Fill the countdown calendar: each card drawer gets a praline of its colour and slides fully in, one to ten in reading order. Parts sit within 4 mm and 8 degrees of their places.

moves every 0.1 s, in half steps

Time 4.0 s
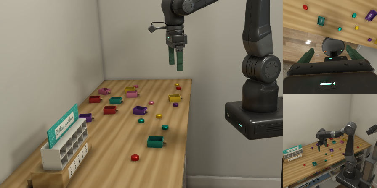C517 R530575584500600500484500599110e611478604

hold
B505502498
B517505492
R498500498 B532509485
B540511482
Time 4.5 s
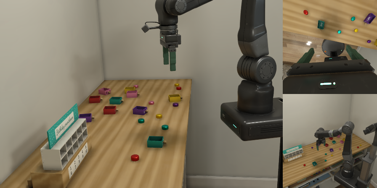C517 R521575583500600500487500599110e605478602

B537510483
B524507489
hold
hold
hold
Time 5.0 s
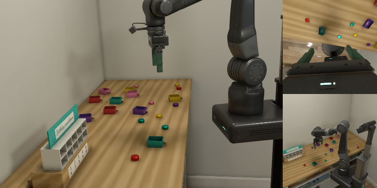C517 R513575582500600500490500599110e595478598

hold
hold
hold
hold
hold
E502493
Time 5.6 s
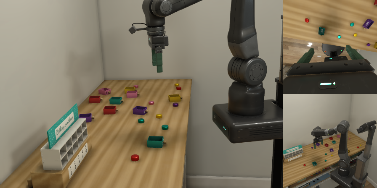C517 R512575582500600500490500599110e595478598

E505483
E506478
hold
hold
hold
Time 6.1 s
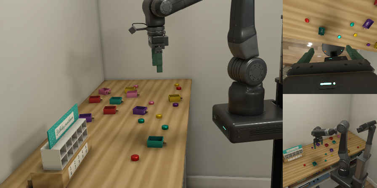C517 R512575582500600500490500599110e595478598

hold
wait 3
R502510510500506500460
R502522522500512500460
R502538540500520500460
R502552555500528500500
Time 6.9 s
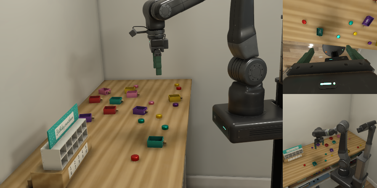C517 R512580587500600500498500600109e593478598

R502562563500534500460
R502568567500536500460
R503570569500536500468
R505568568502536500500
R505568568502536502500
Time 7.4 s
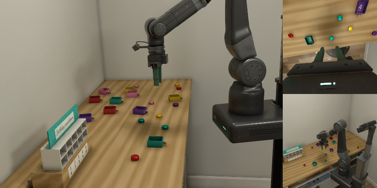C517 R513598605501600500531500595038e583480599

R503568569500536502500
R503568569500536500500
R503568569502536500500
R503566569502536502500
R504566566500536502500
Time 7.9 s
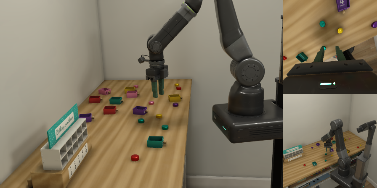C517 R513617623500600500561500579038e566485604

R504566566500536500500
R504564562502534500500
R503554548502526500500
R504542532500518502500
R501526518500510502500
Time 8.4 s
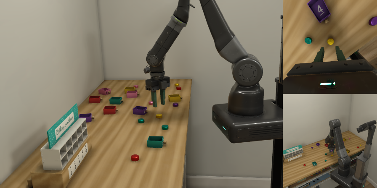C517 R514633638500600499580500560038e551493614

R501514506
hold
hold
hold
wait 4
R504498499
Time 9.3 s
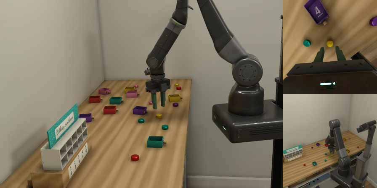C517 R514635639500600500581500559038e549494614

hold
hold
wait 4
R502506500
R502516500
R500530500
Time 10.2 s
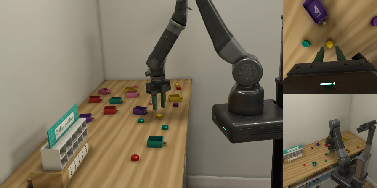C517 R514637639500600500581500559038e547495615

R500540500
R500538500
R500532500500500500497
R502520500500500500496
R502510500
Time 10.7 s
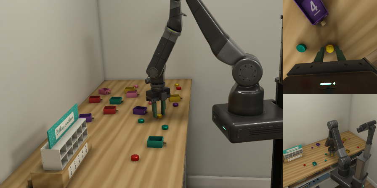C517 R514646639500600500581500559038e539501617

R502504500
hold
R502498500500500500497
hold
R502498500500500500497
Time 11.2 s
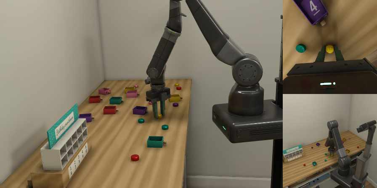C517 R514646639500600500581500559029e539501617

hold
R502498500500500500497
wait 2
R502488500
R505476503
R509464517500504500500
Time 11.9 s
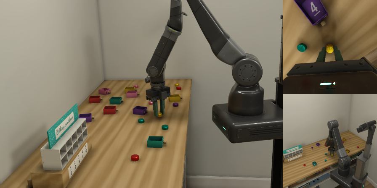C517 R514644640500600500581500559027e541500617

R516460534500510500500
R525466558500516500500
R533476579500520500500
R537484591500524500500
R538488595502526500500
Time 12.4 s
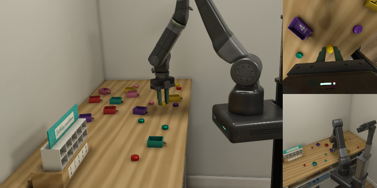C517 R521636657500600499589500545027e550495626

R538488595502524500500
R538488595502524500500
R540488594502526500500
R538488595502526500500
R537490591502524500500
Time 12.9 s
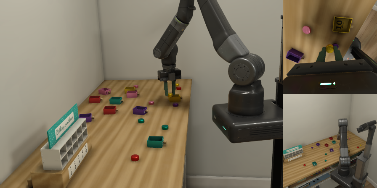C517 R531633683500600500597500523027e557496640

R536492585502522500500
R529496566500518500500
R519502545500512500500
R510506522
R503506506502502500500
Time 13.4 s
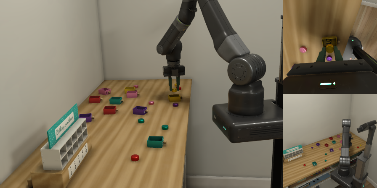C517 R537633699500600499600500509027e560499650

hold
hold
hold
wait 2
R502502502
R502510502
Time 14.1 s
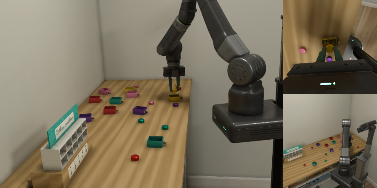C517 R538634699500600500600500509027e560500650

R500524502
R500536502
R500542502
R500542500
R502530498
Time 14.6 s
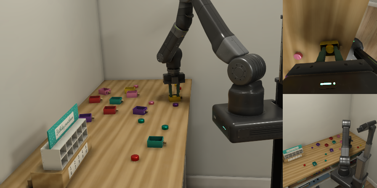C517 R537645700500600500600500509027e556505655

R502516498500498500504
hold
hold
hold
R502500498
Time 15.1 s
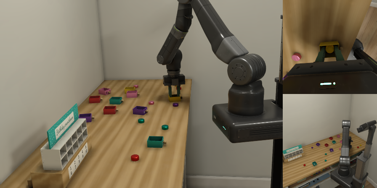C517 R537646700500600500600500509031e555507657

hold
hold
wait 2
R502486498
R502472498
R503452495
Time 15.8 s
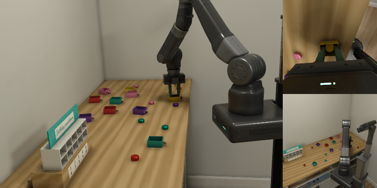C517 R537643699500600500600500509031e556505655

R502440489500504500507
R501448471500510500500
R499464449500516500500
R496486425500524500500
R496504415500528500500
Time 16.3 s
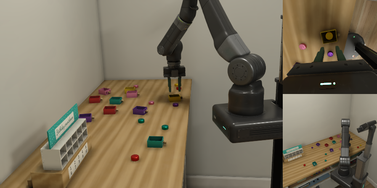C517 R537633689500600500600500497038e561496644

R498514427500524500500
R501516449500516500500
R501512473500508500500
R500508488
hold
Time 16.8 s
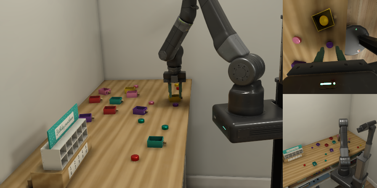C517 R537636678500600500599500484038e558496639

hold
hold
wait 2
R502512498
R502524498
R502538498
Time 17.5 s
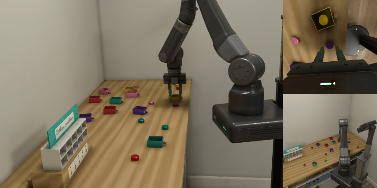C517 R537639677501600500599499484038e556497641

R502544498500500502497
R502534498
R502518498
R502506498
R500502498500500500497
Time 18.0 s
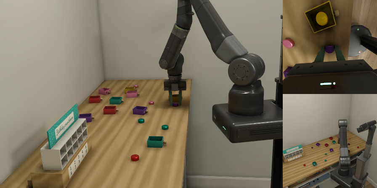C517 R537647677500600500599500484035e551502645

hold
R502500500500500500497
R502498500
R502498498500500500497
hold
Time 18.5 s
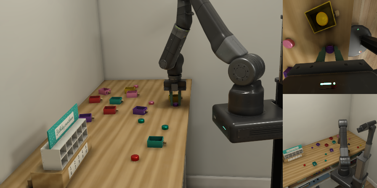C517 R537647677500600500599500484028e551502645

hold
R502488500
R500476498
R486464492500504500500
R471460485500506500500
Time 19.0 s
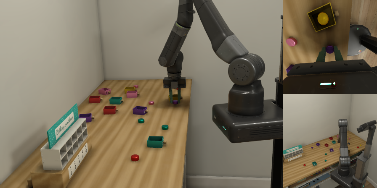C517 R535642677500600500599500483028e553499642

R449466475500508500500
R427474467500512500500
R415480461500514500500
R411484460500514500500
R411486458500516500500
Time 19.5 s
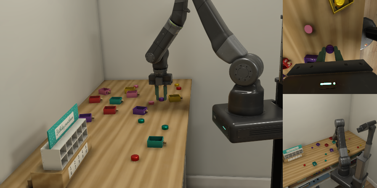C517 R516636668500600500596500472028e549498632

R411486460500516502500
R415486461500514502500
R422488464498512500500
R440496471498510500500
R460502481500508502500
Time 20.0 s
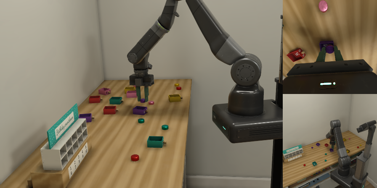C517 R494633659501600500592499460028e540502625

R480504490
R495504495
R502502500
hold
hold
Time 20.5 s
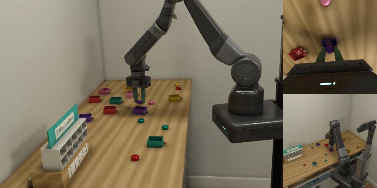C517 R491634658500600500591500459028e539503624

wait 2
R502504500
R500512500
R500526500500502500500
R500538498
R500542498
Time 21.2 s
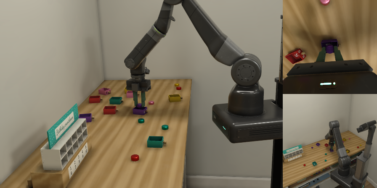C517 R491640658500600500591500458028e535506626

R502536500
R502524500
R502512500500500500504
R502504498
hold
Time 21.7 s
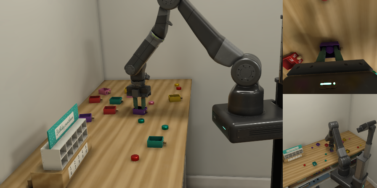C517 R491646658500600500591500458028e532510627

hold
hold
hold
hold
hold
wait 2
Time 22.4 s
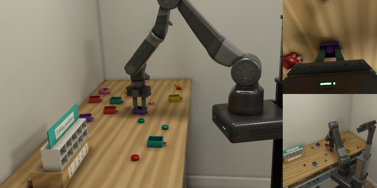C517 R491646658500600500591500458032e532510627

R502486500
R502470500
R503450495
R508438488500500500506
R518446468
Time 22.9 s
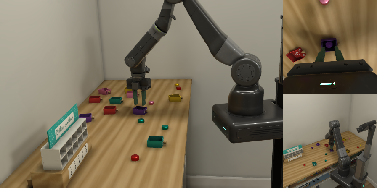C517 R492635656500600500591500458032e537504624

R528462446
R539482424
R546496410
R551504403
R551504403
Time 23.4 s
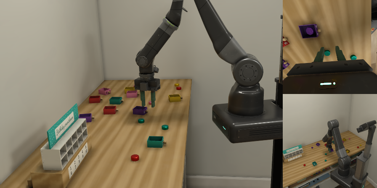C517 R503633634500600500591500458038e546496612

R551504403
R551504403
R549506405498498500500
R546506412
R538508430
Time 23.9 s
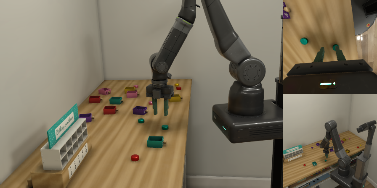C517 R515634609500600500591500459038e552491598

R527510450
R515510473
R506508489
R502504498500500500500
hold
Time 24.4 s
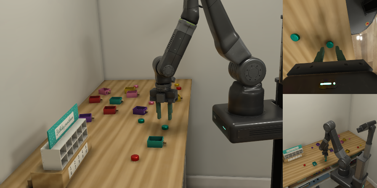C517 R518636604500600500591500459038e552492593

R500500502
hold
hold
hold
R502512500
R502526498
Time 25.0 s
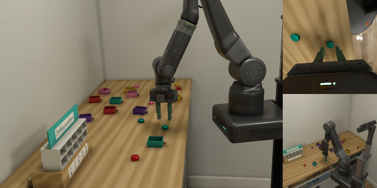C517 R518637604500600500591500459038e550493593

R502538500
R500544500500500500497
R500536500
R500520500
hold
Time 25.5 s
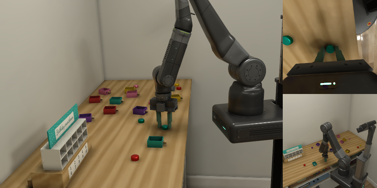C517 R518647604500600500591500459035e541499591

R502500500500500500497
hold
R502500500500500500497
hold
R502498502
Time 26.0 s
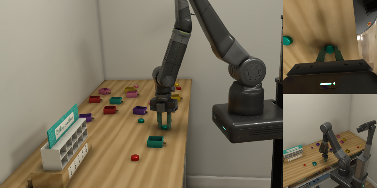C517 R518647604500600500591500459029e541499591

R502496502500500500497
R502488500
R499476494
R496464480500498500500
R491458465500494500500
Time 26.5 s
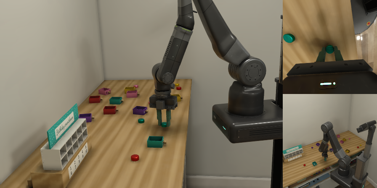C517 R517642602500600500591500459028e545496591

R485462440500488500500
R477472419500486500500
R474480407500484500500
R474482403498484500500
R474484405498484500500
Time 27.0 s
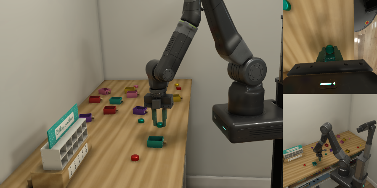C517 R511635581500600500596500472028e553493580

R475486413498484500500
R481492432500488500500
R487500454500492500500
R494504477
R499504492
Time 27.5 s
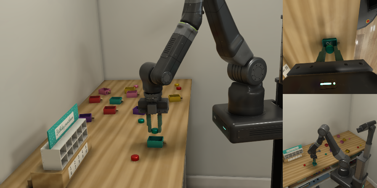C517 R506634564500600501598500481028e553496572

hold
R502502502
hold
hold
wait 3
R503498504
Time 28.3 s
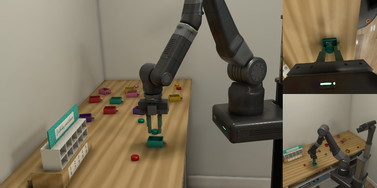C517 R506634564500600500598500481028e553496572

hold
hold
R500498502
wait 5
R502506502
R502514500
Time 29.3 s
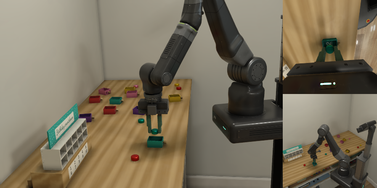C517 R506635565500600500598500481028e552496572

R500526500
R500538500
R502542500
R502538500
R502526502
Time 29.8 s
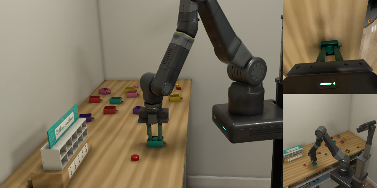C517 R506645564500600500598500481028e545502568

R500514502498500502504
hold
R502498502500500500500
hold
hold
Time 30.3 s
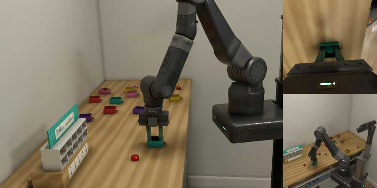C517 R506646564500600500598500481032e544503567

hold
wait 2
R502488502
R500472502
R500452500
R497440494500502500507
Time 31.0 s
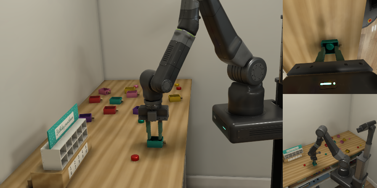C517 R506639564500600500598500481032e548500570

R485446476500506500500
R472462458500510500500
R458482437500514500500
R447500423500518500500
R444508419500520500500
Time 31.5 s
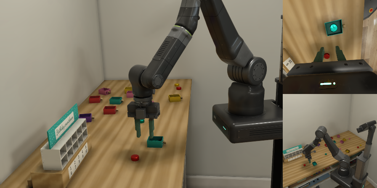C517 R495633549500600500595500469039e550500566

R447510423500518500500
R460510438498514500500
R474512458498510500500
R486510480498506502500
R495508495
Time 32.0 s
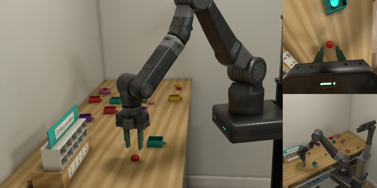C517 R487636536500600500591500459039e544508558

hold
R502498502500500500500
R502498502
hold
hold
R500510502
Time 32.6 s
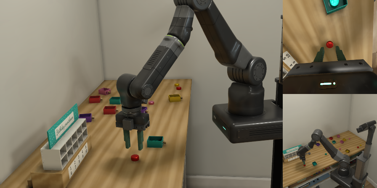C517 R487637536500600500591500459039e544508558

R500524502
R500538502
R503544504500500500497
R503534504
R502518502
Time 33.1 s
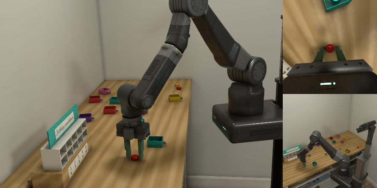C517 R487646537500600500591500459037e540513555

R500506502
R500500502500500500497
hold
R502498502500500500497
hold
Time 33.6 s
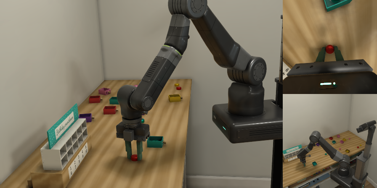C517 R486647537500600500591500459030e539514555

R502498502498500500497
hold
R500498502500500500500
hold
R502496502
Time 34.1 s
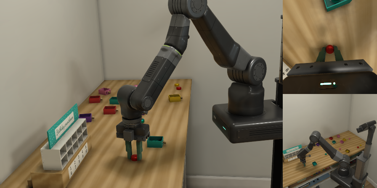C517 R486647537500600500591500459028e539514555

R503486504
R501474508
R495464525498498500500
R488460547498496500500
R482470575500494500500
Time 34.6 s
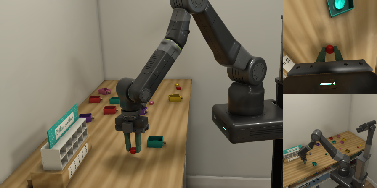C517 R485640542500600499592500460028e541509560

R477482596500494500500
R473490607500492500500
R472492609500492502500
R474492611502492502500
R474492611502492500500
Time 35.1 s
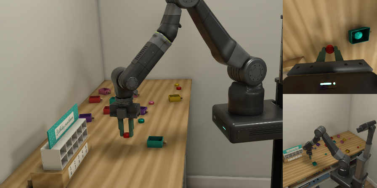C517 R478637569499600499594500467028e537506575

R474494609500492500500
R474494609500492500500
R474492609502492500500
R474492609502492500500
R473494607500492500500
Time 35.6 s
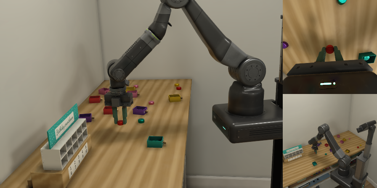C517 R470636599500600500597500474028e531507592

R473494607500492502500
R474492609502492502500
R474492609502492500500
R473494607500492500500
R473494607500492500500
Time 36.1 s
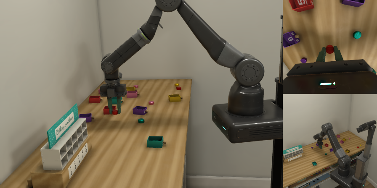C517 R463634628500600499598500482028e526511608

R473492607502492500500
R473492607502492502500
R473492607500492502500
R476494600500492500500
R481500581502494500500
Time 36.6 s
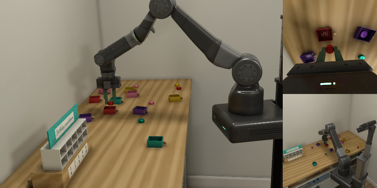C517 R455633658500600499599500490028e522519624

R486504558502496502500
R493506530
R500506510
hold
hold
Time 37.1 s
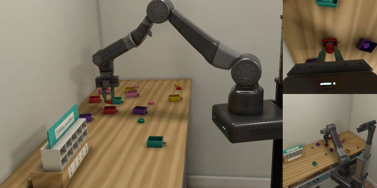C517 R453634666500600500600500491028e520523628

R502498498
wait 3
R502498498
R501496496
hold
R503498495
hold
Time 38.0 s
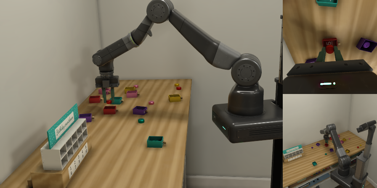C517 R453634665500600500600500491028e520523628

R502498498
hold
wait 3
R502504500
R502512500
R502526500
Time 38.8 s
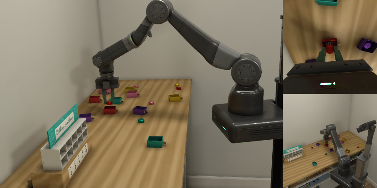C517 R453636665500600500600500491028e520524628

R502538498
R502542498
R502536498
R502524500500500500500
R504512499500500500504
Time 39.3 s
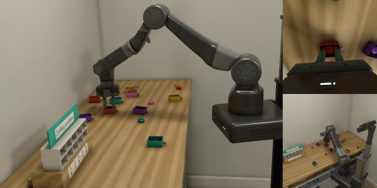C517 R453646665500600500600500491028e516529629

R502502500
hold
R502498498
hold
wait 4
R502486500
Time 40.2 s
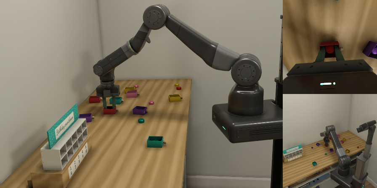C517 R453646665500600500600500491032e516529629

R502470498
R501448494
R498436488500500500506
R486444470
R474462448500502500500
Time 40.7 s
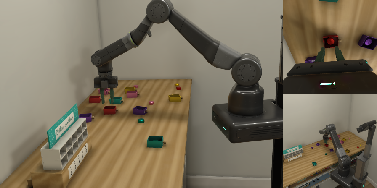C517 R451633661500600500600500491038e520523626

R461482424500504500500
R455496411500504500500
R453504403500504500500
R451504403500504500500
R451504403500504500500
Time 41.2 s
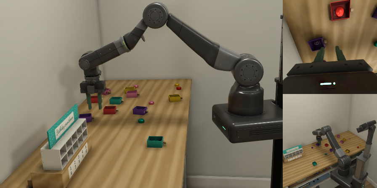C517 R438633637500600500599500487038e515526613

R451504403
R452504405500504500500
R455504411
R466508429498502500500
R477512451498502502500
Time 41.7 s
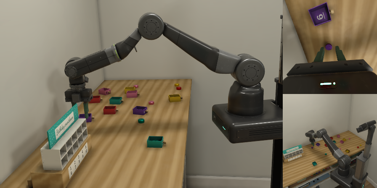C517 R426635614501600500599499485038e509535600

R487510476
R496506491
R502502498500500500500
hold
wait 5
R502498502
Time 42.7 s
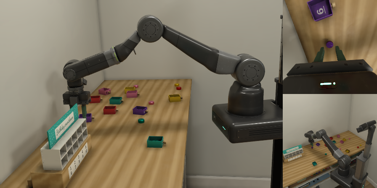C517 R425637612500600500599500484038e508538599

hold
hold
hold
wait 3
R502510500
R502524500
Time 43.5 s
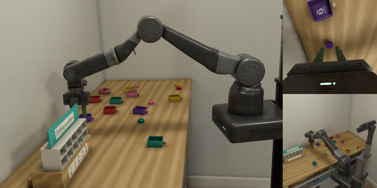C517 R425638612500600500599500484038e508538599

R502538500
R500544500500500500497
R500536500
R502520500
R502506500500500502497
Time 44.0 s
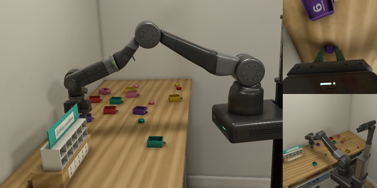C517 R425647612500600500599500484032e505543599

hold
R502498500500500500497
hold
R502498500500500500497
hold
R502496500
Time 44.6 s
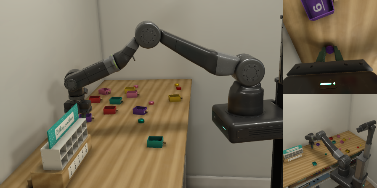C517 R424647612500600500599500484028e505543599

R502486500
R503474504
R503462518500496500500
R503456536500492500500
R504458562500486500500
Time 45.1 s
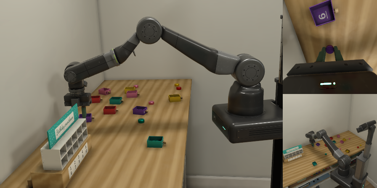C517 R425639618500600500599500488028e507539601

R506466584500482500500
R507474592500480500500
R506478588500480500500
R505488570500484500500
R503496548500490500500
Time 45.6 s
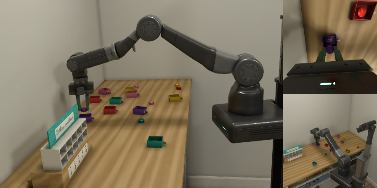C517 R426634640500600500600500505028e508539613

R502504524
R503504507500498500500
R504502499
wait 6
R502498498
hold
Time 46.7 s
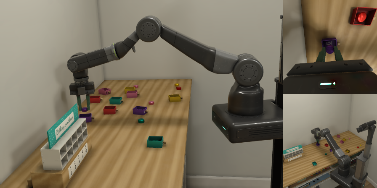C517 R426634642500600499600500506028e507540615

hold
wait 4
R502504500
R500512500
R500526500
R500536500
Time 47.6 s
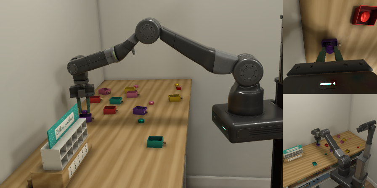C517 R426639642500600499600500506028e507542615

R502540500
R502538500
R502526500
R502512498500500502504
R502502498
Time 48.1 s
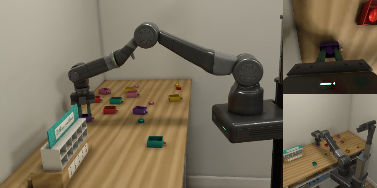C517 R426646642500600500600500506028e505546615

hold
R502500500
hold
hold
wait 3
R502486500
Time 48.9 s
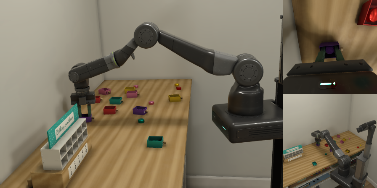C517 R426647642499600500600501506032e505546615

R502472500
R506450497
R511438496500502500506
R529442492500510500500
R553458488500516500500
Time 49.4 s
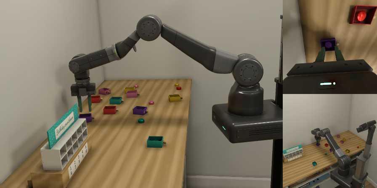C517 R428635641499600500600501503032e509537615

R576478482500524500500
R594494478500530500500
R601502477500532498500
R603502476500532498500
R605502476500534500500
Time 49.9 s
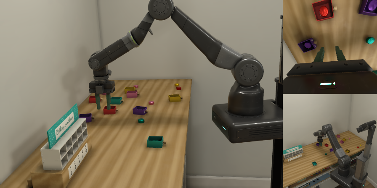C517 R452633636499600500597500477038e522517612

R605502476500534500500
R603504476500532498500
R604504478500532498500
R602504479500532498500
R596504478500530500500
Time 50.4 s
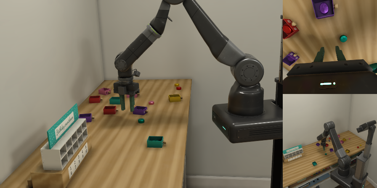C517 R480634630500600500585500448038e535503609

R574508482500524500500
R553510488500516498500
R528510495500508498500
R510508498500504500500
hold
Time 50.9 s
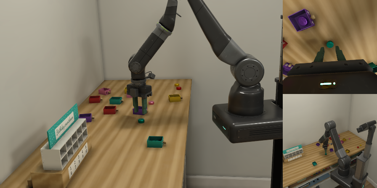C517 R492637627500600500577500437038e539500607

R502500500
hold
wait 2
R502510500
R502524500
R502538500
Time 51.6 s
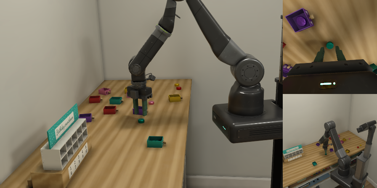C517 R492639627500600500577500437038e537502607

R502542500500500500497
R502534500
R502518500500500500496
R502506500
hold
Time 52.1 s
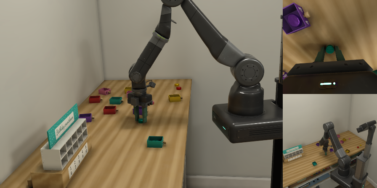C517 R492647627500600500577500437034e531506608

R502500500500500500497
hold
R502498500500500500497
hold
hold
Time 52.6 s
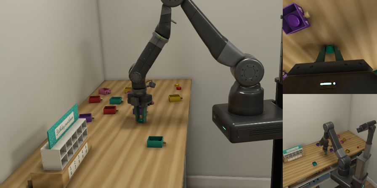C517 R492647627500600500577500437029e531506608

hold
R502486500
R499472504
R492462520500496500500
R483460542500492500500
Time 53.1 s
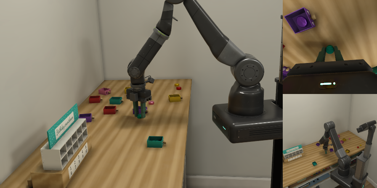C517 R491641630500600500579500438029e534504609

R472468566500488500500
R461480587500486500500
R457488598500484500500
R456490600502482500500
R456488600502482502500
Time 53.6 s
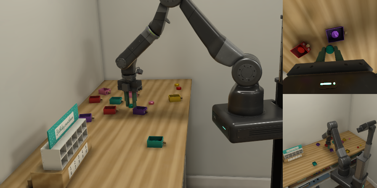C517 R479636655501600500587499450029e533507621

R458490600500484502500
R458490600500484500500
R456490600502484500500
R456488600502482502500
R455488598500482502500
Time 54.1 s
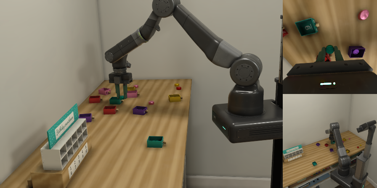C517 R467634682500600500594500465029e527518636

R457490598500484502500
R459492593502484500500
R467496573502488500500
R477502551500492502500
R489504527500494502500
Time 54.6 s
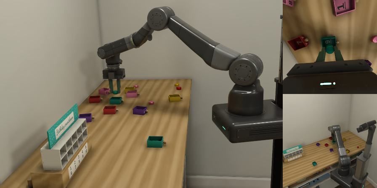C517 R458634703500600500597500476029e522533648

R498504509
R502502500
R502500500
hold
hold
hold
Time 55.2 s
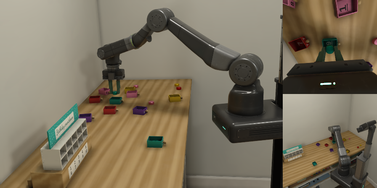C517 R458634703500600500597500477029e521535649

R502504498
R502512500
R502526500
R502536502
R502542500
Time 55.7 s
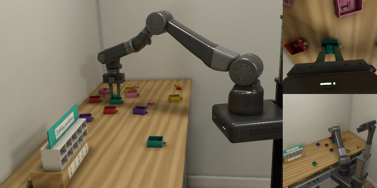C517 R458641704500600500597500476029e520538650

R502538500
R502526498
R502512498500502500504
R502502498
hold
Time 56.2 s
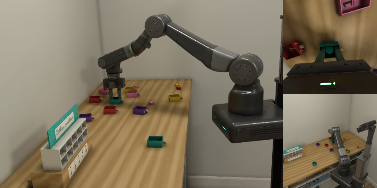C517 R458647704500600500597500476033e519541651

hold
hold
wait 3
R502484498
R502468498
R506448497
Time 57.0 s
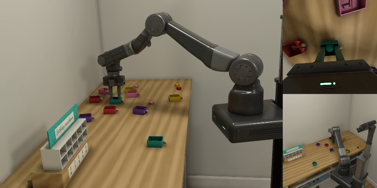C517 R458642704500600500597500476033e519539650

R513438495500502500506
R535444491500504500500
R560462483500506500500
R585482476500508500500
R600498471500510500500
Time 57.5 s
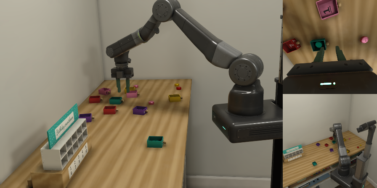C517 R472632700500600500596500471039e528524647

R606504470500512500500
R606506470500512500500
R607506472500510500500
R601506473500510500500
R581508477500508498500
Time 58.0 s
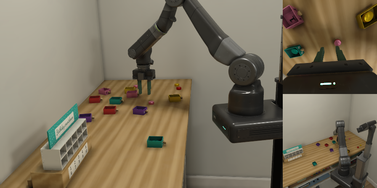C517 R500634692499600500592501461039e541509644

R558510483500506498500
R531510490
R511508496500502500500
hold
R502500500
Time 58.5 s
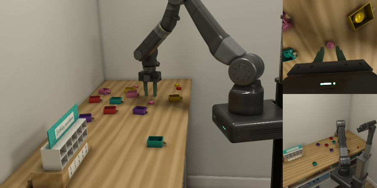C517 R505637691500600500591500459039e544507644

hold
hold
hold
R502510498
R504524497
R504536497
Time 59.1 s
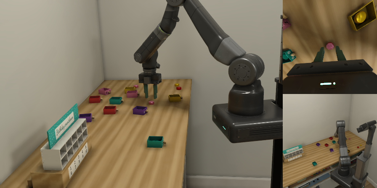C517 R506640691500600500591500459039e542508645

R502540498500500500497
R502534498500500500496
R502518498
R502506498
R502500500500500500497
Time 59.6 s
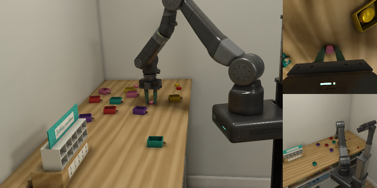C517 R506647690500600500591500459032e539513648

hold
R502498500500500500497
hold
hold
R502486500
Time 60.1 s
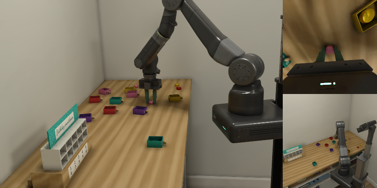C517 R506647691500600500591500459029e539513648

R498472502500498500497
R489458516500494500496
R476456535500490500509
R460464560500486500497
R447474577500480500496
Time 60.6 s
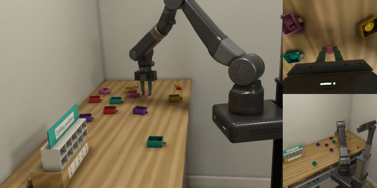C517 R499637701500600499594499467028e541512649

R441480586500478500509
R441482588502478502500
R441484586502476502500
R444484582502478502509
R456490567500482500500
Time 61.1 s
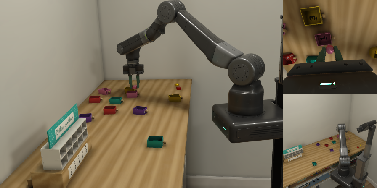C517 R483633724500600500599500488028e534527660

R468498549500488500500
R482504526502494502500
R495504507
hold
hold
R502498500
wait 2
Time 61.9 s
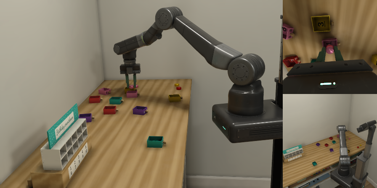C517 R479634729500600500600500492028e531535664

R502498498
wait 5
R502504498
R502512498
R502526498
R502538500
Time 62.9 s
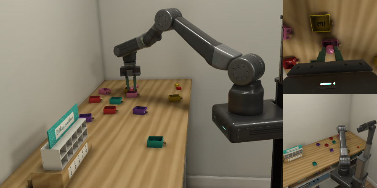C517 R479639729500600500600500492028e531536664

R502542500
R502536500
R502524498
R504514497500500500510
R502504498500500500504
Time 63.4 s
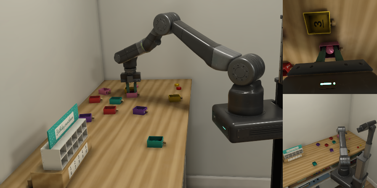C517 R479647729500600500600500492028e529541665

hold
hold
hold
hold
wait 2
R502486500
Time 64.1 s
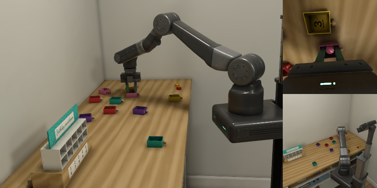C517 R479646729500600500600500492032e529541666

R502470500
R504450499
R511438502500502500506
R527442513500508500500
R545458524500516500500
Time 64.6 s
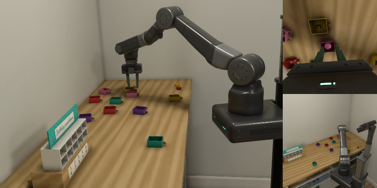C517 R483634731500600500599500488038e533534664

R566478538500524500500
R582494548500530500500
R591500552500532500500
R591502552500532500500
R591502552500534500500
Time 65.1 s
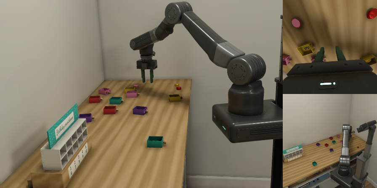C517 R505633745500600500592500460038e543530672

R592502554500534500500
R592502554500532500500
R589504552500532500500
R589502552500532500500
R591502552500532500500
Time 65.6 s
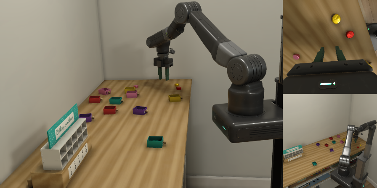C517 R530634760500600499575500434038e555531681

R589502552502532500500
R582504548502530500500
R564506537500524500500
R546510526500516500500
R523510512500508500500
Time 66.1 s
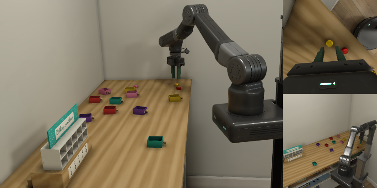C517 R547636770500600499559500419038e565535689

R509506502
hold
R500500498
hold
hold
hold
hold
hold
R500498498
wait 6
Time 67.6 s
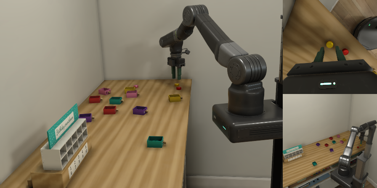C517 R547637771499600500559500419038e565536690

R500510498
R500524500
R500538500
R502544500502500500497
R502534498
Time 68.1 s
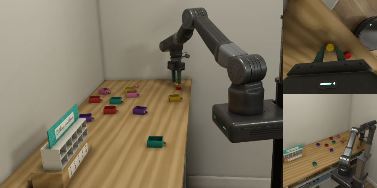C517 R547644771500600500559500419038e565540692

R502518498
R500504498
hold
R500498498500500500497
hold
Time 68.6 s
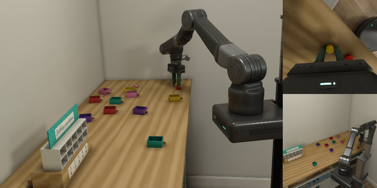C517 R547647771500600500559500419032e564541692

R502498500500500500497
hold
R502498498500500500497
hold
hold
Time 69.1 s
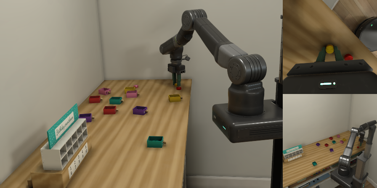C517 R547647771500600500559500419028e564541692

hold
R500488498
R495474497
R482464493500494500500
R465460486500488500500
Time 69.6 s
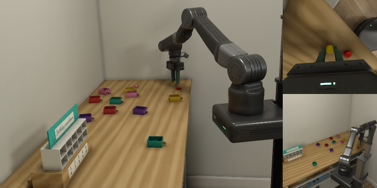C517 R544641770500600500561500421028e564539691

R441468479500480500500
R420478474500472500500
R407486471500468500500
R403488469500468500500
R402488468500468500500
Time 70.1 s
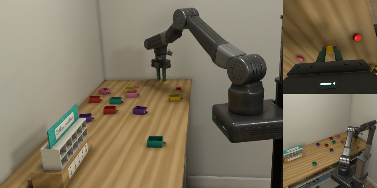C517 R521636763500600500580500440028e553538685

R402490468500466500500
R402490468500466500500
R402490468500468500500
R405488469500468502500
R405490469500466502500
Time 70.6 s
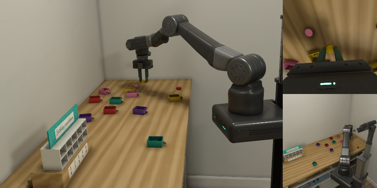C517 R494634755500600500595500467028e540545679

R407490471500468500500
R413492472500470500500
R432498476500476500500
R456502482500484502500
R478506492
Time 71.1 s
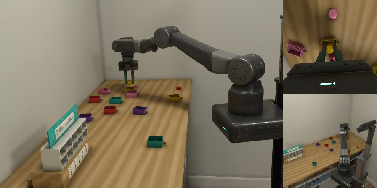C517 R476634749500600500599500489028e529558675

R493504497
R502502498500500500500
R504498497
hold
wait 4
R504496499
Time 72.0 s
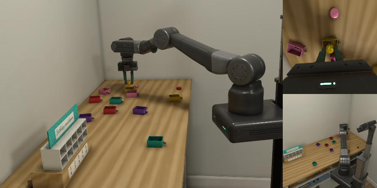C517 R475635749500600500599500489028e529559675

hold
hold
R504498497
hold
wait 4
R502504498
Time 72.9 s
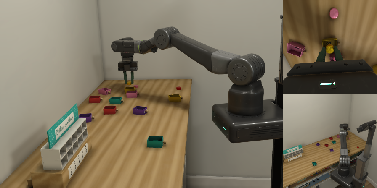C517 R475634749500600500599500489028e529559675

R502512498
R504526497500502500500
R504536499
R502540500
R502536498
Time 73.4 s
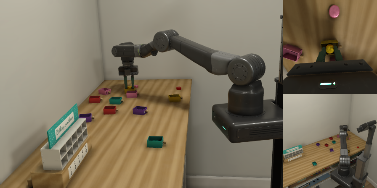C517 R476642750500600500599500488028e528563676

R502524498
R504512497500500502504
hold
R502498498500500500500
hold
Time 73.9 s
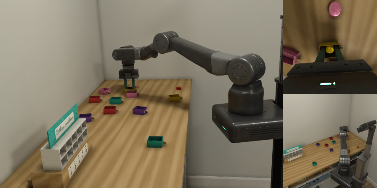C517 R476646749500600500599500488032e528565676

hold
hold
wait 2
R504484499
R502470498
R502448498
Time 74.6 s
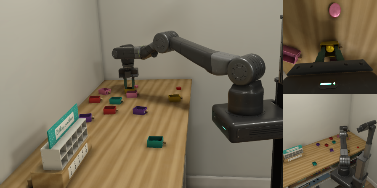C517 R476644750500600500599500488032e528563676

R497436496502496500488
R491438498506488499500
R485456495508482500500
R477474496512476500500
R471488495514470499500
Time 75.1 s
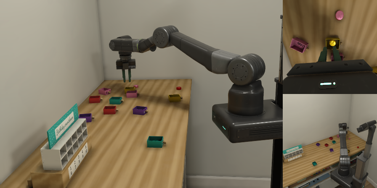C517 R472631749500600506600500501020e527557673

R466492494516466501500
R469492496517466503500
R469492496517466505500
R469494496515466505500
R469492496515466505500
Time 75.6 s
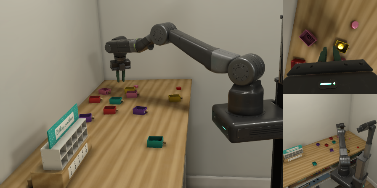C517 R462630748493598520595500533020e525552667

R469494496516466507500
R468494494516466509500
R469492496514466510500
R469492496514466510500
R469494496512468510500
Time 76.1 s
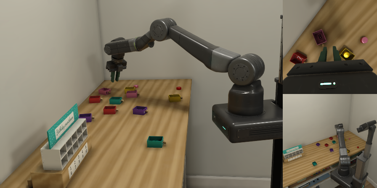C517 R453629748478593528579500561020e525547664

R469492496512468510500
R469494496510470510500
R473498495508476509500
R477502496505484507500
R485502497503492506500
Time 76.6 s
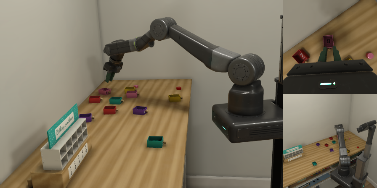C517 R445628747464589529562500578020e525547664

R493502497
hold
R500498498500500500500
hold
hold
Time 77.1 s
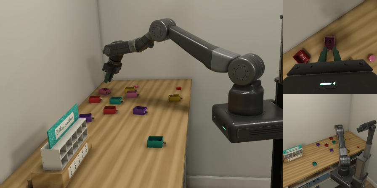C517 R443629747463588529561500579020e524548664

hold
R507510495
R511524492
R512542490
R514556489500498500500
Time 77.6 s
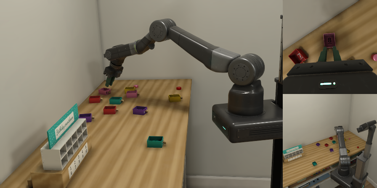C517 R445636745463588529561500579020e524548664

R511558492
R506546497
R502528498
R500514498500500500490
hold
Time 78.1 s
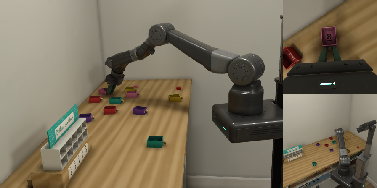C517 R446646745463588528561500580020e523553665

R502500500
hold
hold
R502498498
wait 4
R502486498
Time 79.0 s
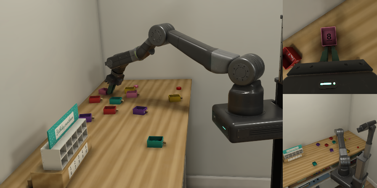C517 R446646745463588528561500579011e523553665

R504472497
R509458492500496500500
R515456485500490500500
R526464475500480500500
R534478465500472500500
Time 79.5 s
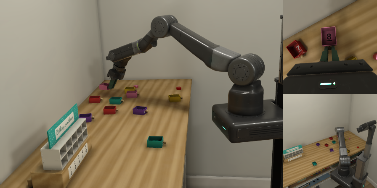C517 R450637741460588524552500586011e526544664

R539488460500466500500
R542494455500464500500
R542500455500466500500
R539504458500468500500
R533516467500474500500
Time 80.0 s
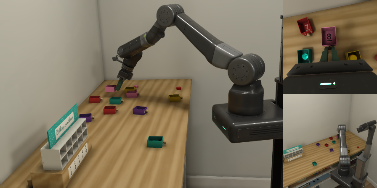C517 R460637730454588511523500597011e533532663

R522528478500482500500
R512536488500490500500
R505536495
R502524498
R502512498500500500508
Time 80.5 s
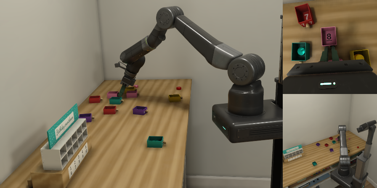C517 R462646728454588508517500599011e533534665

hold
hold
hold
hold
hold
R504484499
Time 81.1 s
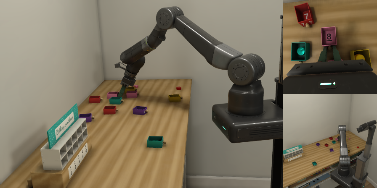C517 R462646728454588508517500599019e533535665

R504468497
R497450493500498500500
R483442485500496500500
R456446474500490500500
R432458462500486500500
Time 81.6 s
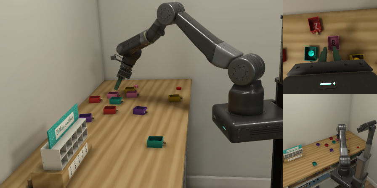C517 R455633724453588506512500599019e533529661

R417468457500484500500
R414472455500482500500
R427482461500486500500
R446490472500490502500
R470498483
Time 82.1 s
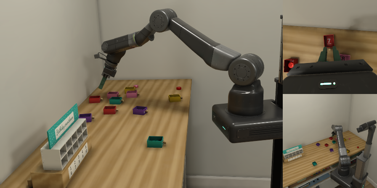C517 R436629715453588500499500600019e525536656

R486500492
hold
hold
R502498498500500500500
hold
hold
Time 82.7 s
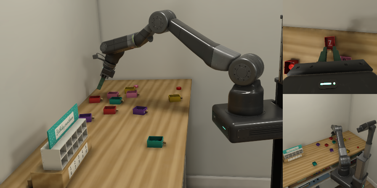C517 R435629714453588500499500600019e524537655

hold
R508508499
R514524499
R518544499
R518556499
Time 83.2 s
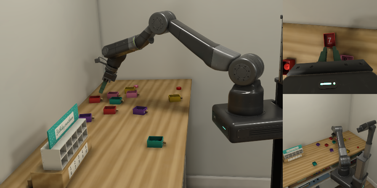C517 R437636714453588500499500600019e523538656

R512556498
R506546497
R502528498
R502514498500500500491
R502504500
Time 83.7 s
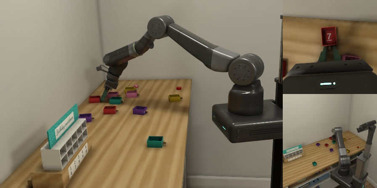C517 R438646714453588500499500600019e522544658

R502500500
hold
R502498498500500500497
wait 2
R502486498
R503470495
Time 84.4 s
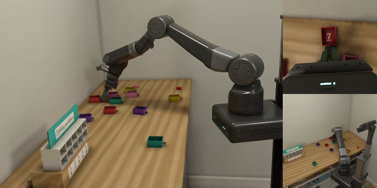C517 R438644714453588500499500600011e522543658

R505456483500504500500
R507454462500510500500
R510464433500516500500
R514484414500520500500
R513506420500520500500
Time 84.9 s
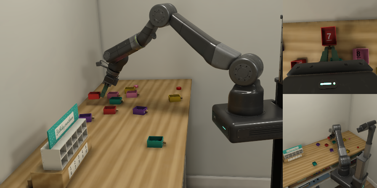C517 R440637699453588506512500599011e524530648

R509524439500516500500
R506536466
R503540485500502500500
R503530495
R502514498500500500508
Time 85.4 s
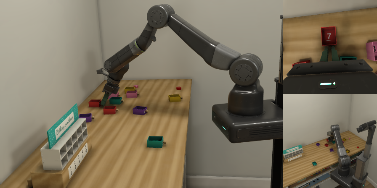C517 R441645693454588508517500598011e521530644

hold
hold
hold
hold
hold
R504484497500500500519
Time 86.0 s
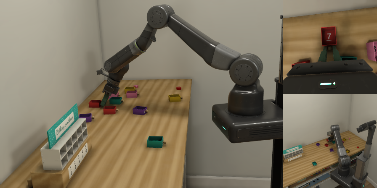C517 R441646693454588508517500598029e521531644

R506468499
R514452510500502500500
R521448525500504498500
R532460551500510498500
R543476575499514496500
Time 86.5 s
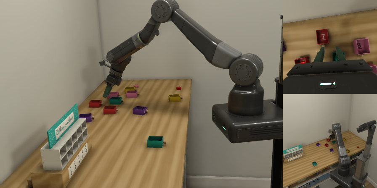C517 R446635701456589510523500597038e526524645

R550490590499516496500
R551496596499516496500
R551500598499518496500
R551498598499518496500
R551498598499518496500
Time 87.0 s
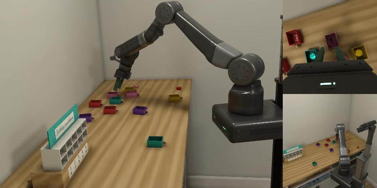C517 R460635728461591515538500593038e532528657

R551498598499518496500
R551496598499518496500
R553496598499518494500
R553498598499518496500
R551498598497518496500
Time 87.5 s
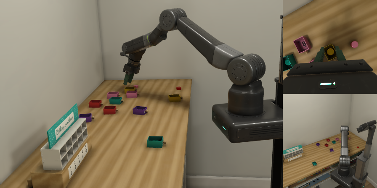C517 R474635755468593520553500585038e537537671

R551498596497518496500
R548500593499516496500
R540504574500514498500
R530506553500510498500
R517506527
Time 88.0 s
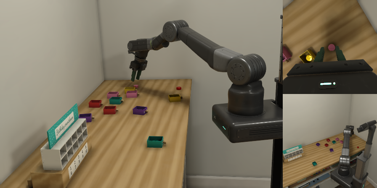C517 R484636775473594521563500578038e540552683

R506506509500502500500
hold
hold
R502498498
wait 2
R504508497
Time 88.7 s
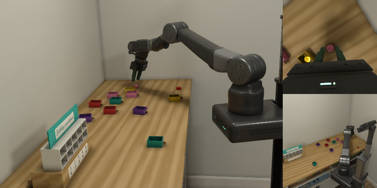C517 R484637776473594522563500577038e541554684

R504522497
R502534500
R502540500500500500497
R502530498
R502516498
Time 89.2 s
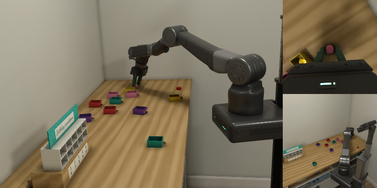C517 R484645776474594521563500577035e540559685

R502506498500500500497
R504500497
R504496497500500500497
hold
R502498498500500500497
hold
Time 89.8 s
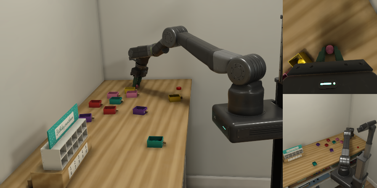C517 R484646776474594521563500577028e540559685

hold
hold
R502486498
R501474496500502500500
R496464489500508500500
R487462476500514500500
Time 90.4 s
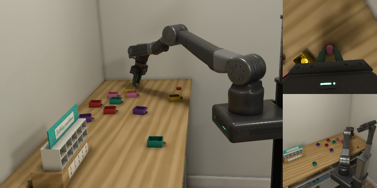C517 R484642775474594522565500576027e540556684

R477468464500522500500
R471480453500530500500
R465486445500534500500
R465488445500536500500
R465490445500536500500
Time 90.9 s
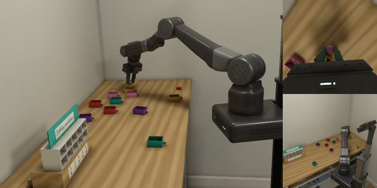C517 R475637763481594528583500555027e534547674

R465490444500536500500
R463490444500536500500
R465490444500536500500
R465490445498536500500
R465490445498536500500
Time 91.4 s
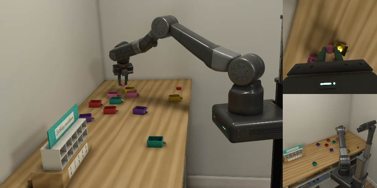C517 R465635748492594532597500524027e526545664

R465490445500536500500
R463490444500536500500
R465490445500536500500
R468494451500532500500
R476498460500526500500
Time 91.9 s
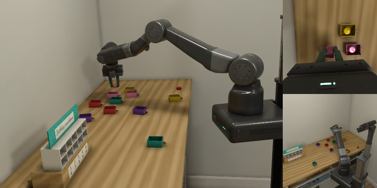C517 R455633734503594533600500491027e518548656

R484502470498518500500
R493506485498510500500
R499504494
R502502498
hold
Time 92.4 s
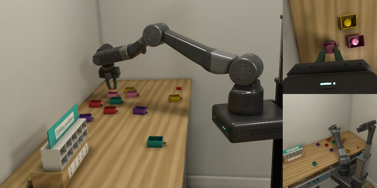C517 R452635730506595532598500482027e516551654

hold
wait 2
R502504498
R502512498
R502524498
R502534498
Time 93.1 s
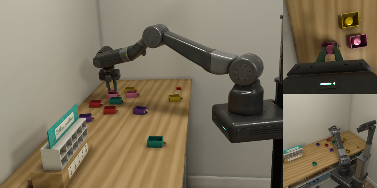C517 R452639730506595531598500483027e515553654

R502538498
R502534500
R502524500
R502512500502500502504
R502502498
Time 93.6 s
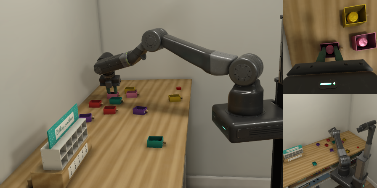C517 R452646730506594532598500483028e514557655

hold
hold
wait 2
R502484500
R504468499
R508448499500498500500
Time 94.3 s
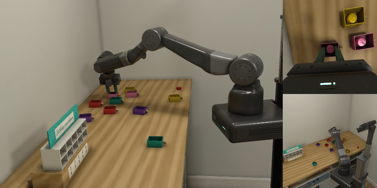C517 R452643730505594532598500483031e515555654

R516436501500496500507
R540444507498488500500
R568464514494480501500
R591484519492472501500
R602496522492468500500
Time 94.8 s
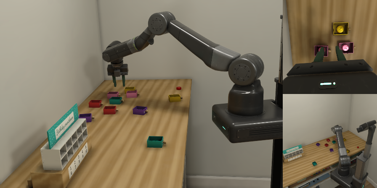C517 R465632733500596530600501497038e525537656

R608500522494468499500
R608500522494466499500
R608502522491466498500
R608502522491466498500
R608502522491466498500
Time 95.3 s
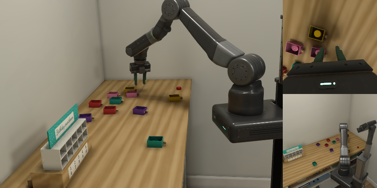C517 R494633740493597521596501529038e541523663

R610500520493466497500
R608500522493466495500
R608500522493466495500
R608504522493466495500
R608502522495466495500
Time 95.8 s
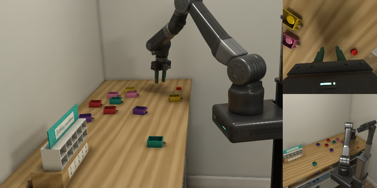C517 R523634746491599512582501557038e556518671

R606502523495468493500
R600502522495468493500
R581506517495474495500
R559508511497482496500
R531510504500490498500
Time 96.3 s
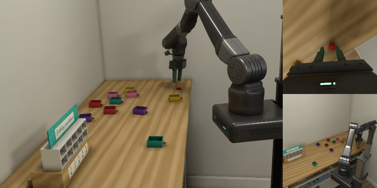C517 R547636751493600505565501576038e567518678

R512508500
hold
hold
hold
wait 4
R500500498
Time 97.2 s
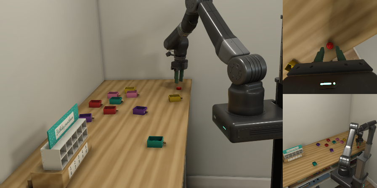C517 R548637752493600505563500577038e568518678

R498500498
hold
hold
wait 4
R502510498
R502524498
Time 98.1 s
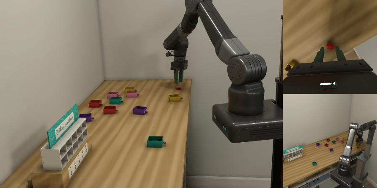C517 R548638752493600505563500577038e567519679

R502538500
R502542500500500500497
R502532498
R502518498502500500496
hold
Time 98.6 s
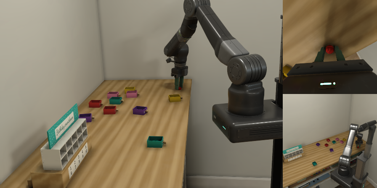C517 R548647752493600506564500577034e566524682

R500500498500500500497
hold
R500498498500500500497
hold
hold
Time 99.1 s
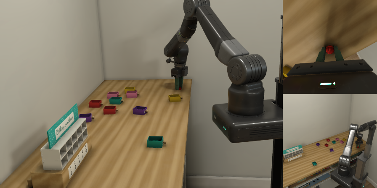C517 R548647752493600506564500577029e566524682

R500486498
R495474497500500500497
R480464490500506500496
R461462479500512500509
R436470465500516500497
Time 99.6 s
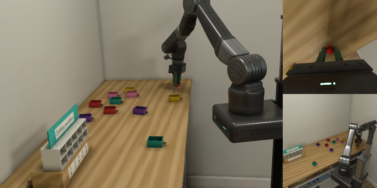C517 R544640750493600506567500574027e564520678

R414482455500520500496
R403492451500524500509
R401494451500526500500
R403492451500526500500
R403492449500526502500
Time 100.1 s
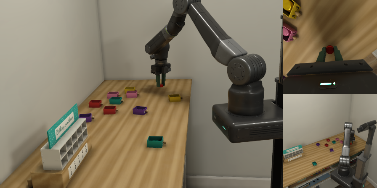C517 R518637737496600507582499558027e551519669

R403494449500526502500
R403494449500524500500
R403492451498524500500
R403492451500526502500
R403492451500526502500
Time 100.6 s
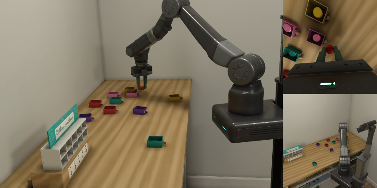C517 R491636724497600508593500537028e538522659

R403492449500524500500
R403492451500524500500
R405494451500526502500
R405492451500526502500
R403492451500524502500
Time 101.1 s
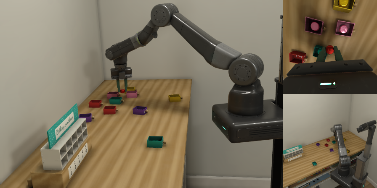C517 R465634711499600509599499513028e525531650

R403492449500524500500
R405492451500526500500
R405494451500526502500
R410496454498524502500
R428500463498518502500
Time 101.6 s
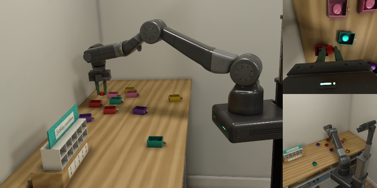C517 R438633698501600509599499490028e511549643

R450504473500512502500
R475504484
R493504493500502500500
hold
R502500500
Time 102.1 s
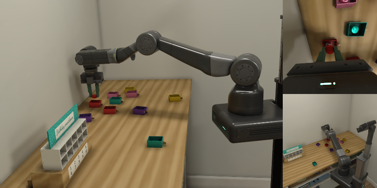C517 R431635694502600508599500484028e507558641

hold
hold
hold
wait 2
R506496497
hold
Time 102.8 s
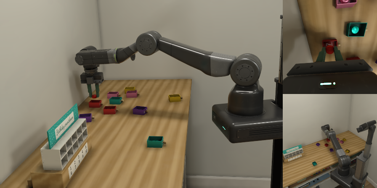C517 R431635695502600508599500484028e507558641

hold
hold
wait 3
R502504500500502500500
R502512500
R502526500500502500500
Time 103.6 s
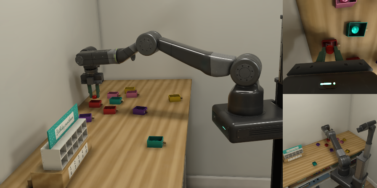C517 R431636695502600508599499483028e507559641

R502536500500502502500
R502540500
R502534498
R502524498
R502512498502500500510
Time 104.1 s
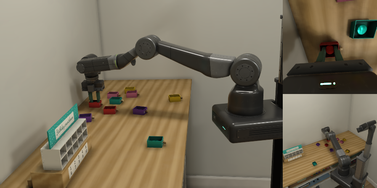C517 R431646695501600508598500482028e506564642

R504502499502500500504
hold
hold
hold
R502498498
hold
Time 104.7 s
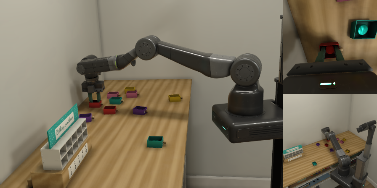C517 R431647695502600509598500482032e506564641

hold
hold
R502484498
R504470497
R506448499
R508436500502496500488
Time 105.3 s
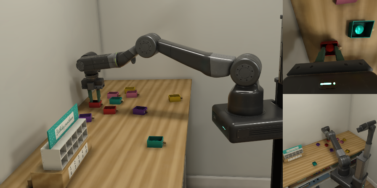C517 R431641695502600509598500482032e507560641

R516440507504488499500
R525458512504480499500
R534476520506472501500
R541488525508466500500
R545494524510464500500
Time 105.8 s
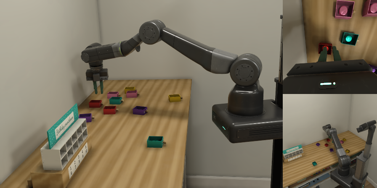C517 R438631699499599514600500503020e512545642

R545496522510464500500
R545496524509464502500
R544496526509462502500
R543494524509462502500
R543494522509464502500
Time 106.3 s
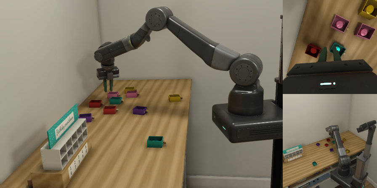C517 R450631706491597521593500538020e520532643

R545496524509464504500
R545496524507464505500
R544496526507464505500
R543496524507464505500
R545496524507464505500
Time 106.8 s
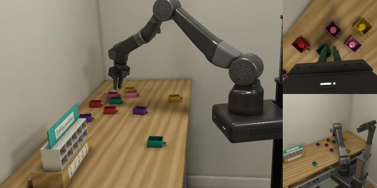C517 R461630713480595522574500567020e529522647

R543494524507464507500
R543496524505464507500
R543496524505462507500
R545496524505462507500
R543494524503464507500
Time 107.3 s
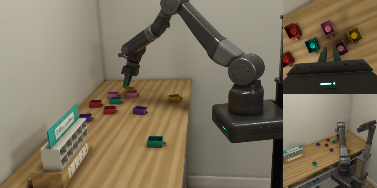C517 R473630720466592518547500588020e539517653

R543496524503464507500
R543496524503462507500
R543496522501464508500
R539496521501468508500
R529496515501474506500
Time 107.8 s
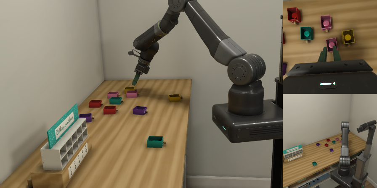C517 R484629727455589507516500599020e547516662

R520496508501482504500
R509498504
hold
R502498498
hold
hold
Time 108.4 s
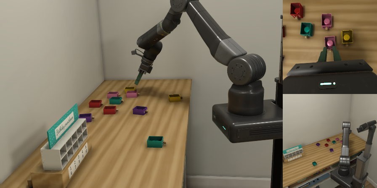C517 R486629729453588504509500600020e549516664

hold
hold
Re504506497
Re505510495
Re505512495
Re507512493
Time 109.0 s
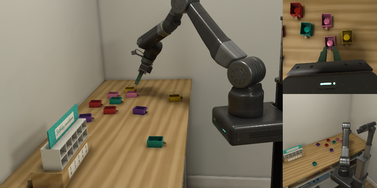C517 R486629729453588504509500600020e550518663

R502496498e507514493
Re509516492
Re509518492
Re508520490
Re510522490
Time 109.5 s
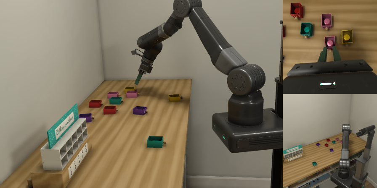C517 R486629729453588504509500600020e552522660

Re510524490
Re510524490
Re510524490
Re510526490
Re510528490
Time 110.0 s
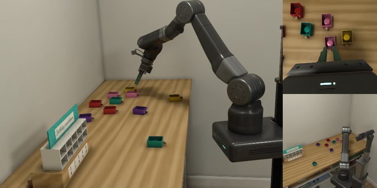C517 R486629729453588504509500600020e555528657

Re510528490
Re510528490
Re510528490
Re508530490
Re508530490
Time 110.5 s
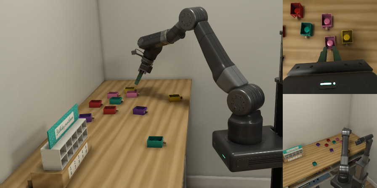C517 R486629728453588504509500600020e558536654

Re508530490
Re509530492
Re507532493
Re509532492
Re507532493
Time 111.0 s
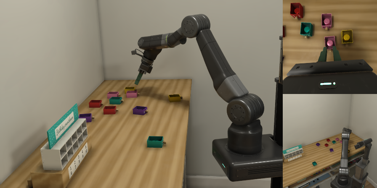C517 R486629729453588504509500600020e560544652

Re507532493
Re507534495
Re505528495
Re504522497
Re502516498
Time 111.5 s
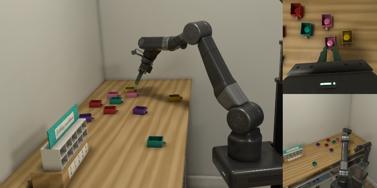C517 R486629729453588504509500600020e562552650

R502500500e502514500
Re502510500
R502502498
R502500498
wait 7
R500500498
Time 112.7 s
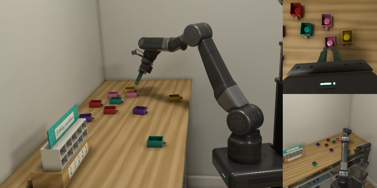C517 R486629729453588504509500600020e562554649

hold
hold
hold
R506510499
R512526498
R516546497
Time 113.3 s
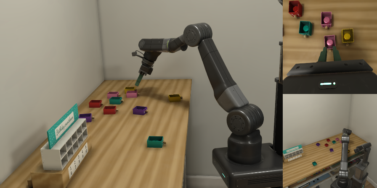C517 R487632729453588504509500600020e562554650

R516556497
R512556498
R506546499502500500500
R502530500
R500514498500498500490
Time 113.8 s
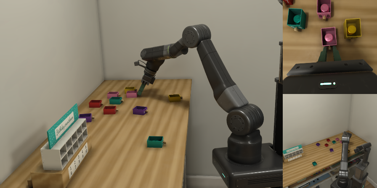C517 R489645728453588504509499600020e561556652

R500506498
hold
R502500500
hold
hold
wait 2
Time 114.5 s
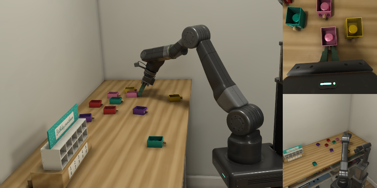C517 R489646729453588504508500600011e560556653

R502486498
R501472496
R498456480
R495452460
R491462432
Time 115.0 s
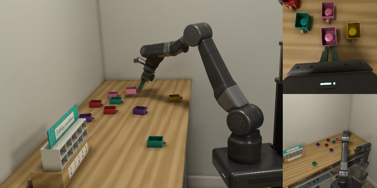C517 R488639725453588504508500600011e563553648

R491478408
R488488394
R488490390
R487492388500498502500
R487492388
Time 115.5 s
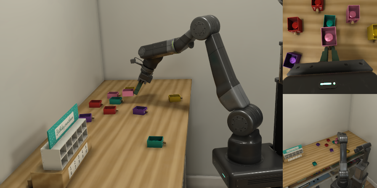C517 R485635697453588504508499600011e568543631

R487492388
R487492388
R487492388
R487492388
R487492388
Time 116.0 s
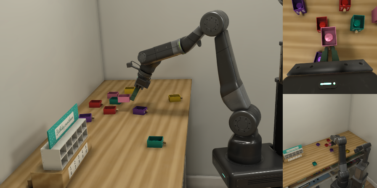C517 R481633667453588504507499600011e575538616

R487492388
R487492388
R487492388498500502500
R488492390
R488492390
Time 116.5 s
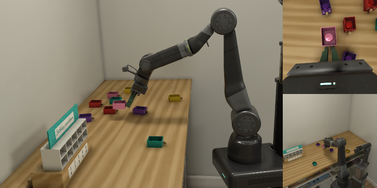C517 R477631637452588504508500600011e581536606

R486492391
R487492388
R487492388
R488492390500498502500
R486492391
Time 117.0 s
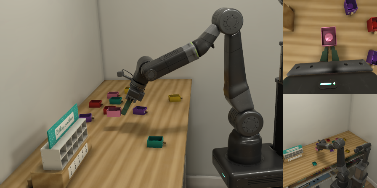C517 R473629607452587504507499600011e583535599

R486492391
R488492390
R488492390
R488492390
R486492391
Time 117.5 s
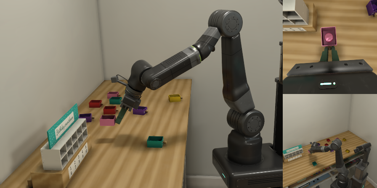C517 R469627577451587504507499600011e579537592

R486492391
R488494392498498500500
R488492392
R488492390
R486492391
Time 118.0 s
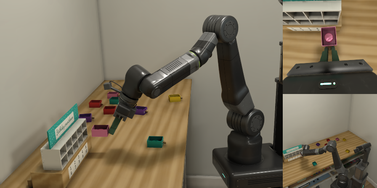C517 R465626547451587504506499600011e572541580

R486492391498500502500
R488492392
R488492392
R488492392
R486492395500498502500
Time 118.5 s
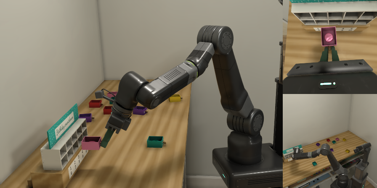C517 R461624517450587504507500600011e564548564

R481494410501498506500
R475498429500500508500
R468500459498500511500
R466502484498500513500
R475500499
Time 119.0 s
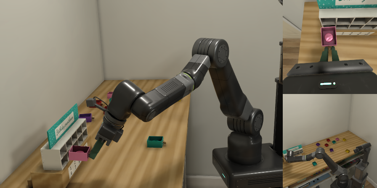C517 R453624501444583504507500600011e558557553

R486498503501498504500
hold
hold
hold
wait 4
R501498506
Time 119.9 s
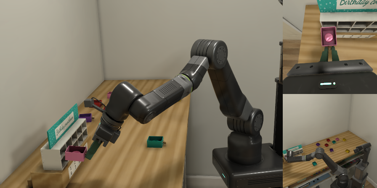C517 R452624501443582504506499600011e557558553

hold
hold
R502496502
hold
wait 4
R493494503
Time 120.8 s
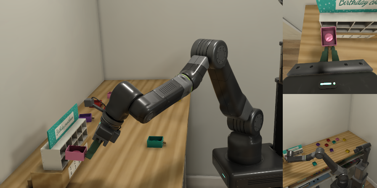C517 R451624501443582504506499600011e557557553

R485492505498500500500
R489494508498502500500
R497496507498504500500
R500496500500510502500
R497498494500516502500
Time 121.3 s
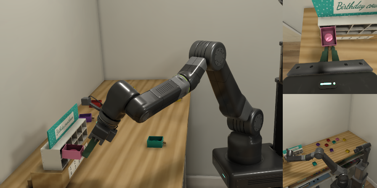C517 R449623502443582506511500599011e555559552

R497500493500514500500
R497500496499508496500
R496492501498502488500
R494486503497500482500
R496490503497500486500
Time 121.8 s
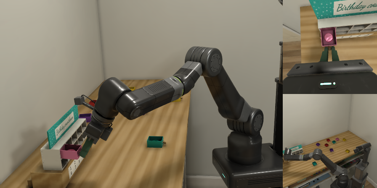C517 R447622501451587508516500599011e551563549

hold
hold
hold
hold
R493498503
R483496505
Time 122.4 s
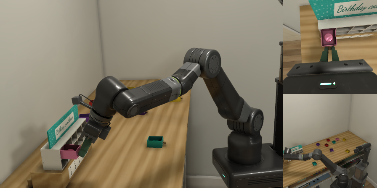C517 R446622501452587508516500599011e550564549

R467496508500500498500
R457496508
R457496508500498498500
R463496507500498498500
R475496507
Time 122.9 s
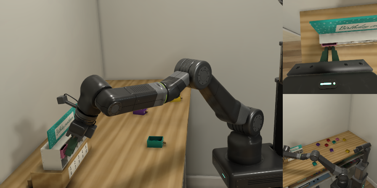C517 R435622502454588507515500599011e542573547

R489498504500500500508
R498496502
hold
hold
hold
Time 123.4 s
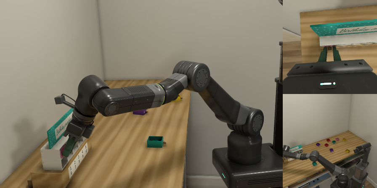C517 R434622502454588507515500599019e540575546

hold
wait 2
R514498501
R531500502
R553498512
R570500526
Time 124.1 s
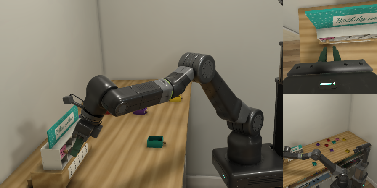C517 R442622504453588507515500599019e545568549

R580502546500502500500
R581504564
R583504572
R585506574
R585508574500502500500
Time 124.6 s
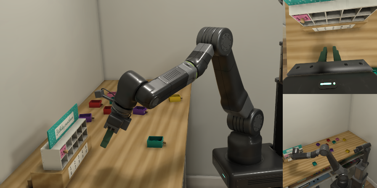C517 R465624521453588508516500599019e564549564

R583508574
R583506574500502498500
R583504574
R583506574
R583506574
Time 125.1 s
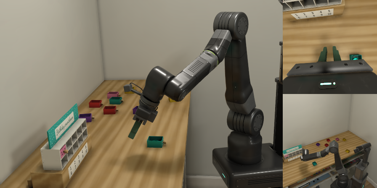C517 R487626541453588508517500598019e582538581

R583506574502502500500
R583506572
R580508570500502498500
R576508567
R562508558
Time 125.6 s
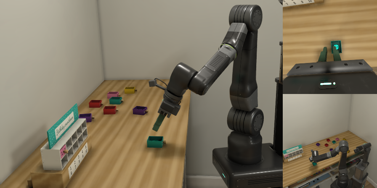C517 R508628559454588508518500598019e601533598

R547508542
R527506523500502500500
R512504510
hold
hold
R500500500
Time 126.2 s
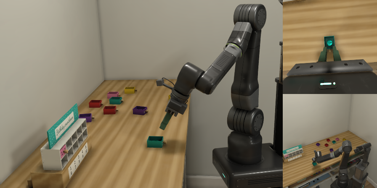C517 R513629564454588509519500598019e606533604

hold
hold
hold
hold
R498502498
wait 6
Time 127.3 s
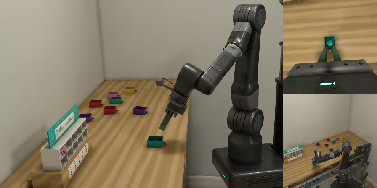C517 R513629563454588509519500598019e606533604

R504512499
R510528498
R514546497
R514556497
R508556499
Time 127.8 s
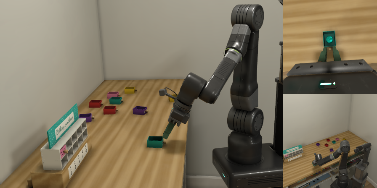C517 R516640563454588509519500598019e603533601

R502546500
R500530502
R498516502502500500491
R500508502
R500504500
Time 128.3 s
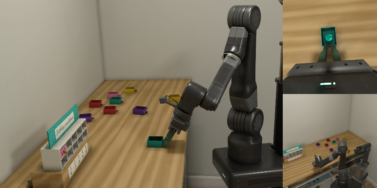C517 R516646563454588510519499598013e598533596

hold
R500500500498500500497
hold
hold
R500486500
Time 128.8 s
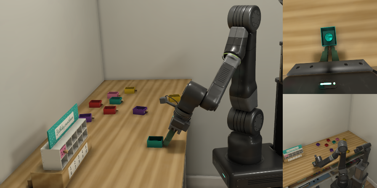C517 R516646563454588509519500598011e598533596

R498472498
R488458488
R473450475500498500500
R451456454500496502500
R432466440500494502500
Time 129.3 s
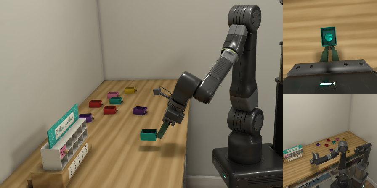C517 R508635555453588508517500599011e599533596

R422474429500494502500
R419476426500494502500
R419478426500494502500
R419478426500494502500
R419476428500494502500
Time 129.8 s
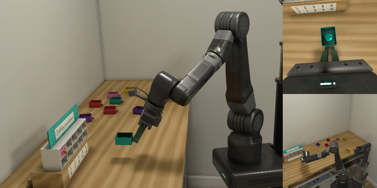C517 R486629535452587506512500599011e583537581

R419476428500494502500
R419476428498494502500
R420476430499492504500
R423480437500494508500
R428486451500496510500
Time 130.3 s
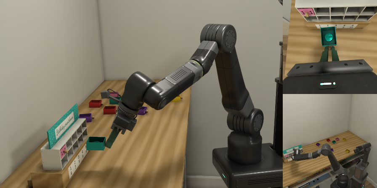C517 R464623516448586504506500600011e568546566

R438494473500496512500
R452500493500498512500
R472500501500500510500
R486498503
hold
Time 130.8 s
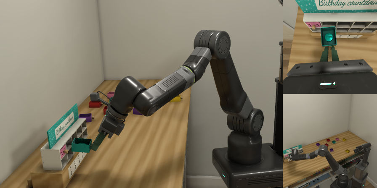C517 R454623514442582503505500600011e561551561

R500498502
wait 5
R503496504
hold
hold
R503498504
hold
hold
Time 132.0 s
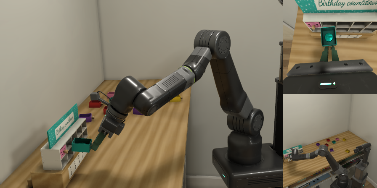C517 R454623514442582503505500600011e561551562

hold
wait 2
R493496503
R483496505498498500500
R487496507498500500500
R495496507500504500500
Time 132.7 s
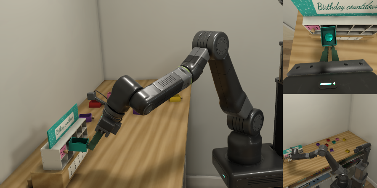C517 R452623515442582503506500600011e560551562

R498498500500510500500
R497500493500516500500
R499500492500514500500
R500500498500508498500
R496492503498502490500
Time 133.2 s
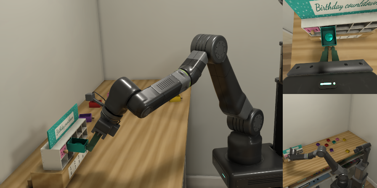C517 R451624514445583509515500599011e558554559

R494486503497500482500
R496488503497500486500
hold
hold
hold
hold
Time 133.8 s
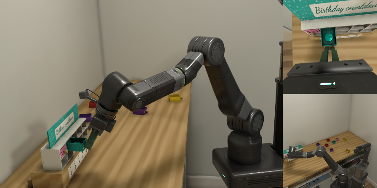C517 R450622514451587507515500599011e555556558

R493498503
R480496504
R467496506500500498500
R457496508499500496500
R455498510
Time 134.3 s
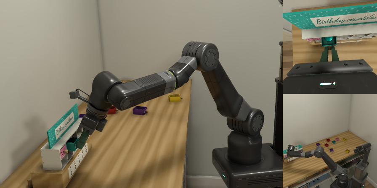C517 R442622515453588507515500599011e550560556

R461496507
R477496506
R489498504500500500508
hold
R500498502
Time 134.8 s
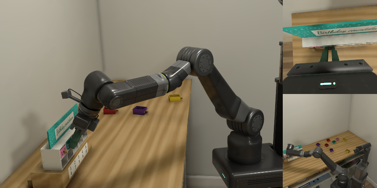C517 R437622515453588507515500599011e545564555

hold
hold
hold
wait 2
R514498501
R527498505
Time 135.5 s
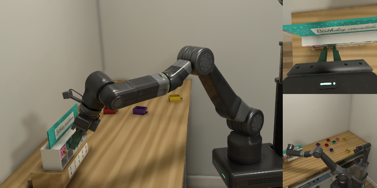C517 R438622515453588507515500599019e546563556

R539498521
R541498543
R536498571
R526500595
R520502606
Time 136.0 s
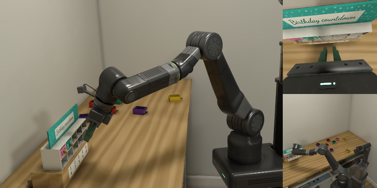C517 R447622532453588507515500599019e555552566

R518502608
R520500608
R519500610
R519500610
R518502608
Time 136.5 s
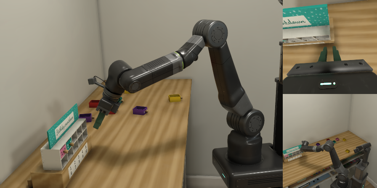C517 R452623562453588507515500599019e563544581

R520502608500498500500
R518502608
R518500608
R518500608
R520502608
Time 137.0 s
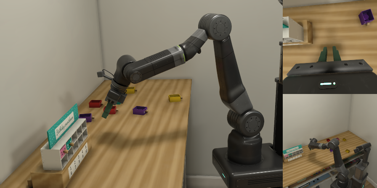C517 R456624591453588506514501599019e569539592

R520502608
R518502608
R518500607
R518502607
R520500608
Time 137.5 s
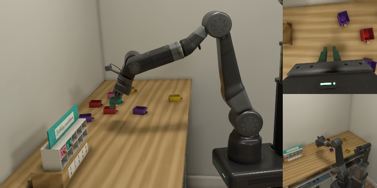C517 R461625620453588506514501599019e573538601

R520500608502500500500
R518500607
R518502607
R518502608
R518502607
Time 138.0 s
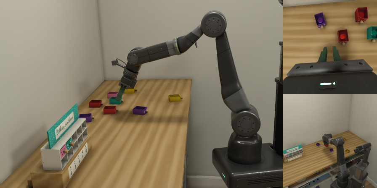C517 R466625650453588506514500599019e572538609

R518502607500498500500
R520502606
R520502606
R518502607
R518500607
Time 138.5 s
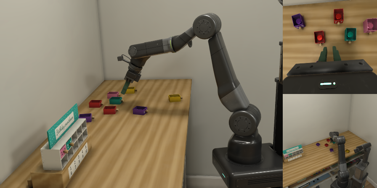C517 R471626679453588505513501599019e567541621

R518500607
R520502606
R520502606502500500500
R518500605
R518500605
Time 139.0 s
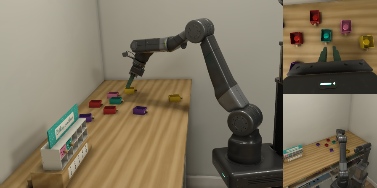C517 R475627709453588506512500599019e562547636

R518500607
R520500606
R520502604
R517502603
R517502599500500500500
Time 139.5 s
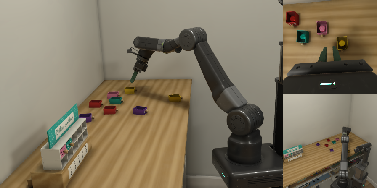C517 R480628738453588505512500599019e557559654

R515502581
R513504559
R508504531
R503502514
R501500504
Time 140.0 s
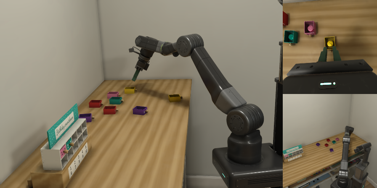C517 R482629749453588505512501599019e555568664

hold
hold
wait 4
R501498494
hold
hold
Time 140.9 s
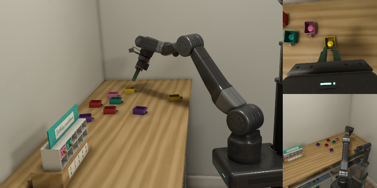C517 R482629749453588506512500599019e555567664

hold
hold
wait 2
R507510497
R512526498
R518544497
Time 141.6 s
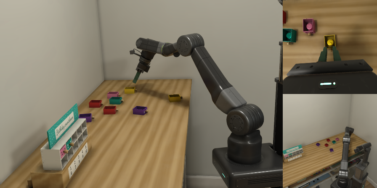C517 R483633749453588506512500599019e555567664

R520556496
R514554497
R506546499
R502530500
R500514498502498500491
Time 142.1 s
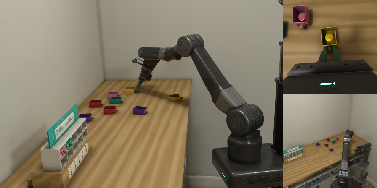C517 R486645748453588505512500599019e555568665

R500504498
R502502498500500500500
hold
hold
hold
R502486498
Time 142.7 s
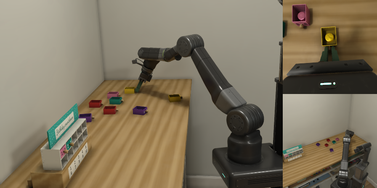C517 R486646748453588505512500599011e555568665

R501472496
R499458482
R497454464
R494462436
R494474412500498500500
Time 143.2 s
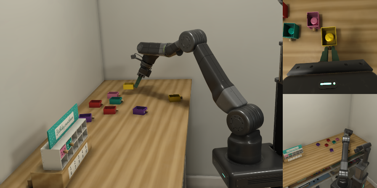C517 R484637738453588506512500599011e557562659

R491484398
R492490394
R492492392
R491490390500498502500
R489490390
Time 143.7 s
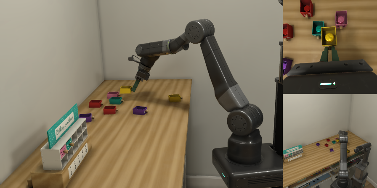C517 R482634709453588505510500599011e563549640

R490490392
R492492392
R492492392498498500500
R492490392
R490490392
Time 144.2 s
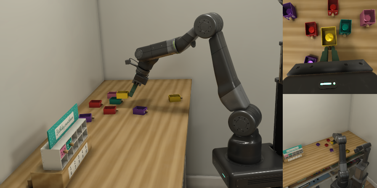C517 R479632680453588505510500600011e570541624

R491490390500498502500
R492492392
R492492392
R490492392
R489490390
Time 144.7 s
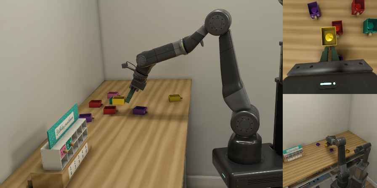C517 R476630651452588505509500600011e577537611

R492490392498498500500
R492492392
R490492392500498500500
R490492392500498502500
R492492392
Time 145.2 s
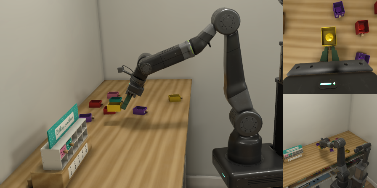C517 R473628621451587504508500600011e582535603

R492492392
R490492394498498500500
R490492394
R490492392500498500500
R490492392
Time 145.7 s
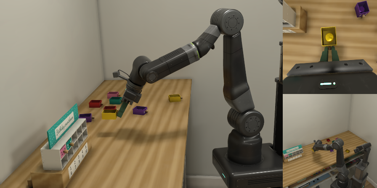C517 R470626592451587504507499600011e582536597

R490492392498498502500
R492492394
R492492394
R490492394500498500500
R490490394
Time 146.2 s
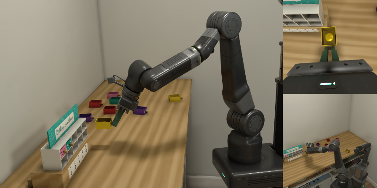C517 R467624563451587504506499600011e577537588

R490492394
R492492394498498500500
R490492394
R489492396498498502500
R483496412499498506500
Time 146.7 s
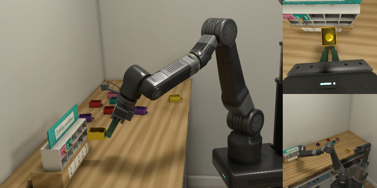C517 R464623534450586503505500600011e570542576

R477498433500498510500
R471500463500498510500
R469502487500500510500
R476502501500500508500
R488500502
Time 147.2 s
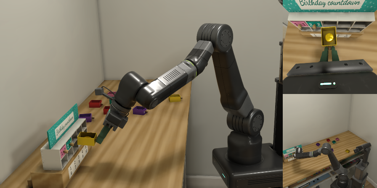C517 R456623527443582503504500600011e565546569

R496498503
hold
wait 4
R503498504
R503498506
hold
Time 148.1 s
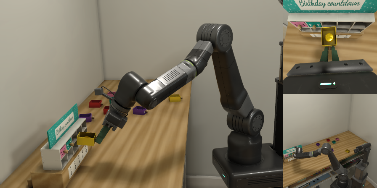C517 R456623527443582503504500600011e565546569

hold
hold
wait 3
R493496503
R483494505
R487496507500502502500
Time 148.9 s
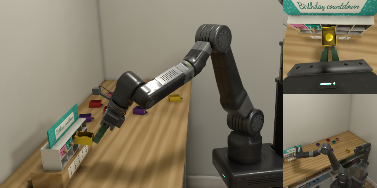C517 R454623528443582503504499600011e564547569

R495498507498504502500
R498498500498510500500
R497498494500516500500
R499500494500514500500
R499500496500508498500
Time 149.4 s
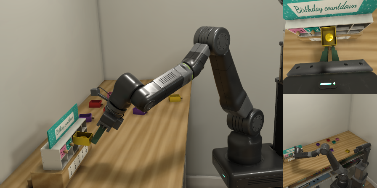C517 R453623527443582508514500599011e562548567

R496492501498502490500
R494486501497500482500
R496488503497500486500
R500496502499500494500
hold
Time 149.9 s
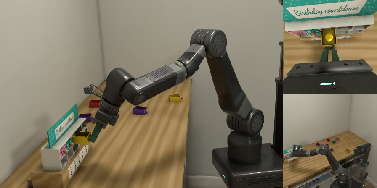C517 R452622527451587507515500599011e559550566

hold
hold
R493498503500500500500
R483496505
R467496506500500498500
R457496508499500496500
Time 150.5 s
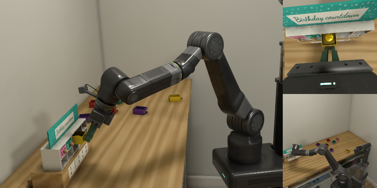C517 R446622527453588507515500599011e556552565

R455498509
R463496509
R477496506500500500500
R489498504500500500508
R496496503
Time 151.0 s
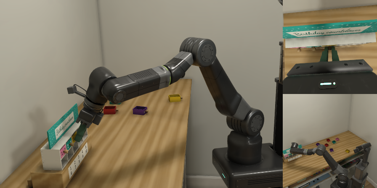C517 R439621528454588507515500599011e549557563

hold
hold
hold
hold
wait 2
R514500501
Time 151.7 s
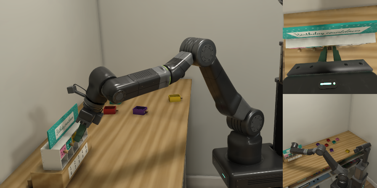C517 R439621529454588507515500599019e549557563

R529500503
R542498517
R550498537500502500500
R551500564500506500500
R547502585500506500500
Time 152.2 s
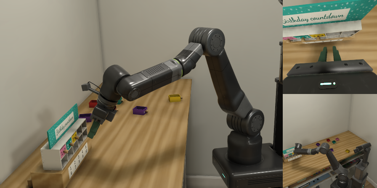C517 R450622538453588508517500599019e558549569

R541504598500506500500
R541504600500506500500
R541504600500508498500
R541502600500508498500
R539504600500506500500
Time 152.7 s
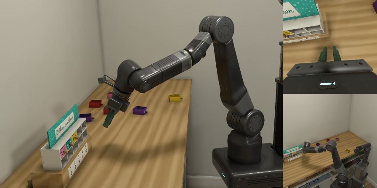C517 R461623565454588510523500597019e569541583

R541504600500506500500
R541504600502508500500
R541502598502508500500
R541502598500506500500
R541504598500506500500
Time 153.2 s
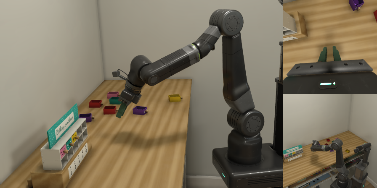C517 R472625592455588513529501596019e581536594

R539504599500506500500
R539504599502508500500
R541504600502508500500
R541504598500506500500
R539504599500506500500
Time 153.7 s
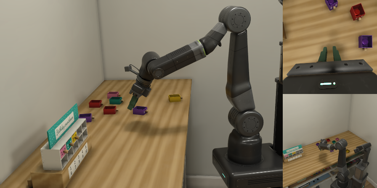C517 R483626619455588515534501594019e590534601

R539504599502508500500
R541504598502508500500
R539504599500508500500
R539504597500506500500
R535506589502506498500
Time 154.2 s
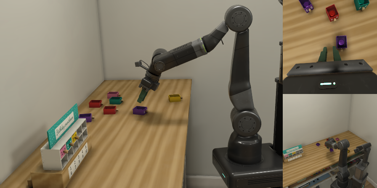C517 R493627645456588518540501592019e595533604

R530506572502506498500
R522508553
R514506530
R507504513
R503502504
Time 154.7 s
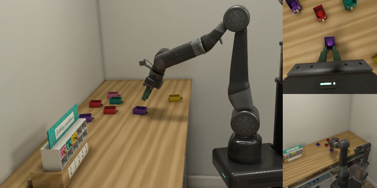C517 R497629656458589519542500591019e594534605

hold
hold
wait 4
R499500496
hold
hold
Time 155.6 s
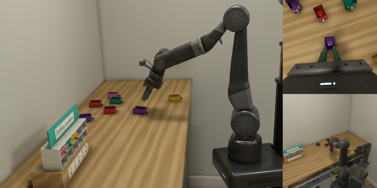C517 R497629655458589519542500591019e594534605

hold
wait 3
R506512497
R509526496
R513544493
R515556493
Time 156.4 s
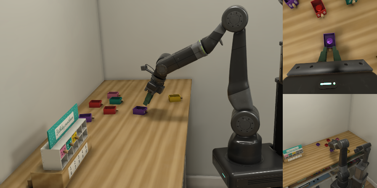C517 R499637654458589519542500591019e592534606

R511556494
R504546497
R500530500
R500516500500502500491
R500506500
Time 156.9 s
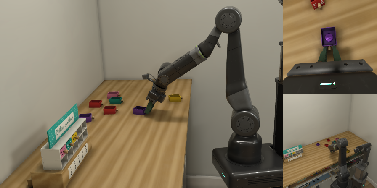C517 R500646654458588520542500591019e587535607

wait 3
R502500500500500500497
hold
hold
R500500498
hold
hold
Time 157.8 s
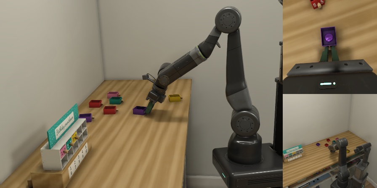C517 R500646654458588520543500590011e586535608

hold
R500488500
R499472496
R497458482500498500500
R491452463500496500500
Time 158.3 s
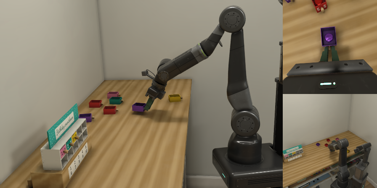C517 R499640651458589519542500591011e590534606

R482460436500494502500
R475472413500492502500
R471480400500490500500
R470484396500490500500
R468486394500490502500
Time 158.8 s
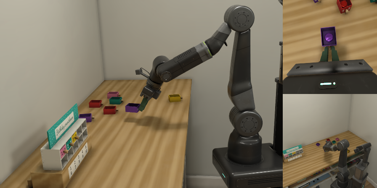C517 R492633627456588517535500594011e595533602

R470488394500490502500
R470488394498488502500
R468486394498488500500
R468486394498490500500
R468486394500490502500
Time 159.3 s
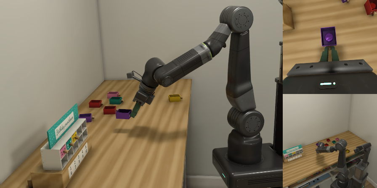C517 R483629598454588513526500597011e592534599

R470486396500488502500
R470486396498488500500
R470488396498490500500
R468486394498490502500
R468486394500490502500
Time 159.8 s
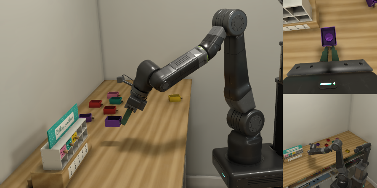C517 R475626569452587508516500599011e583536591

R470486396500490500500
R470486396498488500500
R469484398498488502500
R465488413499490506500
R463494432500494510500
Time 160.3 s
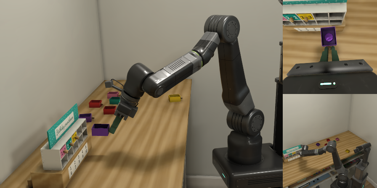C517 R465623543449586504507500600011e574540580

R462500460500496512500
R464502484500496512500
R476502501
R486498503499500504500
hold
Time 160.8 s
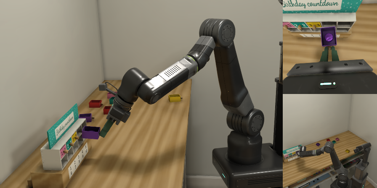C517 R458623539443582503506500600011e569543576

R500498502
hold
hold
hold
hold
hold
R503496504
R503496506
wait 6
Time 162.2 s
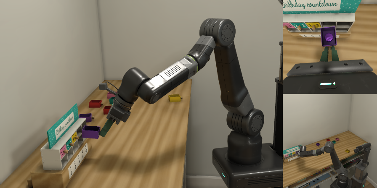C517 R458623540443582503506500600011e569542576

R490498502
R483498505
R487498507
R495498507500504500500
R498498500500512500500
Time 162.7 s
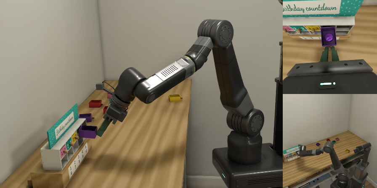C517 R456623541443582504507500600011e567543576

R497500493500516500500
R497500493500514500500
R499500496500508498500
R498494500498502490500
R496486503497500482500
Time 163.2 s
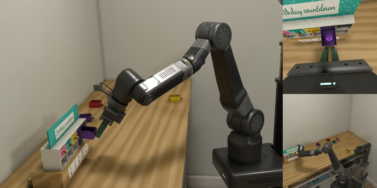C517 R454623539446584509516500599011e564545573

R496488503497500486500
R498494500499500494500
hold
R502498502
hold
hold
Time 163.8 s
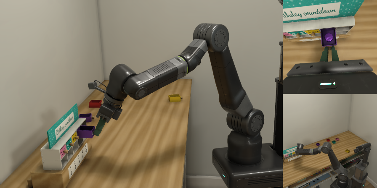C517 R454622539452587508516500599011e562546573

R493498503
R483498505
R467498508500500498500
R457496508
R455496509500500498500
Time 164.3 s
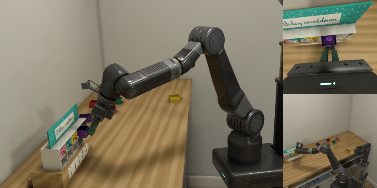C517 R447622540453588508516500599011e557549571

R463496509
R477496506
R489498504500500500508
hold
hold
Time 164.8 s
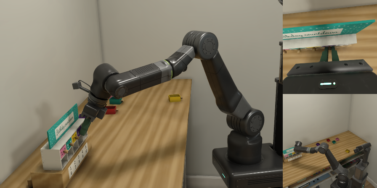C517 R441621542454589508516500599011e552552570

hold
hold
hold
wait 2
R513498502
R525498503
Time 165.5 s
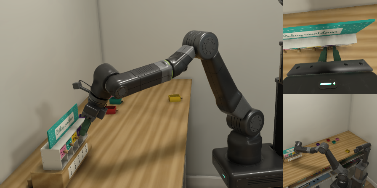C517 R442622541454588508516500599019e553552570

R536500518
R538502538
R531500567500498500500
R521502592
R513504603500498500500
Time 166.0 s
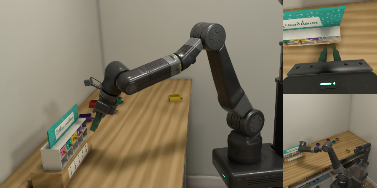C517 R449622555454588507515500599019e561545578

R512504606
R512504606500498500500
R512504606
R512504606500498500500
R512504606
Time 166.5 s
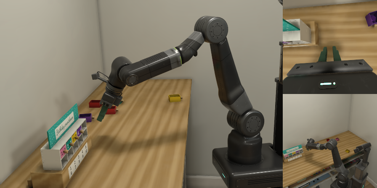C517 R452624583454588506513500599019e566541590

R512502606500498500500
R512504606
R512504606502498500500
R512504606
R510502606
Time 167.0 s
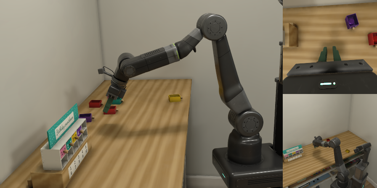C517 R455625612454588505511500599019e568539599

R509502604500498500500
R511504604
R512504606
R512504606500498500500
R511504604
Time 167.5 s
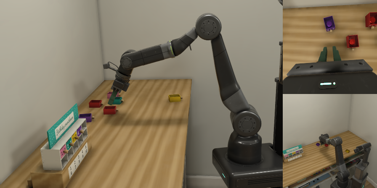C517 R457627641454588504509501600019e566540609

R511506600
R510504594502498502500
R510504577
R508506555
R504504532
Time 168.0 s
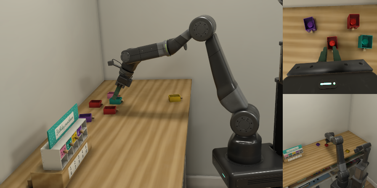C517 R460628664453588504508500600019e562543617

R503504514
hold
hold
hold
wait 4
R501498496
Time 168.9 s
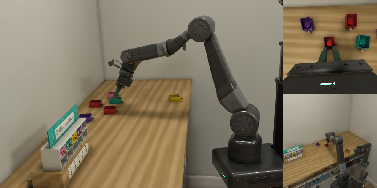C517 R460629665453588504508500600019e561543618

hold
hold
hold
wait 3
R508510499
R514524497
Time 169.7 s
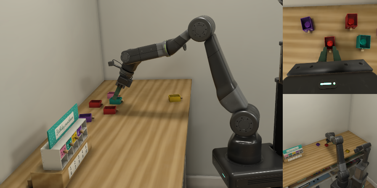C517 R460630665453588504508500600019e562543618

R518544497
R518556499
R512556500
R506544499
R502528498
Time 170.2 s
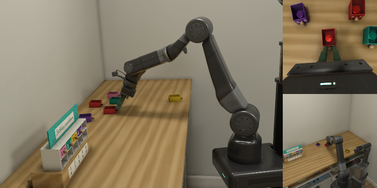C517 R463643665453588504508500600019e559545620

R500516498500500500491
hold
R502502498
hold
hold
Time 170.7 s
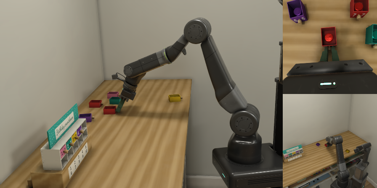C517 R463646665453588504508500600011e558545620

hold
R502486500
R501472496
R503458483
R504452467
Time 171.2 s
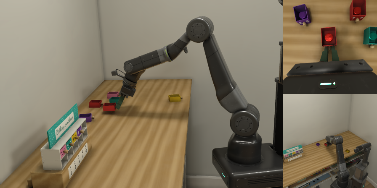C517 R463640663453588504508500600011e560544619

R505458440
R504470416500498502500
R506478401
R505482397
R507484395
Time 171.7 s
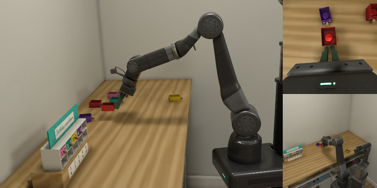C517 R464633639452588504508500600011e569539609

R506484393
R506484393500498502500
R507486395
R507486395
R507486395
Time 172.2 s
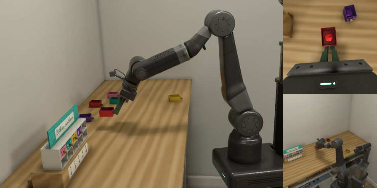C517 R465629610452587504507499600011e576537600

R505484395498498502500
R505484397
R507484395
R507484395
R505486395
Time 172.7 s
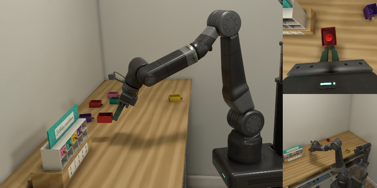C517 R466625581451587504506499600011e578537593

R505486397498498502500
R505486397
R503486400
R494490416499498506500
R486494436500498510500
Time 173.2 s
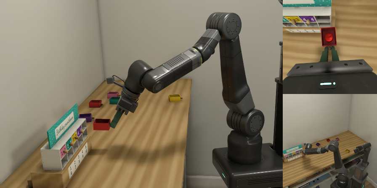C517 R466622556448585503505500600011e577538586

R477500464500500510500
R471502487500500510500
R478502502500500508500
R489500504
hold
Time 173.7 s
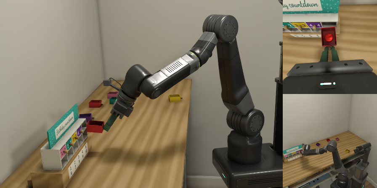C517 R460623553443582503506500600011e573540583

hold
hold
hold
hold
hold
hold
R501498504
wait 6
R493500503
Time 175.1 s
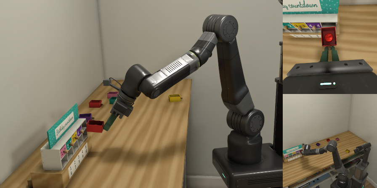C517 R460623553443582503505500600011e573540583

R483500505
R485498505
R495498505500504502500
R500498500500510502500
R499500492500516500500
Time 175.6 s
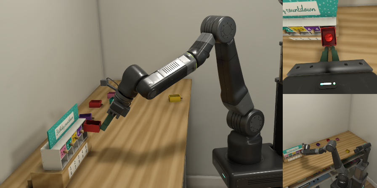C517 R457623554442581505509500600011e570541582

R497500493500514498500
R497500496500508498500
R496494501498502490500
R496488501497500482500
R496488501497500486500
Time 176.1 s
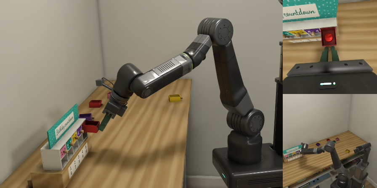C517 R456622552449586508516500599011e567542579

R500494500499500494500
hold
hold
hold
R493498503
R483496505
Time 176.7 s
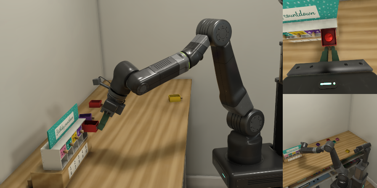C517 R455622552451587508516500599011e566543579

R467496508500500498500
R457496508
R455498509500500498500
R463496507500500498500
R477496506
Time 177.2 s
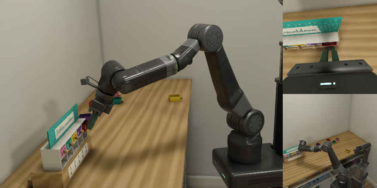C517 R444621554453588508516500599011e557547577

R489498504500500500508
hold
hold
hold
hold
hold
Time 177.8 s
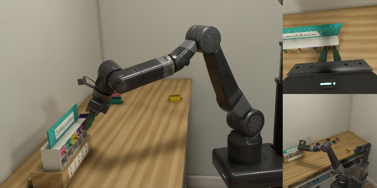C517 R443621554453588508516500599019e556548577

R512498500
R525498503
R530500517500498500500
R525502538500496500500
R511504567500496500500
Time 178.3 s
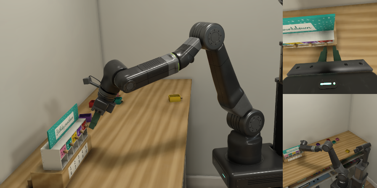C517 R448622558453588507514500599019e560545580

R494504589500494500500
R484506601500492500500
R481506603500492500500
R481504605500494500500
R481504605500494500500
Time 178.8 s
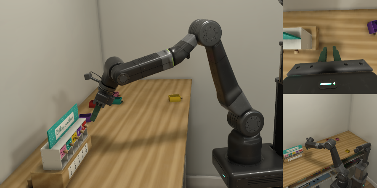C517 R444624584453588504508500600019e559544590

R481506605500492500500
R481506603500492500500
R481506603500492500500
R481506603500494500500
R481506603500494500500
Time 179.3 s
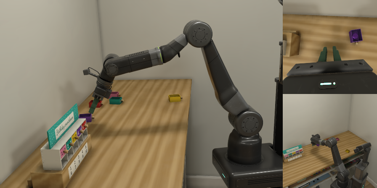C517 R438626613453588500500500600019e553546600

R481506603502492500500
R482506599502492502500
R483506593500494502500
R488506576500496500500
R490508557500498500500
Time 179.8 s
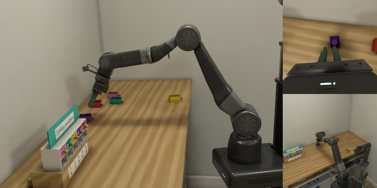C517 R433628638453588497494500600019e546551611

R496504531
R501502514
hold
hold
hold
hold
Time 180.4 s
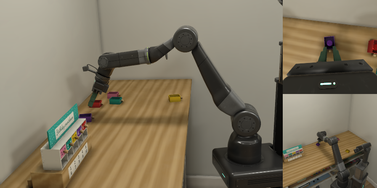C517 R432629643453588497494500600019e544552613

hold
hold
hold
R502498498
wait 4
R502498498
hold
hold
hold
R506510499
R512526500
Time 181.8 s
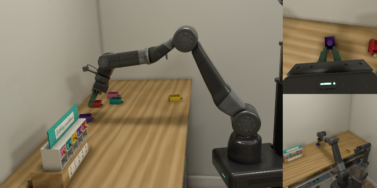C517 R433630642453588497494500600019e544552613

R516544501
R518556501500498500500
R512556498
R506546499
R502530498
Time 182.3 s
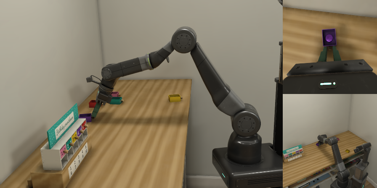C517 R436643643453588497493500600019e542553614

R502516498500500500491
R502506498
R502502500
hold
R502500500500500500497
hold
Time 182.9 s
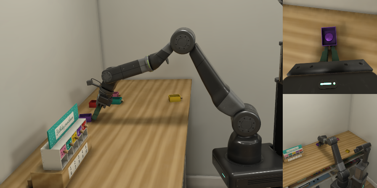C517 R435646642453588496493500600011e541554614

hold
R502486500
R502472498
R507458484
R516454468500502502500
R528462444
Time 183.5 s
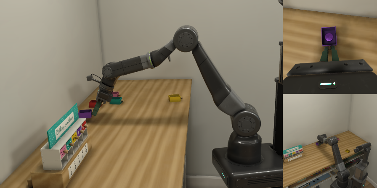C517 R437639639453588497493500600011e546551612

R539478426500504502500
R546488410500506502500
R549492405500506502500
R549494403500504500500
R547494406498504500500
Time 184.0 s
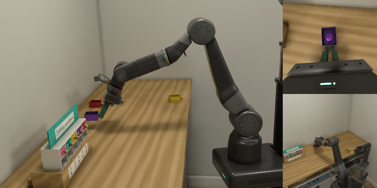C517 R449635616452587499498500600011e559543601

R547494406498506502500
R549494405500506502500
R549496403500504502500
R547496404498504502500
R537494404498504500500
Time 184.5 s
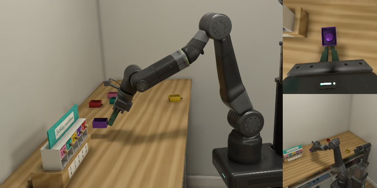C517 R461634590450586502503500600011e571539594

R526494401500504500500
R513494398
R503494396
R495494395
R493494396
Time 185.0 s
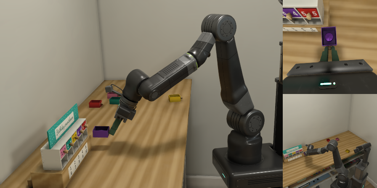C517 R464633562450586503505499600011e571540585

R492494394
R494494393
R495494395
R495494397
R495494395
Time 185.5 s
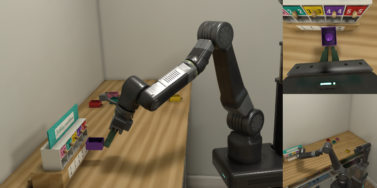C517 R462632533450587503505499600011e566545571

R495492395
R493492396
R491494400
R486498415499500504500
R478500437500500510500
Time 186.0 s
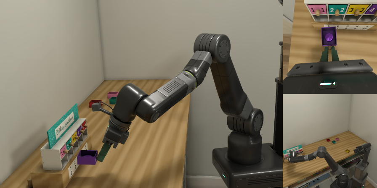C517 R459631505449586503505499600011e560554556

R471502465498498513500
R469502487498498511500
R478500502500500508500
R489500504
R496498503
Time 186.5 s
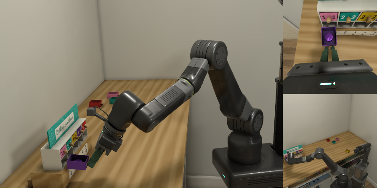C517 R452632501443582503505500600011e557558552

hold
hold
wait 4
R501496506
hold
hold
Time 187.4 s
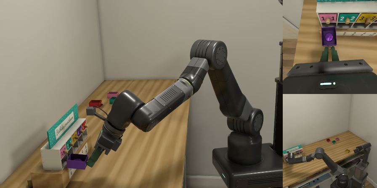C517 R452631501442582503505500600011e557558553

hold
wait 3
R491498504
R483500505
R487500507500502500500
R497498505500504500500
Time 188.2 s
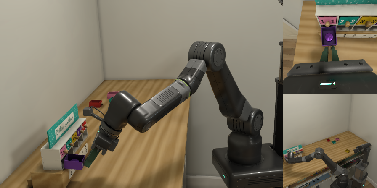C517 R449632502443582503505500600011e555559552

R498496500500510500500
R497498494500516500500
R497502493500514500500
R499500496500508498500
R496492501498502488500
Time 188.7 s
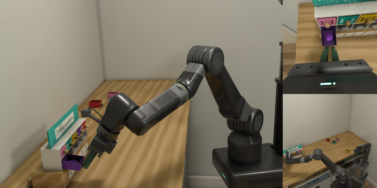C517 R448632500444582509515500599011e553562549

R494486503497500482500
R496488503497500486500
hold
hold
hold
hold
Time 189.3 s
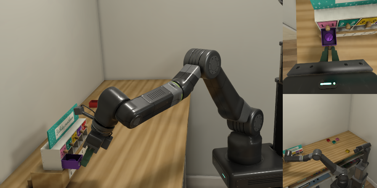C517 R448630500452587508515500599011e550565548

R493498503
R481498506
R467496508498500498500
R455494509
R455496509500500498500
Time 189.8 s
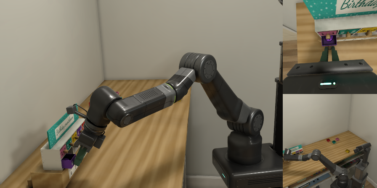C517 R441630502453588507515500599011e545569548

R463498507
R477496506
R489498504500500500508
R496498503
hold
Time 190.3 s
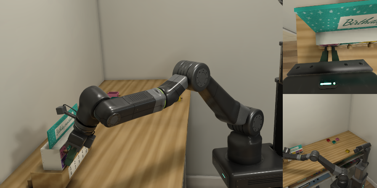C517 R434630502454588507515500599011e540574546

hold
hold
hold
hold
hold
R514498501
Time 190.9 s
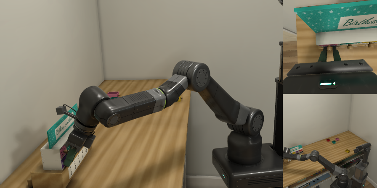C517 R435630502453588507515500599019e540575546

R527498505
R541496521
R545496544
R540496574
R532496596
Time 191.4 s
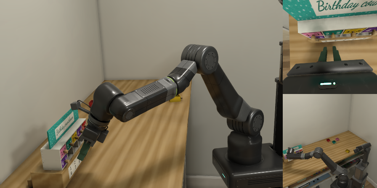C517 R444630514453588507515500599019e549562554

R526496607
R525496609
R523496610
R523496610500502500500
R517498611
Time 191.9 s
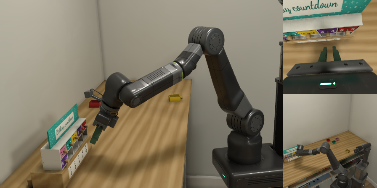C517 R450629543453588507516500599019e558549571

R507498613
R499498612
R494496611
R492496611
R490496610
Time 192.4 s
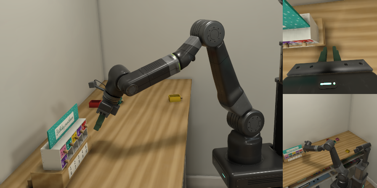C517 R449629573453588507516500599019e561544584

R490496610
R490496612
R490498612502502500500
R490498610
R490496610
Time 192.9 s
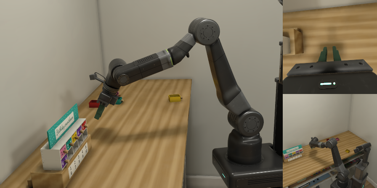C517 R446629603454588508516500599019e559543594

R492496611
R492496609
R490496610500502500500
R490498610
R490498610
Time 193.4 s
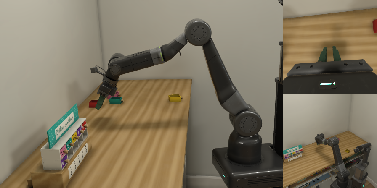C517 R443629634454588508517500599019e555545605

R490498610
R492496609
R492496609
R490496610
R490498610
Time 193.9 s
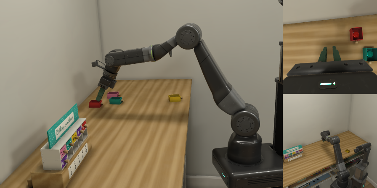C517 R440628664454588508517500599019e548550617

R492498609
R492496607
R491496601500502500500
R493500583
R497502560
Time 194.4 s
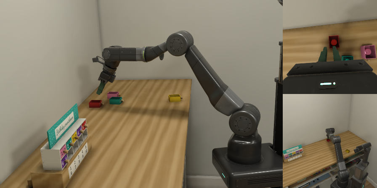C517 R438628690454589508518501598019e540559632

R500502535
R501502516
hold
hold
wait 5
R501498496
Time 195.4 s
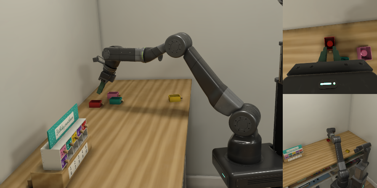C517 R438629694454589508518500598019e539562634

hold
R503498495
hold
hold
hold
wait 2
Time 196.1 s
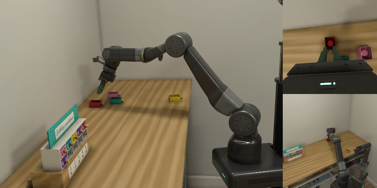C517 R438629693454589508518500598019e539561634

R506510499
R512526498
R518544497
R520554496
R514554497500500502500
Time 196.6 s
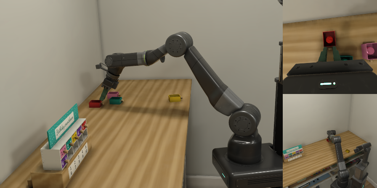C517 R441640693454588508518500598019e539561634

R506544497
R502530498
R502516498500500500491
R502506500
hold
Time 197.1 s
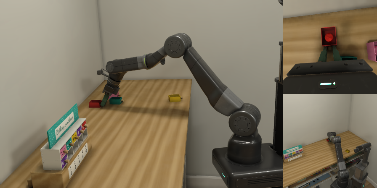C517 R441646693454588508518500598019e538562635

hold
R502498498
hold
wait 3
R502486498
R501472496
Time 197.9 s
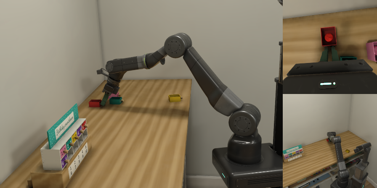C517 R441644693454588508518500598011e538562635

R505456481
R509454462
R516462432500498502500
R521480408
R523488394500498500500
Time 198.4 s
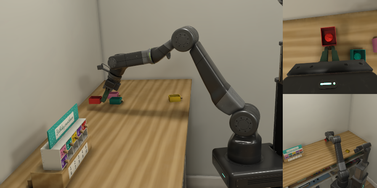C517 R444636676453588508517500599011e545554627

R524494392500498500500
R524496390500498500500
R524494390500498500500
R524494390500498500500
R524494390500496500500
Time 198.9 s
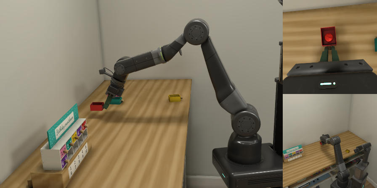C517 R450635647453588507515500599011e555545612

R524494390
R524494390
R524494390498498502500
R524496392
R524496392500496500500
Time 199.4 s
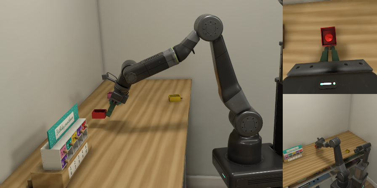C517 R456634617452587506513500599011e565540601

R524494390
R524494392
R524494392498498502500
R524496392
R524494392498496500500
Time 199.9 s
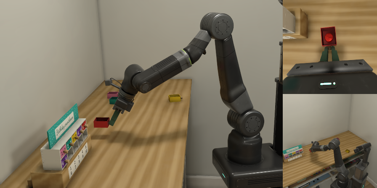C517 R462633587451587505511500599011e571539593

R524494392
R522496392500498500500
R522496390500498500500
R518494391
R508494393498496502500
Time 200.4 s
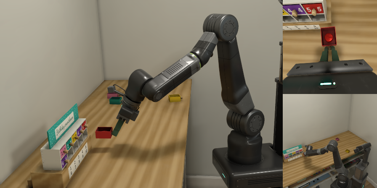C517 R468632557451587505509500600011e573539584

R498496392
R492496392
R486496391500498500500
R482494392
R480494394498496502500
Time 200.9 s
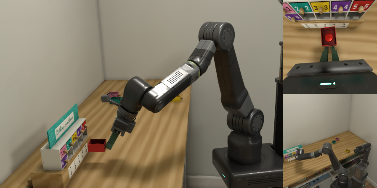C517 R464631527450587504507500600011e567545570

R476498407499496504500
R472500428500498508500
R468502457500500512500
R466502484500498512500
R475502499500498508500
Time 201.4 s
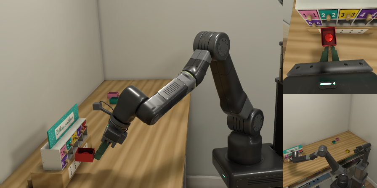C517 R455632513443582503506500600011e560552560

R487500505
hold
R500496502
hold
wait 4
R501498506
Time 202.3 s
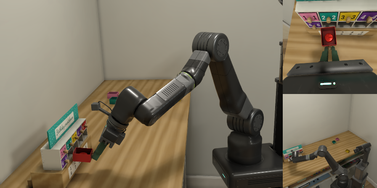C517 R454632514443582503505500600011e559552560

hold
hold
hold
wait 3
R491496504
R481496508498502502500
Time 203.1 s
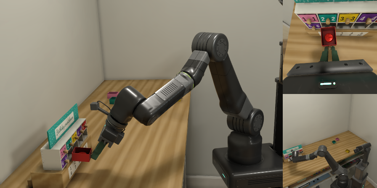C517 R453632514443582503506500600011e559553560

R485498509
R495498507500504500500
R500498500500512500500
R497500493500516500500
R497500493500512500500
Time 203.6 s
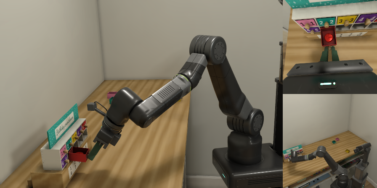C517 R451632514443582508514500599011e557555558

R498498498500508498500
R496492501498504488500
R494488503497500482500
R496488503497498486500
hold
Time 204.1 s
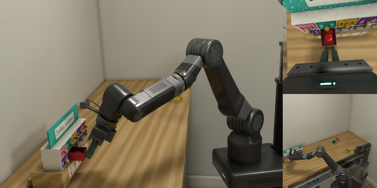C517 R449630514451587508516500599011e554557557

hold
hold
hold
R493498503
R483498505
R467498506500502498500
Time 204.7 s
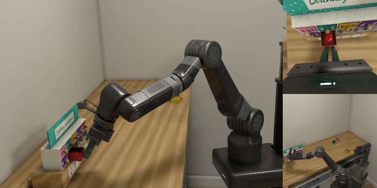C517 R447630514452587508516500599011e552558556

R457496508499502496500
R455496509
R463496509
R477496506
R489498504500500500508
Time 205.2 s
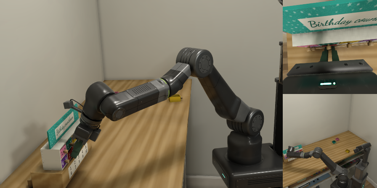C517 R437630516453588508517500599011e545565555

hold
R500498502
hold
hold
hold
R514498501
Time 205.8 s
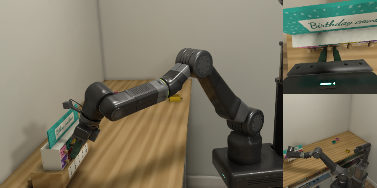C517 R437630516453588508517500599019e544565555

R527498503
R536496520
R537498544
R528496574
R518498596
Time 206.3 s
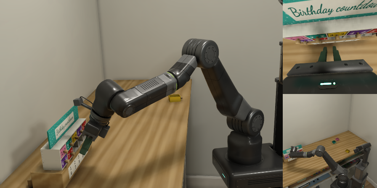C517 R444630524453588508517500599019e551557561

R512498608
R509498610
R509496610
R509496610
R509496610
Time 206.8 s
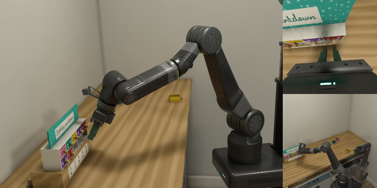C517 R447630553453588508517500599019e557548576

R509496610
R509496610
R511498610
R511498610
R509498610
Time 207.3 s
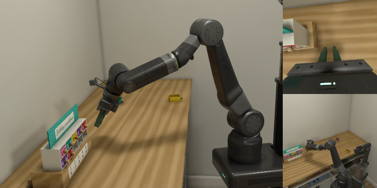C517 R449630583453588507517500599019e561543589

R509496610
R508496608
R510496608
R511498610
R511498610
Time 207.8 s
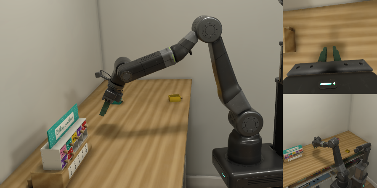C517 R451629613453588507517500599019e563541599

R508496608
R508496608
R508498608
R510498608
R510496608
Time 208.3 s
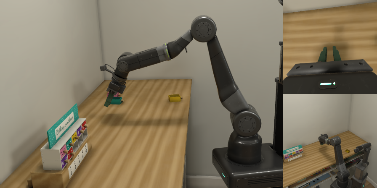C517 R453629643454588507517501599019e561542609

R510496608
R508496608
R508498608
R510496608
R510496608
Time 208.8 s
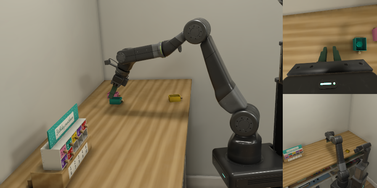C517 R455629673454588507517501599019e557546621

R510496608
R508498608
R508496608
R510496606
R510496606
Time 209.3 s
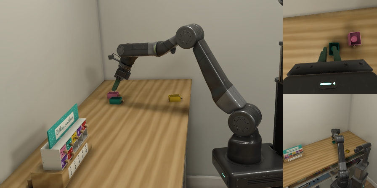C517 R457628703454588507517501599019e551554637

R509496604
R508498598
R507500582
R505502560
R504502534
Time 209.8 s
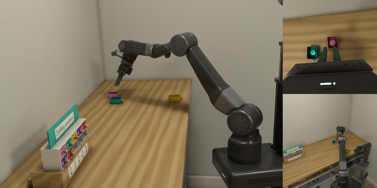C517 R459629727454588507517501599019e546565651

R503502514
R503500504
hold
hold
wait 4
R503498495
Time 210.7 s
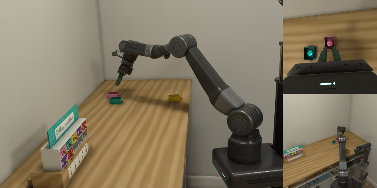C517 R459629729454588508517500599019e545566653

R503498493
hold
hold
hold
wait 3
R506510499
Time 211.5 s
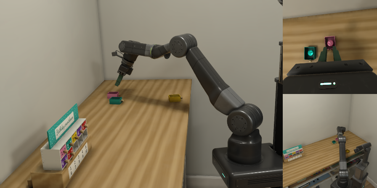C517 R459630728454588508517500599019e546565652

R512524498
R518542497
R518554497
R511556496
R506546497
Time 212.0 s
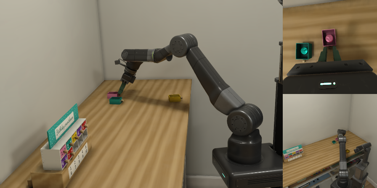C517 R462643728454588508517500599019e546565653

R502528498
R500514500500500500491
R502506498
R502502498
hold
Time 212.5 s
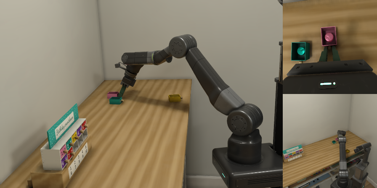C517 R462646728454588508517500599011e545566654

hold
R502498500502500500497
hold
R502498498500500500500
hold
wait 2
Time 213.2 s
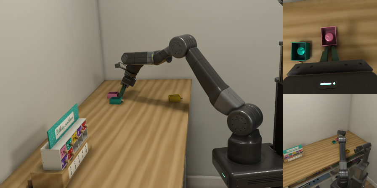C517 R462646728454588508517500599011e545566654

R502486498
R501472496
R503458481
R503454463
R502462435
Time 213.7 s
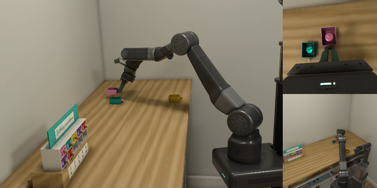C517 R462638722454588508517500599011e547563650

R504478412500498500500
R503488396
R504492391500498502500
R504494389
R506494389500498500500
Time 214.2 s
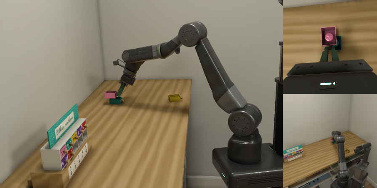C517 R462636694453588508516500599011e554551633

R504496389
R504496389498498500500
R504494389498496500500
R504494389
R504494389500498502500
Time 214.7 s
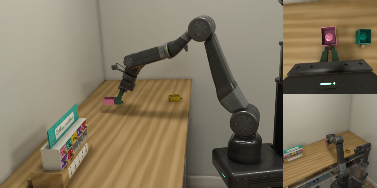C517 R463635664453588506514500599011e562543619

R504494389
R504494391500498500500
R504494391500496500500
R504494389
R504494389
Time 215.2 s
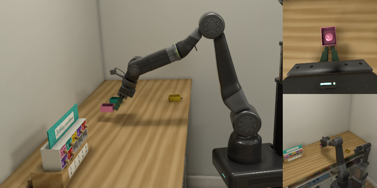C517 R463633635452588506512500599011e569539607

R504496391498498500500
R502496392
R502496392500498502500
R504496389500496502500
R504494391
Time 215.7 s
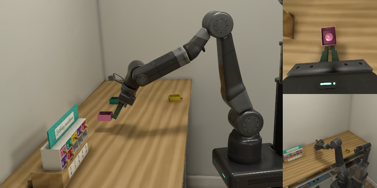C517 R464633605451587505510500600011e573538598

R502494392
R504494391498498500500
R504496391
R502496392500496500500
R500496392
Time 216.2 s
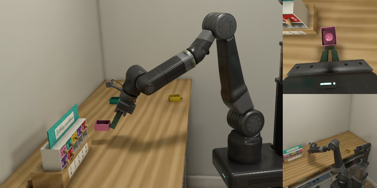C517 R464632575451587504508499600011e573538590

R500496392
R500494392498498502500
R500496392
R500494392
R498496392498496500500
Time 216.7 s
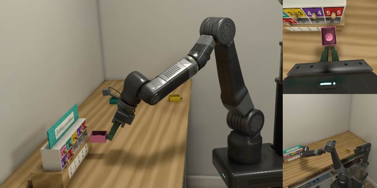C517 R464631545450587504507500600011e569541579

R496494395
R491498410499498504500
R483502430500498510500
R475504462500498512500
R471502485500500512500
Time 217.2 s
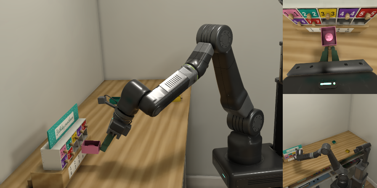C517 R459631527445583503505500600011e564547568

R478500500
R489498504
R494498503498498502500
hold
hold
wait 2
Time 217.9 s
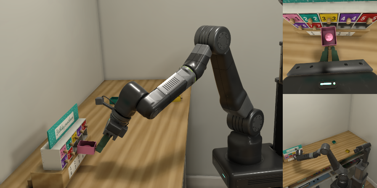C517 R456632527443582502505500600011e563548568

hold
R503498504
R503498506
R503498506
hold
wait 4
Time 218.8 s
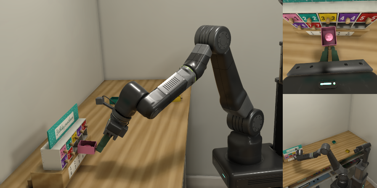C517 R456632527443582502505500600011e563547568

R493498503500502500500
R483498505
R487500507502502500500
R495498507500504500500
R498496500500510500500
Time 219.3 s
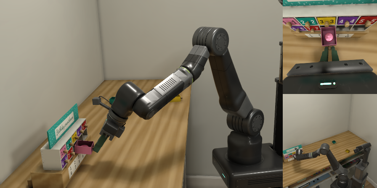C517 R453632528443582505508500600011e561549567

R497496494500516500500
R499500492500514500500
R499500496500508498500
R496492501498502490500
R494488501497500482500
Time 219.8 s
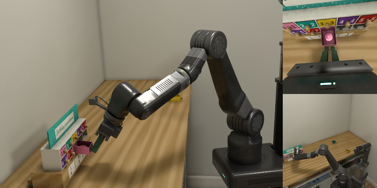C517 R452631527448585509516500599011e558551564

R496490501497500486500
hold
hold
hold
hold
R493496503
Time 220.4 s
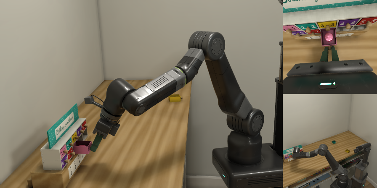C517 R451630526452587508516499599011e557552564

R483496505500500498500
R467496508
R457496510498498498500
R455496510
R463496509498500498500
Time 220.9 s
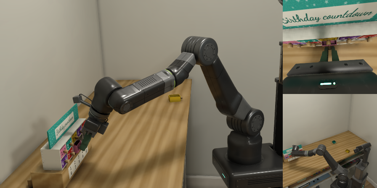C517 R441630528453588507515500599011e550556563

R476498504
R489498504500500500508
R496498503
hold
hold
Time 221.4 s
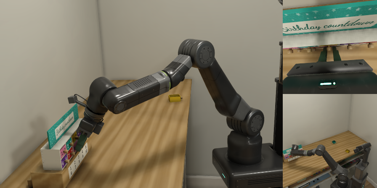C517 R438630529454588507515500599019e547558563

hold
hold
R514498501
R525498503
R534498520
R538500542
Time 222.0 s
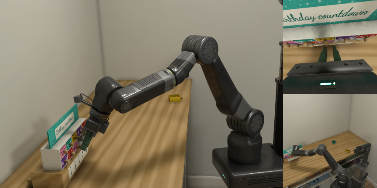C517 R444630531454588507515500599019e551555564

R532496571500502500500
R522496594
R516498605
R514496607500502500500
R512496608
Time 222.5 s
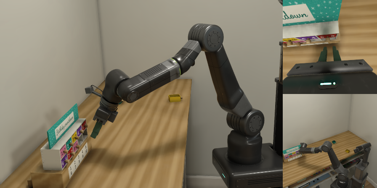C517 R449630557454588507517501599019e558547577

R512496610500502500500
R512498610
R514496607500502500500
R514496607
R512498608502504500500
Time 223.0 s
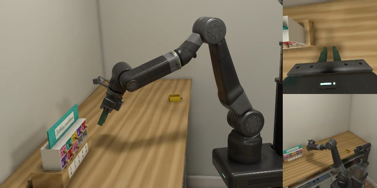C517 R452629586454588508518501598019e563542589

R512498608
R512496608
R514496607500502500500
R514496607
R512496608
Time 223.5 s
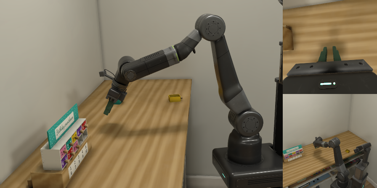C517 R455629615454588508519501598019e566540599

R512496606502502500500
R514498605
R514498607500502500500
R512496608500504500500
R512496606
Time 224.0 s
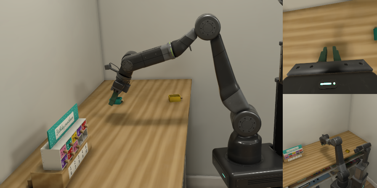C517 R458628645454588509521501598019e565540608

R514498605
R514496607
R514496607502502500500
R514498605
R512498606500502502500
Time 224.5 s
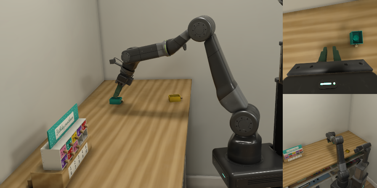C517 R461628674455589510522500597019e562543619

R512498606500504502500
R513496603
R514498595
R511500579
R507502558
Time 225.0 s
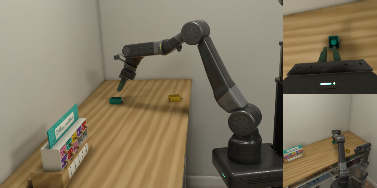C517 R464629699454588511524501597019e557549632

R506502533
R505500513
R503500504
hold
hold
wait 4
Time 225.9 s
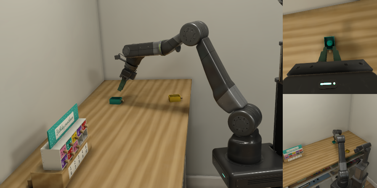C517 R465629702454588511524500597019e556550634

R501496494
hold
hold
hold
hold
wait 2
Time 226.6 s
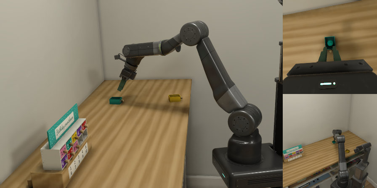C517 R464629702454588511524500597019e556550634

R507510497
R513526495
R518544497500502500500
R518556497
R511556496
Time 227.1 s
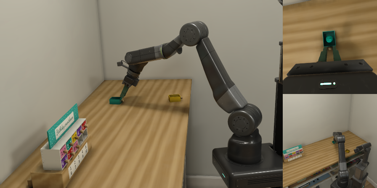C517 R468640701454588511525500597019e556550635

R506546497
R502528498
R502514498500500500491
R500506498
hold
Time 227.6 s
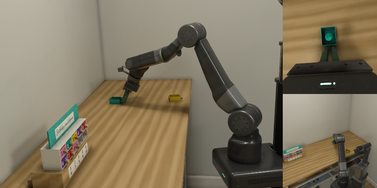C517 R468646701454588511525500597011e554552636

hold
R502500500
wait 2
R502488498
R503472495
R503456481
R502452465
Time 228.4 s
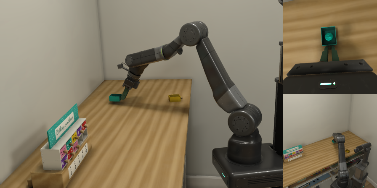C517 R468640699454588511525500597011e556550634

R501462439500498500500
R500478414500496500500
R501488398500496502500
R500492394500496502500
R500494392
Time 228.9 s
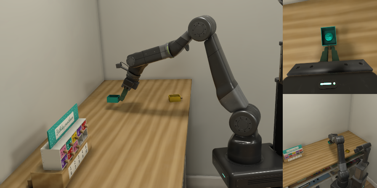C517 R467635674453588510522500598011e563543622

R500496392500496500500
R502494390
R500494392500496500500
R500494392500496502500
R500494392498496502500
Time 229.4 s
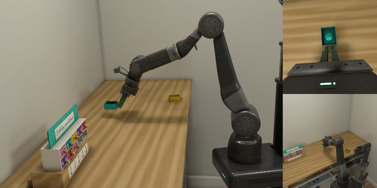C517 R467634645453588509519500598011e570539610

R500494392498496500500
R500494394500496500500
R500496392500496500500
R500494392498494502500
R500494394
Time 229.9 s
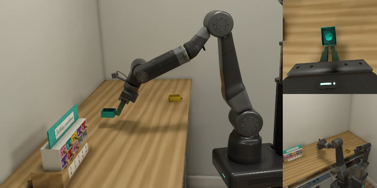C517 R466633616452587507515500599011e575537601

R500494394500496500500
R500496392500496500500
R500496392500496502500
R500494394498496502500
R500494394498496500500
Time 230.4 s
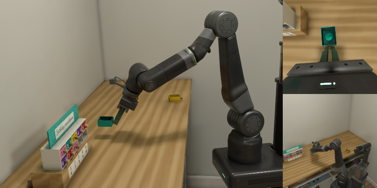C517 R466632587451587506512500599011e576537594

R498494394498496500500
R498496394500496500500
R500496394500494500500
R500494392
R500492394498496502500
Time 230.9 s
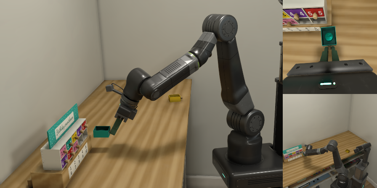C517 R466631557451587504508500600011e573539584

R499496398498496502500
R490498414499496506500
R482502434500496508500
R475504462500498510500
R471504487500500512500
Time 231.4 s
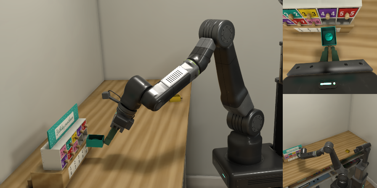C517 R461631539445583503506500600011e568543575

R478502500
R489498504
R496496503
hold
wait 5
R501498506
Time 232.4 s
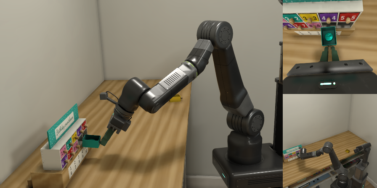C517 R458631540443582503506500600011e566544574

hold
hold
R502498502
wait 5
R493498503498500502500
R485498505
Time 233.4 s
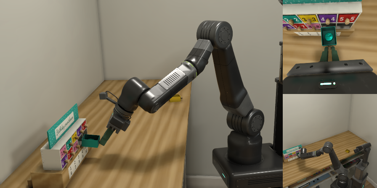C517 R457631540442582503506501600011e566544575

R487498507
R495498505500502500500
R500498498500510500500
R499500492500516502500
R497502493500514500500
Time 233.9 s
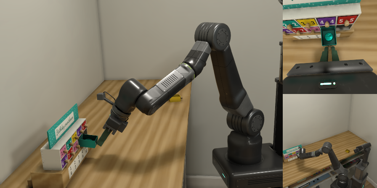C517 R455632540443582508514500599011e564545573

R498500498500508498500
R496492501498502490500
R496486501497500482500
R496490501497500484500
R500494502
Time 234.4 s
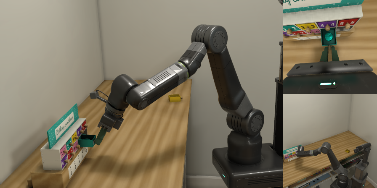C517 R454630539451587507516501599011e561547572

hold
hold
hold
R493498503
R481498506
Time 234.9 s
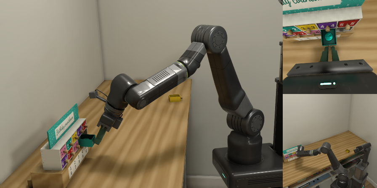C517 R453630540452587507516501599011e560547571

R467498506500500498500
R457496508
R455496509500500498500
R463496507
R476498504
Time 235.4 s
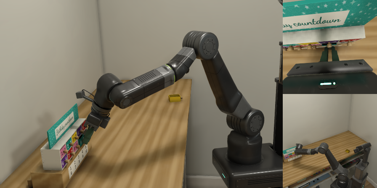C517 R442630541453588507516500599011e552552570

R489498504500500500508
hold
hold
hold
hold
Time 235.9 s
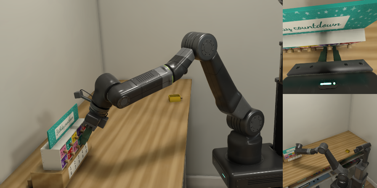C517 R441630541453588507516500599019e551553569

R500498502
hold
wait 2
R514500501
R527500503
R546498516
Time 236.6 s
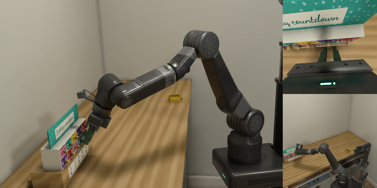C517 R444630542453588507516500599019e553552570

R557496534500498500500
R562496560
R558496581500496500500
R556498591
R556498593500496500500
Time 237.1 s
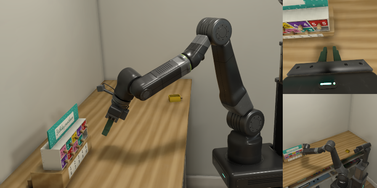C517 R460630560453588506513500599019e567542581

R558498593500496500500
R558496593500496498500
R556496593
R556498593500496500500
R556498593
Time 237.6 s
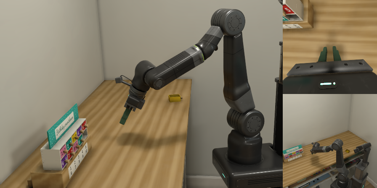C517 R475629586453588503509501600019e582536594

R556498593502496500500
R556498593
R556498593502496500500
R556498591500496500500
R556498591500496498500
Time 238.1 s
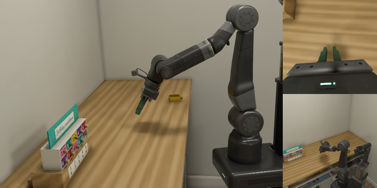C517 R490629611452588502505501600019e598533601

R554498592
R554498592502498500500
R556498591502496500500
R556498593502496500500
R554498594502496498500
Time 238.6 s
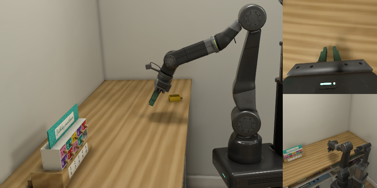C517 R506629636452588500501500600019e607533602

R554498594
R554498594500498500500
R554498592500496500500
R554500594502496498500
R554500594502496498500
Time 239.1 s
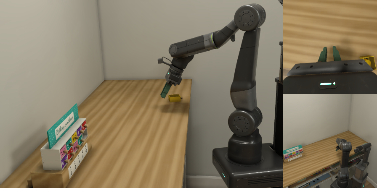C517 R521628661453588498497500600019e606533601

R554500594
R554498594502496500500
R554498592502496500500
R554500592500496498500
R554500590500496498500
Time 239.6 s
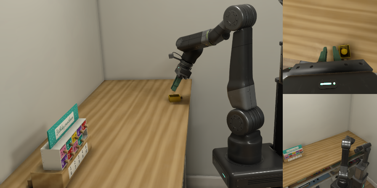C517 R535628686453588496493501600019e598534611

R550500584
R541502568502498500500
R530504549
R517504527
R508504511
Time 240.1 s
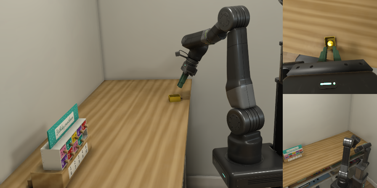C517 R544629701453588496492500600019e595535622

hold
R500500500
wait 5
R499498496
R499500494
R499500494
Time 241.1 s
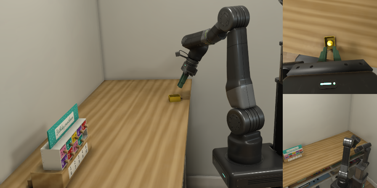C517 R544629701453588496492500600019e595535622

hold
R500498498
hold
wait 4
R504512499
R510526498
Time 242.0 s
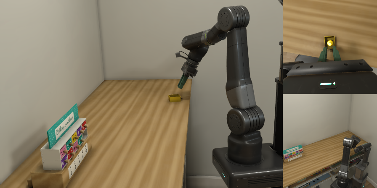C517 R545631701453588496492500600019e595535622

R514544499
R516558499500498500500
R510556500
R504546499
R500530498
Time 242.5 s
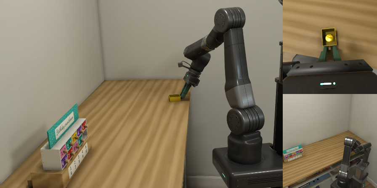C517 R547645701453588496491500600019e592537629

R499516496500500500491
R500506498
R500502498
hold
R500500498500500500497
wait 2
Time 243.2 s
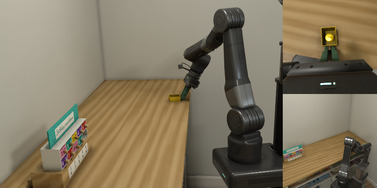C517 R547646701453588496491500600011e592537630

R500488498
R499474494
R493458483
R482454467
R469464441500502500500
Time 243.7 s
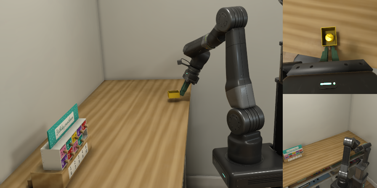C517 R545639697453588496491500600011e594536624

R458480418
R452490405500502502500
R449494402500502502500
R449496402500502502500
R447494402
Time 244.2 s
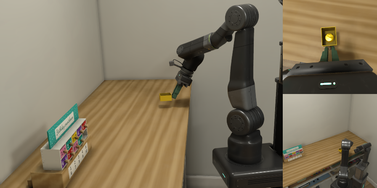C517 R532636673452588497494500600011e600533607

R449494402498502500500
R449494402498504500500
R449496402
R449496402500502502500
R447496402
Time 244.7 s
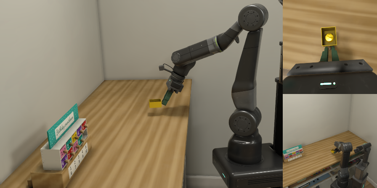C517 R518634646452588499496500600011e609533600

R447494402498502502500
R447494402
R447494402498502502500
R447496402
R447496402500502502500
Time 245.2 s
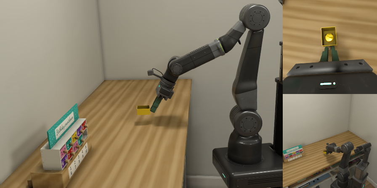C517 R504633620451587499498500600011e609533602

R447496402
R447496402498502500500
R447496402498502500500
R447496402
R447496404500502502500
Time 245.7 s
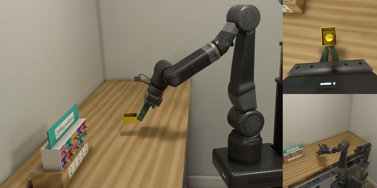C517 R490632593451587500500500600011e597533600

R447496404
R447496402498502500500
R445496404498502500500
R447496404498502502500
R448496406500502502500
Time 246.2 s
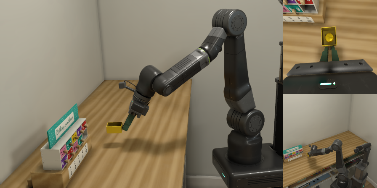C517 R475631567450587502503500600011e582536590

R448496418499502506500
R447500437500502508500
R453502464500500512500
R459504487500500512500
R474502501500500508500
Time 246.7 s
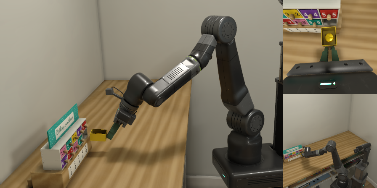C517 R462632552444583503504499600011e570541581

R487500505
hold
R500498502
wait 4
R502498502
R505498503
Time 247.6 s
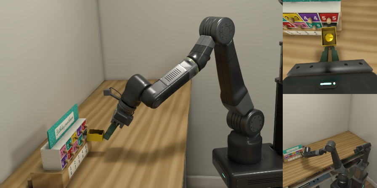C517 R460632553443582503504500600011e569541581

hold
R503498504
hold
hold
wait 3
R493498503
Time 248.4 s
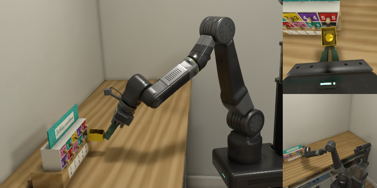C517 R460632553443582503504500600011e570541581

R483496505
R487496505498500502500
R497498505500502502500
R500500500500510500500
R497500493500516500500
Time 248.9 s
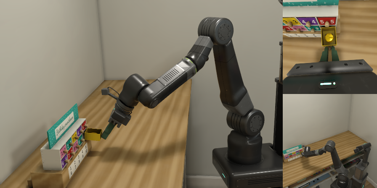C517 R458632554442582504507500600011e568542580

R497500493500514500500
R497500496500508498500
R496492501498502490500
R494488501497500482500
R496490501497500486500
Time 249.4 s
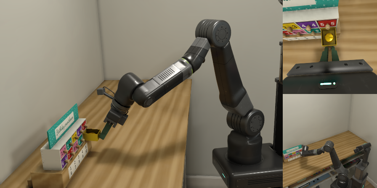C517 R456631552449585507514500599011e565544578

R500494500499500494500
hold
hold
hold
R494498503
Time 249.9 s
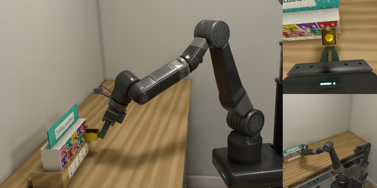C517 R456630552451587507514500599011e564544578

R483498505500500498500
R467498506
R457498508500500498500
R457498508500500498500
R463498507
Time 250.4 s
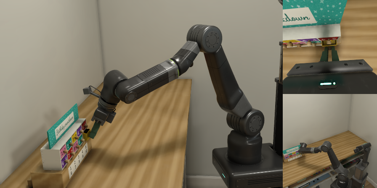C517 R446630554453588507514500599011e557547577

R475496507
R489498504500500500508
R498498502
hold
hold
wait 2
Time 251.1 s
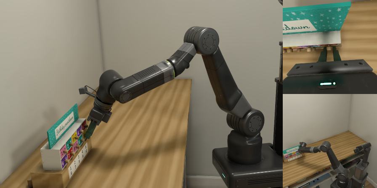C517 R443630555453588507514500599019e554549576

R512498500500500500540
R524496496500500500540
R535486489500500500520
R541472482
R542452474500502502500
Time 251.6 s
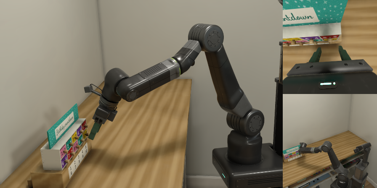C517 R449627552453588507514500599059e559546577

R538436466
R533424461500502502500
R529422460
R526424463500500502500
R524432467
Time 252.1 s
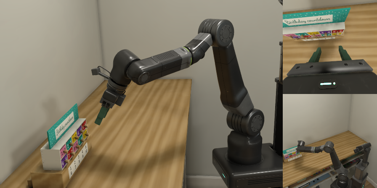C517 R458608542452587508515500599060e568543576

R518450476498502502500
R512468486
R507484495
hold
R500498502
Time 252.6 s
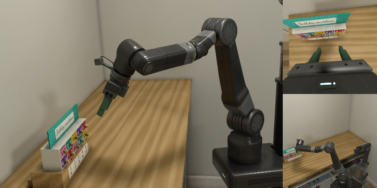C517 R461601538451587508516500599060e570542576

hold
hold
hold
hold
hold
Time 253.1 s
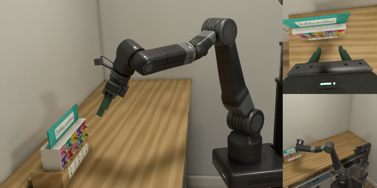C517 R460601538451587508516500599060e570542576

hold
hold
hold
hold
hold
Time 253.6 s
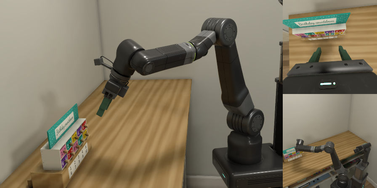C517 R460601538451587508516500599060e570542576

done
